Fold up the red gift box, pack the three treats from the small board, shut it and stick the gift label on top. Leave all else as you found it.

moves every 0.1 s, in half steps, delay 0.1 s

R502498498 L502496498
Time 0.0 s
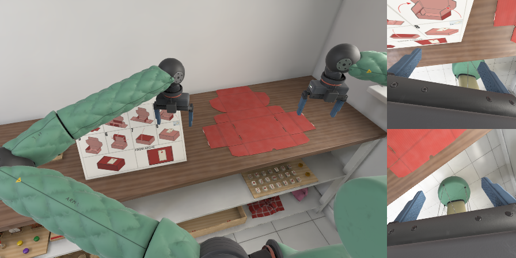C543 R615633412500600500600500491110e730594361 L485645411500600500600500491110e392608327

R502492498 L502492498
R502478496e495486508 L502478496e503480508
R502460496e495468506 L502460496e503460508
R502446496e495456506 L502444496e505450511
R502446496e493460507 L502444496e505454511
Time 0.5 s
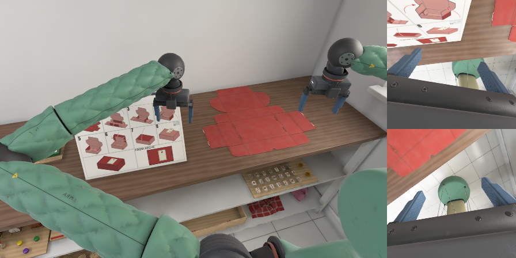C543 R615627412500600500600500491110e730590361 L485639411500600500600500491110e392604327

R502448498e493462507 L502450498e505454511
R500456498e493464507 L500456500e505456511
R502462498e495466508 L500460498e503460510
R502472498e497470508 L502470496e503462508
hold
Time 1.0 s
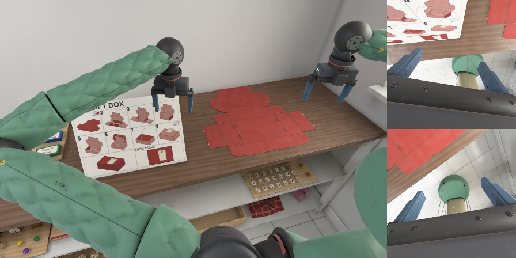C543 R615616412500600500600500491110e730580361 L485628411500600500600500491110e393594327

hold
hold
hold
hold
B499500503
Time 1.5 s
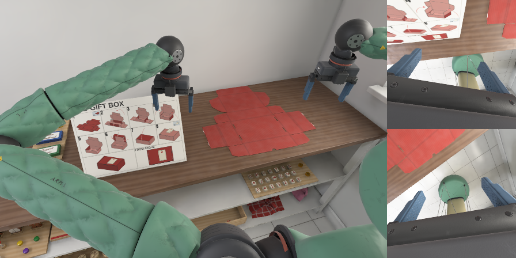C543 R615616412500600500600500491110e730577361 L485628411500600500600500491110e392591327

B494501515
B486502532
B478502548
L495494491 B474502559
B473503563
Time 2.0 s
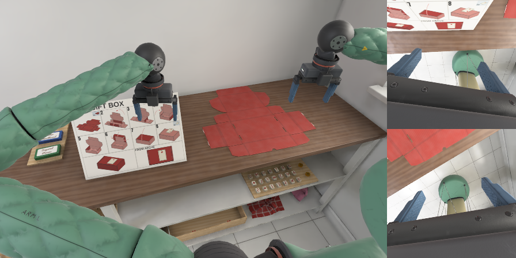C543 R598616409500600500600500502110e720577368 L468628395500600500600500502110e386592306

B474503560
B479502547
B486501533
hold
hold
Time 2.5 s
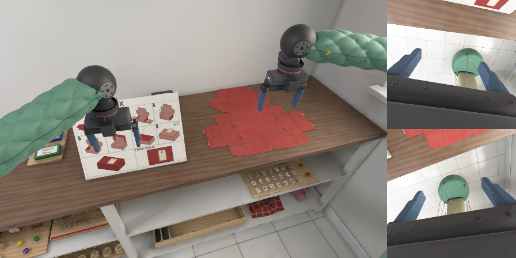C543 R572615399500600500598500518110e696578381 L446627365500600500598500518110e379591262

hold
hold
hold
hold
hold
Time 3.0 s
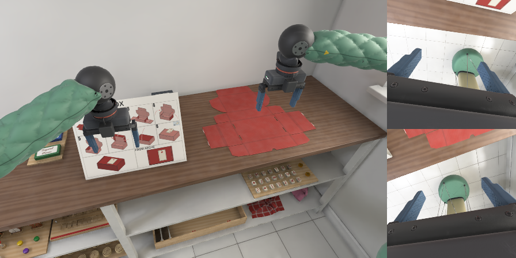C543 R571615400500600500598500518110e695577382 L445628365500600500598500518110e379591259

hold
hold
hold
R507514539502500501460 L538508512511510506460
R511528579506498502460 L576518526519522512460
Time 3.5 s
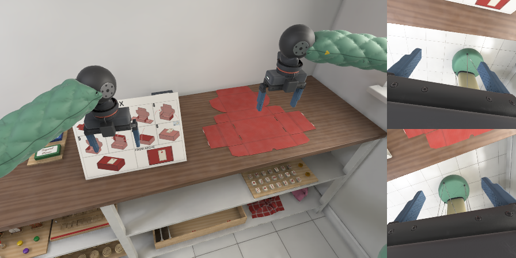C543 R572616400500600500598500518110e695577382 L446628365500600500598500518110e379591260

R517542607506498502460e492536514 L601526538524528515460
R517542607506498500468e488528515 L600524540526526516460e520466576
R514540604508500501500e484524515 L599524537526526516476
R511536600508498501500 L595524536526528516500
R514536599508498501500 L594524533525528514500
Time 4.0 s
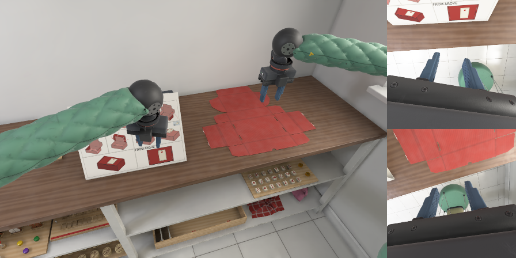C543 R575626427499600504598500519050e695584384 L470635375488597522599513496045e383584275

R512538603507498503500 L596524534525528514500e537478595
R513540601507498503500 L595524536525526514500e540476597
R514538604508498501500 L597526539526526516500e545480602
R514540604508500501500 L599526538526528516500e550484605
R514540604508500501500 L597524537526528516500e555490604
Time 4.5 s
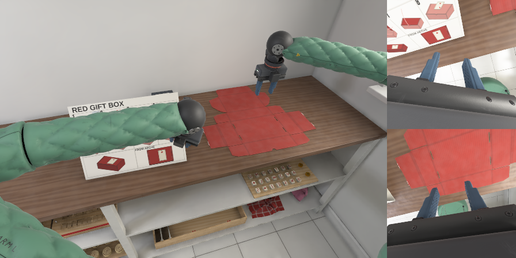C543 R578637454498600510598500521050e691590387 L493642385484587546593529477045e391578297

R513538601508498501500 L595524536525528514500e558496601
R512536603508498501500 L595524536525528514500e562502602
R512536603507498503500 L594526535527526514500e566506602
R510538602507498503500 L594526535527526514500e571512600
R512540603508498501500 L595526536526528516500e573516596
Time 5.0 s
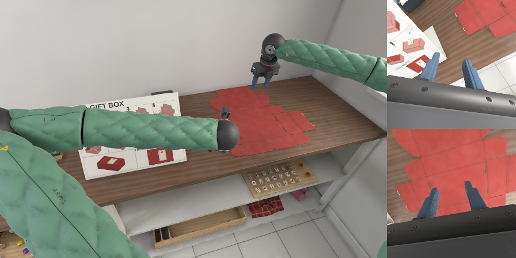C543 R581647481496599514598501522050e683596392 L517649395487573567581547465045e407575323

R507542599508498501500 L595524538524528516500e577518591
R502556591508498501500 L595526536524528516500e578520587
R494568579510498502500 L594524535527526514500e578524581
R481582561510498502500 L594526535527526514500e580526577
R471592543508500501500 L593524537526528516500e578528570
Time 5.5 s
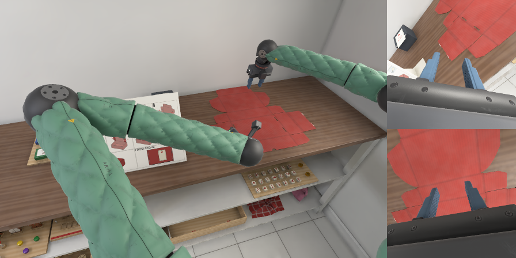C543 R581662504495598520597500524050e670604397 L542657405496555583564566460045e427578345

R464598527508500501500 L590524534524528516500e579528562
R463596518508498501500 L590526528526526516500e580530560
R475562510 L589532514525524518500e582532559
R489520502 L586534498525520520500e591532558
L582540475526514523500e608534560
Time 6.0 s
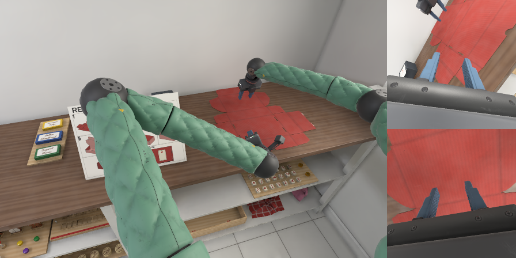C543 R575683511494597524597500524050e660615400 L565665412509537593543582463045e448583362

L577546454526506527500e629540561
L574550440526502527500e636546558
L572552435525502529500e644550550
L564554439525502529500e642554539
L557562445527502530500e642560530
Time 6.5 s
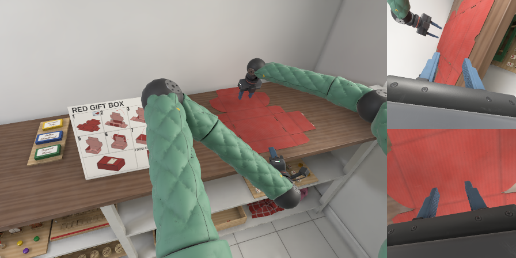C543 R575683511494597525597500525050e660615400 L585677400508517598520596482045e481592376

L536578462528500528500e616570522
L516586480524500526500e568594513
L503560493515500516500e519580505
L497522497e493538502
Le492512499
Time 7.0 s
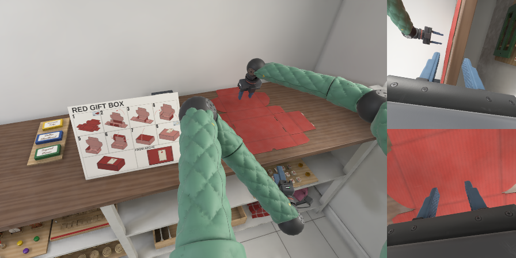C543 R574683511494597525597500525050e660615400 L592695394507500600500600500045e505610381

hold
R501500496 L501498498
R501520498 L499498504e483508500
R499544497 L495500507e474516501
R497546497 Le476516502
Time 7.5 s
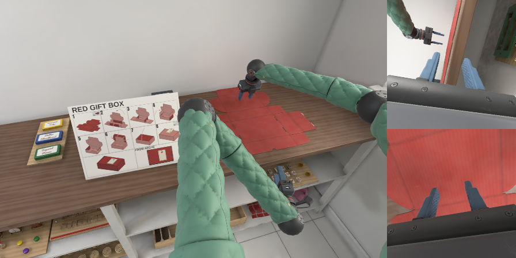C543 R575686510494597525597500524050e660616400 L592695394507500600500600500045e505611381

R497534497
R500518496
R500510496
R500508496
R499508497
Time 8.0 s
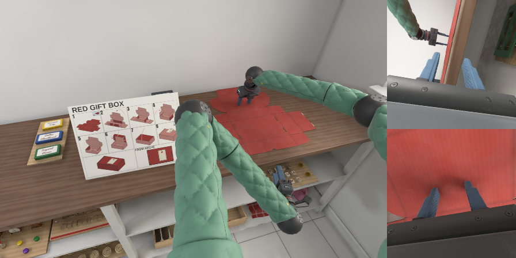C543 R574694510494597525597500524050e659620400 L591695395507500600500600500045e502613381

hold
hold
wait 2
L497494497
hold
hold
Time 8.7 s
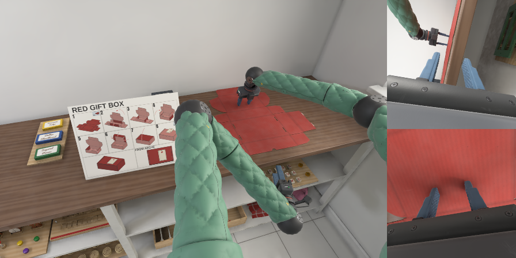C543 R574694510494597525597500525050e659621400 L591695394507500600500600500045e502613381

hold
R505504476
R509504452
R515504437
R515502437
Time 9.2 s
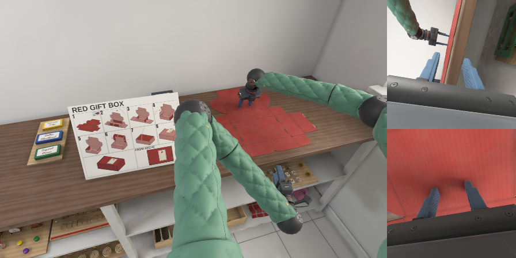C543 R576694505493596526597500524050e664620399 L591695395507500600500600500045e502613381

R513502438
R512502440
R514502439
R514502439e530500490
R514502439
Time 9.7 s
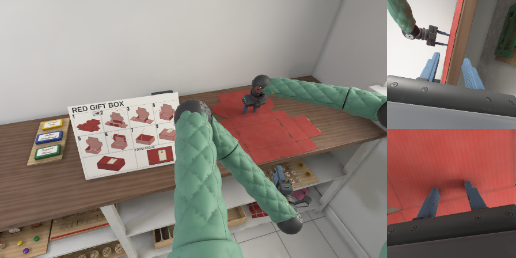C543 R579694490493596526597500524050e677619395 L591694395507500600500600500045e502613381

R511500442
R507500460
hold
R500500496
hold
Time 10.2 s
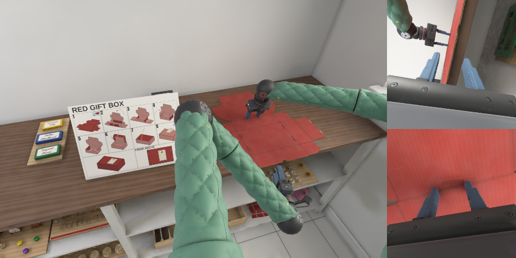C543 R582694481493597525597500524050e685617392 L591694394507500600500600500045e502613381

R500500494
R506500472
R513500449
R518500434
R518500434
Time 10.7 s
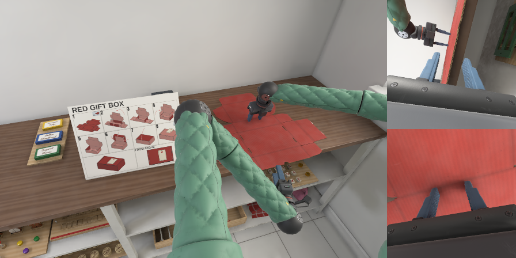C543 R584694475493596525597500524050e688617390 L591695395507500600500600500045e502613381

R518500436
R517500438
R509500459
hold
hold
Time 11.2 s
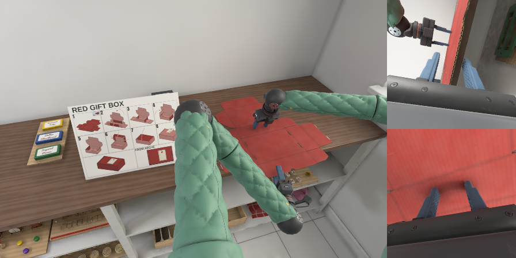C543 R587694462493597525597500524050e698617386 L591694394507500600500600500045e502613381

hold
L506498507500496500475e485526499
L513500516500492500500e471552498
R500500500 L515500523500490500500e468568494
R500498500 L514502520500492500480e471566493
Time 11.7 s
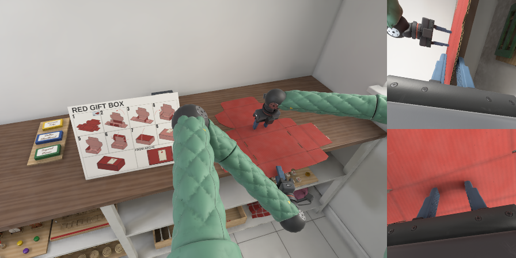C543 R587694462494597525597500524050e698616386 L593695397503500600500600500020e500617381

R500482500 L510496512e485540494
R500466500 L503498503
R498464499 L498496499502500501500
hold
hold
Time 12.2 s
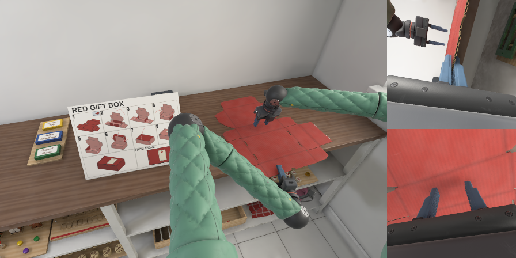C543 R587690462494597525597500524050e698614385 L594695399500500600500600500003e496625380

hold
hold
R499496497
R498494495
R498492495
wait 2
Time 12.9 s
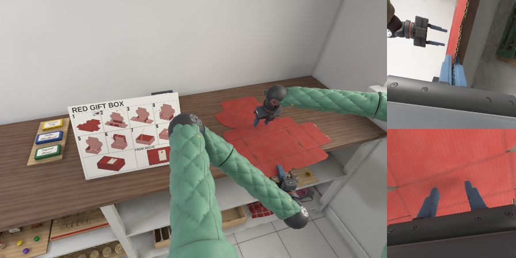C543 R587689462494597525597500524050e698614385 L594695399500500600500600500003e496625380

hold
R515488501496502505460 L499492497485500494500
R529478507493504508460 L500486500470500489500
R539472510492506510460 L498484499460500487500e440498490
R535472509492506510460 L498484499460500487500e438498489
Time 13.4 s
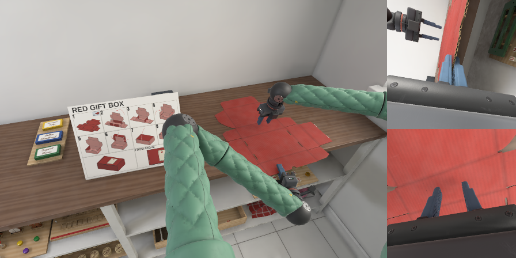C543 R591687463491597522597504523029e701614384 L594694400500513599504599487003e491625379

R540474509490506509500 L497484501460500487500e440498488
R538476508490506509500 L497486503460500487500e441502486
R539474510490506509500 L496486505458500486500e444500485
R539474510492506510500 L497488503456500486500e442502484
R539474510492504510500 L497488503456500486500e448498485
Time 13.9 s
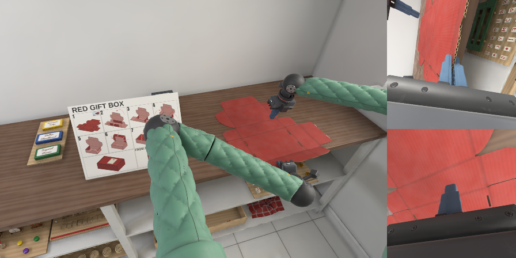C543 R601681466483598514598514517000e708614379 L594690401504545589515588455003e477624377

R540474509491506512500 L496488505458500486500e448500485
R540472509489506511500 L495488507457500488500
R538474508490506509500 L495490507457500488500
R539474510490504509500e506502496 L495490509457500488500
R540478509490504509500e506502496 L495492509457498488500
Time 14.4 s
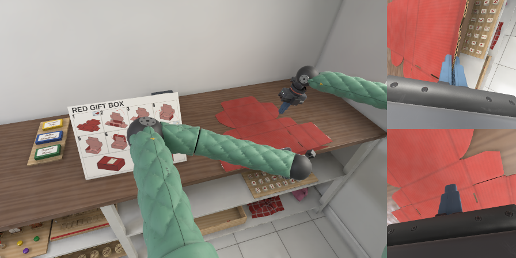C543 R612675469475596508596524510000e714614375 L593688403511573567524564427003e465623373

R542480507490506509500 L494492511457498488500
R545484506492506510500 L494492511457500488500
R543486505491506512500 L494492511459500489500
R545488504489506511500 L494494511457500488500
R546490502490506509500 L494496511457500488500e488514493
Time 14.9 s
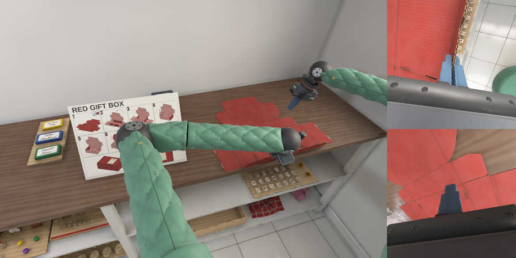C543 R623671471466594501594534503000e719614371 L593686406521590538529531410003e457625369

R544494502490506509500 L494496511459500489500e493518495
R542496501490506509500 L494496511459498489500
R545500500490506509500 L494500511459498489500
R545500500492504510500 L494500511459500489500
R547502501491504512500 L494500511459500489500
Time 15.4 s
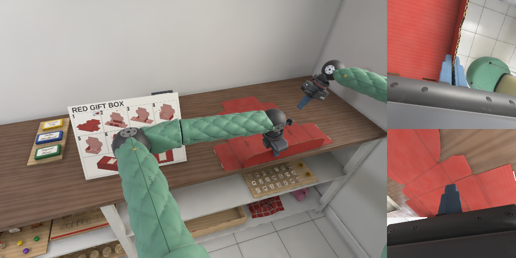C543 R635671472458591495591542495000e724616367 L591686409532595505531494405003e454630367

R545502500489506511500e501508498 L495502509459500489500
R543506499490506509500e497510501 L495504509459498489500
R534512500490506509500 L494504511459498489500
R522528498489506511500 L494504511459500489500
R511538498489506511500 L495508509460500487500
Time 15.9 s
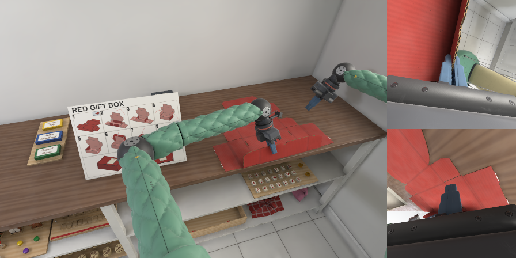C543 R646674473449586489586549487000e727618363 L590686412542586472528459413003e456639366

R503540497492506510500 L495506507460498487500
R499524497 L495508507460498487500
R499506497499502502500 L496504505466500489500
L496490499491502496500
L497474492519502507500e498472510
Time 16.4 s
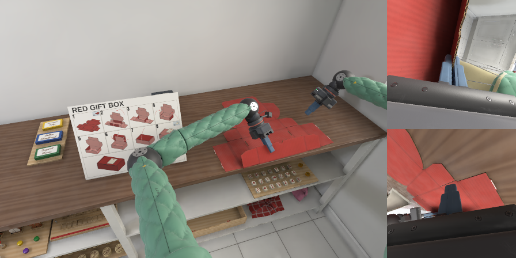C543 R647681473444582487583553482000e727623363 L589688415550568447522430432003e461651365

L496460488533502510500e487448512
L496460488534504511500
L495462490534504511500
L495464490534504511500
L496464488534504511500
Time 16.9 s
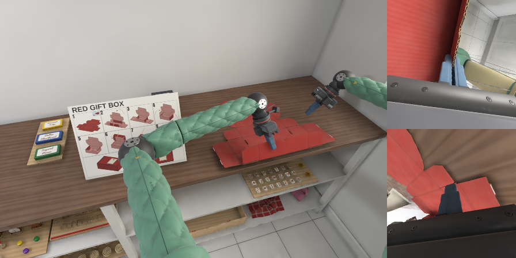C543 R647681472444582487583553482000e727624363 L589680412542585468526455414003e456640367

L497464486534504511500
L497466486535504509500e492454503
L496464488535504509500e494448504
Re483502517 L496466488535504509500
L497466486535504509500
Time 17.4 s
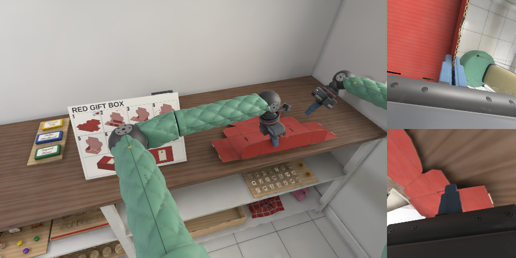C543 R647681473444582487583553482000e727624363 L588672410533594495526486404003e452626367

L497468486535504509500
L497472486533504508500
L497480490521502506500
hold
L499496497
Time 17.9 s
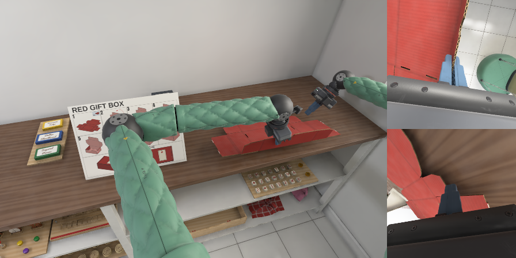C543 R647681472444582487583553482000e727623363 L588666407527594519524513404003e450615367

hold
R495500496
R483526494
R465554491
R443556487
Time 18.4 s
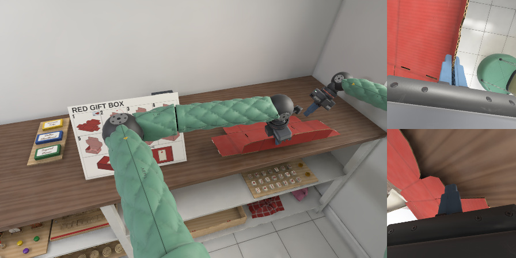C543 R645685472444582487583553482000e727624363 L588666407527594519524512404003e450615367

R429530484500500500500 L498504499503500499500
R428488481e473502526 L498530495508500501500
R429452479e476488525 L500560494516500502500
R426442476e476484525 L503578493523502502500
R419454476 L504578491522502504500
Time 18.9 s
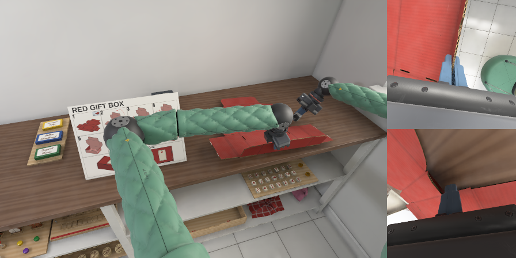C543 R628686469444582487583553481000e723625366 L588674407525593525524519405003e450618367

R419484478 L501560492514502503500
R414506478 L500540494507502503500
R422532481 L497518497
R441540482 L499506497
R489504483506504500500
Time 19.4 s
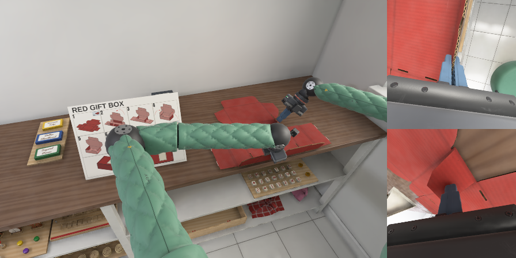C543 R608687464444582486583553482000e717625372 L588686406525590535524529408003e450626366

R541456481513508500500e537484471
R577442465516510502500e566476444 L500498494500502504500
R585464444515510501500e578486424 L500498494
R587480434515510501500e575494419
R589484433515508501500e577490409
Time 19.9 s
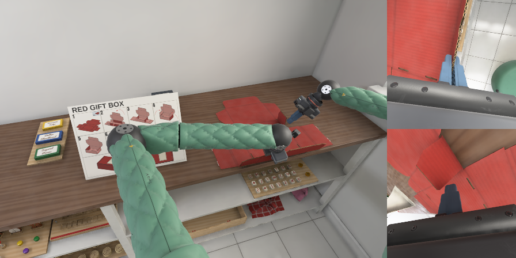C543 R621681455443582500581556481000e730622360 L588686406524590536524530408003e451625366

R586490432513508501500
R584494429513508501500
R583498427515508501500
R580502425514508503500
R575510419512508502500
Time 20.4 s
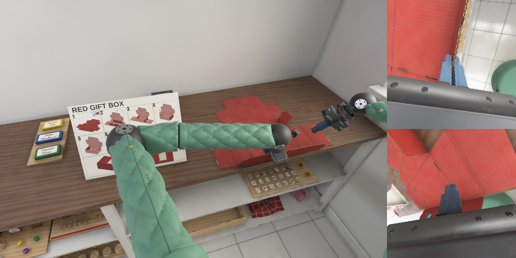C543 R643680437443581515579559483000e750619333 L588686406524590535523530407003e451626366

R560518416508508501500
R532530410
R495538411503502499500
R457528432
R432508464
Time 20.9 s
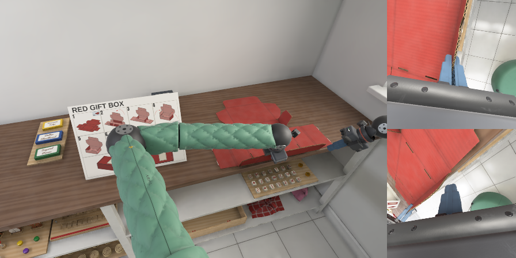C543 R652687416444580522578560483000e760617308 L588686406524590535523530407003e451626366

R437490513
R458478555e471510577
R459474568e466506583
R446474557
R428478533
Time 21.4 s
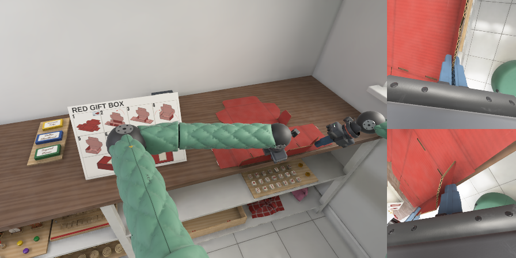C543 R639684424444580521578560482000e756619320 L588686406524590535524530408003e451626366

R418486508
R419494478
R432502459
R458502465
R483500483
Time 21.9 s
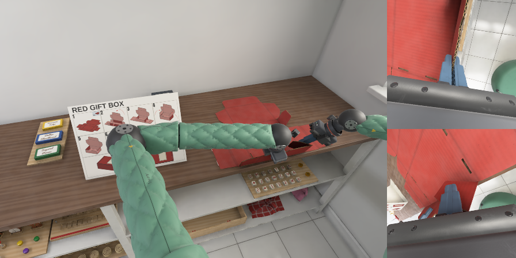C543 R620683422444580522578560483000e750621332 L588686406524590535524530408003e451625366

hold
hold
R514466526496498500500
R532434551493494502500e491484518 L498494499497500501500
R556420555491494501500 L497472501492500499500
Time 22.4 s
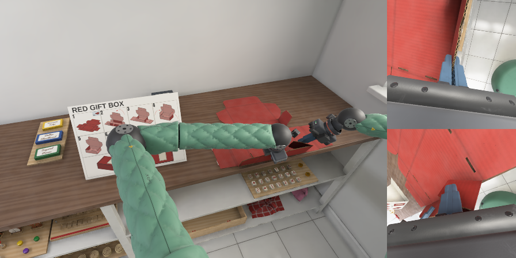C543 R621679425443580520578560482000e749621334 L588686406524591535523530407003e451625366

R575428539492494499500 L497446501488500498500
R591442526492494499500 L497432501486500497500e505470504
R601454521491494501500 L497428501484500496500e505468504
R605484516491494501500 L497428503484500496500e503472503
R604510514491494501500 L497436503484500496500e503478503
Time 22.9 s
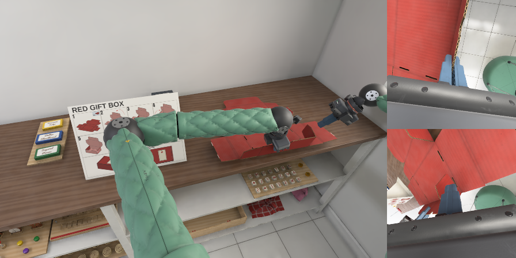C543 R643665434442581510579559482000e752616329 L588673407526594524524518405003e450619367

R608524515492494499500e508506486 L497456503e509488504
R604528514492494499500e503504493
R595538510492496499500e500500500 L499494497
R575558505492496499500
R530576501
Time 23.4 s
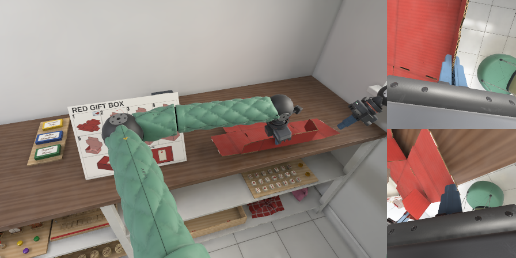C543 R669674438441581501579558481000e755617322 L588666408527594519524513404003e450615367

R484588496
R448574495
R434536499 L499502497502500501500
R432482504 L499520491516500504500
R438438506e481492538 L501542487531500508500
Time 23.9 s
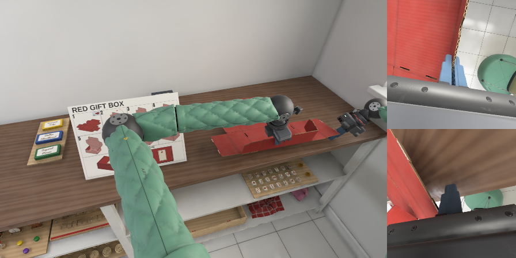C543 R662690438442581499580557481000e753621327 L588667408526594520524514404003e450615367

R435422497 L502554484540502509500
R427432485 L504556484540504509500
R414454478 L504560484541502511500
R410478479 L503556486538502512500
R404504477 L503548486534502511500
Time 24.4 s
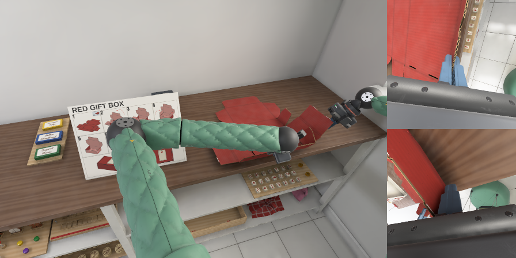C543 R644675436442581500580557481000e750619332 L588681405519583552522547415003e452620367

R407524475e472510547 L502534488527504508500e522522508
R406536473 L502518490518504504500e515512506
R413532476500502500500
R442498484494516500500
R475454493487528501500 L501498498495502502500
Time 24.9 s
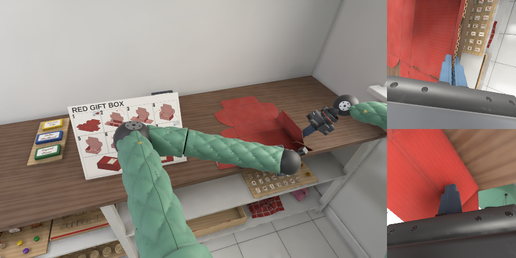C543 R622682431442581500580557480000e744621342 L588688403516574565520562424003e456624369

R492422493482536502500 L502496501485502499500
R497420490482538502540 L500494504474502496500
R499436480483538500500 L497494507466502494500
R504452467481538499500 L495494509464502493500
R506472449480536501500e520486471 L495494507465502495500
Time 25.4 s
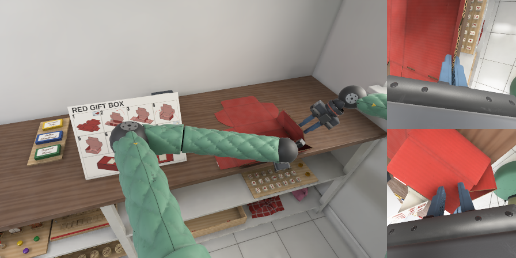C543 R621665427443582507566551444040e746616339 L588686405521585549523544413003e452624367

R510484435480536501500 L497494507467502496500e500498500
R511494425481536499500 L499496504477502498500e506498502
R506502427481536499500
R490518443483536500500
R474536467483536500490
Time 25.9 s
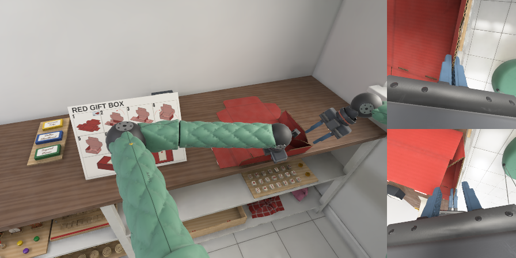C543 R623664412445583511546541421040e752613329 L588686406524591535523530407003e451623367

R461558490485530501500
R456574503487524499500
R460578510489520500500
R462578511492518499500 L499498497500500500500
R476548508496510500500
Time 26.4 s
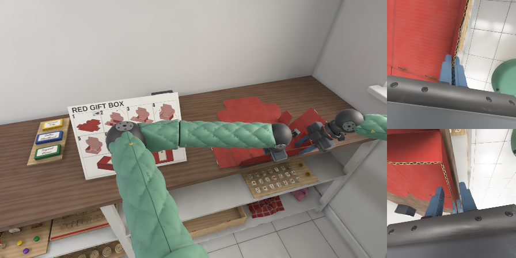C543 R613682411448584513525530408030e748617336 L588686406524591535523530407003e451623367

hold
hold
hold
R499498497500500500470
hold
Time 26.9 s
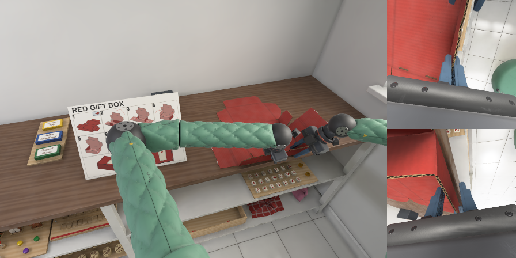C543 R611686412448584514523529407030e746620339 L588686406523591535523530407003e451623367

hold
hold
R499496497 L499498497500500500527
hold
hold
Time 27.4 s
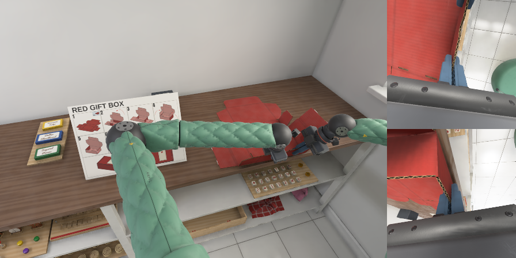C543 R611686412448584514523529407003e746620339 L588686406524591535523529407007e451623367

hold
L497492497500498500500
L489468485498486493500
L478442473496474483470
L469432465493468478500e455496477
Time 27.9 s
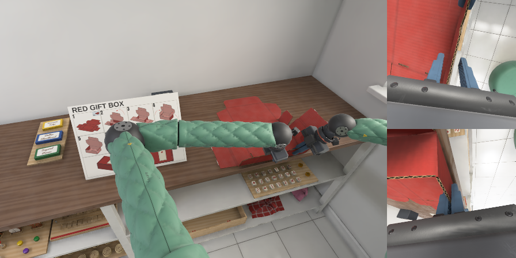C543 R611686412448584514523529407003e746620339 L587682404524590535529528409030e450623366

Re495498509 L464440459493466478500e458500476
L459458455493466478500
L453480448493466480500
L445504454493466480500
L444522462493466480500
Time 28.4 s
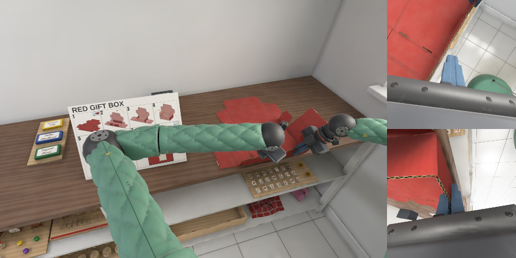C543 R611686412448584514523529407003e746619339 L577672394530587538559514421000e437624358

L442540478493466478500
L445552492495466479500
L446560501494466481500e452562446
L450558509493468480500
L462530526491470479500
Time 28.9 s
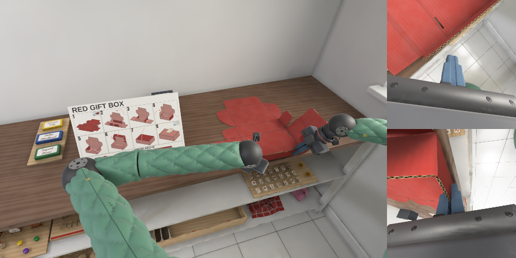C543 R611686412448584514523529407003e746619339 L563684391533584543582497442000e422639344

L477498545490472481500
L491480557490472481500
L500480558490472481500
L512482554490472481500e521514517
L521482551488472481500
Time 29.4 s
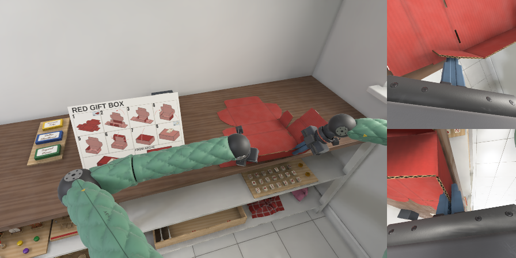C543 R612686412448584514522529407003e746619339 L559684403537582544591478466000e419646339

L536486541488472481500
L547490533490472481500
L556496517490472481500
L550496504490472481500
L500478496493478485500e503514497
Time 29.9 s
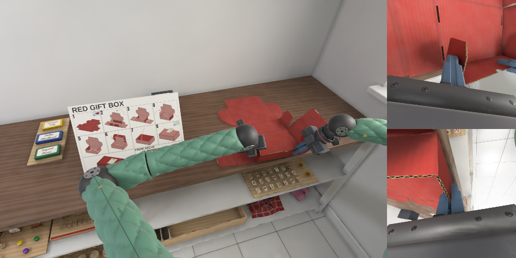C543 R612686412448584514522529407003e746619339 L572683412539580545591458495000e431654347

L438456496497486490500e453482467
L400446505499488491500e428474447
R495494496 L400454516499490491500e436478448
R500478500496500499500 L407462537499490491500
R501460503491500496500 L415470556498488493500
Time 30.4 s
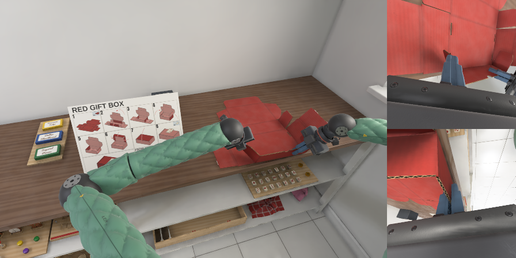C543 R611686412448584514523529407003e746619339 L553673414540578547587452505000e419650338

R501448503488500498500 L418480570498488493500
R499446502488500498500 L420492577498488493500e480494480
R499446502488500498500 L431512581499488491500e492504488
R500446500489500496500 L446534580499488491500
R500446500489498496500 L458554583498488493500
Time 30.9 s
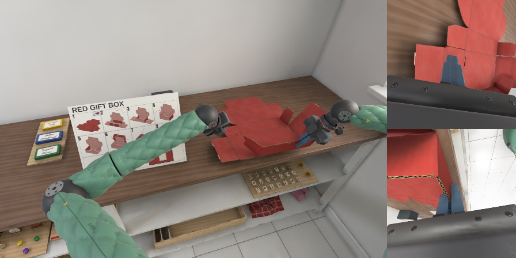C543 R612674413450587505523518405003e745616341 L534672433541576550583446515000e412647331

R500448500490498498500 L468564578500490494500
R500468500494500500500 L498570551
L526570523501498498500e535538522
L556544510
L568508513
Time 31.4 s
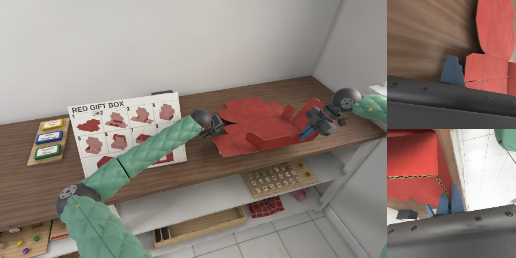C543 R612666413452587499524513404003e744614343 L533689447541575552580443520000e417656333

L562462513
L544434508
L548422508e538470546
L555434508e544472549
L540456507
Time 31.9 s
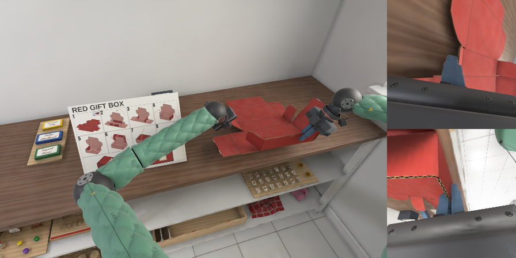C543 R612666413452588500523513404003e744613343 L547678451541575552580443520000e426654343

L516482502500500500500
hold
L497496497
hold
R499496497498498499500
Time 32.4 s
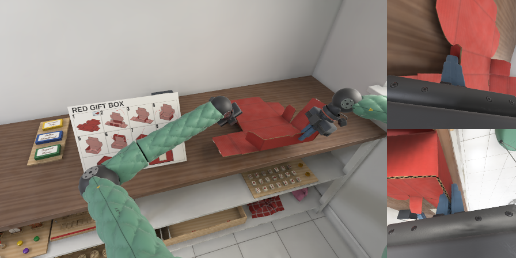C543 R612666413452587500523513404003e744613343 L551675452541575552580443520000e429651347

L500496496
L500496496
hold
hold
L534494506
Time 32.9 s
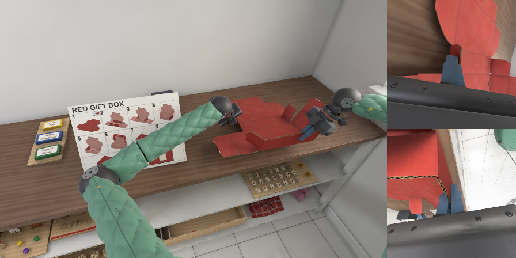C543 R612666413452588499524512404003e743613344 L551675451540575552580443520000e429651347

L569496515
L587512518
L569524515e561516536
L505502498496502499500e510498508
L436468482494504498500
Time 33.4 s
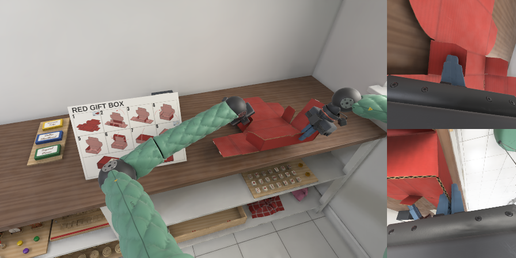C543 R612666414452588499524512404003e743613344 L566678455541575552580443520000e441653354

L396450469493506497500
L397452461491508496500
L411468441491508496500e432484449
L430488420490508498500
L442502403490506498500
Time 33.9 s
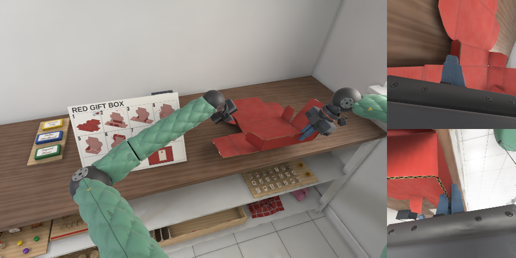C543 R612666413452588499524512404003e743614344 L544669445545578544580443520000e425648344

L445506396490506498500
L447508392491508496500
L447506392491508496500e438498425
L448508395490506498500
L448510395490506498500
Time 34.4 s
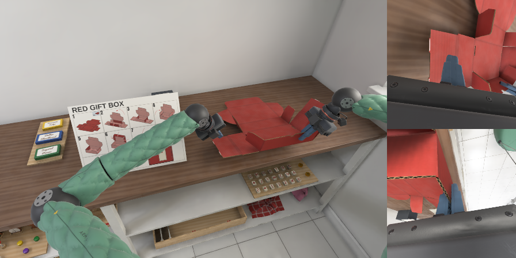C543 R612666413452588499524512404003e743614344 L531671419549580535580443520000e407648325

L456524402490508498500
L466542414490506498500
L493570450494504498500
L518590486496502499500e515540501
L545576517
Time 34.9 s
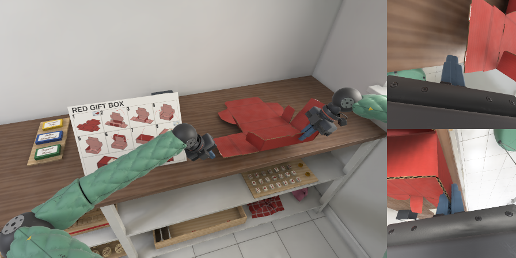C543 R612666413452588499524512404003e743614344 L524682400551581528580443520000e397649307

R499502497504500501500 L556536532
R500522494516500504500 L555484536
R502542488531500508500e517512472 L548440531
R502554484539500510500 L555422525
R503554482541500511500 L568432517
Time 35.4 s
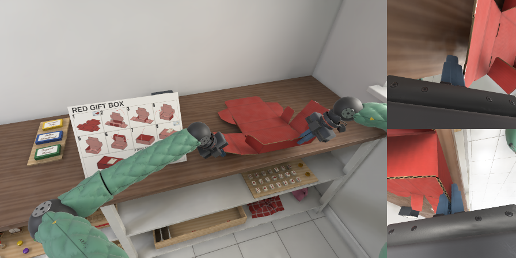C543 R612672413449585511523526406003e746615340 L536683408551581527580443520000e405654319

R502558484541500509500 L583452519e562492579
R501558485541498509500 L590476521e569502577
R499550487536498507500 L591504524e575512573
R499536487528498506500 L590526523e575526562
R497518490518496505500 L590536521e577530557
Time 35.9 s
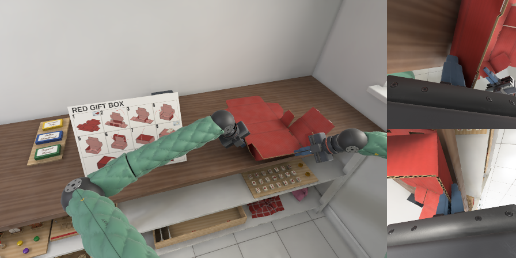C543 R613686410443572538519557420003e752620329 L558677414551582527580443520000e420653337

R497504492 L584532521500500500500
L550496532487504506500
L510450542472508511500
L490420550465508513500
L485418550463510514540
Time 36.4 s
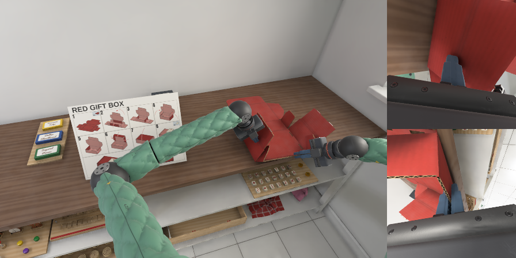C543 R613687409441569542518562423003e753621326 L571676423548587514583450524000e436652351

L479432556463510514540
L471448566463510514540
L462470573465510514540
L455482579464510516530
L450488582462510516500e594456551
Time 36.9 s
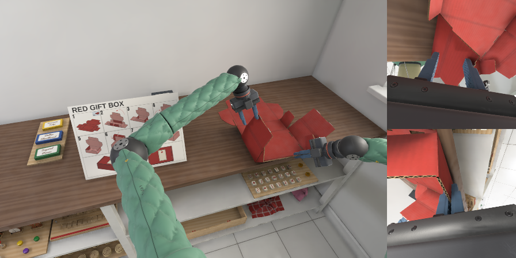C543 R613688409441569542518562423003e753621326 L565663439536591481591470529058e451638365

L451492580462510516500e605450550
L454498577465510514500e616438550
L460506566465510514500e633432550
L470532544464510516500e640450538
L482556519466510515500e639474529
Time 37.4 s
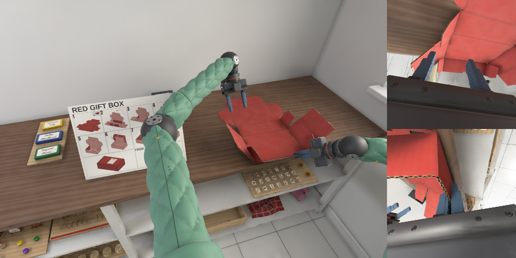C543 R613688409441569541519562424003e753621326 L555664459522583448596491527060e475624376

L490546503479506511500e602492517
L492514499
hold
hold
L507524481502502501490
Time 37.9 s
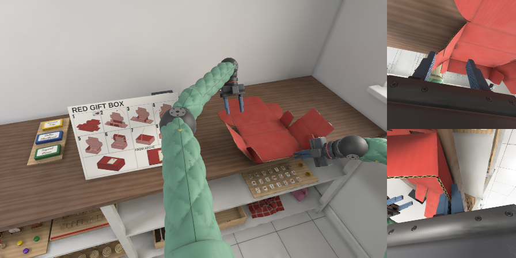C543 R613687409441569541519562424003e753621327 L553671460516576437597500524060e489619379

L519548467502502501475
L524562458
L524556460e505538498
L531550463e513536499
L541550466500500496462e520536499
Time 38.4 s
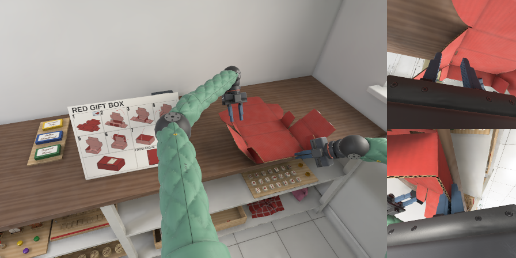C543 R614687408441570540519560422003e753621326 L555680455512577438597503523039e486624379

L534536477
L506504496500496496500
hold
hold
L497494497
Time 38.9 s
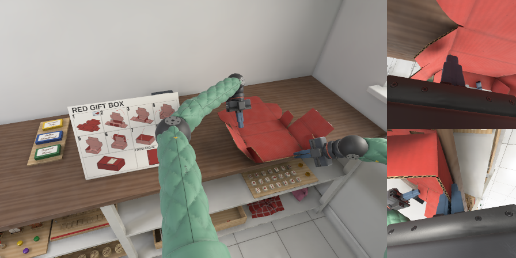C543 R613688409440569541519562424003e753621326 L561686451515577437597501523000e485627378

hold
hold
hold
L492474514
L486452531500500500540
L477444534500500500540
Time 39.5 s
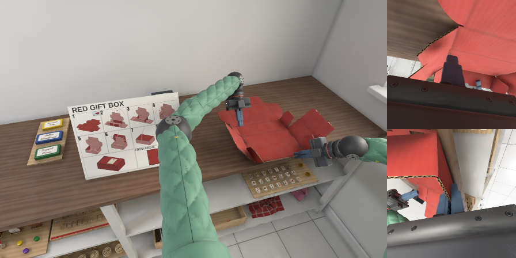C543 R613688409441569541519562424003e753621326 L560683454515577437597500524000e486627378

L468456522500502500540
L465476508500500500540
L469488497500500500540
L472498489500500500534
L477502487
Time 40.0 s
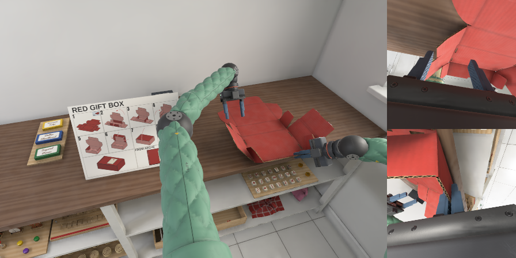C543 R613688409441569541519562424003e753621326 L553676458515576437597500523079e487623379

L485522477e495514496
L500542466e495524496
L507554460
L510552461
L523530479
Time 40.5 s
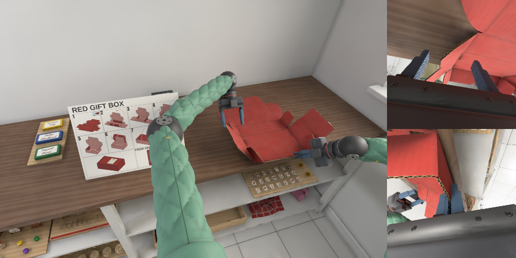C543 R613688409441569541519562424003e753621326 L552685451515576437597501523082e479626377

L536506496
L545486506
L542478507
R499498497501500496500 L540476507
L533480504503500499460e557494513
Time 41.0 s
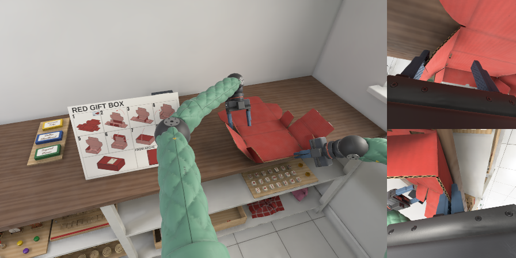C543 R613688409441569541519562423003e753621326 L561685451515576437597501523082e485628378

L505494498503500499460e529498507
L473508492500500500460
L469512491500500500478
R496498499 L485504494
L497496497500500500500
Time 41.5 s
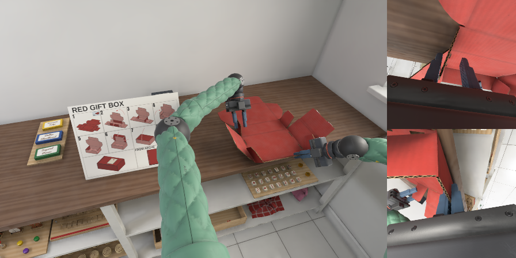C543 R613687409441569541519562424003e753621326 L561686451515577438597500523035e485628378

L499496497500500500465
hold
hold
hold
hold
hold
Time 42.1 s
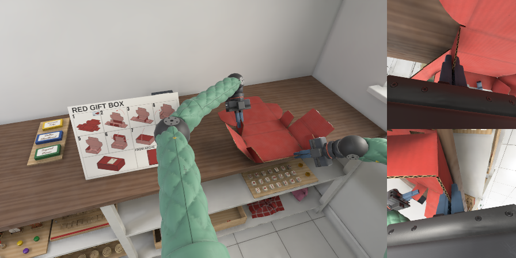C543 R613687409441569541519562424003e753621326 L560686451515577438597500523002e485628378

hold
R497496501489500496500 L501494492514500503500
R497494503479500492500 L503492486529500507500
R496492505476500491500 L502490484538500508500
R494492504476500491500 L503490482538500508500e459472491
R495494507475500493500 L504492482538500508500e466470494
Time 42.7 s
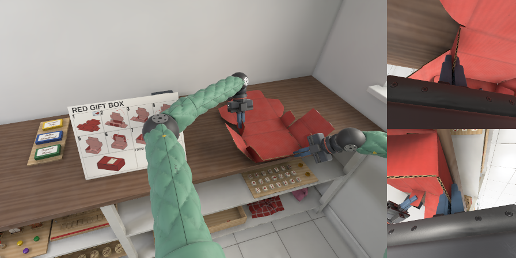C543 R613687410443576531521550416003e751620330 L561685449511588454597500524002e476623376

R495494507476502491500 L504494482536500507500e471472493
R495494507475500493500 L504496482538500508500
R495494507478500492500 L503494482536502507500
R493496506475500493500 L503496482538502508500
R493494508477500493500 L503498482536502507500
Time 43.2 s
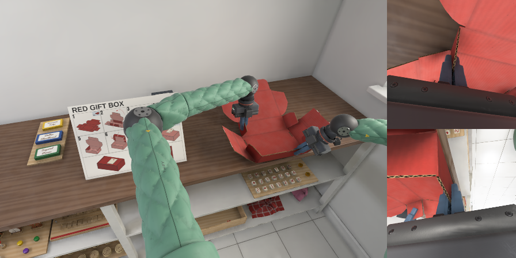C543 R613686412448585512523528407003e747619338 L562684446503599485597501524002e464614373

R493494508475500493500 L503500480538502508500
R495494509477500493500 L503500480536500507500e491480496
R493496508477500493500 L504502482533502508500e495480496
R493496508479500494500e469498542 L504504482535502509500e497482497
R494498504486500497500 L503506482535502509500e502492501
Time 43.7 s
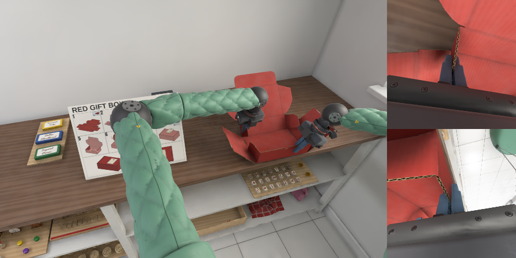C543 R612685414453588492524504403003e741618346 L563684442495598519597501524002e458606370

R495494502 L503508482533500508500e502490501
L503510480535502509500
L503510480535502509500
L503512482533500508500
L503514486533502508500
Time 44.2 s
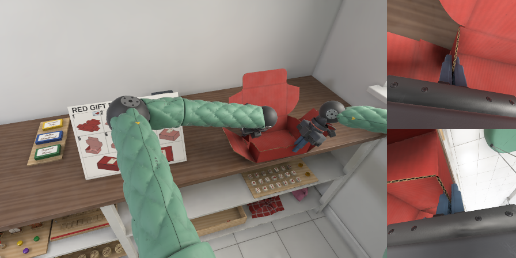C543 R612685414454588488524500403003e739617349 L564685438487585551597500524002e456602369

L503514486533502510500e524510511
L501514485531502509500e525512512
L502514488525500507500e525516512
L502512490518500504500e520518510
L500508494507500503500
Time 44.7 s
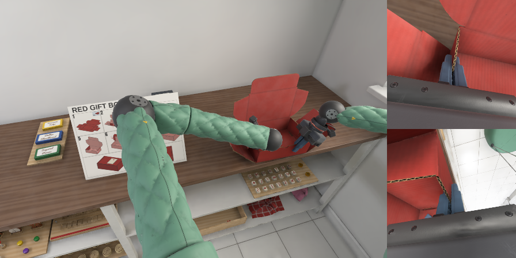C543 R612685415454588489524500403003e739617349 L564687436482565573597500524002e460602371

hold
hold
R496496499500500500525
hold
hold
hold
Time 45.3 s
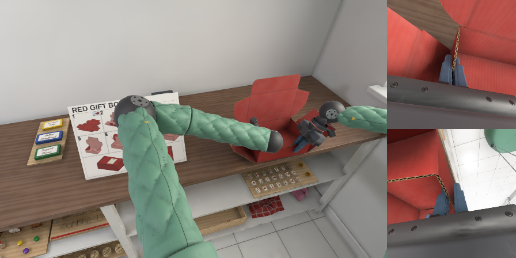C543 R612685415454588489524500403022e739617349 L564688436481565574597500524002e461602371

hold
hold
R501492498502498501500
R518462503512488502500
R538428508524478505472
R555418508529474507500
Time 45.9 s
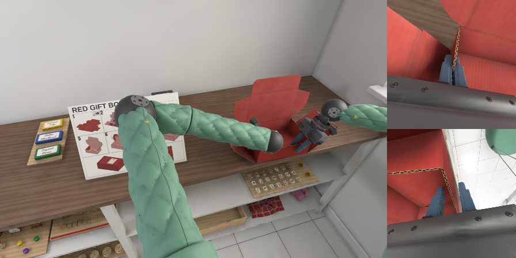C543 R614681415454588491529505404028e740617348 L565688436481565574597500524002e461602371

R564430505529472507500
R580454503528472504500
R590470500528472504500
R598482501530472505500
R599488503530472505500
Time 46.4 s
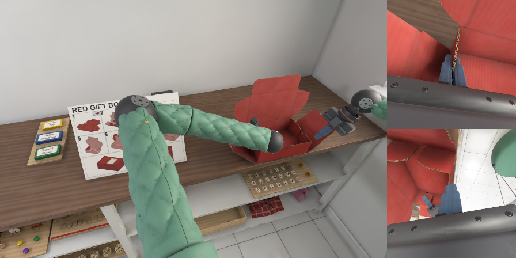C543 R634668417450587502550531419000e751615330 L565687436481565574597500524002e461602371

R598496513528472504500
R598504522529472507500
R594510529529472507500
R590510532530472505500
R570514541530472505500
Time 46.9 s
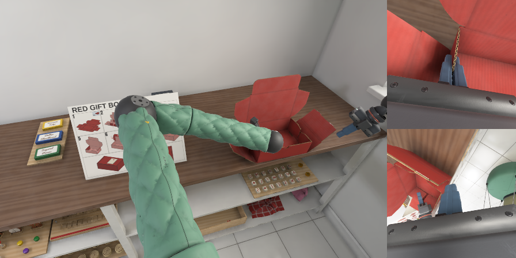C543 R659669422444582511565552445000e759615311 L565687436481565574597500524002e461602371

R549520553530472505500
R511524568530472505500e483506551
R483528579528474504500e474510574
R467530588530472505500e463516591
R466530583528474504500e464522585
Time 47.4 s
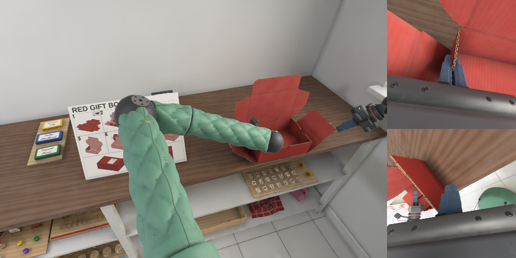C543 R665676439436575517572566477000e758616315 L565688436481565574597500524002e461602371

R478516552518484503500
R488504519
hold
hold
hold
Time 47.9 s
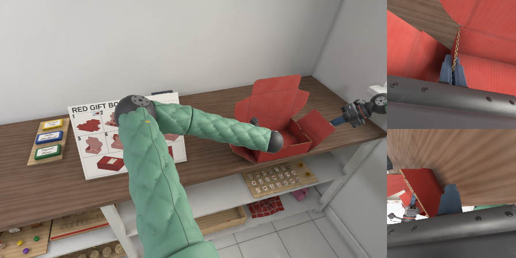C543 R662679448433572518572569492000e754618325 L565687436481565574597500524002e461602371

hold
hold
R496498499
hold
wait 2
R454484502510490508500
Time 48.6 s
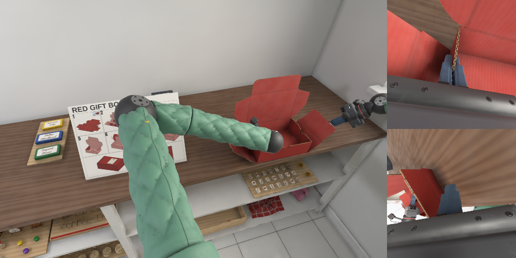C543 R662679448433572519572569491000e754618326 L565687436481565574597500524002e461602371

R411474505517480517540
R387466494519476522540
R393462483519478522540
R413468476512486519540e486510525
R431480480504494517537
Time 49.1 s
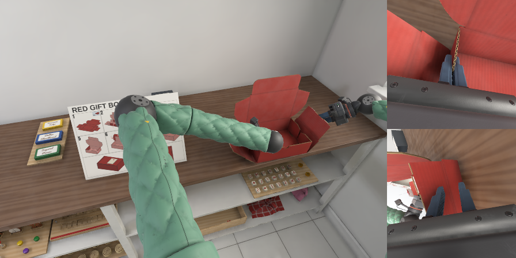C543 R640673447421559516561579513038e750621331 L565687436482565574597500524002e461602371

R435494486
R431508491501500498500
R441518493503500486500
R450526490507502477500
R467532490510504467500
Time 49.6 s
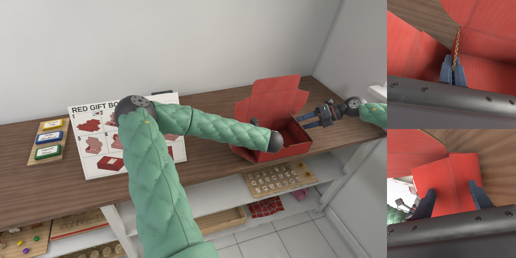C543 R624674444421559516561578515064e747622338 L565688436482565574597500524002e460602371

R481532493512504464500
R493534497514502463500e478478535
R501536498514504463500e480482531
R510534502515504461500
R516532502517504461500
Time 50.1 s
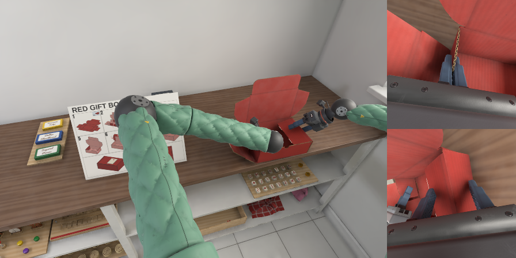C543 R621683444442577526582554520065e744617343 L565688436481565574597500524002e461602371

R518524503517504461500
R518520503517504461500
R513512505515502461500
R505508504513502460500
R499504504513502460500e462486550
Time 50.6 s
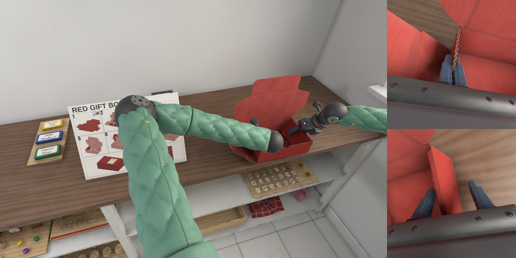C543 R625689445470587538595522524065e740615348 L565688436481565574597500524002e461602371

R497504503512502462500
R497502503507500475500
R498500499502500488500
R503498499
R501498498501500498460
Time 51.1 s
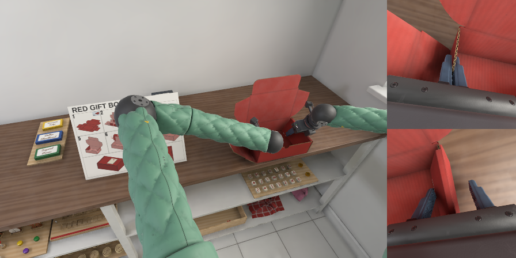C543 R625690446489589544597500524065e735613355 L565688436481565574597500524002e461602371

R501498498500500500460
R499498497500500500460
R499498497500500500460
R501496498501500498460
R506498500501502498500
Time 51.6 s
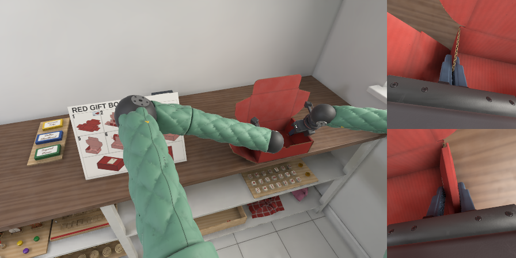C543 R624690445488589544597501524024e734613355 L565687436482565574597500524002e461602371

hold
L494508498
hold
hold
R494514498500500500497
R494528498
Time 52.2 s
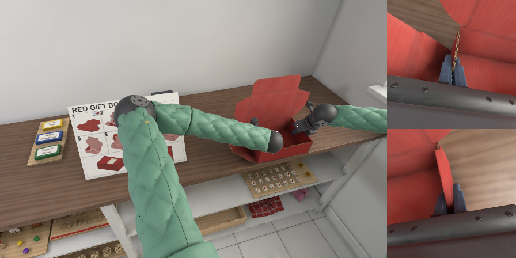C543 R625689446489589544597500523009e735613355 L565687435482565574597500523002e461602371

R494540498
R494550498500500500509
R494544498
hold
hold
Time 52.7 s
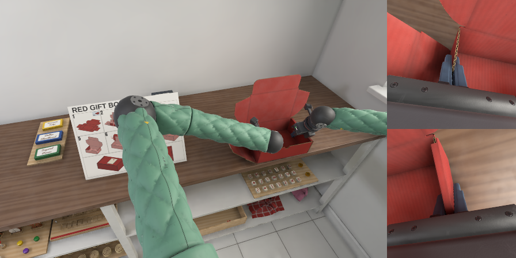C543 R625693445489590543597500524010e734614356 L565687435482565574597500523002e461602371

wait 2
R495504502506500500490
R495488502 L496508499502500501526
R495484502
R494486500
R494490498504502501500
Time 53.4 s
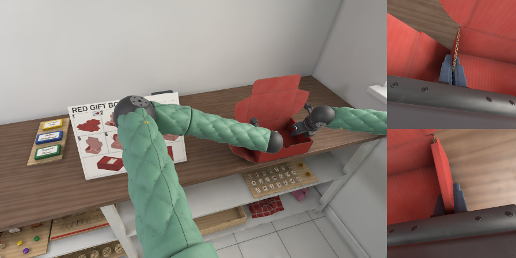C543 R625692446490590543597500524009e734614356 L565688435482565574597500523011e460602371

hold
R497492497
L498500493
L505476465
L512446434504498501472e508480501
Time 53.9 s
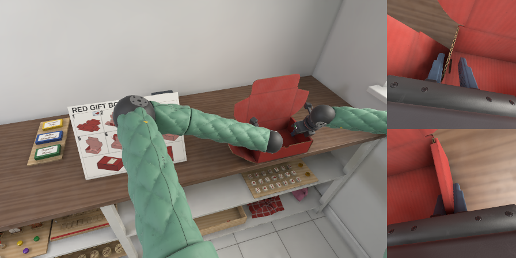C543 R625692446490589543597499525009e734614355 L565688435483566573597500523028e460602371

L509422420503498499500e496464494
L496414426500500494500e474458484
L472416444494504483500e431470463
L453412461487506472500e393480443
L431424474485506466500e368496424
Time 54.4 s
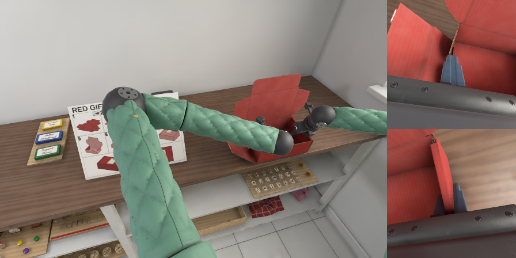C543 R625691446490589544597500524009e734614355 L565670419487567573597495522000e453593366

L422438481486508465500e366508413
L408466489484508464500e362528401
L401490497484508464500e366540392
L395508501486508465500e376548387
L402518504486508465500e398554395
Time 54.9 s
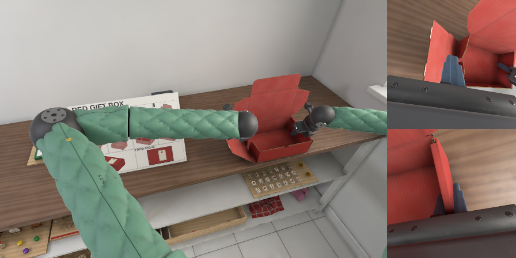C543 R625691446490589544597499524009e735614355 L545658415514576563593468518000e418595342

L424538510486508465500e421558415
L454562515486508463500e454562446
L488586521486508465500
L509592522486508465500
L511566515490506477500
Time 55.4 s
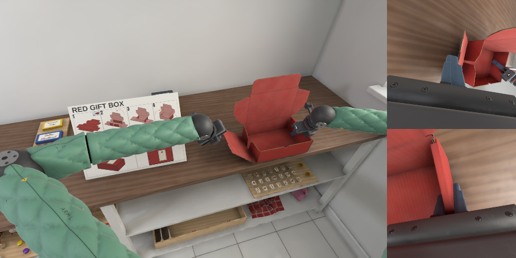C543 R625691446490589544597499523009e735613355 L529670418542575552580443518000e401608323

L505524504497502490500
hold
hold
hold
hold
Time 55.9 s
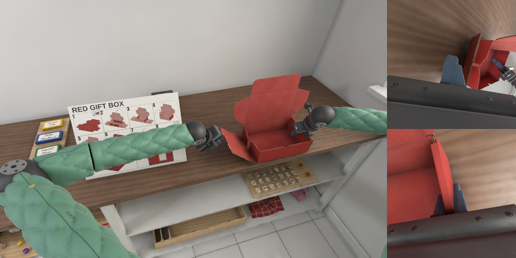C543 R625691446490589544597500524009e735613355 L531679420550572548575436518000e400615323

R498498499 L498500499
L500500500
hold
hold
hold
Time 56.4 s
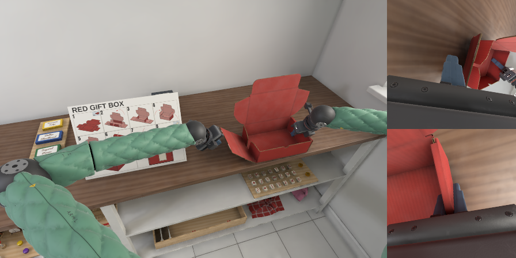C543 R625692446490589544597500524009e735613355 L531679420550572548575436518000e401615324

R499496497 L540488507502500488500
L581476518505500476540e537526548
L605468522506500472540
L602464524508500473540
L588476521507500477540
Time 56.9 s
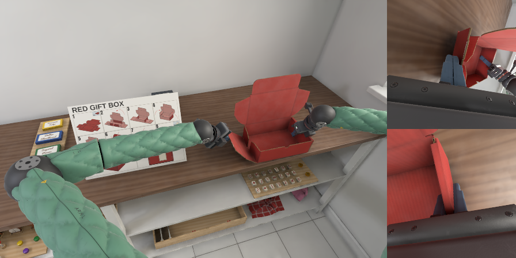C543 R625692446490590543597499524009e735614355 L544675423559564549566427517010e406619330

L569482515506500483533e540536541
L558494516
L561504519502500501500
L553518518498500512500
L544528513496498522500
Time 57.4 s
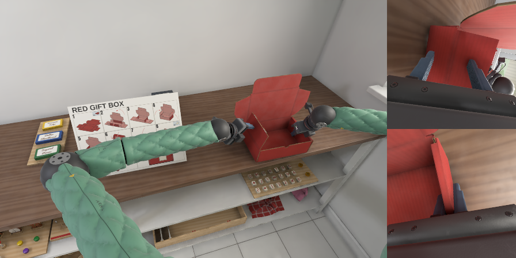C543 R625691446490589544597500523009e735614355 L563673429566555551557419514065e416628341

L529532507494498532500e560470557
L515532499494496538500e560456555
L503532497495496541500e556454549
L495536496495496541500e556462545
L487536495495496541500e555462542
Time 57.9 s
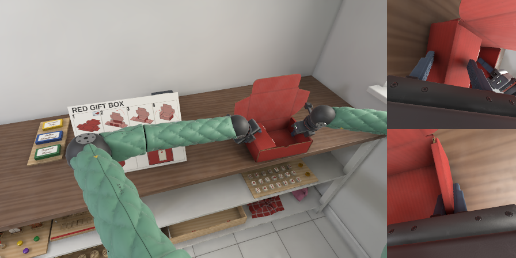C543 R625692446490589544597500523009e735614355 L570681431547573550576438518065e430621353

Re493500508 L483530494497496542500e554460538
Re493498508 L479526492497496542500e555462536
L477514493497496542500
L481518495495498543500
L491508501493498542500
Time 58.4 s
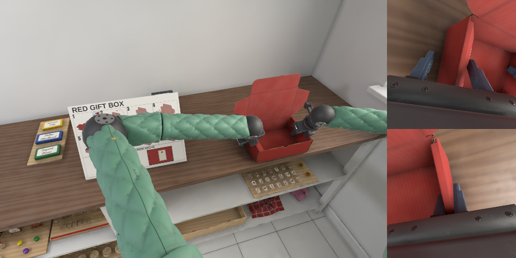C543 R625692446490589544597499523009e734613356 L567688430518585549592468522065e441610362

L499506504493498540500e585458541
Re493504508 L499506504494500538500
L497500501496500526500
hold
hold
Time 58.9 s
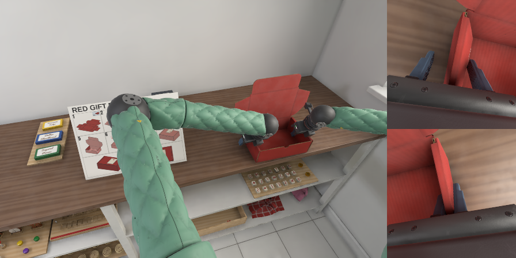C543 R625691446490589544597499523009e734613355 L566690431490589545597499523065e458599369

L496498499500500500460
L498498499500500500460
L501498498500500500460
L499498497500500500460
L493498497499498502467
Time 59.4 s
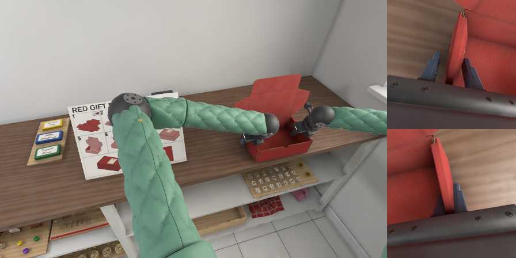C543 R624691446489589544597500524009e734614355 L566690431490589545597500523033e458599370

hold
hold
hold
hold
R499504497502500501509 L499512497499500502509
R499514497 L499526497
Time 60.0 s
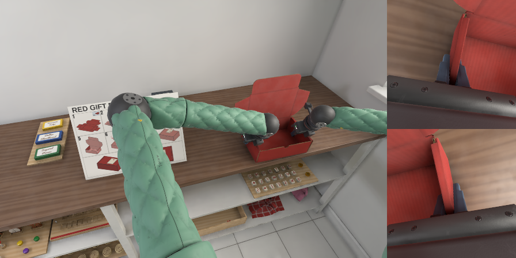C543 R625692446490589544597500524009e734613355 L566690431489589544597500524009e458599369

R498520499502500501500 L499536497
R498524499 L498534499
R498526499 L498530499
hold
hold
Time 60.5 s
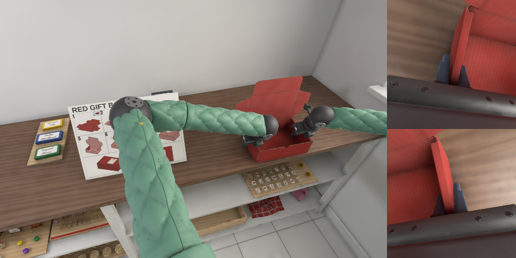C543 R625693445490590542597500523010e734614356 L566693431490590542597500524010e458603370

L497524503
hold
hold
R499504502506500502490 L497506503508500501490
R501490503 L500490504
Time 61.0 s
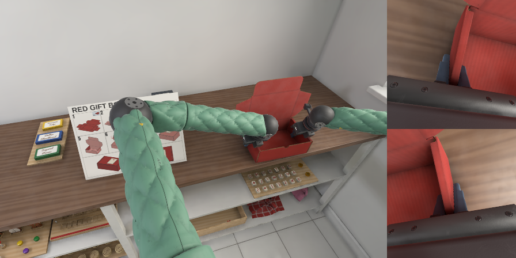C543 R625693445490590542597500523010e733614356 L566694430490591541597500524010e458603370

R515486512506496500500 L515486506507496503500
R530486518506492500500 L533486504507492503500e542500518
R540490519502490501500 L545490500504490501500e554504522
R540492519500490500500 L545492500502490501500e556508521
R537494520501490498500 L544496502502490501500e561512521
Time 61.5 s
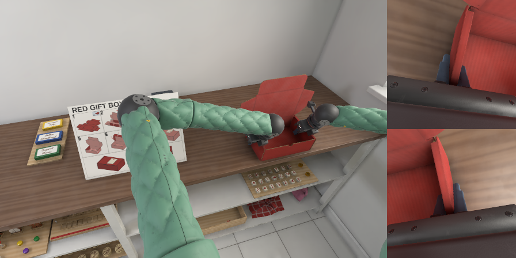C543 R630692450487589544596501528009e737613352 L572692432487589543596500528009e464602373

R536496522501490498500e503500497 L544498504502490501500
R538494525499490497500 L545496506502490501500
R535496520498492499521 L542496503500492500521
R522494510 L525494501
R509488504500498500500 L511488500502498501500
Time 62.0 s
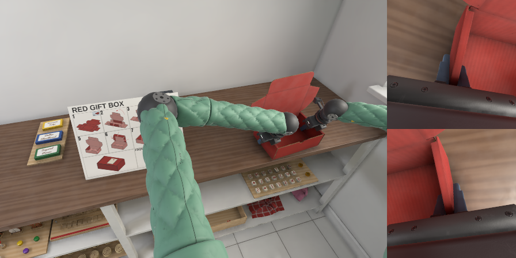C543 R640692456483589542593500536009e740613349 L583692433483589542593500536009e476603376

hold
R500488496 L498488495
R501462485 L501462485
R507430477 L507428475e507466498
R509408469 L511408470e503458497
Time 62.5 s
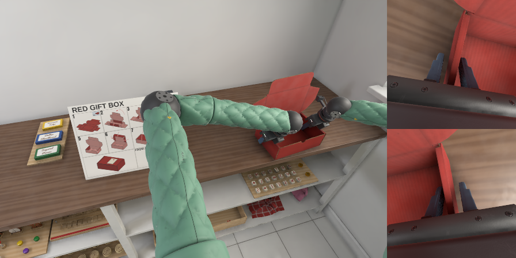C543 R642688456483589542593500537030e741612347 L585689433483589542593500537030e478602377

R515410465498502499500 L508410462500500500540e500462496
R537436452494508504500 L494438436494500498540e486474492
R564468439488514508500 L477466408487500495540e462492488
R578484429485518511500 L470482392483500494540e452506486
R579484427483520511500 L469484390483500494522e454502485
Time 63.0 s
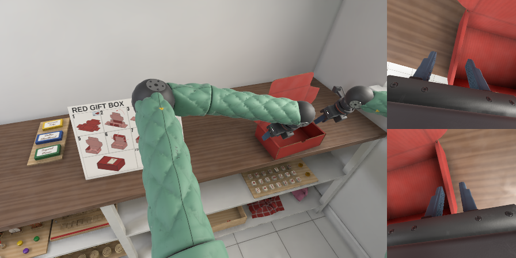C543 R650671445483590540595504532030e749609334 L585671419484591539593500537068e473591374

R579484427483520511500 L470486388483500494500
R581484428485520511500 L470482388483500494500
R581486426485518511500 L468484387483498494500
R581486426483518511500 L468484385483500494500e461506483
R578484429484518509500 L468484387483500494500
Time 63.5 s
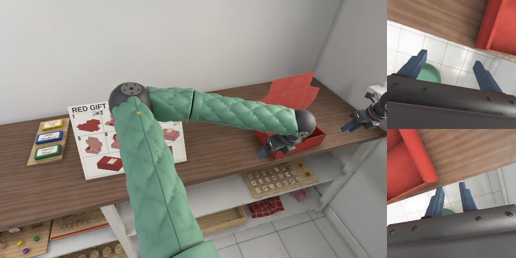C543 R671668427479593531598517514030e760612310 L577667391490596526593500537090e459591369

R575484432486518510500 L469484394484500496500
R547490456491512507500 L479490430488500498500
R520494482 L492496469
hold
hold
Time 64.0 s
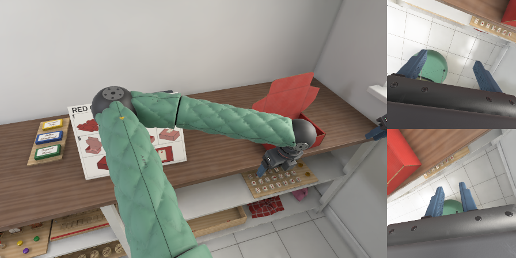C543 R686665414476594524597525500030e764614292 L572664371493598517593500537090e451592365

hold
hold
R498494493 L498494493
R496494494
L498496495
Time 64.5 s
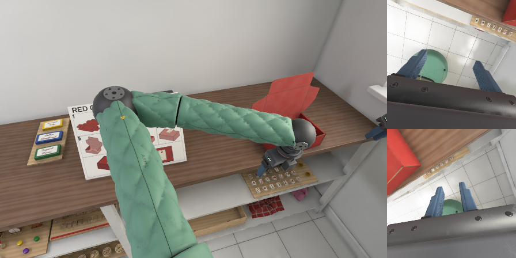C543 R686665414476594524597525500030e764614292 L572664371493598516593501537090e451592365

hold
hold
hold
R500496496 B501500500
B506500500
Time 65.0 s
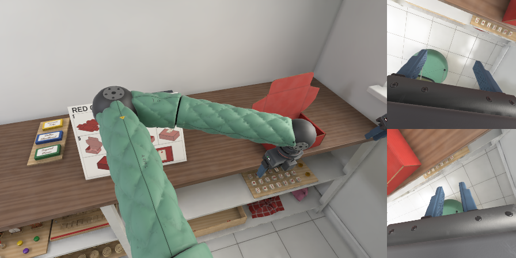C543 R686665414476594524597525500030e764614292 L572664371493598516593501537090e451592365

B513500500
B520501500
B527501500
B533501500
B536501500
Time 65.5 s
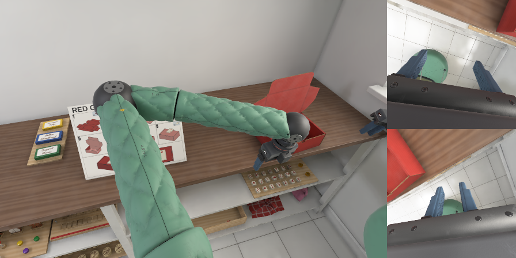C543 R684665423476594524597525500030e763614300 L570664380493598516593501537090e449592373

B537501500
B538501500
B538501500
B535501500
B530501500
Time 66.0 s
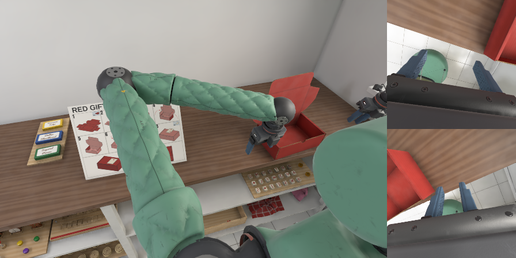C543 R680665441476594524597525500030e759614318 L566664399493598516593501537090e445591391

B524501500
B518500500
B511500500
hold
L499498497
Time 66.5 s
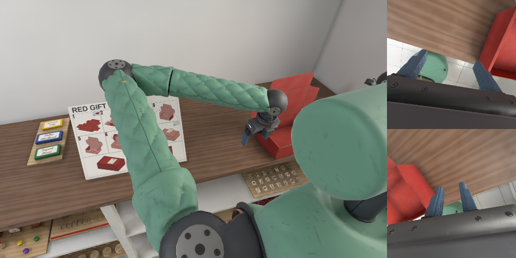C543 R678665451476594524597525500030e757614329 L564664408493598516593501536090e443591402

hold
hold
hold
R498498499 L461492513500510500500
L422484520500518500500
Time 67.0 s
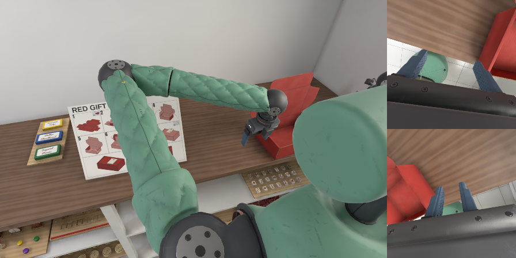C543 R678665451476594524597525500030e757614329 L564664408493598516593501536090e443592403

L391476512501522498500
L386474497500522500500e393496425
L386472491500522500500e394496417
L386472491500522500500e393500408
L385474489500522500500e396508401
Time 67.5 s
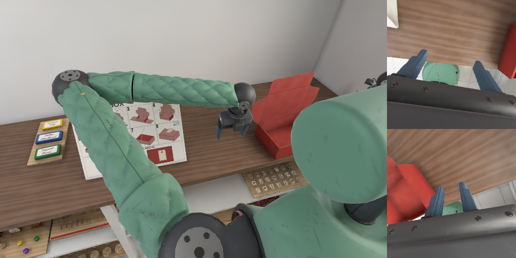C543 R678665450476594524597525500030e757614329 L537659410497598517599500517090e417591385

L385474489499522502500e402508397
L383476486499522502500e409510391
L382478485500522500500e415516385
L385482482500522500500e424518384
L383486482500522500500e429520377
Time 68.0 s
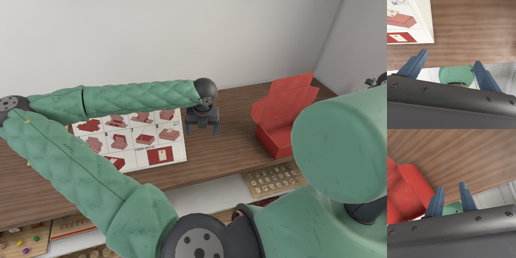C543 R678665451476594524597525500030e757614329 L508653407501598517600500497090e391593356

L383488482500522500500
L386488480500522500500
L384492478499522502500
L383496475499522502500e459526376
L381496474499522502500e467522377
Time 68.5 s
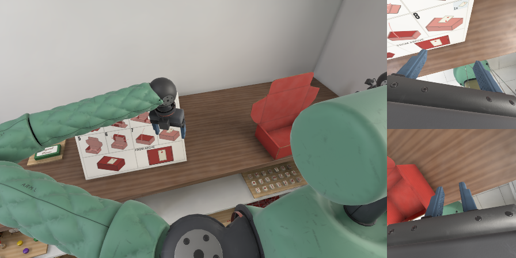C543 R678665451476594524597525500030e757614329 L478651402504599517597500477090e375599322

L381496474500522500500
L384498473500522500500
L386498474500520500500
L384498473500522500500
L386498474502522501500
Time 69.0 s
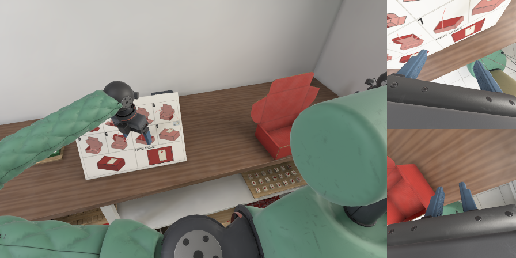C543 R678665451476594524597525500030e757614329 L448650396508599515591499459090e369607290

L386500474501522503500
L381498474499522502500
L383498475499522502500
L383498475500522500500
L386498474500522500500
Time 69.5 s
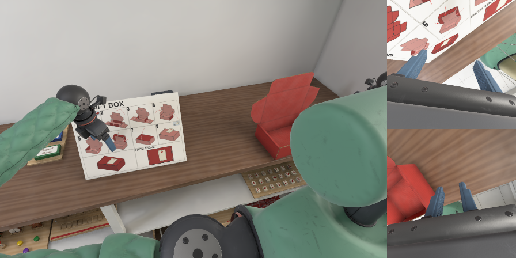C543 R678665451476594524597525500030e757614329 L419651390510598514581500441090e369612266

L386498474500522500500e509512454
L388498475499520502500e507514464
Re499502508 L383500475499522502500e506514472
L385502482499524502500
L387508494502524501500
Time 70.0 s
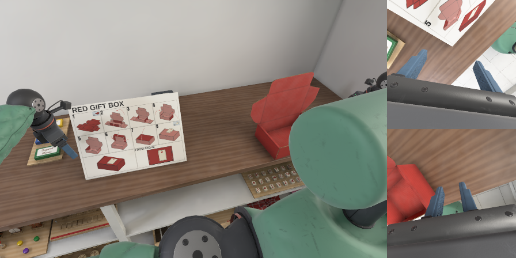C543 R678665451476594524597525500030e757615329 L389651384513598511568499427090e372615254

L386518506500524500500
L391524523499526502500
L401534542499526502500
L412542557501526503500
L424548570501526503500
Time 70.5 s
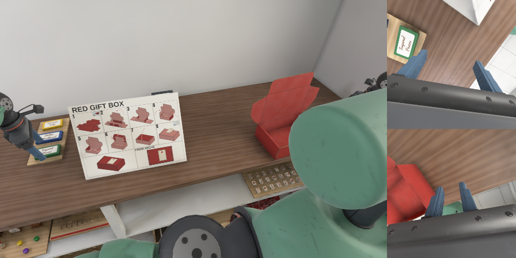C543 R678665451476594524597524500030e756615330 L362658389516598508550499413090e371614258

L436548579501524503500e490486601
Re499494508 L444550586501522503500e493482610
L446554586501522503500e497486616
L449552585501520503500e500496620
L453548580499520502500e506498620
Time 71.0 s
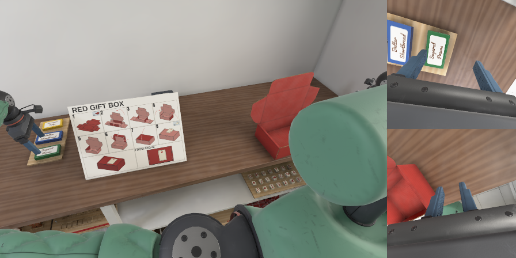C543 R678665451476594524597524500030e757614329 L345672409517598505530499405090e368611282

L471530555
L490510522501506503500
L502496501
L505494498502500501500
hold
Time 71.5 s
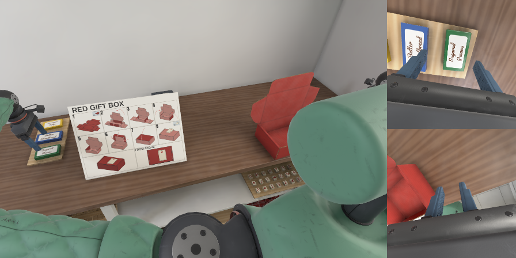C543 R678665450476594524597524500030e757615329 L339677419517599503523499403090e369611296

L503504499500498500496
L510532491500488500500
L515560478500480500500
L510568478500484500497
L504556489
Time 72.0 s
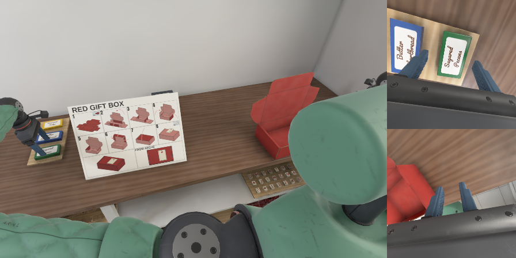C543 R678665451476594524597525500030e757614329 L341686416517598505532499405085e369612294

L503532499
hold
hold
L503494499502500501496
hold
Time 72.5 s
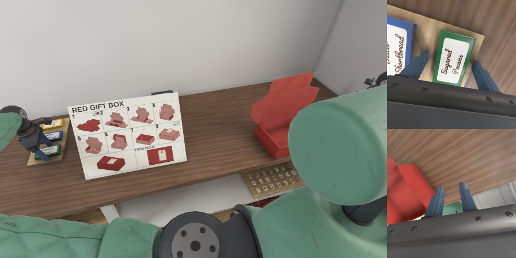C543 R678665451476594524597524500030e757614329 L341692416517598505533499405081e369614294

L501496496500500500496
hold
L501496498500500500496
hold
L503496499500500500496
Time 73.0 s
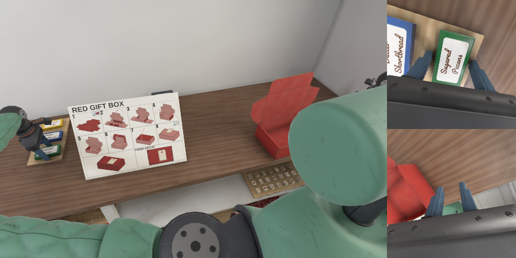C543 R678665451476594524597524500030e757614329 L341692416517598505533500405073e369614293

L503496499
L503496499500500500496
L501496498
L501496498500500500496
hold
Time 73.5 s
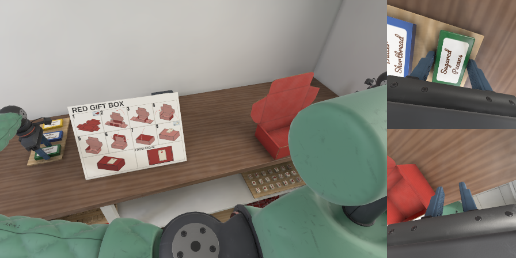C543 R678665451476594524597524500030e757614329 L341692416517598505533500405061e369614294

L503496499500500500496
hold
L503496499500500500496
L501496498
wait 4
L503496499
L504496501
hold
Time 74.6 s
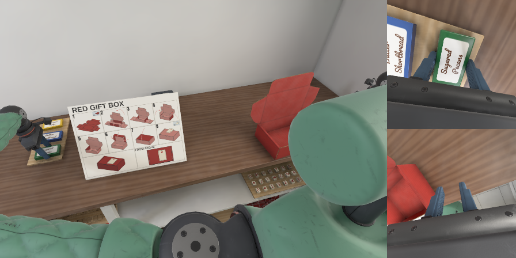C543 R678665451476594524597524500030e757614329 L341692416517598505533499405058e369614294

L504496501
hold
hold
L506452489
L515410478500496500500e499482474
L530398456502490501500
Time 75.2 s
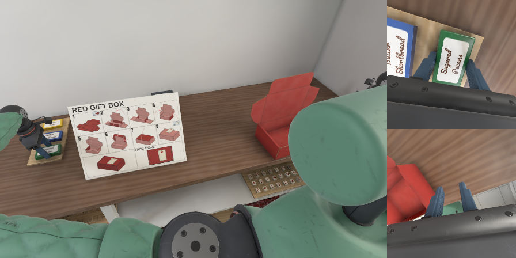C543 R678665451476594524597524500030e757615329 L342690416517598505533499405058e369614293

L545412432500486500500
L555426418500484500500
L556430421500484500500
L559430422498484499500e506510421
L565434428499484497500e509512431
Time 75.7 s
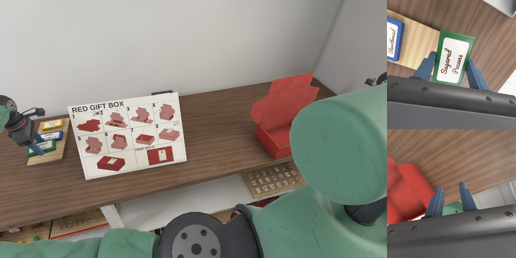C543 R678665450476594524597525500030e757614329 L353668400515599508544501410058e369612271

L579438433499482497500e509514435
L590442444499480497500e511508449
L603454460498480499500e508508467
L609462477500480500500e506504485
L615476494501482498500e500500504
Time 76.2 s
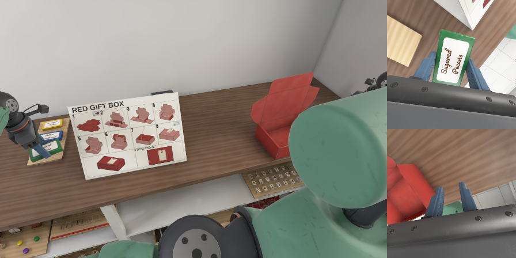C543 R678665450476594524597525500030e757615329 L376653384513599510559500419058e372615253

L619484507499482497500e495494519
L618494515499482497500e493492536
L620496522501482498500
L617498523501484498500
L616498522500484500500
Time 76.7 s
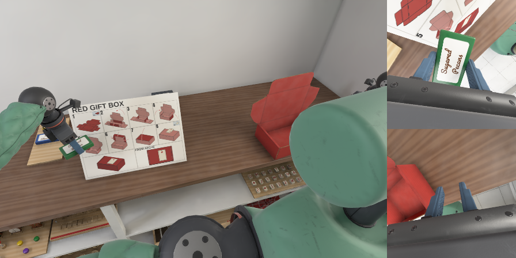C543 R678665451476594524597524500030e756615330 L402650387512599512571500429058e371614257

L617498523500484500500
L616496522501484498500
L617498523501484498500
L616498522501484498500e498478591
L616498522501484498500e499472598
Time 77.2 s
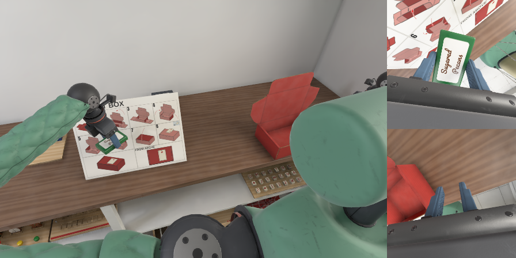C543 R678665451476594524597525500030e757615330 L432650393510599514580500440058e369611274

L612496521500484500500
L616496522500484500500
L616496522501484498500
L614498522501484498500e520472623
L606498519501484498500e527472621
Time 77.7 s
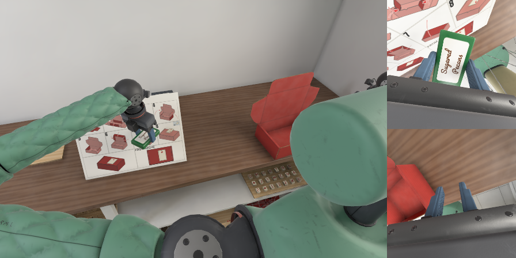C543 R678665451476594524597525500030e757614329 L461650399508599515588500452058e370604300

L570496512e520476582
Le509492533
hold
hold
L497498497500500500500
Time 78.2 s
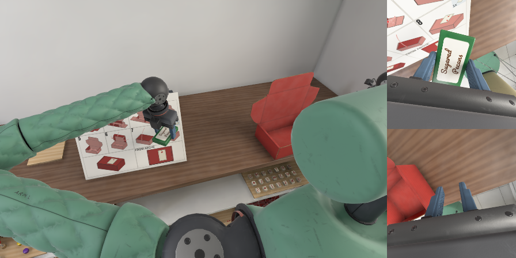C543 R678665451476594524597525500030e757614329 L476650402507598516591500459058e373600315

L500498500
L524500505500496500500
L566500512500490500500
L603502517500486500500
L617504518500484500500e559474640
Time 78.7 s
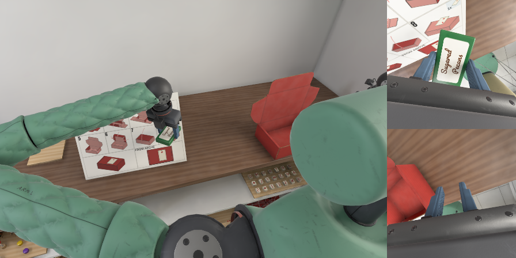C543 R678665450476594524597525500030e757614329 L482651404507598516592500462058e375599322

L616508516500484500500e561472632
L617510514501484498500
L614512511501484498500
L612514508501482498500
L612518508500482500500e593490623
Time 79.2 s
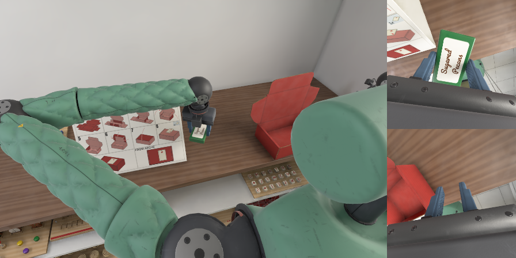C543 R678665451476594524597525500030e757614329 L512653408504599516597500475058e391593356

L615520507500484500500e601488617
L613520506501484498500
L612520508503484499500
L609518511503484499500
L610518516500484500500e618504589
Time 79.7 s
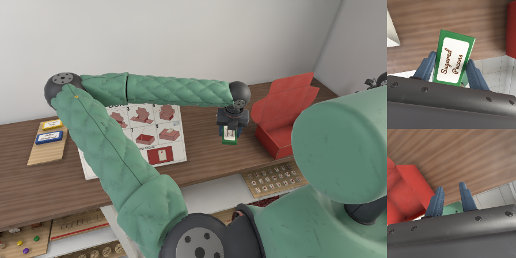C543 R678665451476594524597525500030e757615329 L541659411502599517600500491058e416591384

L612516521501484498500e621504582
L612512525501484498500e620506573
L611512529501484498500e623512566
L609510533501484498500e617514557
L608508537501484498500e622514550
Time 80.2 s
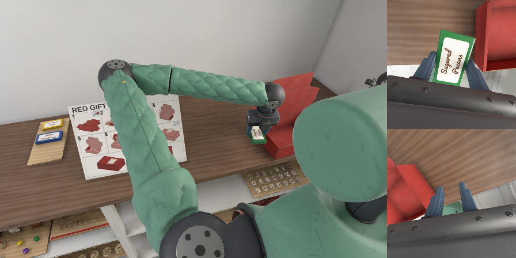C543 R678665451476594524597525500030e757614329 L570664417499599517600500505058e446591404

L605506540503484499500
L605504544502484501500
L605502546502484501500
L604502548501484498500e614514526
L602502547501484498500
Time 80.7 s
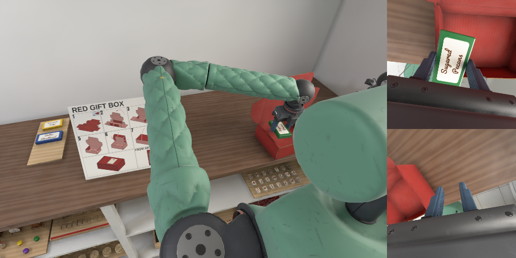C543 R678665451476594524597525500030e757615329 L598666428496599516598501520058e475594414

L602500547501484498500
L603502545503484499500
L580500537503486499500e596516506
L540498519e557508502
hold
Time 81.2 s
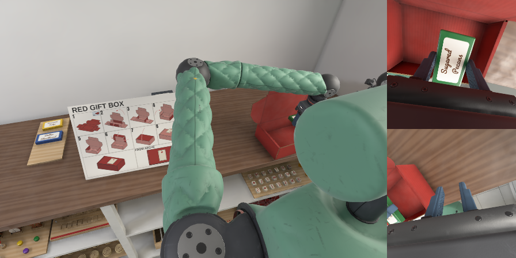C543 R678665451476594524597525500030e757614329 L624668440494599516594501534058e502597418

L494496498
hold
L495522502
L490566509
L488596510e509562505
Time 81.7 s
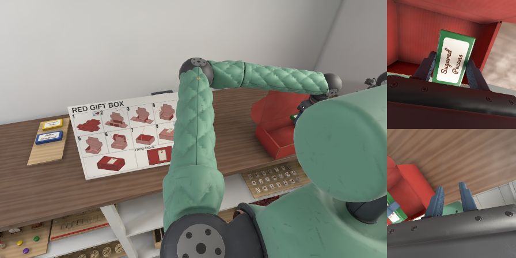C543 R678665451476594524597525500030e757614329 L625669441494598516594500534058e503597418

L488604508e511564504
L494582504e512554502
L496558499e515542501
L499528497e513526500
Le511514500
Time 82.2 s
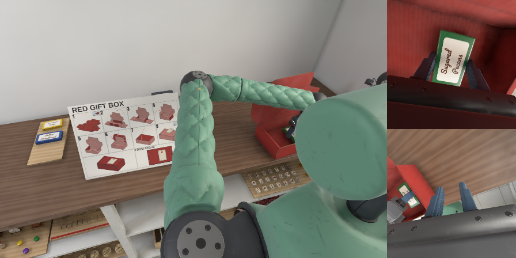C543 R678665451476594524597525500030e757614329 L623692444494599516594500534058e504609419

L499498497
hold
hold
hold
hold
L494498498
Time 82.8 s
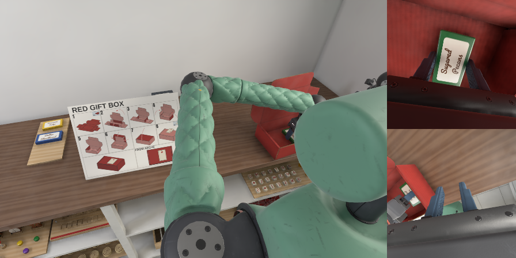C543 R678665451476594524597525500030e757615329 L623693443494598516594500534058e504610419

hold
hold
hold
L499496497500498500510
L499496497500498500507
L499496497500500500500
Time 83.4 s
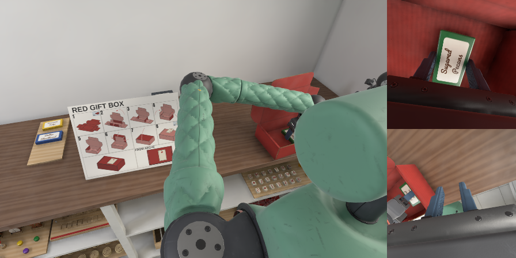C543 R678665451476594524597525500030e757615329 L623694443494599516594500535058e503610419

hold
L499490497
L500456496
L500418494
L501394492e505452498
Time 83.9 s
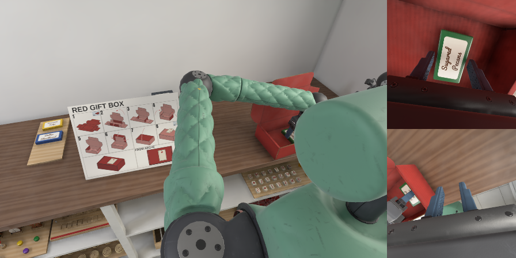C543 R678665451476594524597525500030e757615329 L623688443494599516594500535065e503609419

L494396487500500500526e497450497
L459428472500506500500e461464496
L420464457500512500500e423484494
L395482450500516500500e401490490
L389484448500516500500e401490486
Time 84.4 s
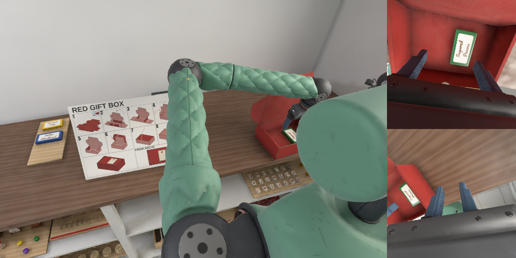C543 R678665451476594524597525500030e757614329 L613671437495598517596500529091e493597417

L394486447499516502500e402490482
L396486446499516502500e403496479
L395484445497516501500e401496473
L394484447498516499500e397496467
L391484450500516500500e393494462
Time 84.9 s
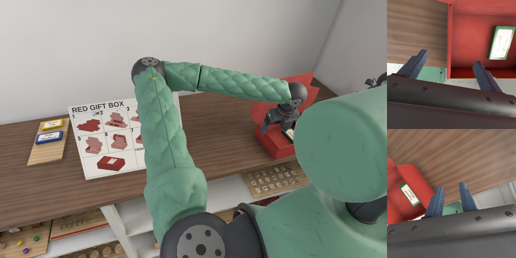C543 R678665451476594524597525500030e757615329 L586667424498598517599500515091e465594412

L389484454500516500500e393496455
L389482460499516502500e391496450
L389480465497516501500e395498443
L388478468497516501500e392500436
L386478474499516502500e393498427
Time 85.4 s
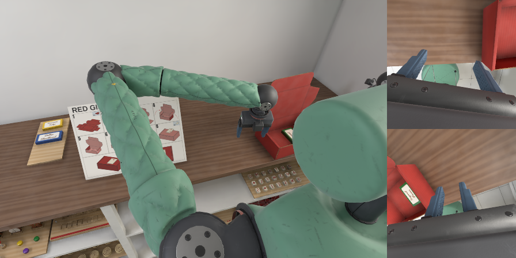C543 R678665451476594524597525500030e757614329 L559663414501598517600499501091e436591399

L384476478499516502500e391502420
L383474481500516500500e393504410
L384474484500516500500e397502404
L383474488500516500500
L386474489499516502500
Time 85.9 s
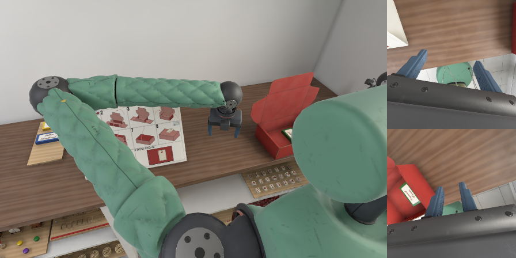C543 R678665451476594524597525500030e757614329 L529657409503598517599499486091e407590376

L387476487499516502500
L386480485499516502500e422514389
L382482483500514500500e426516380
L383484481500514500500e434518379
L386488480500516500500e446526383
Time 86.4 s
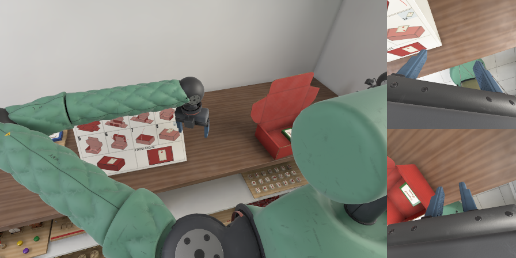C543 R678665451476594524597525500030e757614329 L500652406505598517596499473091e385594345

L386490480499516502500e450526383
L390492480499514502500e459526388
L428496486500510500500e477516429
L471498493500504500500
hold
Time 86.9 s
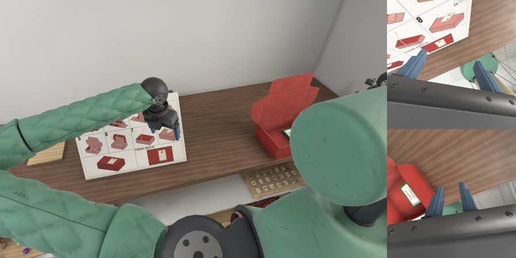C543 R678665450476594524597525500030e757615329 L476650402508598516592499461091e373600316

hold
hold
hold
L454496487500506500500
L408496478500512500500
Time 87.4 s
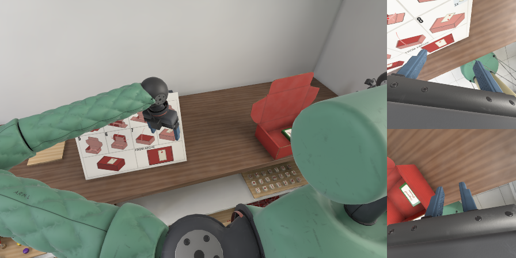C543 R678665451476594524597525500030e757614329 L476650402507599516592500461091e373599316

L378498471500516500500
L383498471500516500500
L386498474500516500500
L387498477500516500500
L388500475500516500500
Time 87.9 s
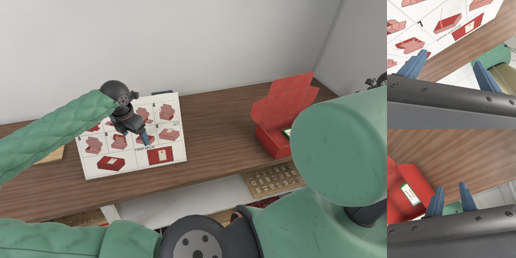C543 R678665450476594524597525500030e757614329 L447650396510598515586499448091e369607288

L388500475502516501500
L384498473501516503500
L388498475499514502500
L386498474500514500500
L388498475500516500500e508514452
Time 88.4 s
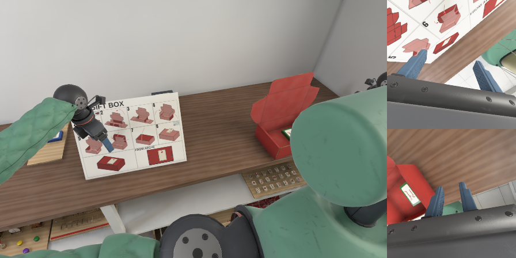C543 R678665450476594524597525500030e757614329 L418650390511598513578499437091e370612266

Re499502508 L384498473499516502500e507518458
L385498476499516502500
L386498480502516501500
L383502486500516500500
L385508499499518502500
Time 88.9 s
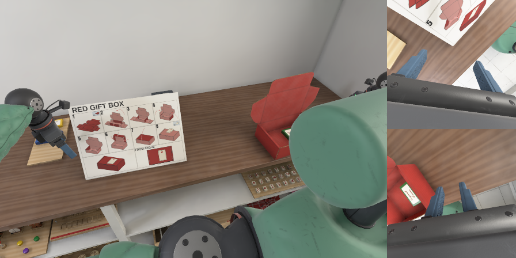C543 R678665451476594524597525500030e757615330 L388651384514598512568499426091e372615254

L390514514499518502500
L396520531501518503500
L401524548501520503500
L413530566499520502500
L425534579499518502500e488484600
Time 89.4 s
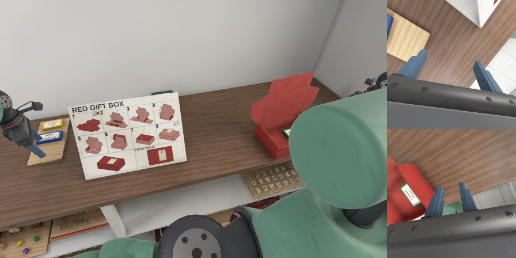C543 R678665451476594524597524500030e757615330 L361656391515598509554499416091e371614260

L437538587501516503500e491482608
Re499494508 L444538592501516503500e494480613
L449538594501516503500e499486621
L451536597501516503500e504492625
L450538599501516503500e510494632
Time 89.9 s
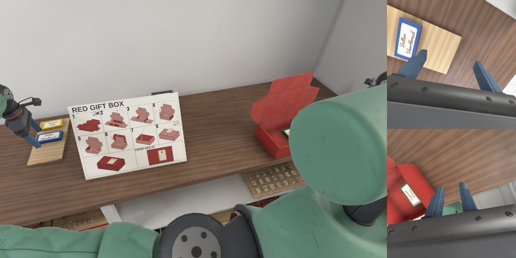C543 R678665451476594524597524500030e757614329 L344666413517598506541499409091e368610285

L450538599501516503500e517498637
L451538597502514501500e524500640
L453538591501514503500
L472520558501510503500
hold
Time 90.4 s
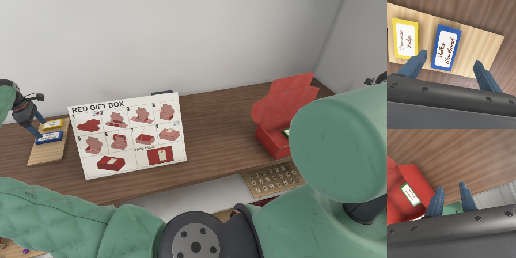C543 R678665451476594524597524500030e757614329 L331676437517598504528499404091e373609316

hold
hold
hold
hold
L503500503
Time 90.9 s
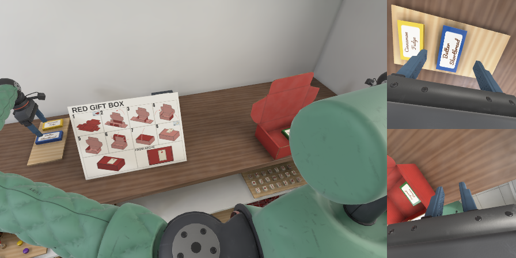C543 R678665450476594524597525500030e757614329 L331676438517598505527500404091e374610320

L505500504
hold
hold
hold
hold
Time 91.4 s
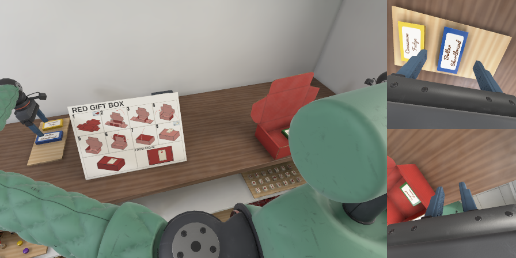C543 R678665451476594524597524500030e757614329 L331677439517598505527500404091e374610321

L503532497500500500496
L504564495
L502574494
L501556496
L501532496500498500496e506510519
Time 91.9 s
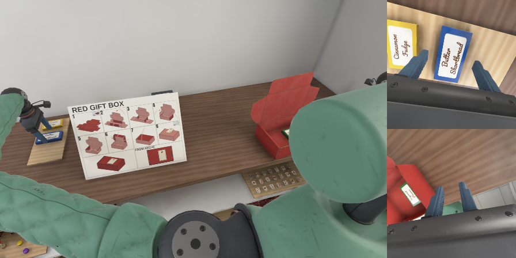C543 R678665451476594524597524500030e757614329 L332689438517598504527500404087e374614321

hold
L503494499
L503494499500500500496
hold
L501498498500500500496
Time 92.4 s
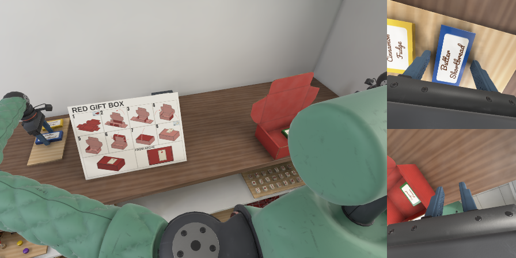C543 R678665450476594524597525500030e757615329 L332692438517598505528500404079e374615322

hold
L501496496500500500496
hold
L503496499500500500496
L503496499
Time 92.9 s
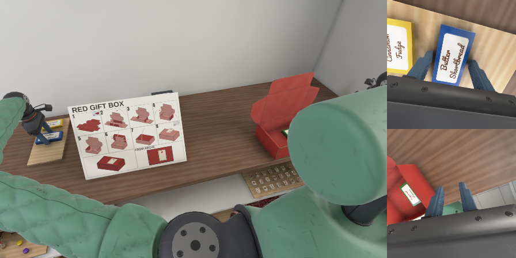C543 R678665451476594524597524500030e757615329 L332692438517598504528499404067e374615322

L503496499500500500496
hold
L501496498502500501496
hold
L501496498500500500496
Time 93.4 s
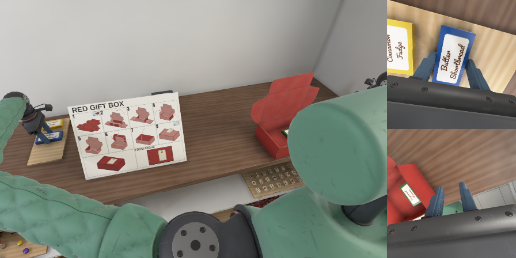C543 R678665451476594524597524500030e757615329 L332692438517598505528500404059e374615322

hold
L503496499500500500496
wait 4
L501496496
L502494494
hold
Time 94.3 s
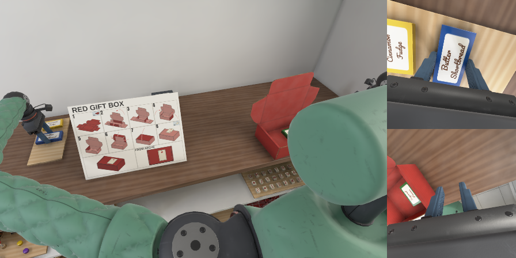C543 R678665451476594524597524500030e757615329 L332692438517598505528500404056e374615322

hold
hold
L507452488
L514412473499496502500
L529404445500490500500
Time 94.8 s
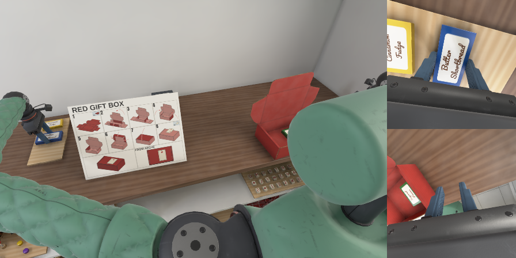C543 R678665451476594524597524500030e757615329 L332690437517598504528499404056e374614320

L548430420500486500500e481480409
L553444405501484498500
L555448405501484498500
L554450407499484497500
L556450408498484499500
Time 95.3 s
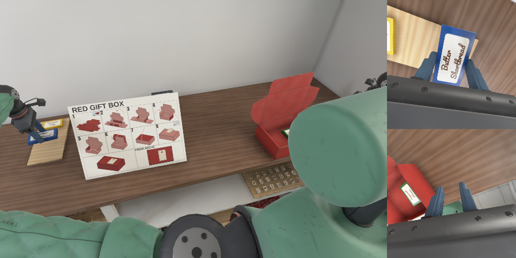C543 R678665450476594524597525500030e757615329 L343671418515599507539501408056e369610293

L557448406499482497500
L559448405499482497500
L565450411499482497500
L577452420500482500500
L590458431498480499500
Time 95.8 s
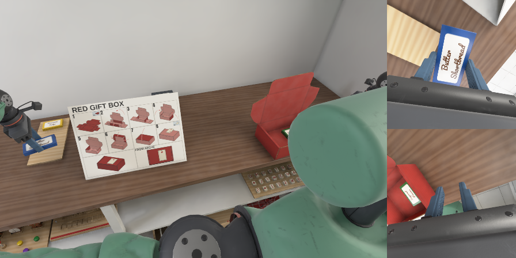C543 R678665450476594524597525500030e757615329 L357659395514599509553500415056e370613266

L600462446499480497500
L607470466499480497500
L614478481501480498500
L618486498501480498500
L619492508499482497500
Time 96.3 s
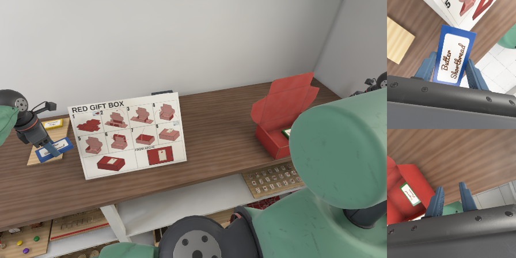C543 R678665450476594524597525500030e757615330 L382651384512599512568501426056e372615252

L619494519498484499500
L620496522500484500500
L619498524501482498500
L617498523501482498500
L617496523501484498500
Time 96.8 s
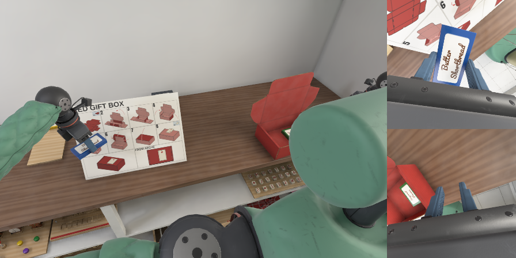C543 R678665451476594524597525500030e756615330 L412650388510599513578500438056e370613261

Re499500508 L616498522501484498500e492478583
L616498522501484498500e496474590
Re498492510 L616496522500484500500e499472598
L616498522500484500500e500474607
L609496522501484498500
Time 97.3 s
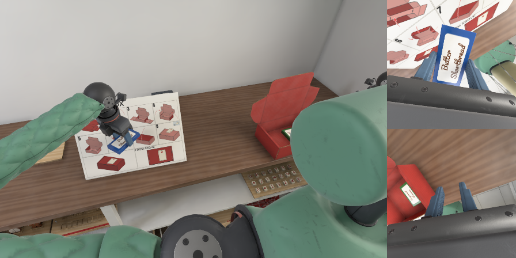C543 R678665451476594524597525500030e756615329 L442650394508599515587500450056e369608281

L568498513501490498500
L527498502
hold
hold
hold
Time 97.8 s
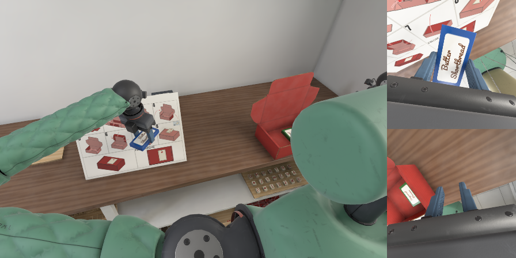C543 R678665451476594524597525500030e757615329 L457650397508598516590500457056e369605294

hold
L497498501
L496500500
hold
hold
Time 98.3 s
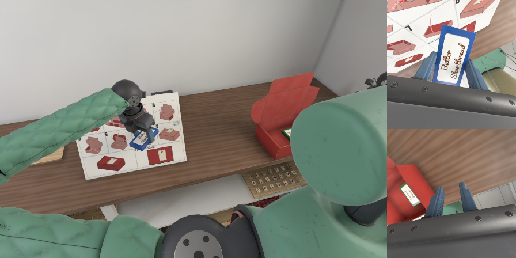C543 R678665451476594524597525500030e757615329 L457650398508598515590500457056e369605295

hold
hold
L544498508500492500500
L592498518500486500500
L617498523499484502500e526464636
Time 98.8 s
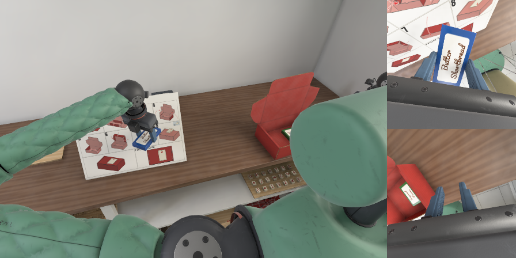C543 R678665450476594524597525500030e757615329 L462650399507598516592500460056e369604298

L620498522500484500500
L617500518501482498500
L616502516501482498500
L614506515501484498500e556474635
L612508515501484498500e566474632
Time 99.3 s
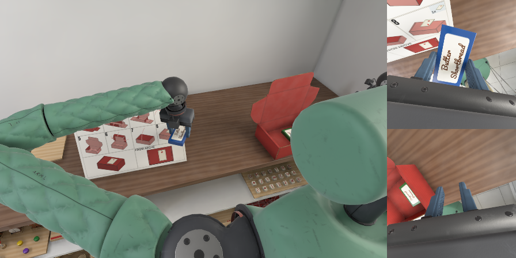C543 R678665451476594524597525500030e757615329 L493651405504599516597500475056e378597331

L617512514500484500500e574480637
L615514512500484500500e581484631
L616516510501484498500e591490626
L612518508503482499500e593492616
L611520506501482498500
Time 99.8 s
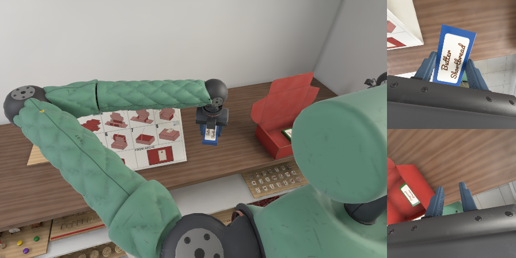C543 R678665451476594524597525500030e757615329 L523656408502599517599500489056e398591364

L611520506501484498500
L610520509500484500500
L615520513500484500500e617504598
L613520517501484498500e619504586
L609516522503484499500e617508576
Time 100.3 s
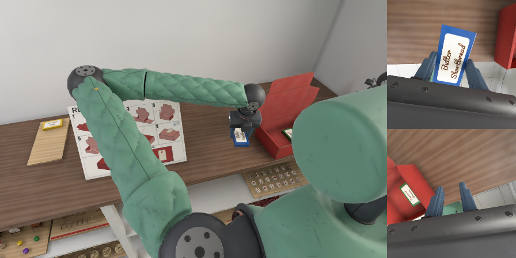C543 R678665451476594524597525500030e757615329 L552661412499599517600500505056e425590391

L607514528503482499500e619512569
L607510534501482498500e620512560
L605510540501484498500e615512552
L605508544500484500500
L604506548502482501500
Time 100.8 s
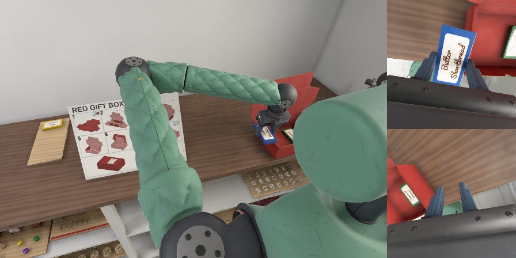C543 R678665451476594524597525500030e757615329 L580666421496599516598500520056e455591408

L603506550503482499500
L602506551501484498500e615516529
L595504549501486498500
L561500531503490499500
L524496511
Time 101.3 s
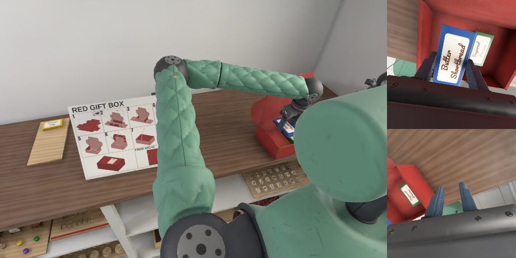C543 R678665451476594524597525500030e757615329 L607668433494599515594501534056e483594416

L497494501
hold
hold
hold
L497544507
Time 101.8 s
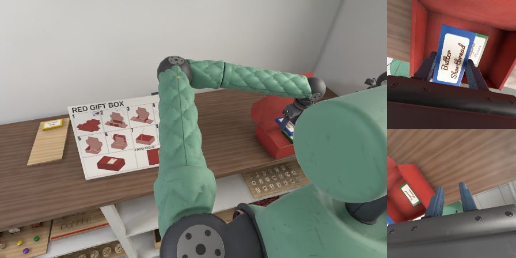C543 R678665451476594524597525500030e757615329 L607668434494598517594500535056e486595416

L494588517
L492608514e516568508
L495596509e517560506
L497568501e511546504
L496546499e514538503
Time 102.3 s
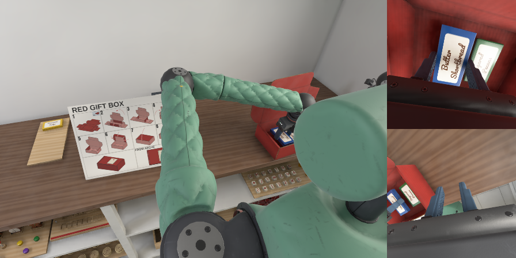C543 R678665451476594524597525500030e757615329 L607689437494598516594500535056e487605417

L497518497e510516502
hold
hold
hold
L499498497500498500510
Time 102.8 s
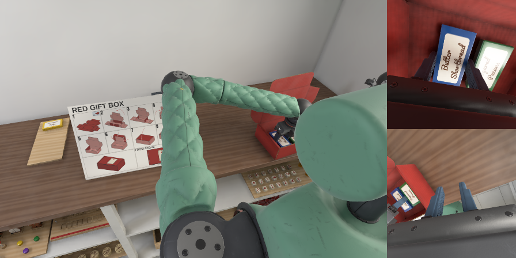C543 R678665451476594524597525500030e757614329 L606694437494598517594500535056e487609418

L499498497500498500507
hold
hold
L499488497
L500454496
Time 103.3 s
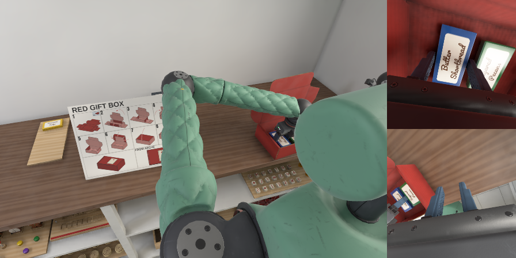C543 R678665451476594524597525500030e757615329 L607693437494598516593500536063e487609418

L500416494
L501396492e503450497
L494400487500502500526e498448495
L459426472500506500500e465466491
L421458455498512499500e425478484
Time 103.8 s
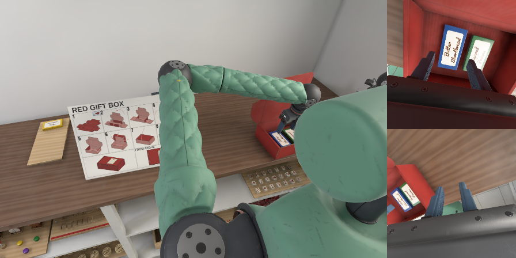C543 R678665451476594524597525500030e757615329 L606673435494598517594500534063e486599417

L397478444498514499500e405492479
L393480443500516500500e403492474
L395480443500516500500e401490469
L395480443499516502500
L396478448499516502500
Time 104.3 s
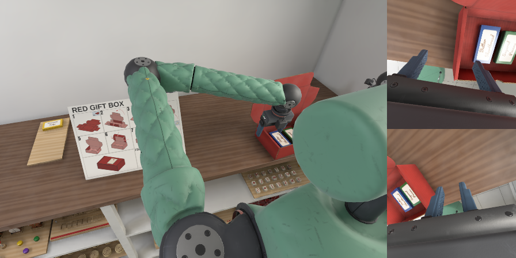C543 R678665451476594524597525500030e757615329 L581667422497598518598499522089e461593410

L391478455498516499500
L386478461498516499500e390494441
L382478466499514502500
L387474472499514502500
L384474478499516502500
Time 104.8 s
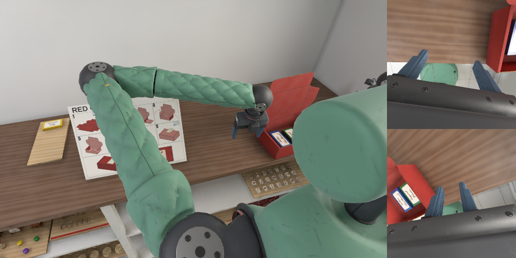C543 R678665451476594524597525500030e757615329 L553662412499598518600500508089e432590396

L384474484500516500500e392504412
L383474488500516500500e395504405
L385474489498514499500e405502400
L385476489497514501500
L383478486499516502500
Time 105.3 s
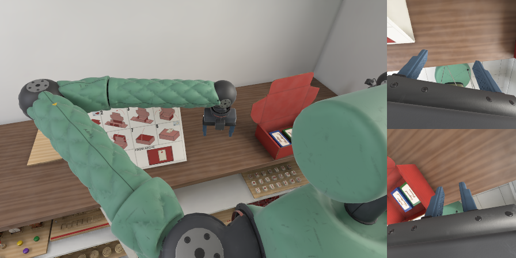C543 R678665451476594524597525500030e757615329 L523656409502598517600499494089e403590371

L384480484499516502500
L380482483500514500500e426520380
L385484482500514500500e434520381
L384488480500516500500e441522377
L384490480500516500500e452526379
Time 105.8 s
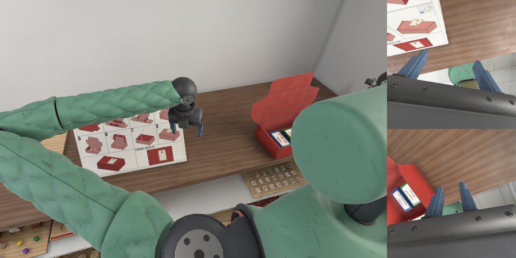C543 R678665451476594524597525500030e757615329 L494651405504599517598499480089e382594339

L384492478502514501500e460528380
L383496475501514503500e464530380
L384498473499514502500e470532382
L390498475500514500500e481528392
L427498483500510500500
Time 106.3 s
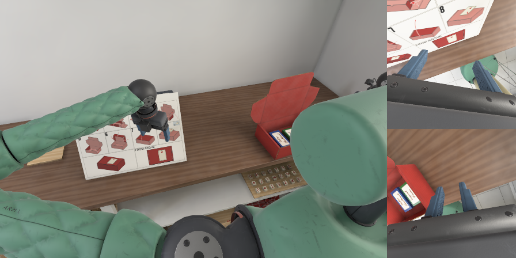C543 R678665451476594524597525500030e757615329 L464651399506598516595499467089e371602306

hold
L498500499499500502500
hold
L493498497
L454496487500506500500
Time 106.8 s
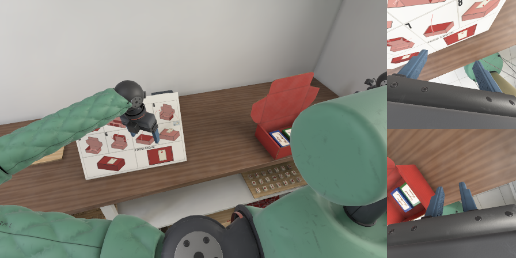C543 R678665451476594524597525500030e757615329 L458651398506599516594500465089e369604296

L410496477500512500500
L385498471500514500500
L380498472500516500500
L383500475500516500500
L385498476500514500500
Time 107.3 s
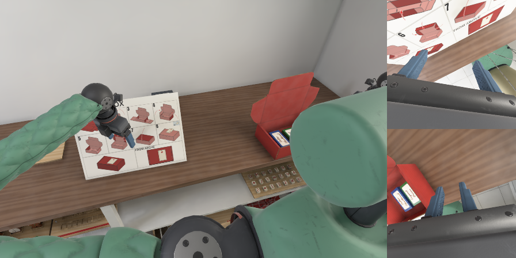C543 R678665450476594524597525500030e757615329 L434650393508599515589500454089e369609277

L385498476500514500500
L384498473500516500500
L384498473501516503500
Re499496508 L382498473501514503500e508516456
L385500476500514500500
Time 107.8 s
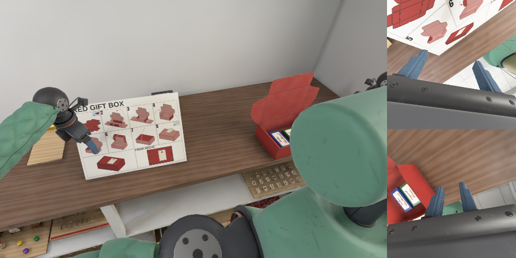C543 R678665451476594524597525500030e757615329 L405650387510598514582500442089e371614258

L385500482500516500500
L383504492499516502500
L385506506501518503500
L392510526499518502500
L396516544499518502500
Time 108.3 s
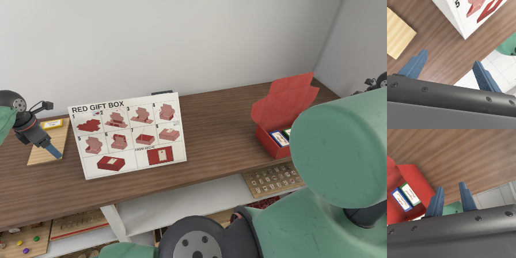C543 R678665451476594524597525500030e757615330 L375652385513598513572499431089e372615253

L408522563499518502500
L422526577501518503500
L434528590501518503500
Re500500506 L444528598502516501500e492478617
L452528599502514501500e497474621
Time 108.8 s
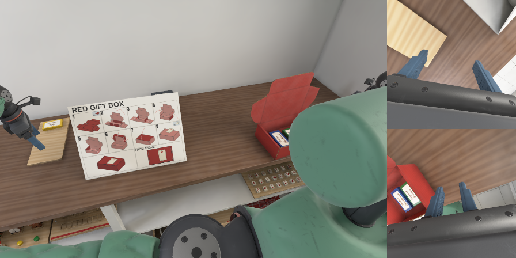C543 R678665451476594524597524500030e757615330 L353659403515598510560499420089e369612271

L453524602501514503500e501478627
L456528601501514503500
L454528605501516503500
L453528602501516503500
L454528605501516503500
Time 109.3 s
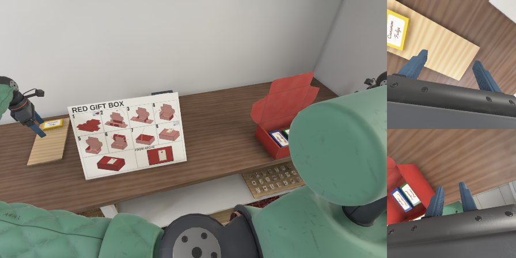C543 R678665451476594524597524500030e757615329 L340667429516598508549499413089e370608300

L455530603501514503500e540506654
L456528601501514503500e553510661
L462524590501512503500e560516659
L468520578501510503500e567524651
L473516565501508503500e577528647
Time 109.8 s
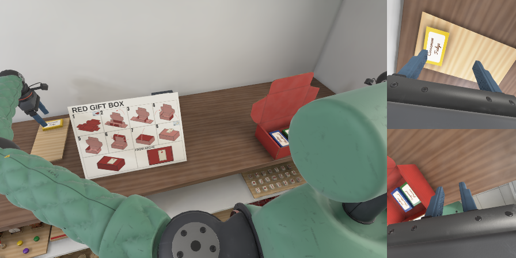C543 R678665451476594524597524500030e757614329 L328675453517598506538499407089e380610337

L486508542501506503500
L498502516
hold
hold
L507530498500500500496
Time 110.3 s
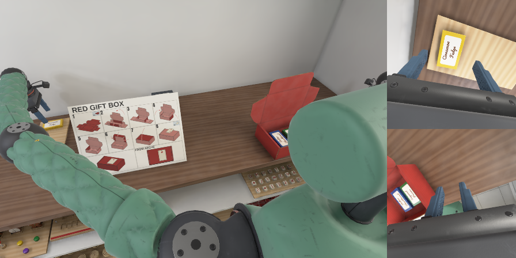C543 R678665450476594524597525500030e757615329 L325677461517598506534500406089e388613354

L510564502
L507576503
L503560499500500500497
L502530494
L502508494
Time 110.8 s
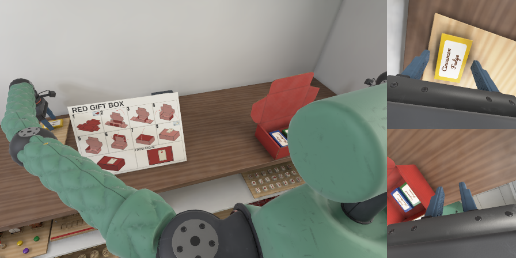C543 R678665451476594524597525500030e757615329 L325691462517598505534499406082e390620356

hold
L503496497500500500496
hold
L503496497499500502496
hold
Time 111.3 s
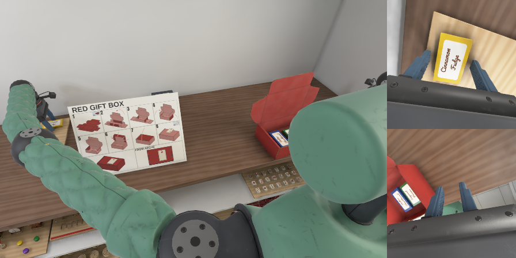C543 R678665451476594524597525500030e757615329 L325692462517598505534499406074e390621357

L502494494502500501496
hold
L501496496500500500496
hold
L503498497500500500496
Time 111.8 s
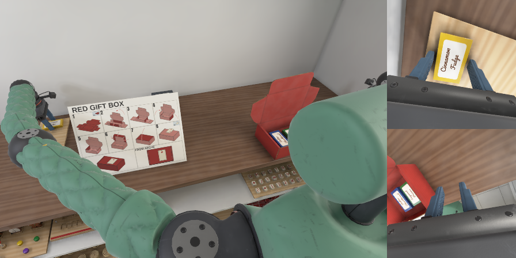C543 R678665450476594524597525500030e757615329 L325692462516599506534500406066e390620356

hold
L501496496500500500496
L501496496
L503496497500500500496
hold
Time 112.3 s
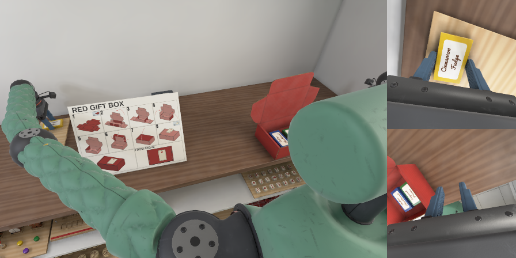C543 R678665451476594524597525500030e757615329 L325692461516599505534499406055e390620356

L503496497500500500496
hold
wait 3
L504496495
L505494493
L505494491
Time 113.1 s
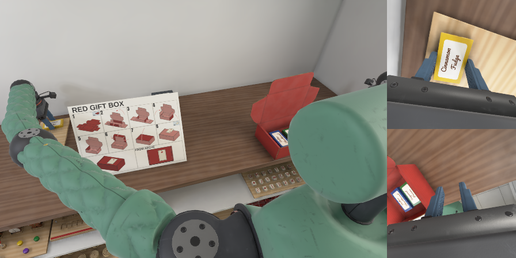C543 R678665451476594524597525500030e757615329 L326692461516599505534499406055e390620356

L505494493
hold
hold
hold
L508454486502498501500
Re497498514 L513418471502496501500e472456455
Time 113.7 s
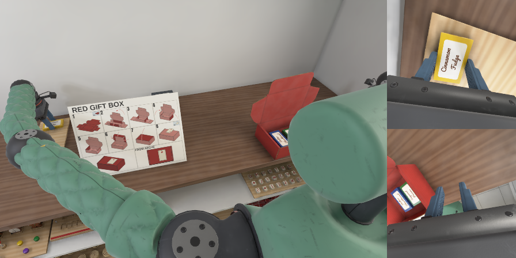C543 R678665451476594524597525500030e757615329 L326691461516598505534499406055e389620355

L524412441500492500500e452450411
L541440421501490498500e449468391
Re497490518 L545456404501486498500
L548462403499486497500
L549458403499486497500
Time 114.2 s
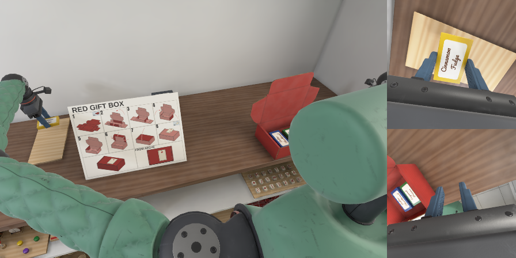C543 R678665450476594524597525500030e757615328 L333676446515599507541501409055e375609326

L551460399499484497500
L551458398501484498500
L551458398501486498500
L552456396498486499500
L551460399498486499500
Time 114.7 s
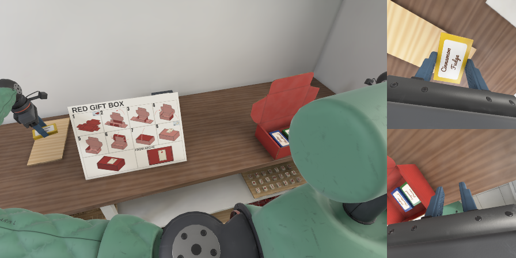C543 R678665451476594524597525500030e757614329 L346666421514599510553501415055e369609293

L550460401498486499500
L552460402499484497500
L562458404501484498500e509520407
Re498496510 L571462414501484498500e511524419
L586464425500482500500
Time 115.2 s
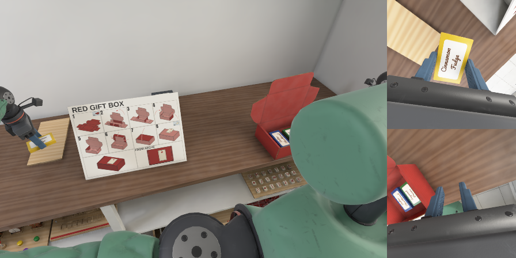C543 R678665450476594524597525500030e757615329 L359657397513599511564500423055e370612266

L597466441498482499500
L611476456499482497500
L614482477499482497500
L618488493499482497500
L619492508498484499500
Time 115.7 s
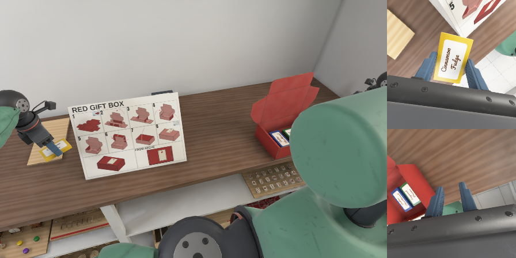C543 R678665450476594524597525500030e757614330 L383651384511598513575500434055e372616252

L620494517500486500500
L617496523501486498500
L616498522501486498500
L614496522501486498500
L617496523500484500500
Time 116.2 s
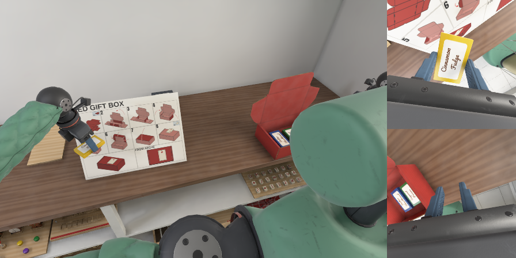C543 R678665451476594524597525500030e756614330 L413650388509599514583500445055e370613260

L616498522500484500500
L614498522501486498500e496478590
L612496521501486498500e499470594
L576496514e499478570
L535496505
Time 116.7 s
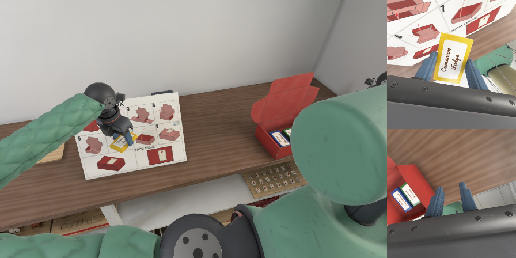C543 R678665451476594524597525500030e757613329 L442650394508599515590500456055e369608281

hold
hold
hold
hold
L498498499
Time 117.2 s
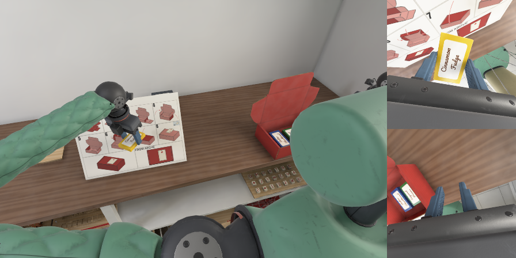C543 R678665450476594524597525500030e757614329 L446650395508599515590500457055e369607284

L496500500
L496500500
hold
hold
L544496508500494500500
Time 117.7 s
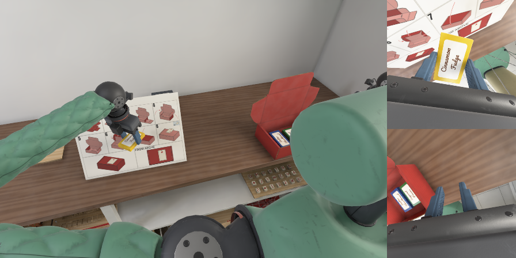C543 R678665451476594524597525500030e757614329 L446650395508599515590500457055e369607284

L590498517500488500500
L615498524500484500500e511468619
L617498523500484500500e519468627
L614496522500486500500e526468629
L615498518501486498500e535470633
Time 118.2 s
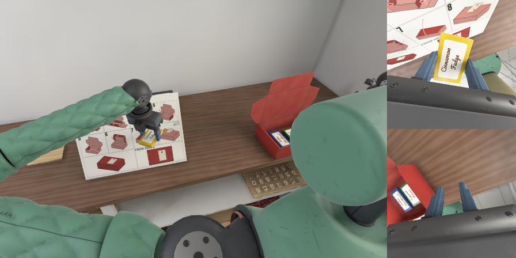C543 R678665451476594524597525500030e757614330 L466650400506599516594500467055e371602305

L613500517501486498500e539470630
L611502516501486498500e549472632
L613506517501486498500e560476636
L614508515501484498500e569478635
L611510512500486500500e575484631
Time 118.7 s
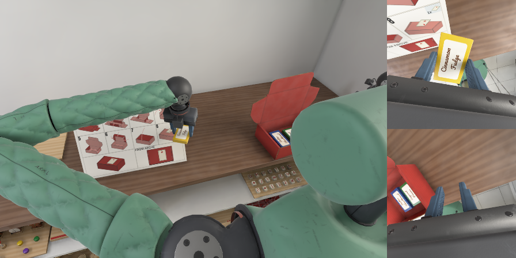C543 R678665451476594524597525500030e757614329 L496651405504599517598500479055e382594338

L609512511500486500500e577482623
L612516508501486498500
L610516509503486499500
L610518508503486499500
L611520506500486500500e608496609
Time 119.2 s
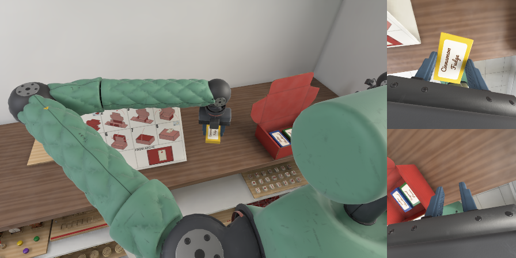C543 R678665451476594524597525500030e757614329 L525656409501599517600500492055e402590369

L612522510500486500500e613498603
L611520512501486498500e615504592
L611518516501484498500e615512586
L607514521501484498500e612512577
L608514526501486498500e615510569
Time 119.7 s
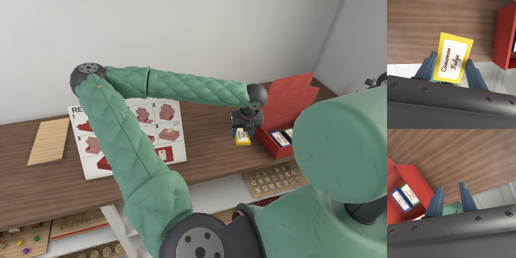C543 R678665451476594524597525500030e757614329 L554661412499599517600500505055e430589394

L606512529501486498500
L607510534503486499500
L605508538503486499500
L605506544500486500500e619512543
L602504547500486500500e617510536
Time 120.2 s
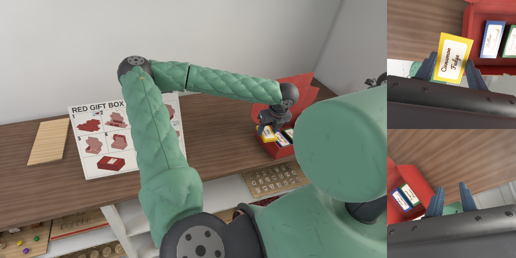C543 R678665451476594524597525500030e757614329 L582665421497599517598500518055e459591409

L601502549503486499500e613512530
L601504549503484499500e614520526
L601504549501484498500e612520521
L592504545501486498500
L561500530
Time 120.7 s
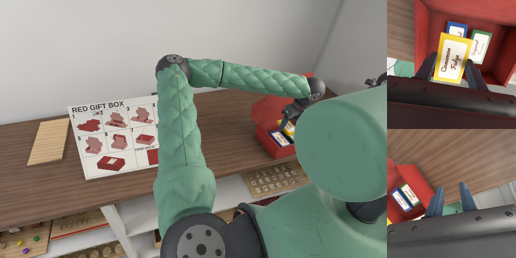C543 R678665451476594524597525500030e757614329 L609667434494599516595500532055e487593416

hold
hold
hold
hold
hold
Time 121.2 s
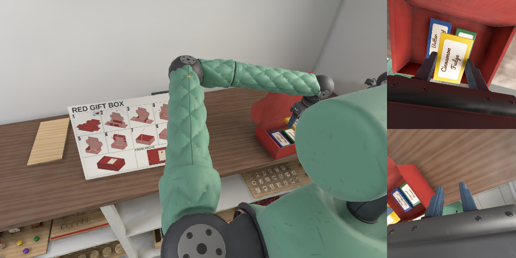C543 R678665451476594524597525500030e757614329 L616668437494599516594499535055e495595417

L497538507
L492576514
L489592511e511556506
L493572506
L496554500
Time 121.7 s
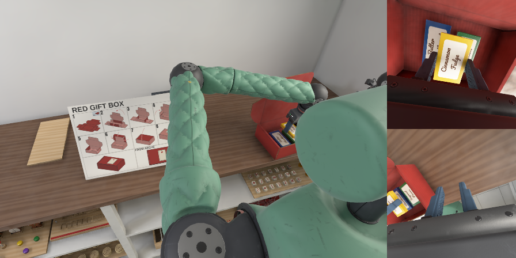C543 R678665451476594524597525500030e757614329 L616680440494599516594500535055e495602418

L498534499
L499516497
L499504497
hold
hold
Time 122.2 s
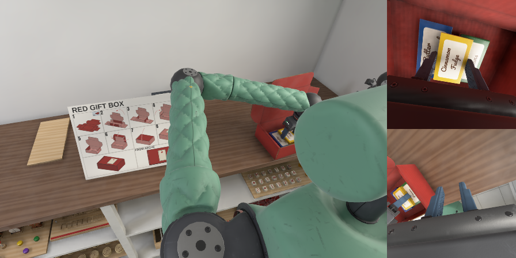C543 R678665451476594524597525500030e757614329 L615689440495599516594499535055e495606418

L499498497500500500510
L499498497500500500507
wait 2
L499480497
L500448494
L501422492e505460498
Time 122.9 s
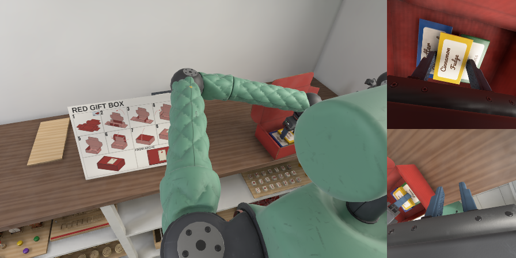C543 R678665451476594524597525500030e757614329 L616688440494599516594500535062e495606418

L500414489
L487416482
L463432467
L457450467
L472476479
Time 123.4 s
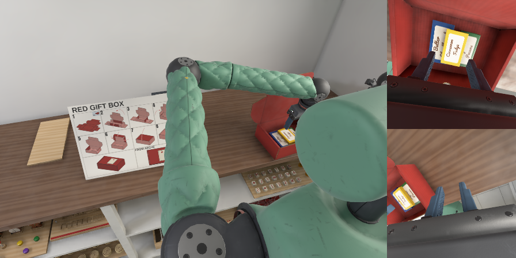C543 R678665451476594524597525500030e757614329 L613669437495599516594499535062e491595417

hold
hold
hold
hold
hold
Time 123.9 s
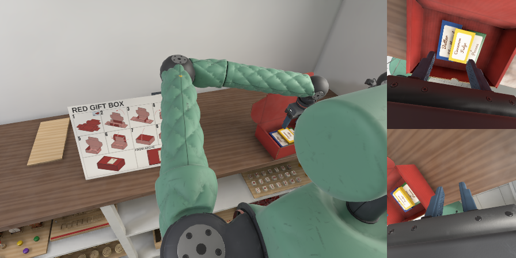C543 R678665451476594524597525500030e757614329 L610667434494599516594500535062e488594416

L495494496
hold
hold
hold
B497501500
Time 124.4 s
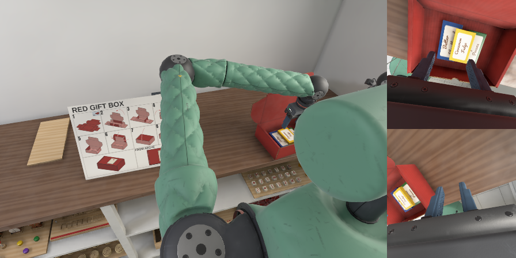C543 R678665451476594524597525500030e757614329 L610667434494599516594500535062e488594416

B485502500
B470505500
L499492487502500501500 B455507500
B446507501
B443506502
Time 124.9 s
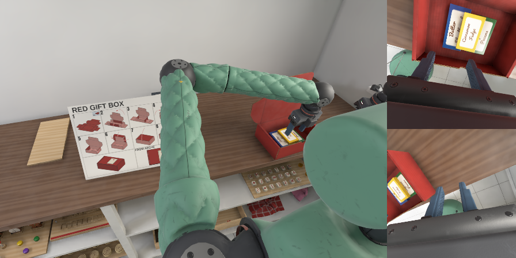C543 R679666437476594524597525500030e757614316 L610667421494599516594500534062e488593406

B446507501
B454507499
B470505498
B487503499
hold
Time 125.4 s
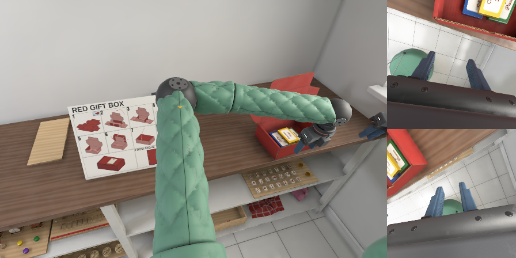C543 R680665414476594524597525500030e758614295 L611666398494598516594500535062e489594381

hold
hold
hold
hold
hold
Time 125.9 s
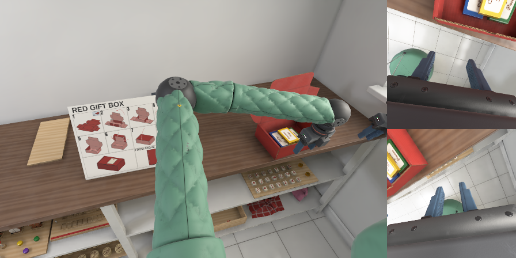C543 R679665414476594524597525500030e758614293 L611666398494598516594500535062e489593381

hold
hold
hold
hold
R470500518503490493515 L471490508508514496494
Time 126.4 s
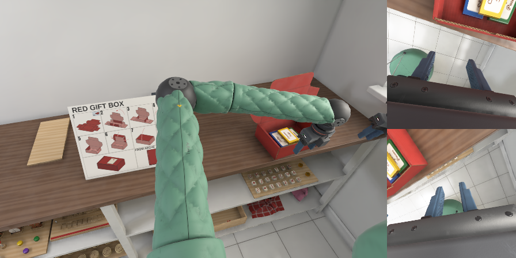C543 R679665415476594524597525500030e757614293 L611667398494599516594500535062e489593381

R439506543503480486500 L445486522515526493500
R415510560504474482500 L424482531521534489500
R419510561505474482500 L427484530521534489500
R425508557506476483500 L432484528521534491500e415498476
R426508555506476483500 L434482527521534491500
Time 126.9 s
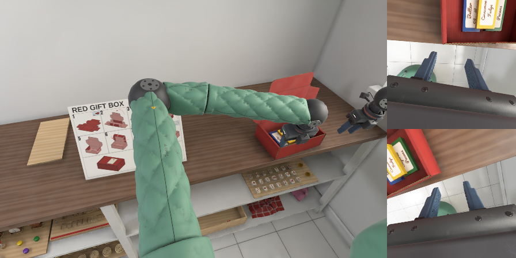C543 R664668427483596523597513518045e752612313 L596664405507595530599490511056e471593377

R426508554504476482500e450488610 L434482527521534491500
R429508552504476484500e448486604 L432482528521534491500
R453502534504484491500 L430484527521534491500
L430484527521534491500
R499496497 L432484528522534491500
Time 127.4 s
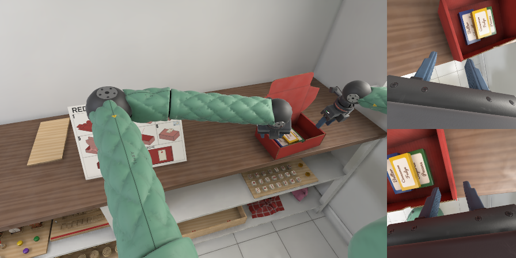C543 R648671439490597524593500536045e742609335 L579660412525587542596483478056e445593368

L434480527522534491500e412526450
L435484531521534491500e417522448
L440486535519534488500e427522449
L448488540521534489500
L456486548521534489500
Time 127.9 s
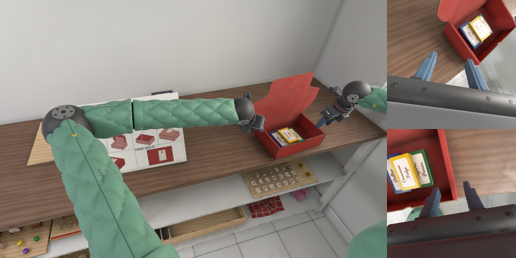C543 R648671439490596524593500536045e742610335 L563657421546576546583482447056e422598354

L468488552521534491500
L479488556521532491500
L488490560521532491500e499522502
L496490567521534491500
R499496497 L502492569521534489500
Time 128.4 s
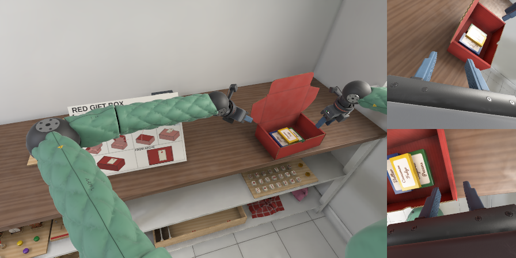C543 R648670439490596524593501536045e742610335 L557655435565563542562488423056e414604347

L505494572521534489500
R499496497501500498500 L503494572521534489500
L505492566521532491500
L502494539515520495500
L501494513e517526511
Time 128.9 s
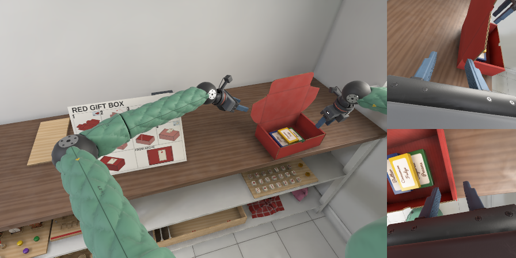C543 R648671439491597524593500536045e742609335 L559654454581551531537498407056e419623352

hold
hold
hold
hold
R497498501
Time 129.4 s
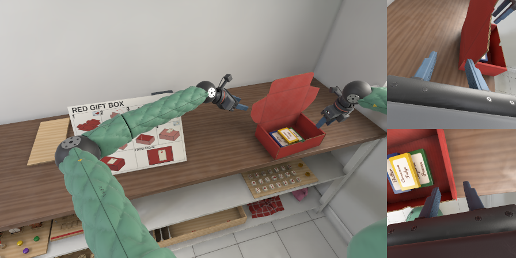C543 R648670439491596525593500536045e742609335 L559653455581550531536500407056e420624353

R499498502 L501498498
hold
hold
hold
R495528502500500500485 L498496495
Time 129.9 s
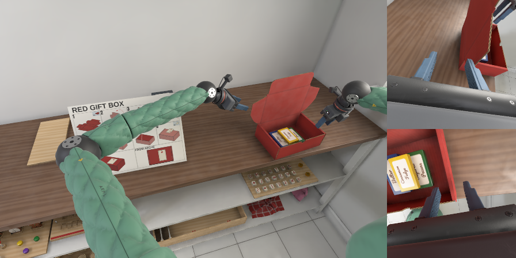C543 R649671440491597525593500536045e742609336 L559654455581550531536500407056e420625353

R493558508 L498498495500502500500
R491574512 L500498496
R491564512
R495538507
R497512501
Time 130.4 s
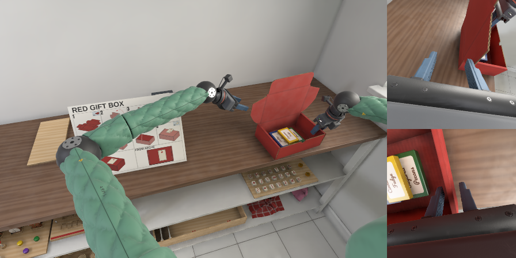C543 R647685442491597524593500536030e740612339 L559654455581550530535500406056e420625353

hold
R497494497500502500470
hold
R499496497500500500500
hold
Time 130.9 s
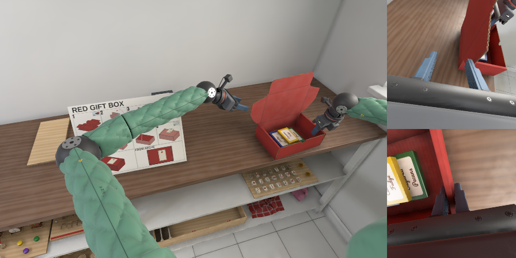C543 R647686442491597524594500535009e740613340 L559654454581550530535500406056e420625353

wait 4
L497496497
R500494496
hold
L500496496
hold
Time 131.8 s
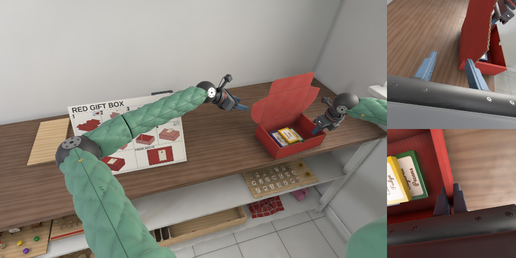C543 R647686442491597524594500535009e740613339 L559654454581550530535500406056e420625353

L503498497
L518508503
L534518506
L540520496
L535514481e525506518
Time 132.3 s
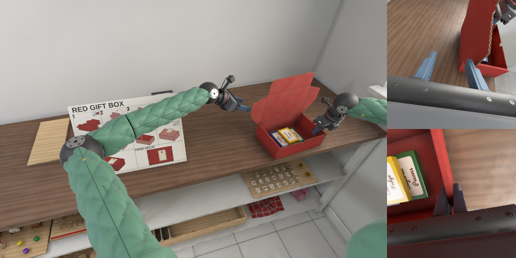C543 R647686442491597524594500535009e740613339 L563656455581550530535500406056e423626355

L533504463e517496513
L533498457e510490508
L540498457e517490513
L550498463e528490521
L555498478e537492527
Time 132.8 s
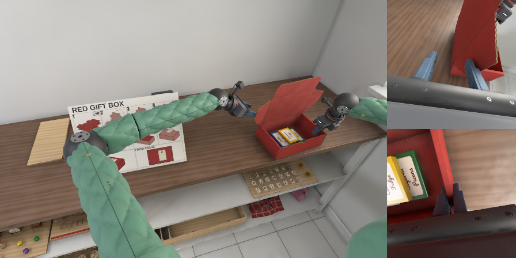C543 R647686442491597524593500536009e740613339 L572658448581550530535500406055e425622356

L559496490e547494533
L560496505e553498535
L556496517
L548496531
L535496537
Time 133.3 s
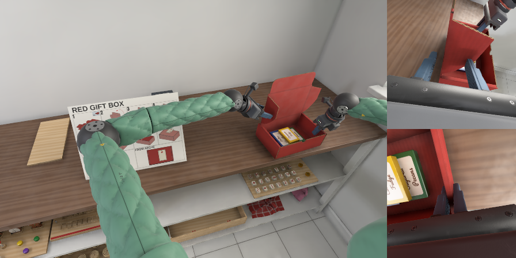C543 R648686442491597524594500534009e740613339 L586658447581550530534500406056e434619363

L521496525
L508496507
hold
L499496497501498498460
L499496497501498498460
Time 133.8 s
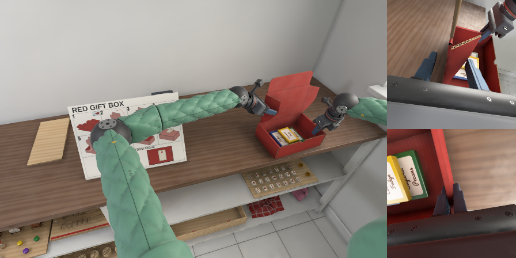C543 R647686442491597524594500534009e740613339 L591658452581550530535500406056e440620366

L499498497500500500460
L499498497500500500490
L499498497500500500495
L499496497500500500495
L499496497500500500481
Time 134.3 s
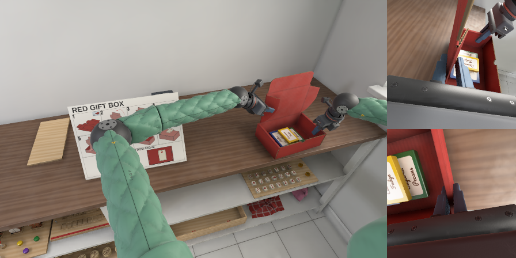C543 R647686442491597524594500535009e740613339 L591658452581550530535499406019e440621366

hold
hold
hold
hold
L498496499502496501500
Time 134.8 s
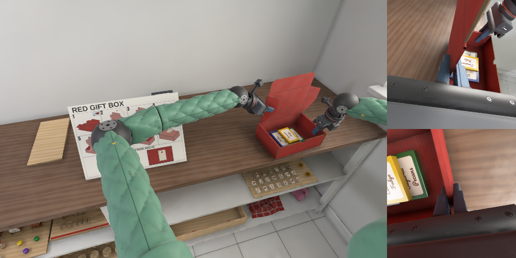C543 R647686442491597524594500535009e740613339 L591658452582550529534499406008e440622366

hold
hold
R499496497500500500521
hold
hold
hold
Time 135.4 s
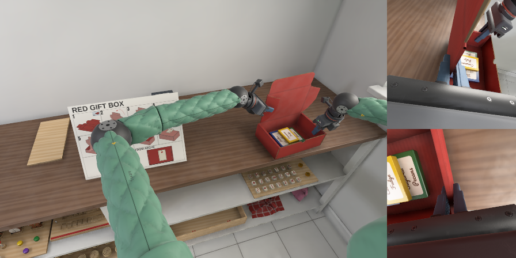C543 R647686442491597524594500535015e740613339 L591658452582550529534499406008e440622366

R500488496
R505454491
R512418490500502500526e503478493
R518420496490510505500
R518450509479520509500
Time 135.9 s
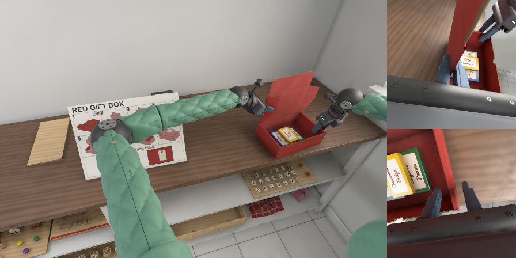C543 R649678441491597524594500535051e741611337 L591658452581550530535500406008e440621366

R519470524474526512500
R521478529474526512500
R525478531474526512500
R527476531474526512500
R525476531474526512500
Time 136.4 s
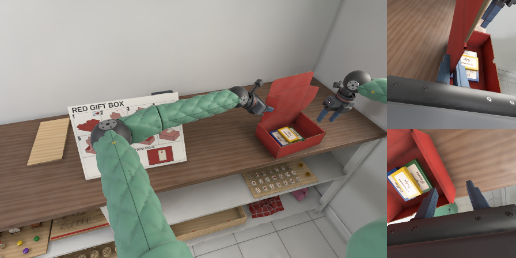C543 R655670447484599506598515513056e739608341 L591658452581550530535500406008e440621366

R525478531475526510500
R525478531475528510500
R525478531474526512500
R525478531474526512500
R520478531474526512500
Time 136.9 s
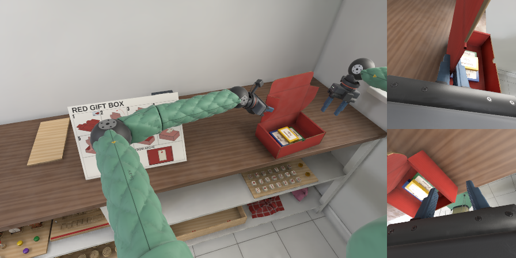C543 R662665456474596488596525485056e734608348 L591658452581550530535500406008e440621366

R518478532474528512500
R512480530474526512500e460502549
R504482529475526510500e458502550
R497482531475526510500e452504553
R491484531474526512500e450510554 Le513512505
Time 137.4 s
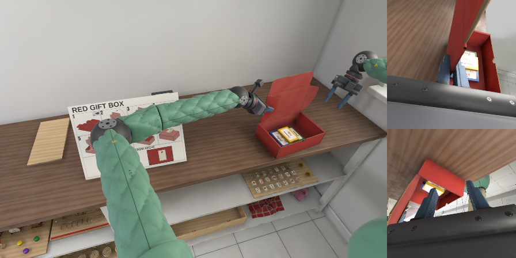C543 R666660464459588475586528458056e727607357 L591658452581550530535500406008e440620366

R484484532474526512500
R478484530474526512500
R472492528475526510500
R469488531474528512500
R467486530474526512500
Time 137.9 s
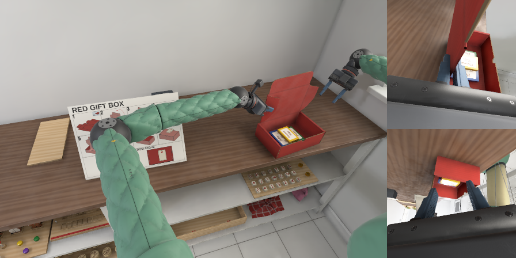C543 R662657473444576467571523433056e719609366 L591658452581550530535500406008e440620366

R467488530474526512500
R465488530474526512500
R465488530474528512500
R467486530474528512500
R467488530477526511500
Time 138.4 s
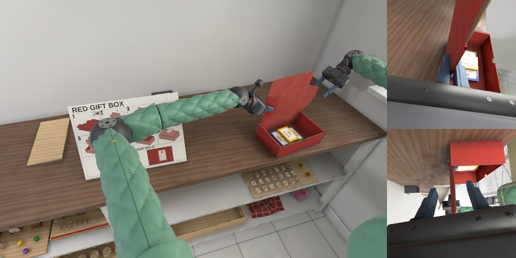C543 R654655482428561466550511414056e710613374 L591658452581550530535500406008e440619366

R469488527477524511500e449518539
R478490518485516507500 Le513518505
Re466512521
R499492497 L499496497
hold
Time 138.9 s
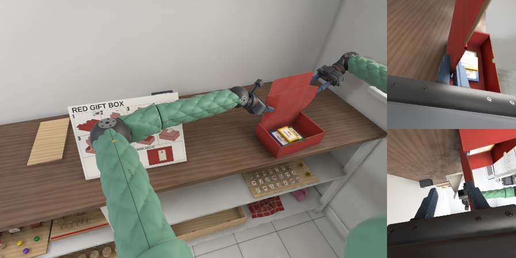C543 R648653488419550469536500407056e705613378 L591658453581550530535500406008e440619366

hold
R478506490
R464518478
R466520466
R481512459
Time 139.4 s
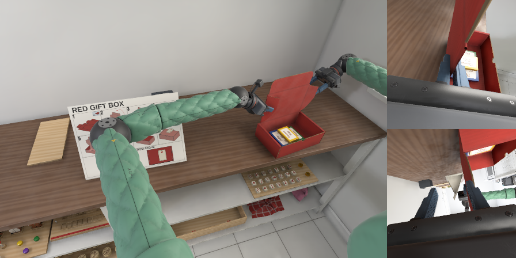C543 R644656486419550469536500407056e706616377 L591658452581550530535500406008e440619366

R493504450
R498500442
R492500437
R484498441e523502479
R471498446500500500500e513502488
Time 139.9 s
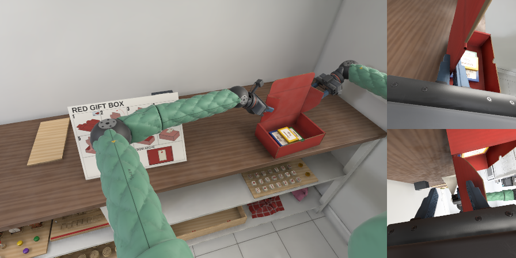C543 R642658474419550469535500406055e717617367 L591658452581550529534500406008e440620366

R461496455e507502494
R449498466
R444498479
R439492492
R444496500
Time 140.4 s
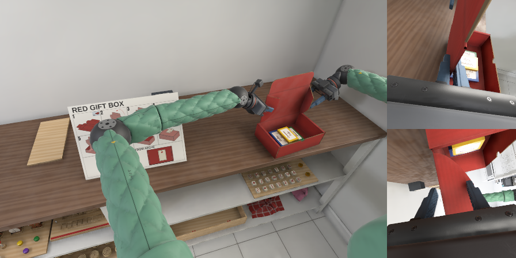C543 R633658465419550469536500407056e722616363 L591658452581550530535500406008e440620366

R463496501
R483496500
hold
R499496497500500500460
R499496497500500500460
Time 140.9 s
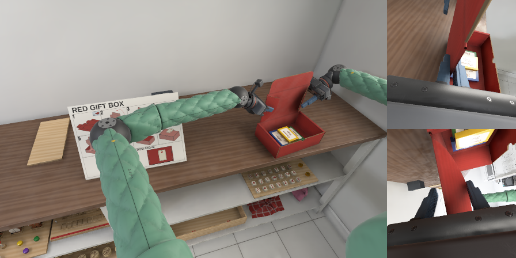C543 R625658465419550469536500407056e719616365 L591658452581550530535500406008e440619366

R497496497500502500460
R499496497500502500460
R499496497500500500471
hold
hold
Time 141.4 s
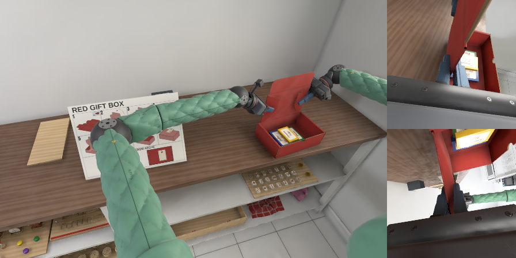C543 R625658465419550469536500407009e719617365 L591658452581550530534500406008e440620366

hold
L499496497501498498540
L499496497501498498540
L499496497500498500540
L499496497500498500523
L499496497
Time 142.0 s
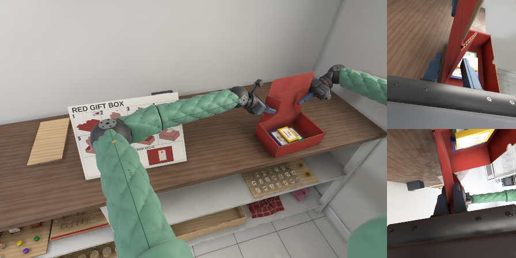C543 R625658465419550469536500407009e719617365 L591658452581550530535500406047e440620366

hold
L480496490
L446496478e465520478
L416496468e441522463
L408496465e435522456
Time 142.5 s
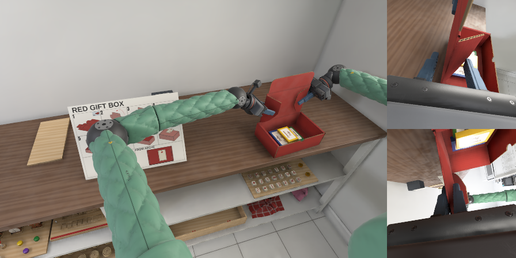C543 R625658465419550469536500407008e719616366 L587658451581550530535500406050e436620364

L426478476496502505497e457504471
L452438497487504512497e494472498
L477406511480504518500e525444520
Re483506517 L483394517480504520500e535430526
L489398519479504522500e548432531
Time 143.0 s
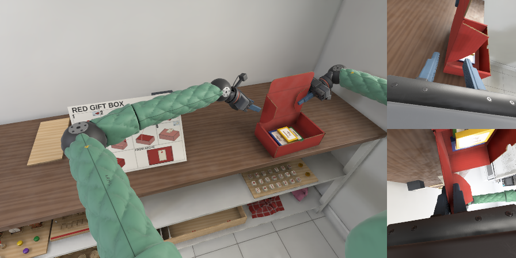C543 R625658465419550469536500407008e719616365 L571648448578557525534495406047e426613358

L495394526477506521500e565428537
L516406532476506523500
L541422539477504521500
L565442544477504521500
L577464544477504521500e657462561
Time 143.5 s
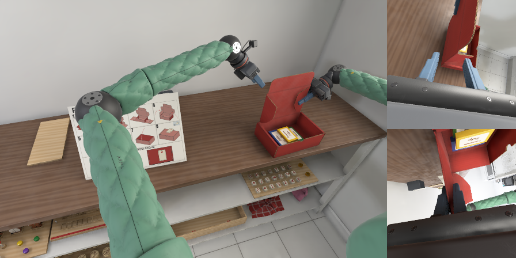C543 R625658465419550469536500407008e719617365 L573624456566574509532482407047e442594366

L588486539479504522500e674472561
L594506535479504522500e680488551
L591518530480504520500e683502541
L589522529481504521500
L584520527482504519500
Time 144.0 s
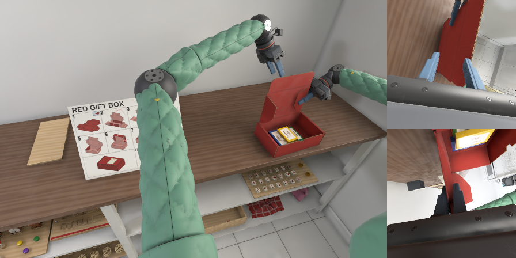C543 R625658465419550469536500407008e719616365 L595622466551585489532469411047e480585378

L571518520485502516500
L558516517489502513500
L547514511489502511500
L529508502
L508502496
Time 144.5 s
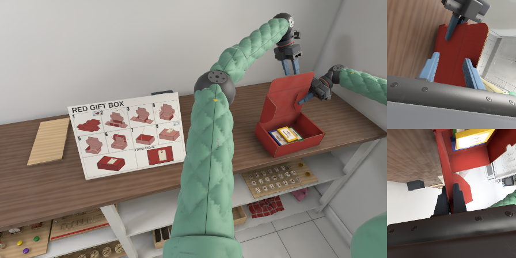C543 R625658465419550469536500407008e719616365 L613627473539589476534461414047e519589380

hold
hold
L508502478502504501500
L523506457502506501500e523508500
L524514447500506500500
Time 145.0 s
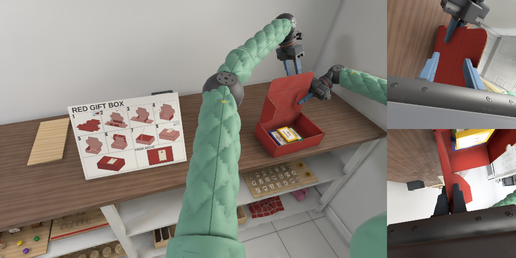C543 R625658465419550469536500407008e719616365 L615628472538589475534461414047e522589380

L519522449500504500500
L516536457500504500500
L513548466
L508558478
R496496500500502500540 L502558488e518540504
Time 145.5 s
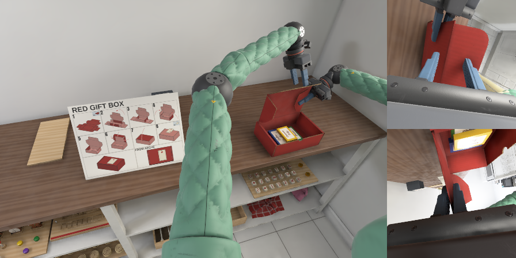C543 R625658465420551469536500407009e719616365 L620633461537589473530461413047e514590381

R496496499500502500540 L500540494
R496496499500502500540
R499496497498502499527
hold
hold
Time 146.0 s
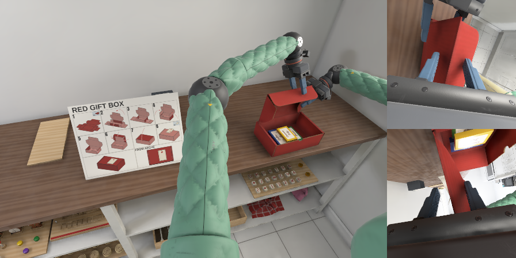C543 R625658465419550469536500407049e719616366 L621641460537589473530461413047e512594382

R501496498
R523496507
R548496516
R560496523e484504513
R561496521e480502518
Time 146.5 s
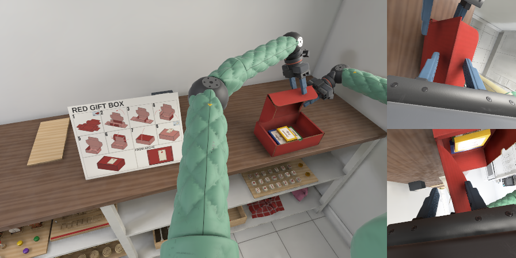C543 R630658467419550469535500406050e720617365 L621641460537589473530461413047e512594382

R560494523
R555498525500498500460
R524522543496494499460
R489540564493488497460
R454558564491486496471
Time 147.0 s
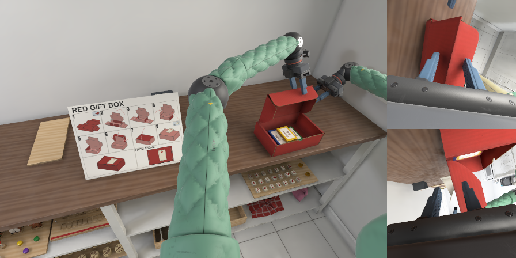C543 R644660475420550468537499407029e715617369 L621641460537589473530461413047e512593382

R445564543493488495500
R437566508497492497500e416538552
R429564478e457536524
R433560458e485536507
R443550453
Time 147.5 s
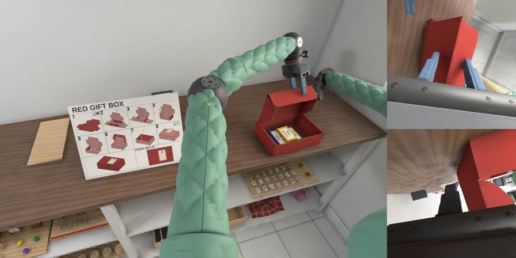C543 R631677483424550458545493411000e698624382 L621642460537589473530461413047e512594382

R468536454 L498502499
R491516456
R504506456
R507502460
R504498472
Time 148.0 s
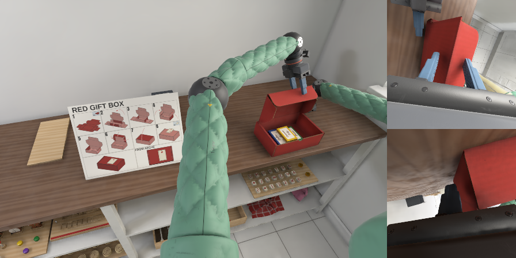C543 R624685472424550458544493411000e705627377 L621641460537589473530461413047e512594382

hold
hold
R497496497
hold
L498502493506500502500
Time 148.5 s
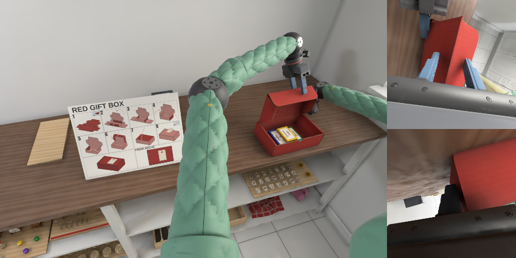C543 R624686469424550458544493411000e708627374 L621641460537589473530461413047e512594382

L503506480519502507500
L507510464533504510500
L508510456538504512500e476462495
L508512456538502512500e483460494
L510514457538502512500e493456491
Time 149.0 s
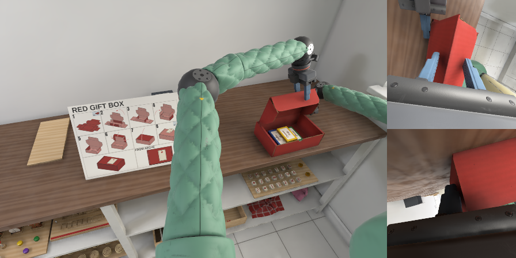C543 R624686469424550458544493411000e708627374 L623643453530595492530482406047e505587381

L511520459538502512500
L511524459538500512500
L510526461536500511500
L508528462536500512500e528460489
L509528465536500512500e537456486
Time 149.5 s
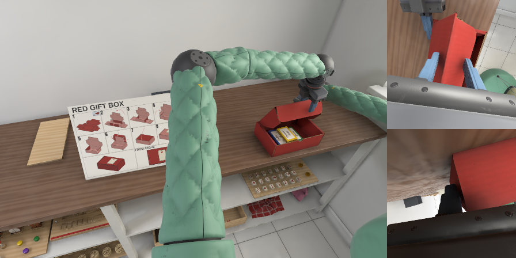C543 R624686469424550458544493411000e708627375 L626649444520595523530517406048e502572377

L509530465538500512500e551456485
L508532467536500513500
L504534472536500513500
L504538474536500512500
L502538477538500512500
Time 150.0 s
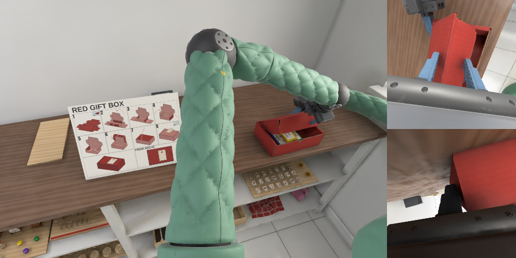C543 R624686469424550458544493411000e708627375 L628658436510584553526549417048e511558372

L501540479538500512500e561520502
L503540482536500512500e548550516
L503540480527500508500e526572527
L504528478502500501500e491574531
L505516474479500494500e470564527
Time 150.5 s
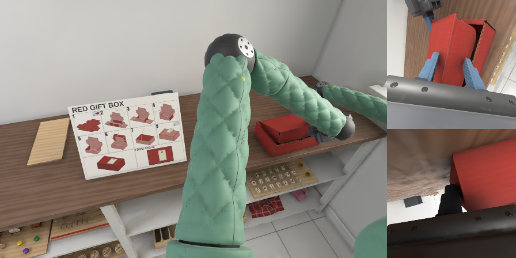C543 R624686469424550458544493411000e707627375 L630668431504567574521572434048e522561372

L503508475466500489500e464552523
L505512474462500488500e467550520
L504518478462500488500e471554519
L505526481464500488500
L502530488470500489500
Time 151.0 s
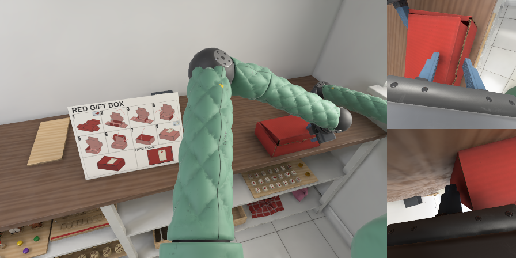C543 R624686469424550458544493411000e708627375 L631673426511585551526548416047e513571376

L502528490476500491500
L500516494
hold
L499496497
hold
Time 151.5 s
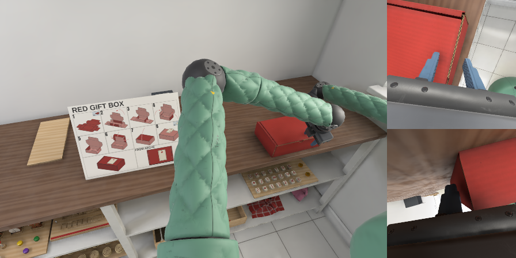C543 R624686469424550458544493411000e708627375 L632678425515591539528534410047e508579379

hold
hold
hold
L498496499
hold
hold
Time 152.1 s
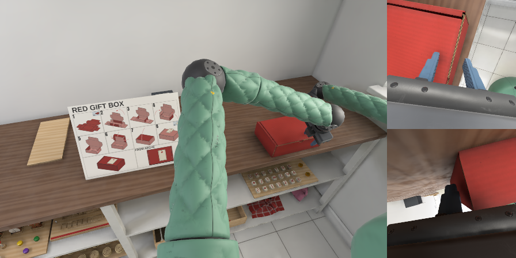C543 R624686469424550458544493411000e708627375 L632678425515591539528534410047e508579379

R487468529502502501535 L482458480496500499460
R473438556506502500500 L461426466495500496460e453472493
R449416551513504500500 L426426464495500496460e423464488
R434414527519506501500 L403456463495502496468e406482488
R422420515523508500500e478474518 L389472465495502496500e394498488
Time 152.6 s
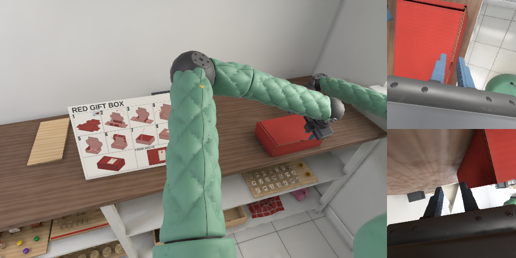C543 R619676477423551461543497410035e702624379 L624668420517591537529532410011e498572377

R412432514525508501500e476476519 L387480466493500495500e389500484
R398456509525508501500e471488521 L383482469493500497500e384502478
R390476503525508503500e468500522 L383482469493500497500e388504473
R385492499523508502500 L386480468494502498500e389504467
R387496498523508502500 L388480469494502498500e393502462
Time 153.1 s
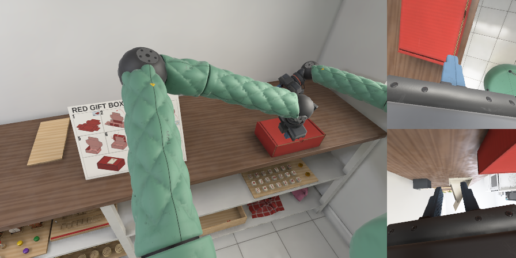C543 R596663480421557478537517409035e700617381 L596662412520592533529526408000e468568370

R386498496523508502500 L384482467494500498500e388508456
R384498495523508502500 L384480467493500495500e384514450
R384500497523508502500 L385480465493502495500e389512443
R384500497523508500500 L384480467
R384500497523508500500 L384480467494500498500
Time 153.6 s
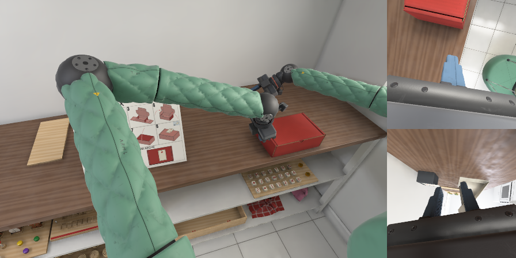C543 R567663480419558494531534411035e692617386 L567658405524593528529521407000e438567357

R386498498523508502500 L384482467493500497500e395522428
R386500498523508502500 L386482468493500495500e399522421
R388498496523508502500 L388482469495502496500e407522418
R388500496523508502500 L388480469494502498500
R386500498523508500500e412484535 L386478468494500498500
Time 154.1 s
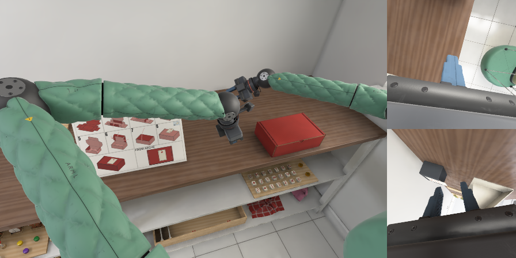C543 R538663480418557511525552418035e679615393 L538654397527593524529516405000e411570336

R384498497523508500500e406478535 L387480466494500498500
R386498496523506502500 L388480468495502496500
R391502493523506502500e398470528 L390480469495502496500
R390508491521506501500 L396484469494500498500e441536407
R391504489518504503500 L435486480496500499500
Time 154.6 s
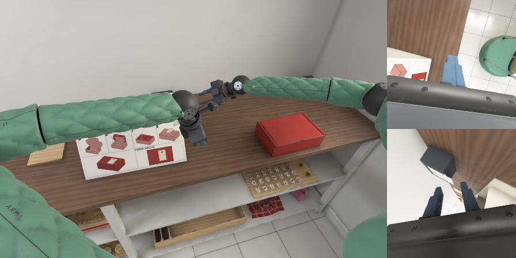C543 R508665480419552526520567429035e658606400 L508649389530593519528510405000e388578308

R390510484516502504500
R394516481514502503500
R399514479512500502500
R435504484508500501500 L503498499
R474500488
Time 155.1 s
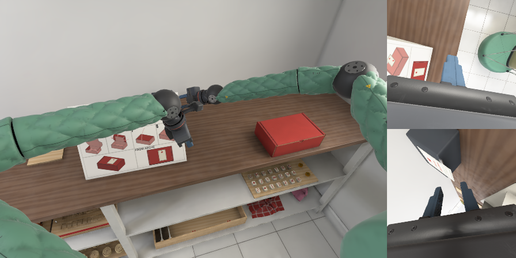C543 R480668477418546534517577438035e628590403 L500648387531593517528509404000e384580301

hold
hold
hold
R500498494
L503498499
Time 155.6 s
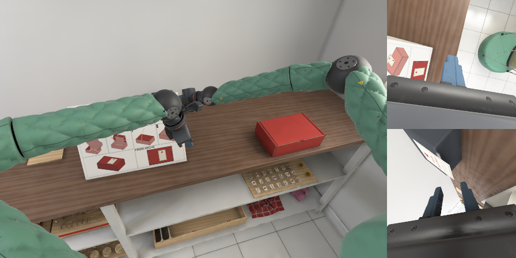C543 R477669476418545535517578439035e623587402 L500648387531593518528509404000e384580301

L504498500
hold
hold
hold
hold
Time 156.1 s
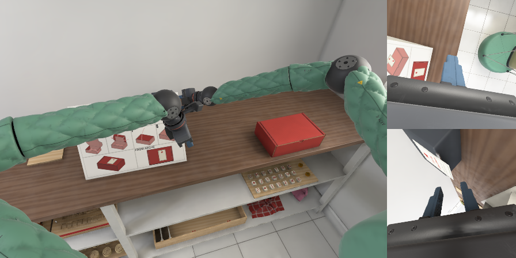C543 R477669476418545535517577439035e622587402 L500648387531593518528509404000e384580301

R471520493511500504495
R445538499521498506500
R443534504518498504500
R470516518506500502496
R488502527e533642521
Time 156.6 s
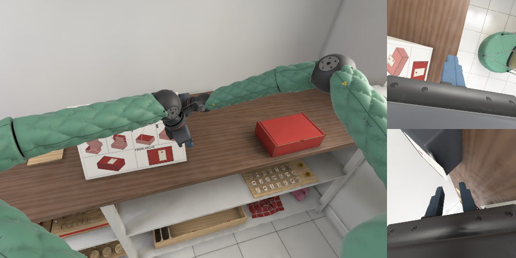C543 R468675477416540538515583447030e609586401 L500648387531593518528509404000e384580301

R498498529e544664519
R504496518e532634512
R501492503e511578504 L501496496
hold
R495494485502500501495
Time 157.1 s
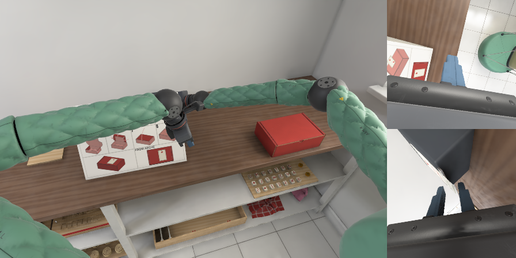C543 R467676485416539538515583447026e616606404 L501648387531594518528509404000e384580301

hold
R502496490
R504496491500500500495
hold
R500494489502500501495
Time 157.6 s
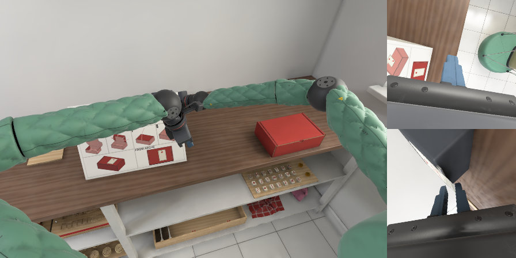C543 R467676484416539538515583447016e615606404 L500648387531593518528509404000e384580301

R498494489
R498494489500500500497
hold
R502498490500500500497
hold
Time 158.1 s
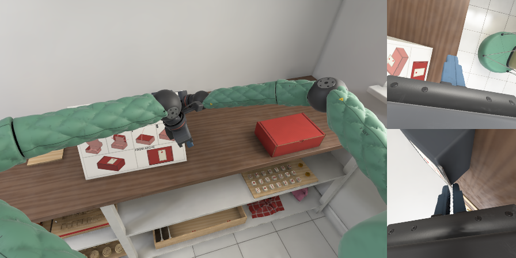C543 R466675484416539538515584447007e616607404 L500648387531593518528509404000e384580301

hold
hold
hold
R500504489496500499505
hold
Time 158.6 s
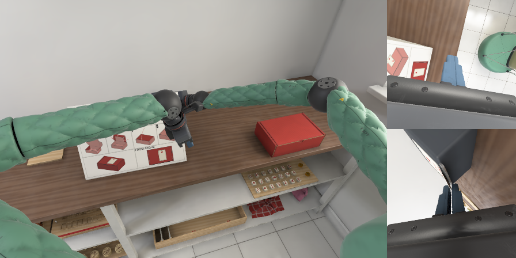C543 R466675484416538539514584448005e616606404 L500648387531593518528509404000e384580301

hold
hold
R502504490499502497500
hold
hold
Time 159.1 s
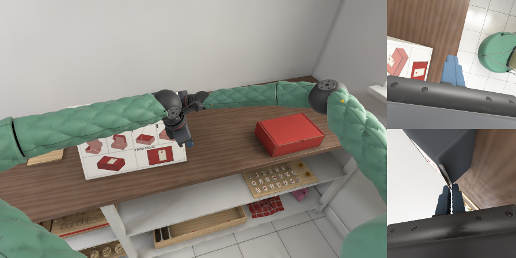C543 R467675484415537538514584448005e616607404 L500648387531593518528509404000e384580301

hold
hold
R500484496501500498500
R497466501503500499500
R495452507504500500505
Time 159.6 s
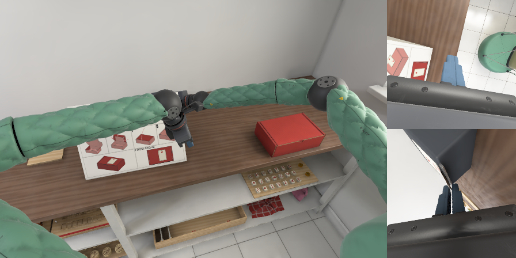C543 R466674484416537539514585448004e615605404 L500648387531593518528509404000e384580301

R504448506506500502490
R541442511
R582448514502502501500
R614456511500502500500
R618466499498502499500
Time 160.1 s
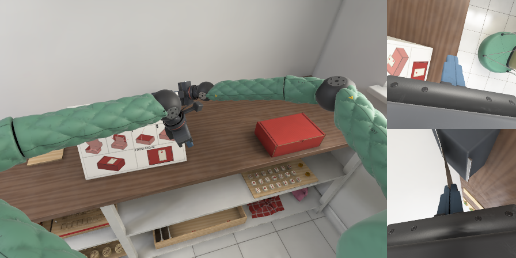C543 R474663489416537540514586450000e625605404 L500648387531593518528509404000e385580301

R619482491
R616488486497500501500
R614496481496500500500
R617498478496500499500
R614496470e603544470
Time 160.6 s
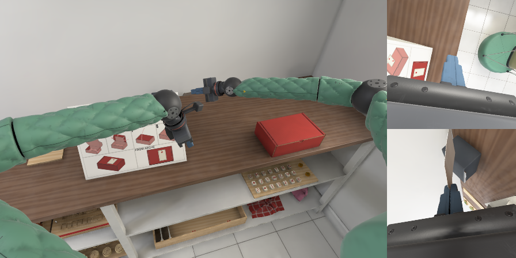C543 R504659488416538540514584448000e655607401 L500648387531593518528509404000e384580301

R614498464e600542467 L508498501
R612496457500498500500e600536463 L540500519498500499500
R610496452 L575504539500500496500
R609500449 L598508552498500495500e564490609
R608498446502498501500 L599506556500500494500e569488607
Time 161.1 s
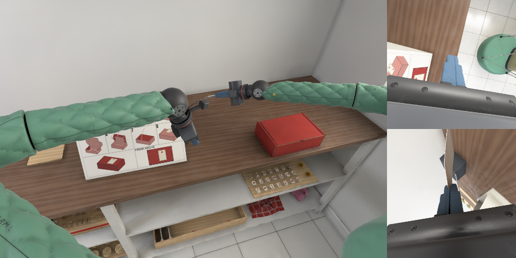C543 R533659480417539539514584448000e683609391 L508649391532593517528508404000e389579309

R605496443 L597506554500500494500e571490601
R607496442 L597508549500500494500
R605496441 L597506549500500494500
R605496441502500501500 L595506553500500494500e575510590
R603498443502498501500 L593504554500500494500e579510585
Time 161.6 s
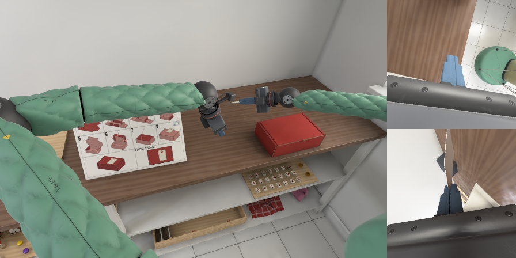C543 R561659467416538539514585449000e710613374 L533651405537592516528505404000e406576333

R605496443 L595506553498500493500e582516584
R602496444 L594508550498500493500e581524580
R600496444502498501500 L592506552500500494500e581522573
R602496444 L592506552501500492500e585526570
R605496443 L594506552501500492500e586526567
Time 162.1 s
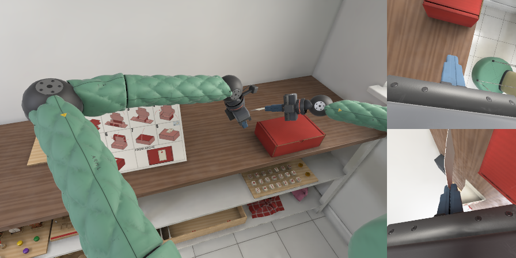C543 R588659453416537539514586450000e731620352 L557653419541590514528502404000e425578352

R602494444502498501500 L592506552500500494500
R604496445 L594506552500500494500
R603498447 L594506552500500494500e593538559
R592496449 L585506547500500494500e590534551
R559496467 L553500529e562526534
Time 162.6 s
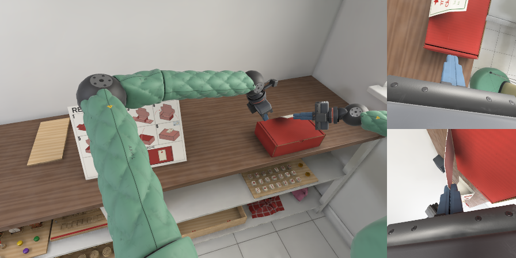C543 R616659439415536539515586452000e747621325 L582656433546588513528500404000e446583366

L518498509e525516514
R495496496
R494496498502500501500
hold
R499496497500500500500
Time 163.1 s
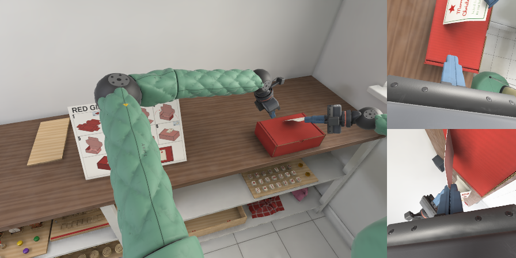C543 R623658435415536539514587452000e750619318 L589656437548587513528499404000e453585370

hold
hold
hold
hold
L495496496
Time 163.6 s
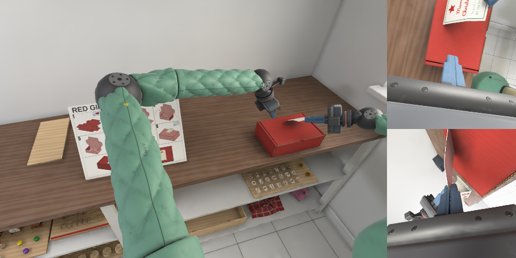C543 R624658435415536539514586452000e750619318 L589656437548587514528500404000e453584370

R496498499 L493496495
L493496495
hold
hold
hold
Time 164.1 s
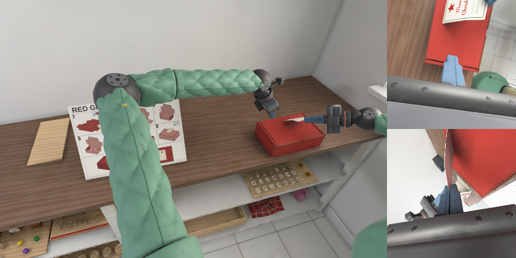C543 R623659435415536539514586452000e750620318 L588656437548587514528500404000e452585369

R500524487504500501500 L534504517
R501552479506500502500 L568512534e584530538
R503556482 L590518544e605536544
R502538488500500500500 L589516546e602532536
R500528489496500499500 L586518545e605536533
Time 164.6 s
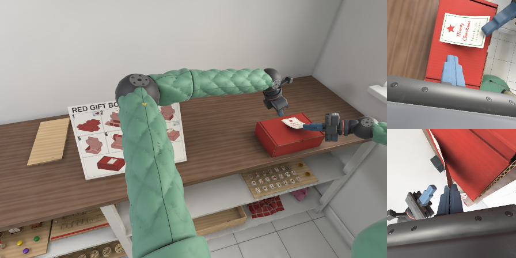C543 R624668433415534540513588454000e751621317 L602659444548587513528499404000e464588374

R498526489 L581522541e606546531
R496514492 L557544530e584556525
R496504494499500497500 L532568516e559560518
R497498497 L511566506e534554511
L502542501e521538506
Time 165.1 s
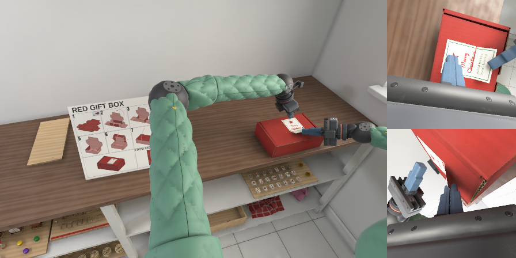C543 R624673432415535539514587452000e750622317 L617672452548587513528499404000e483596380

L498518499
hold
hold
R499498497500500500513
hold
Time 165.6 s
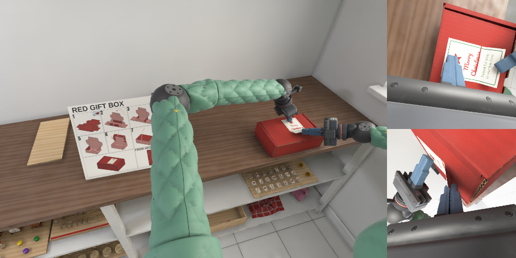C543 R624673431415535539514587452000e751622317 L617675453548587514528500404000e484599381

hold
hold
R503496493
R529488479
R558484460
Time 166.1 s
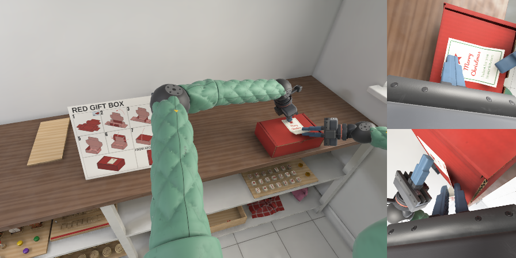C543 R626672430415535539514587452013e751621315 L617675453548587514528499404000e484599381

R568494444
R551516438
R519542454
R491558478 L500500496
R468548499 L502500484
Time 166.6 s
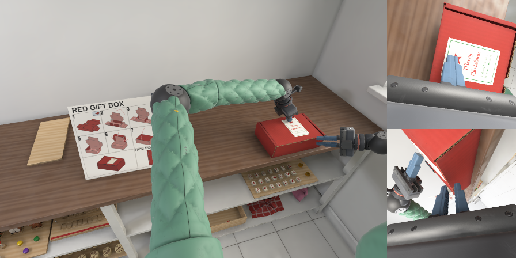C543 R636677419415535539514587452013e755615303 L617675453548587514528500404000e484599381

R465526508 L505502470
R474506507 L509502459
L513502454
L514502456e512504502
L511500459e512504502
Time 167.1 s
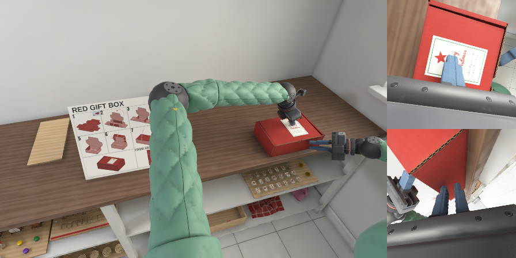C543 R631682420415535539514587452013e754619307 L620675445548587514528500404000e483597381

L508500460e510502502
L509500459e510504502
L509500459e512502502
L510500461e510504502
L511500459e512506502
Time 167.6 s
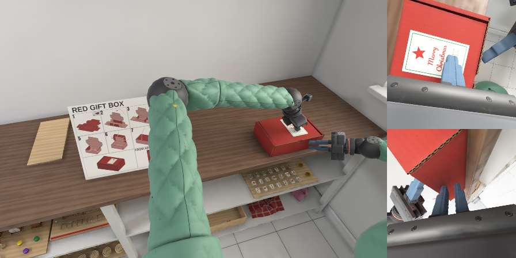C543 R631683420415536539514587452013e754620308 L622676436548587514528500404000e483593380

L510500461e512506502
L505500474e512508502
L502500488e509514504
Le511516504
hold
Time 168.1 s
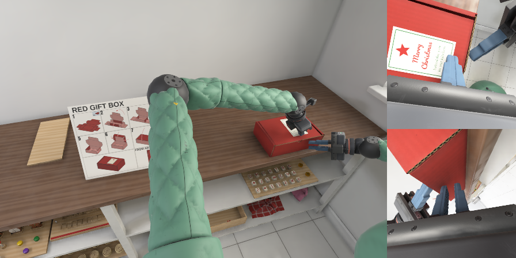C543 R631683420415536539514587452013e754620308 L624676430548587514528500404000e483591380

L497494497500500500540
L486464492500500500540
R503494497500500500540 L469430486500500500540e474472490
R531480486500500500540 L443422476501500498540e449462483
R564460477500500500540 L423438465501500498540
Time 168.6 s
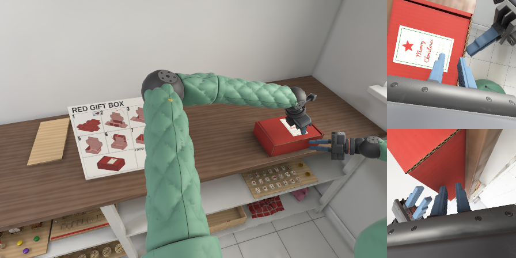C543 R632682420415535539514587452028e754620307 L620668429548587514528500404036e480587378

R578442491500500500540 L410450460500500500536
R574434513500500500523 L410452462e421484472
R572432529 L409454464e420482468
R569432532 L411456464e421486466
R568430534 L412454462e422486462
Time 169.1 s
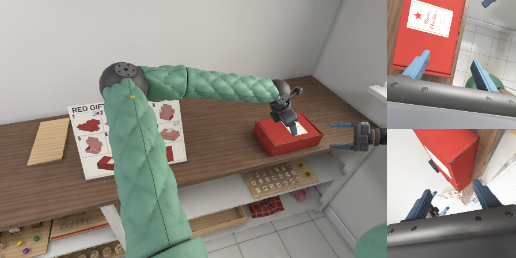C543 R651668422415536539514587452080e757611296 L598655419548586514528500404080e458577370

R565430531 L415454464e425488461
R540452517 L443470474e455498477
R514480503 L476486489e489504496
R500498500
hold
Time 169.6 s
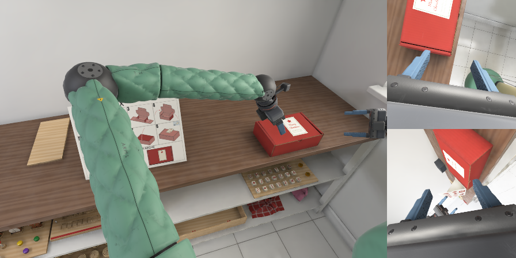C543 R661657427415536539514587452080e758608292 L584648414548586514528500404080e442573361

hold
hold
R498494495
R500494496
R500496496
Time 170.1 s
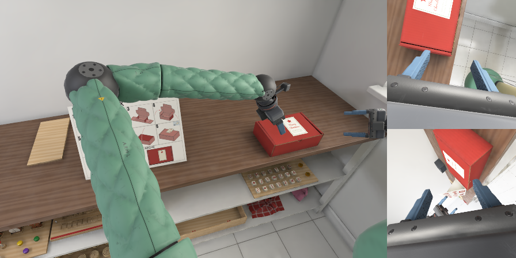C543 R661657427415535539514587452080e758608293 L584648414548587514528500404080e442573361

hold
hold
hold
hold
hold
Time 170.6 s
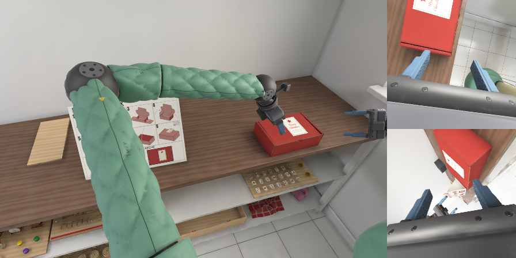C543 R662657427415535539514587452080e758608292 L584648414548587514528500404080e442573361

hold
hold
hold
hold
hold
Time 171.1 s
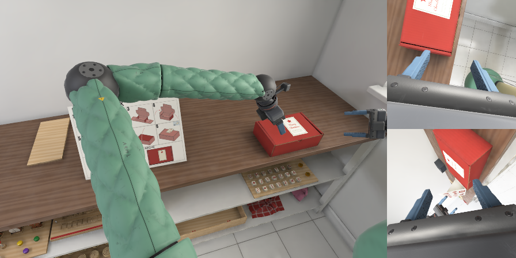C543 R662657427415535539514587452080e758608292 L584648414548587514528500404080e442573361

done
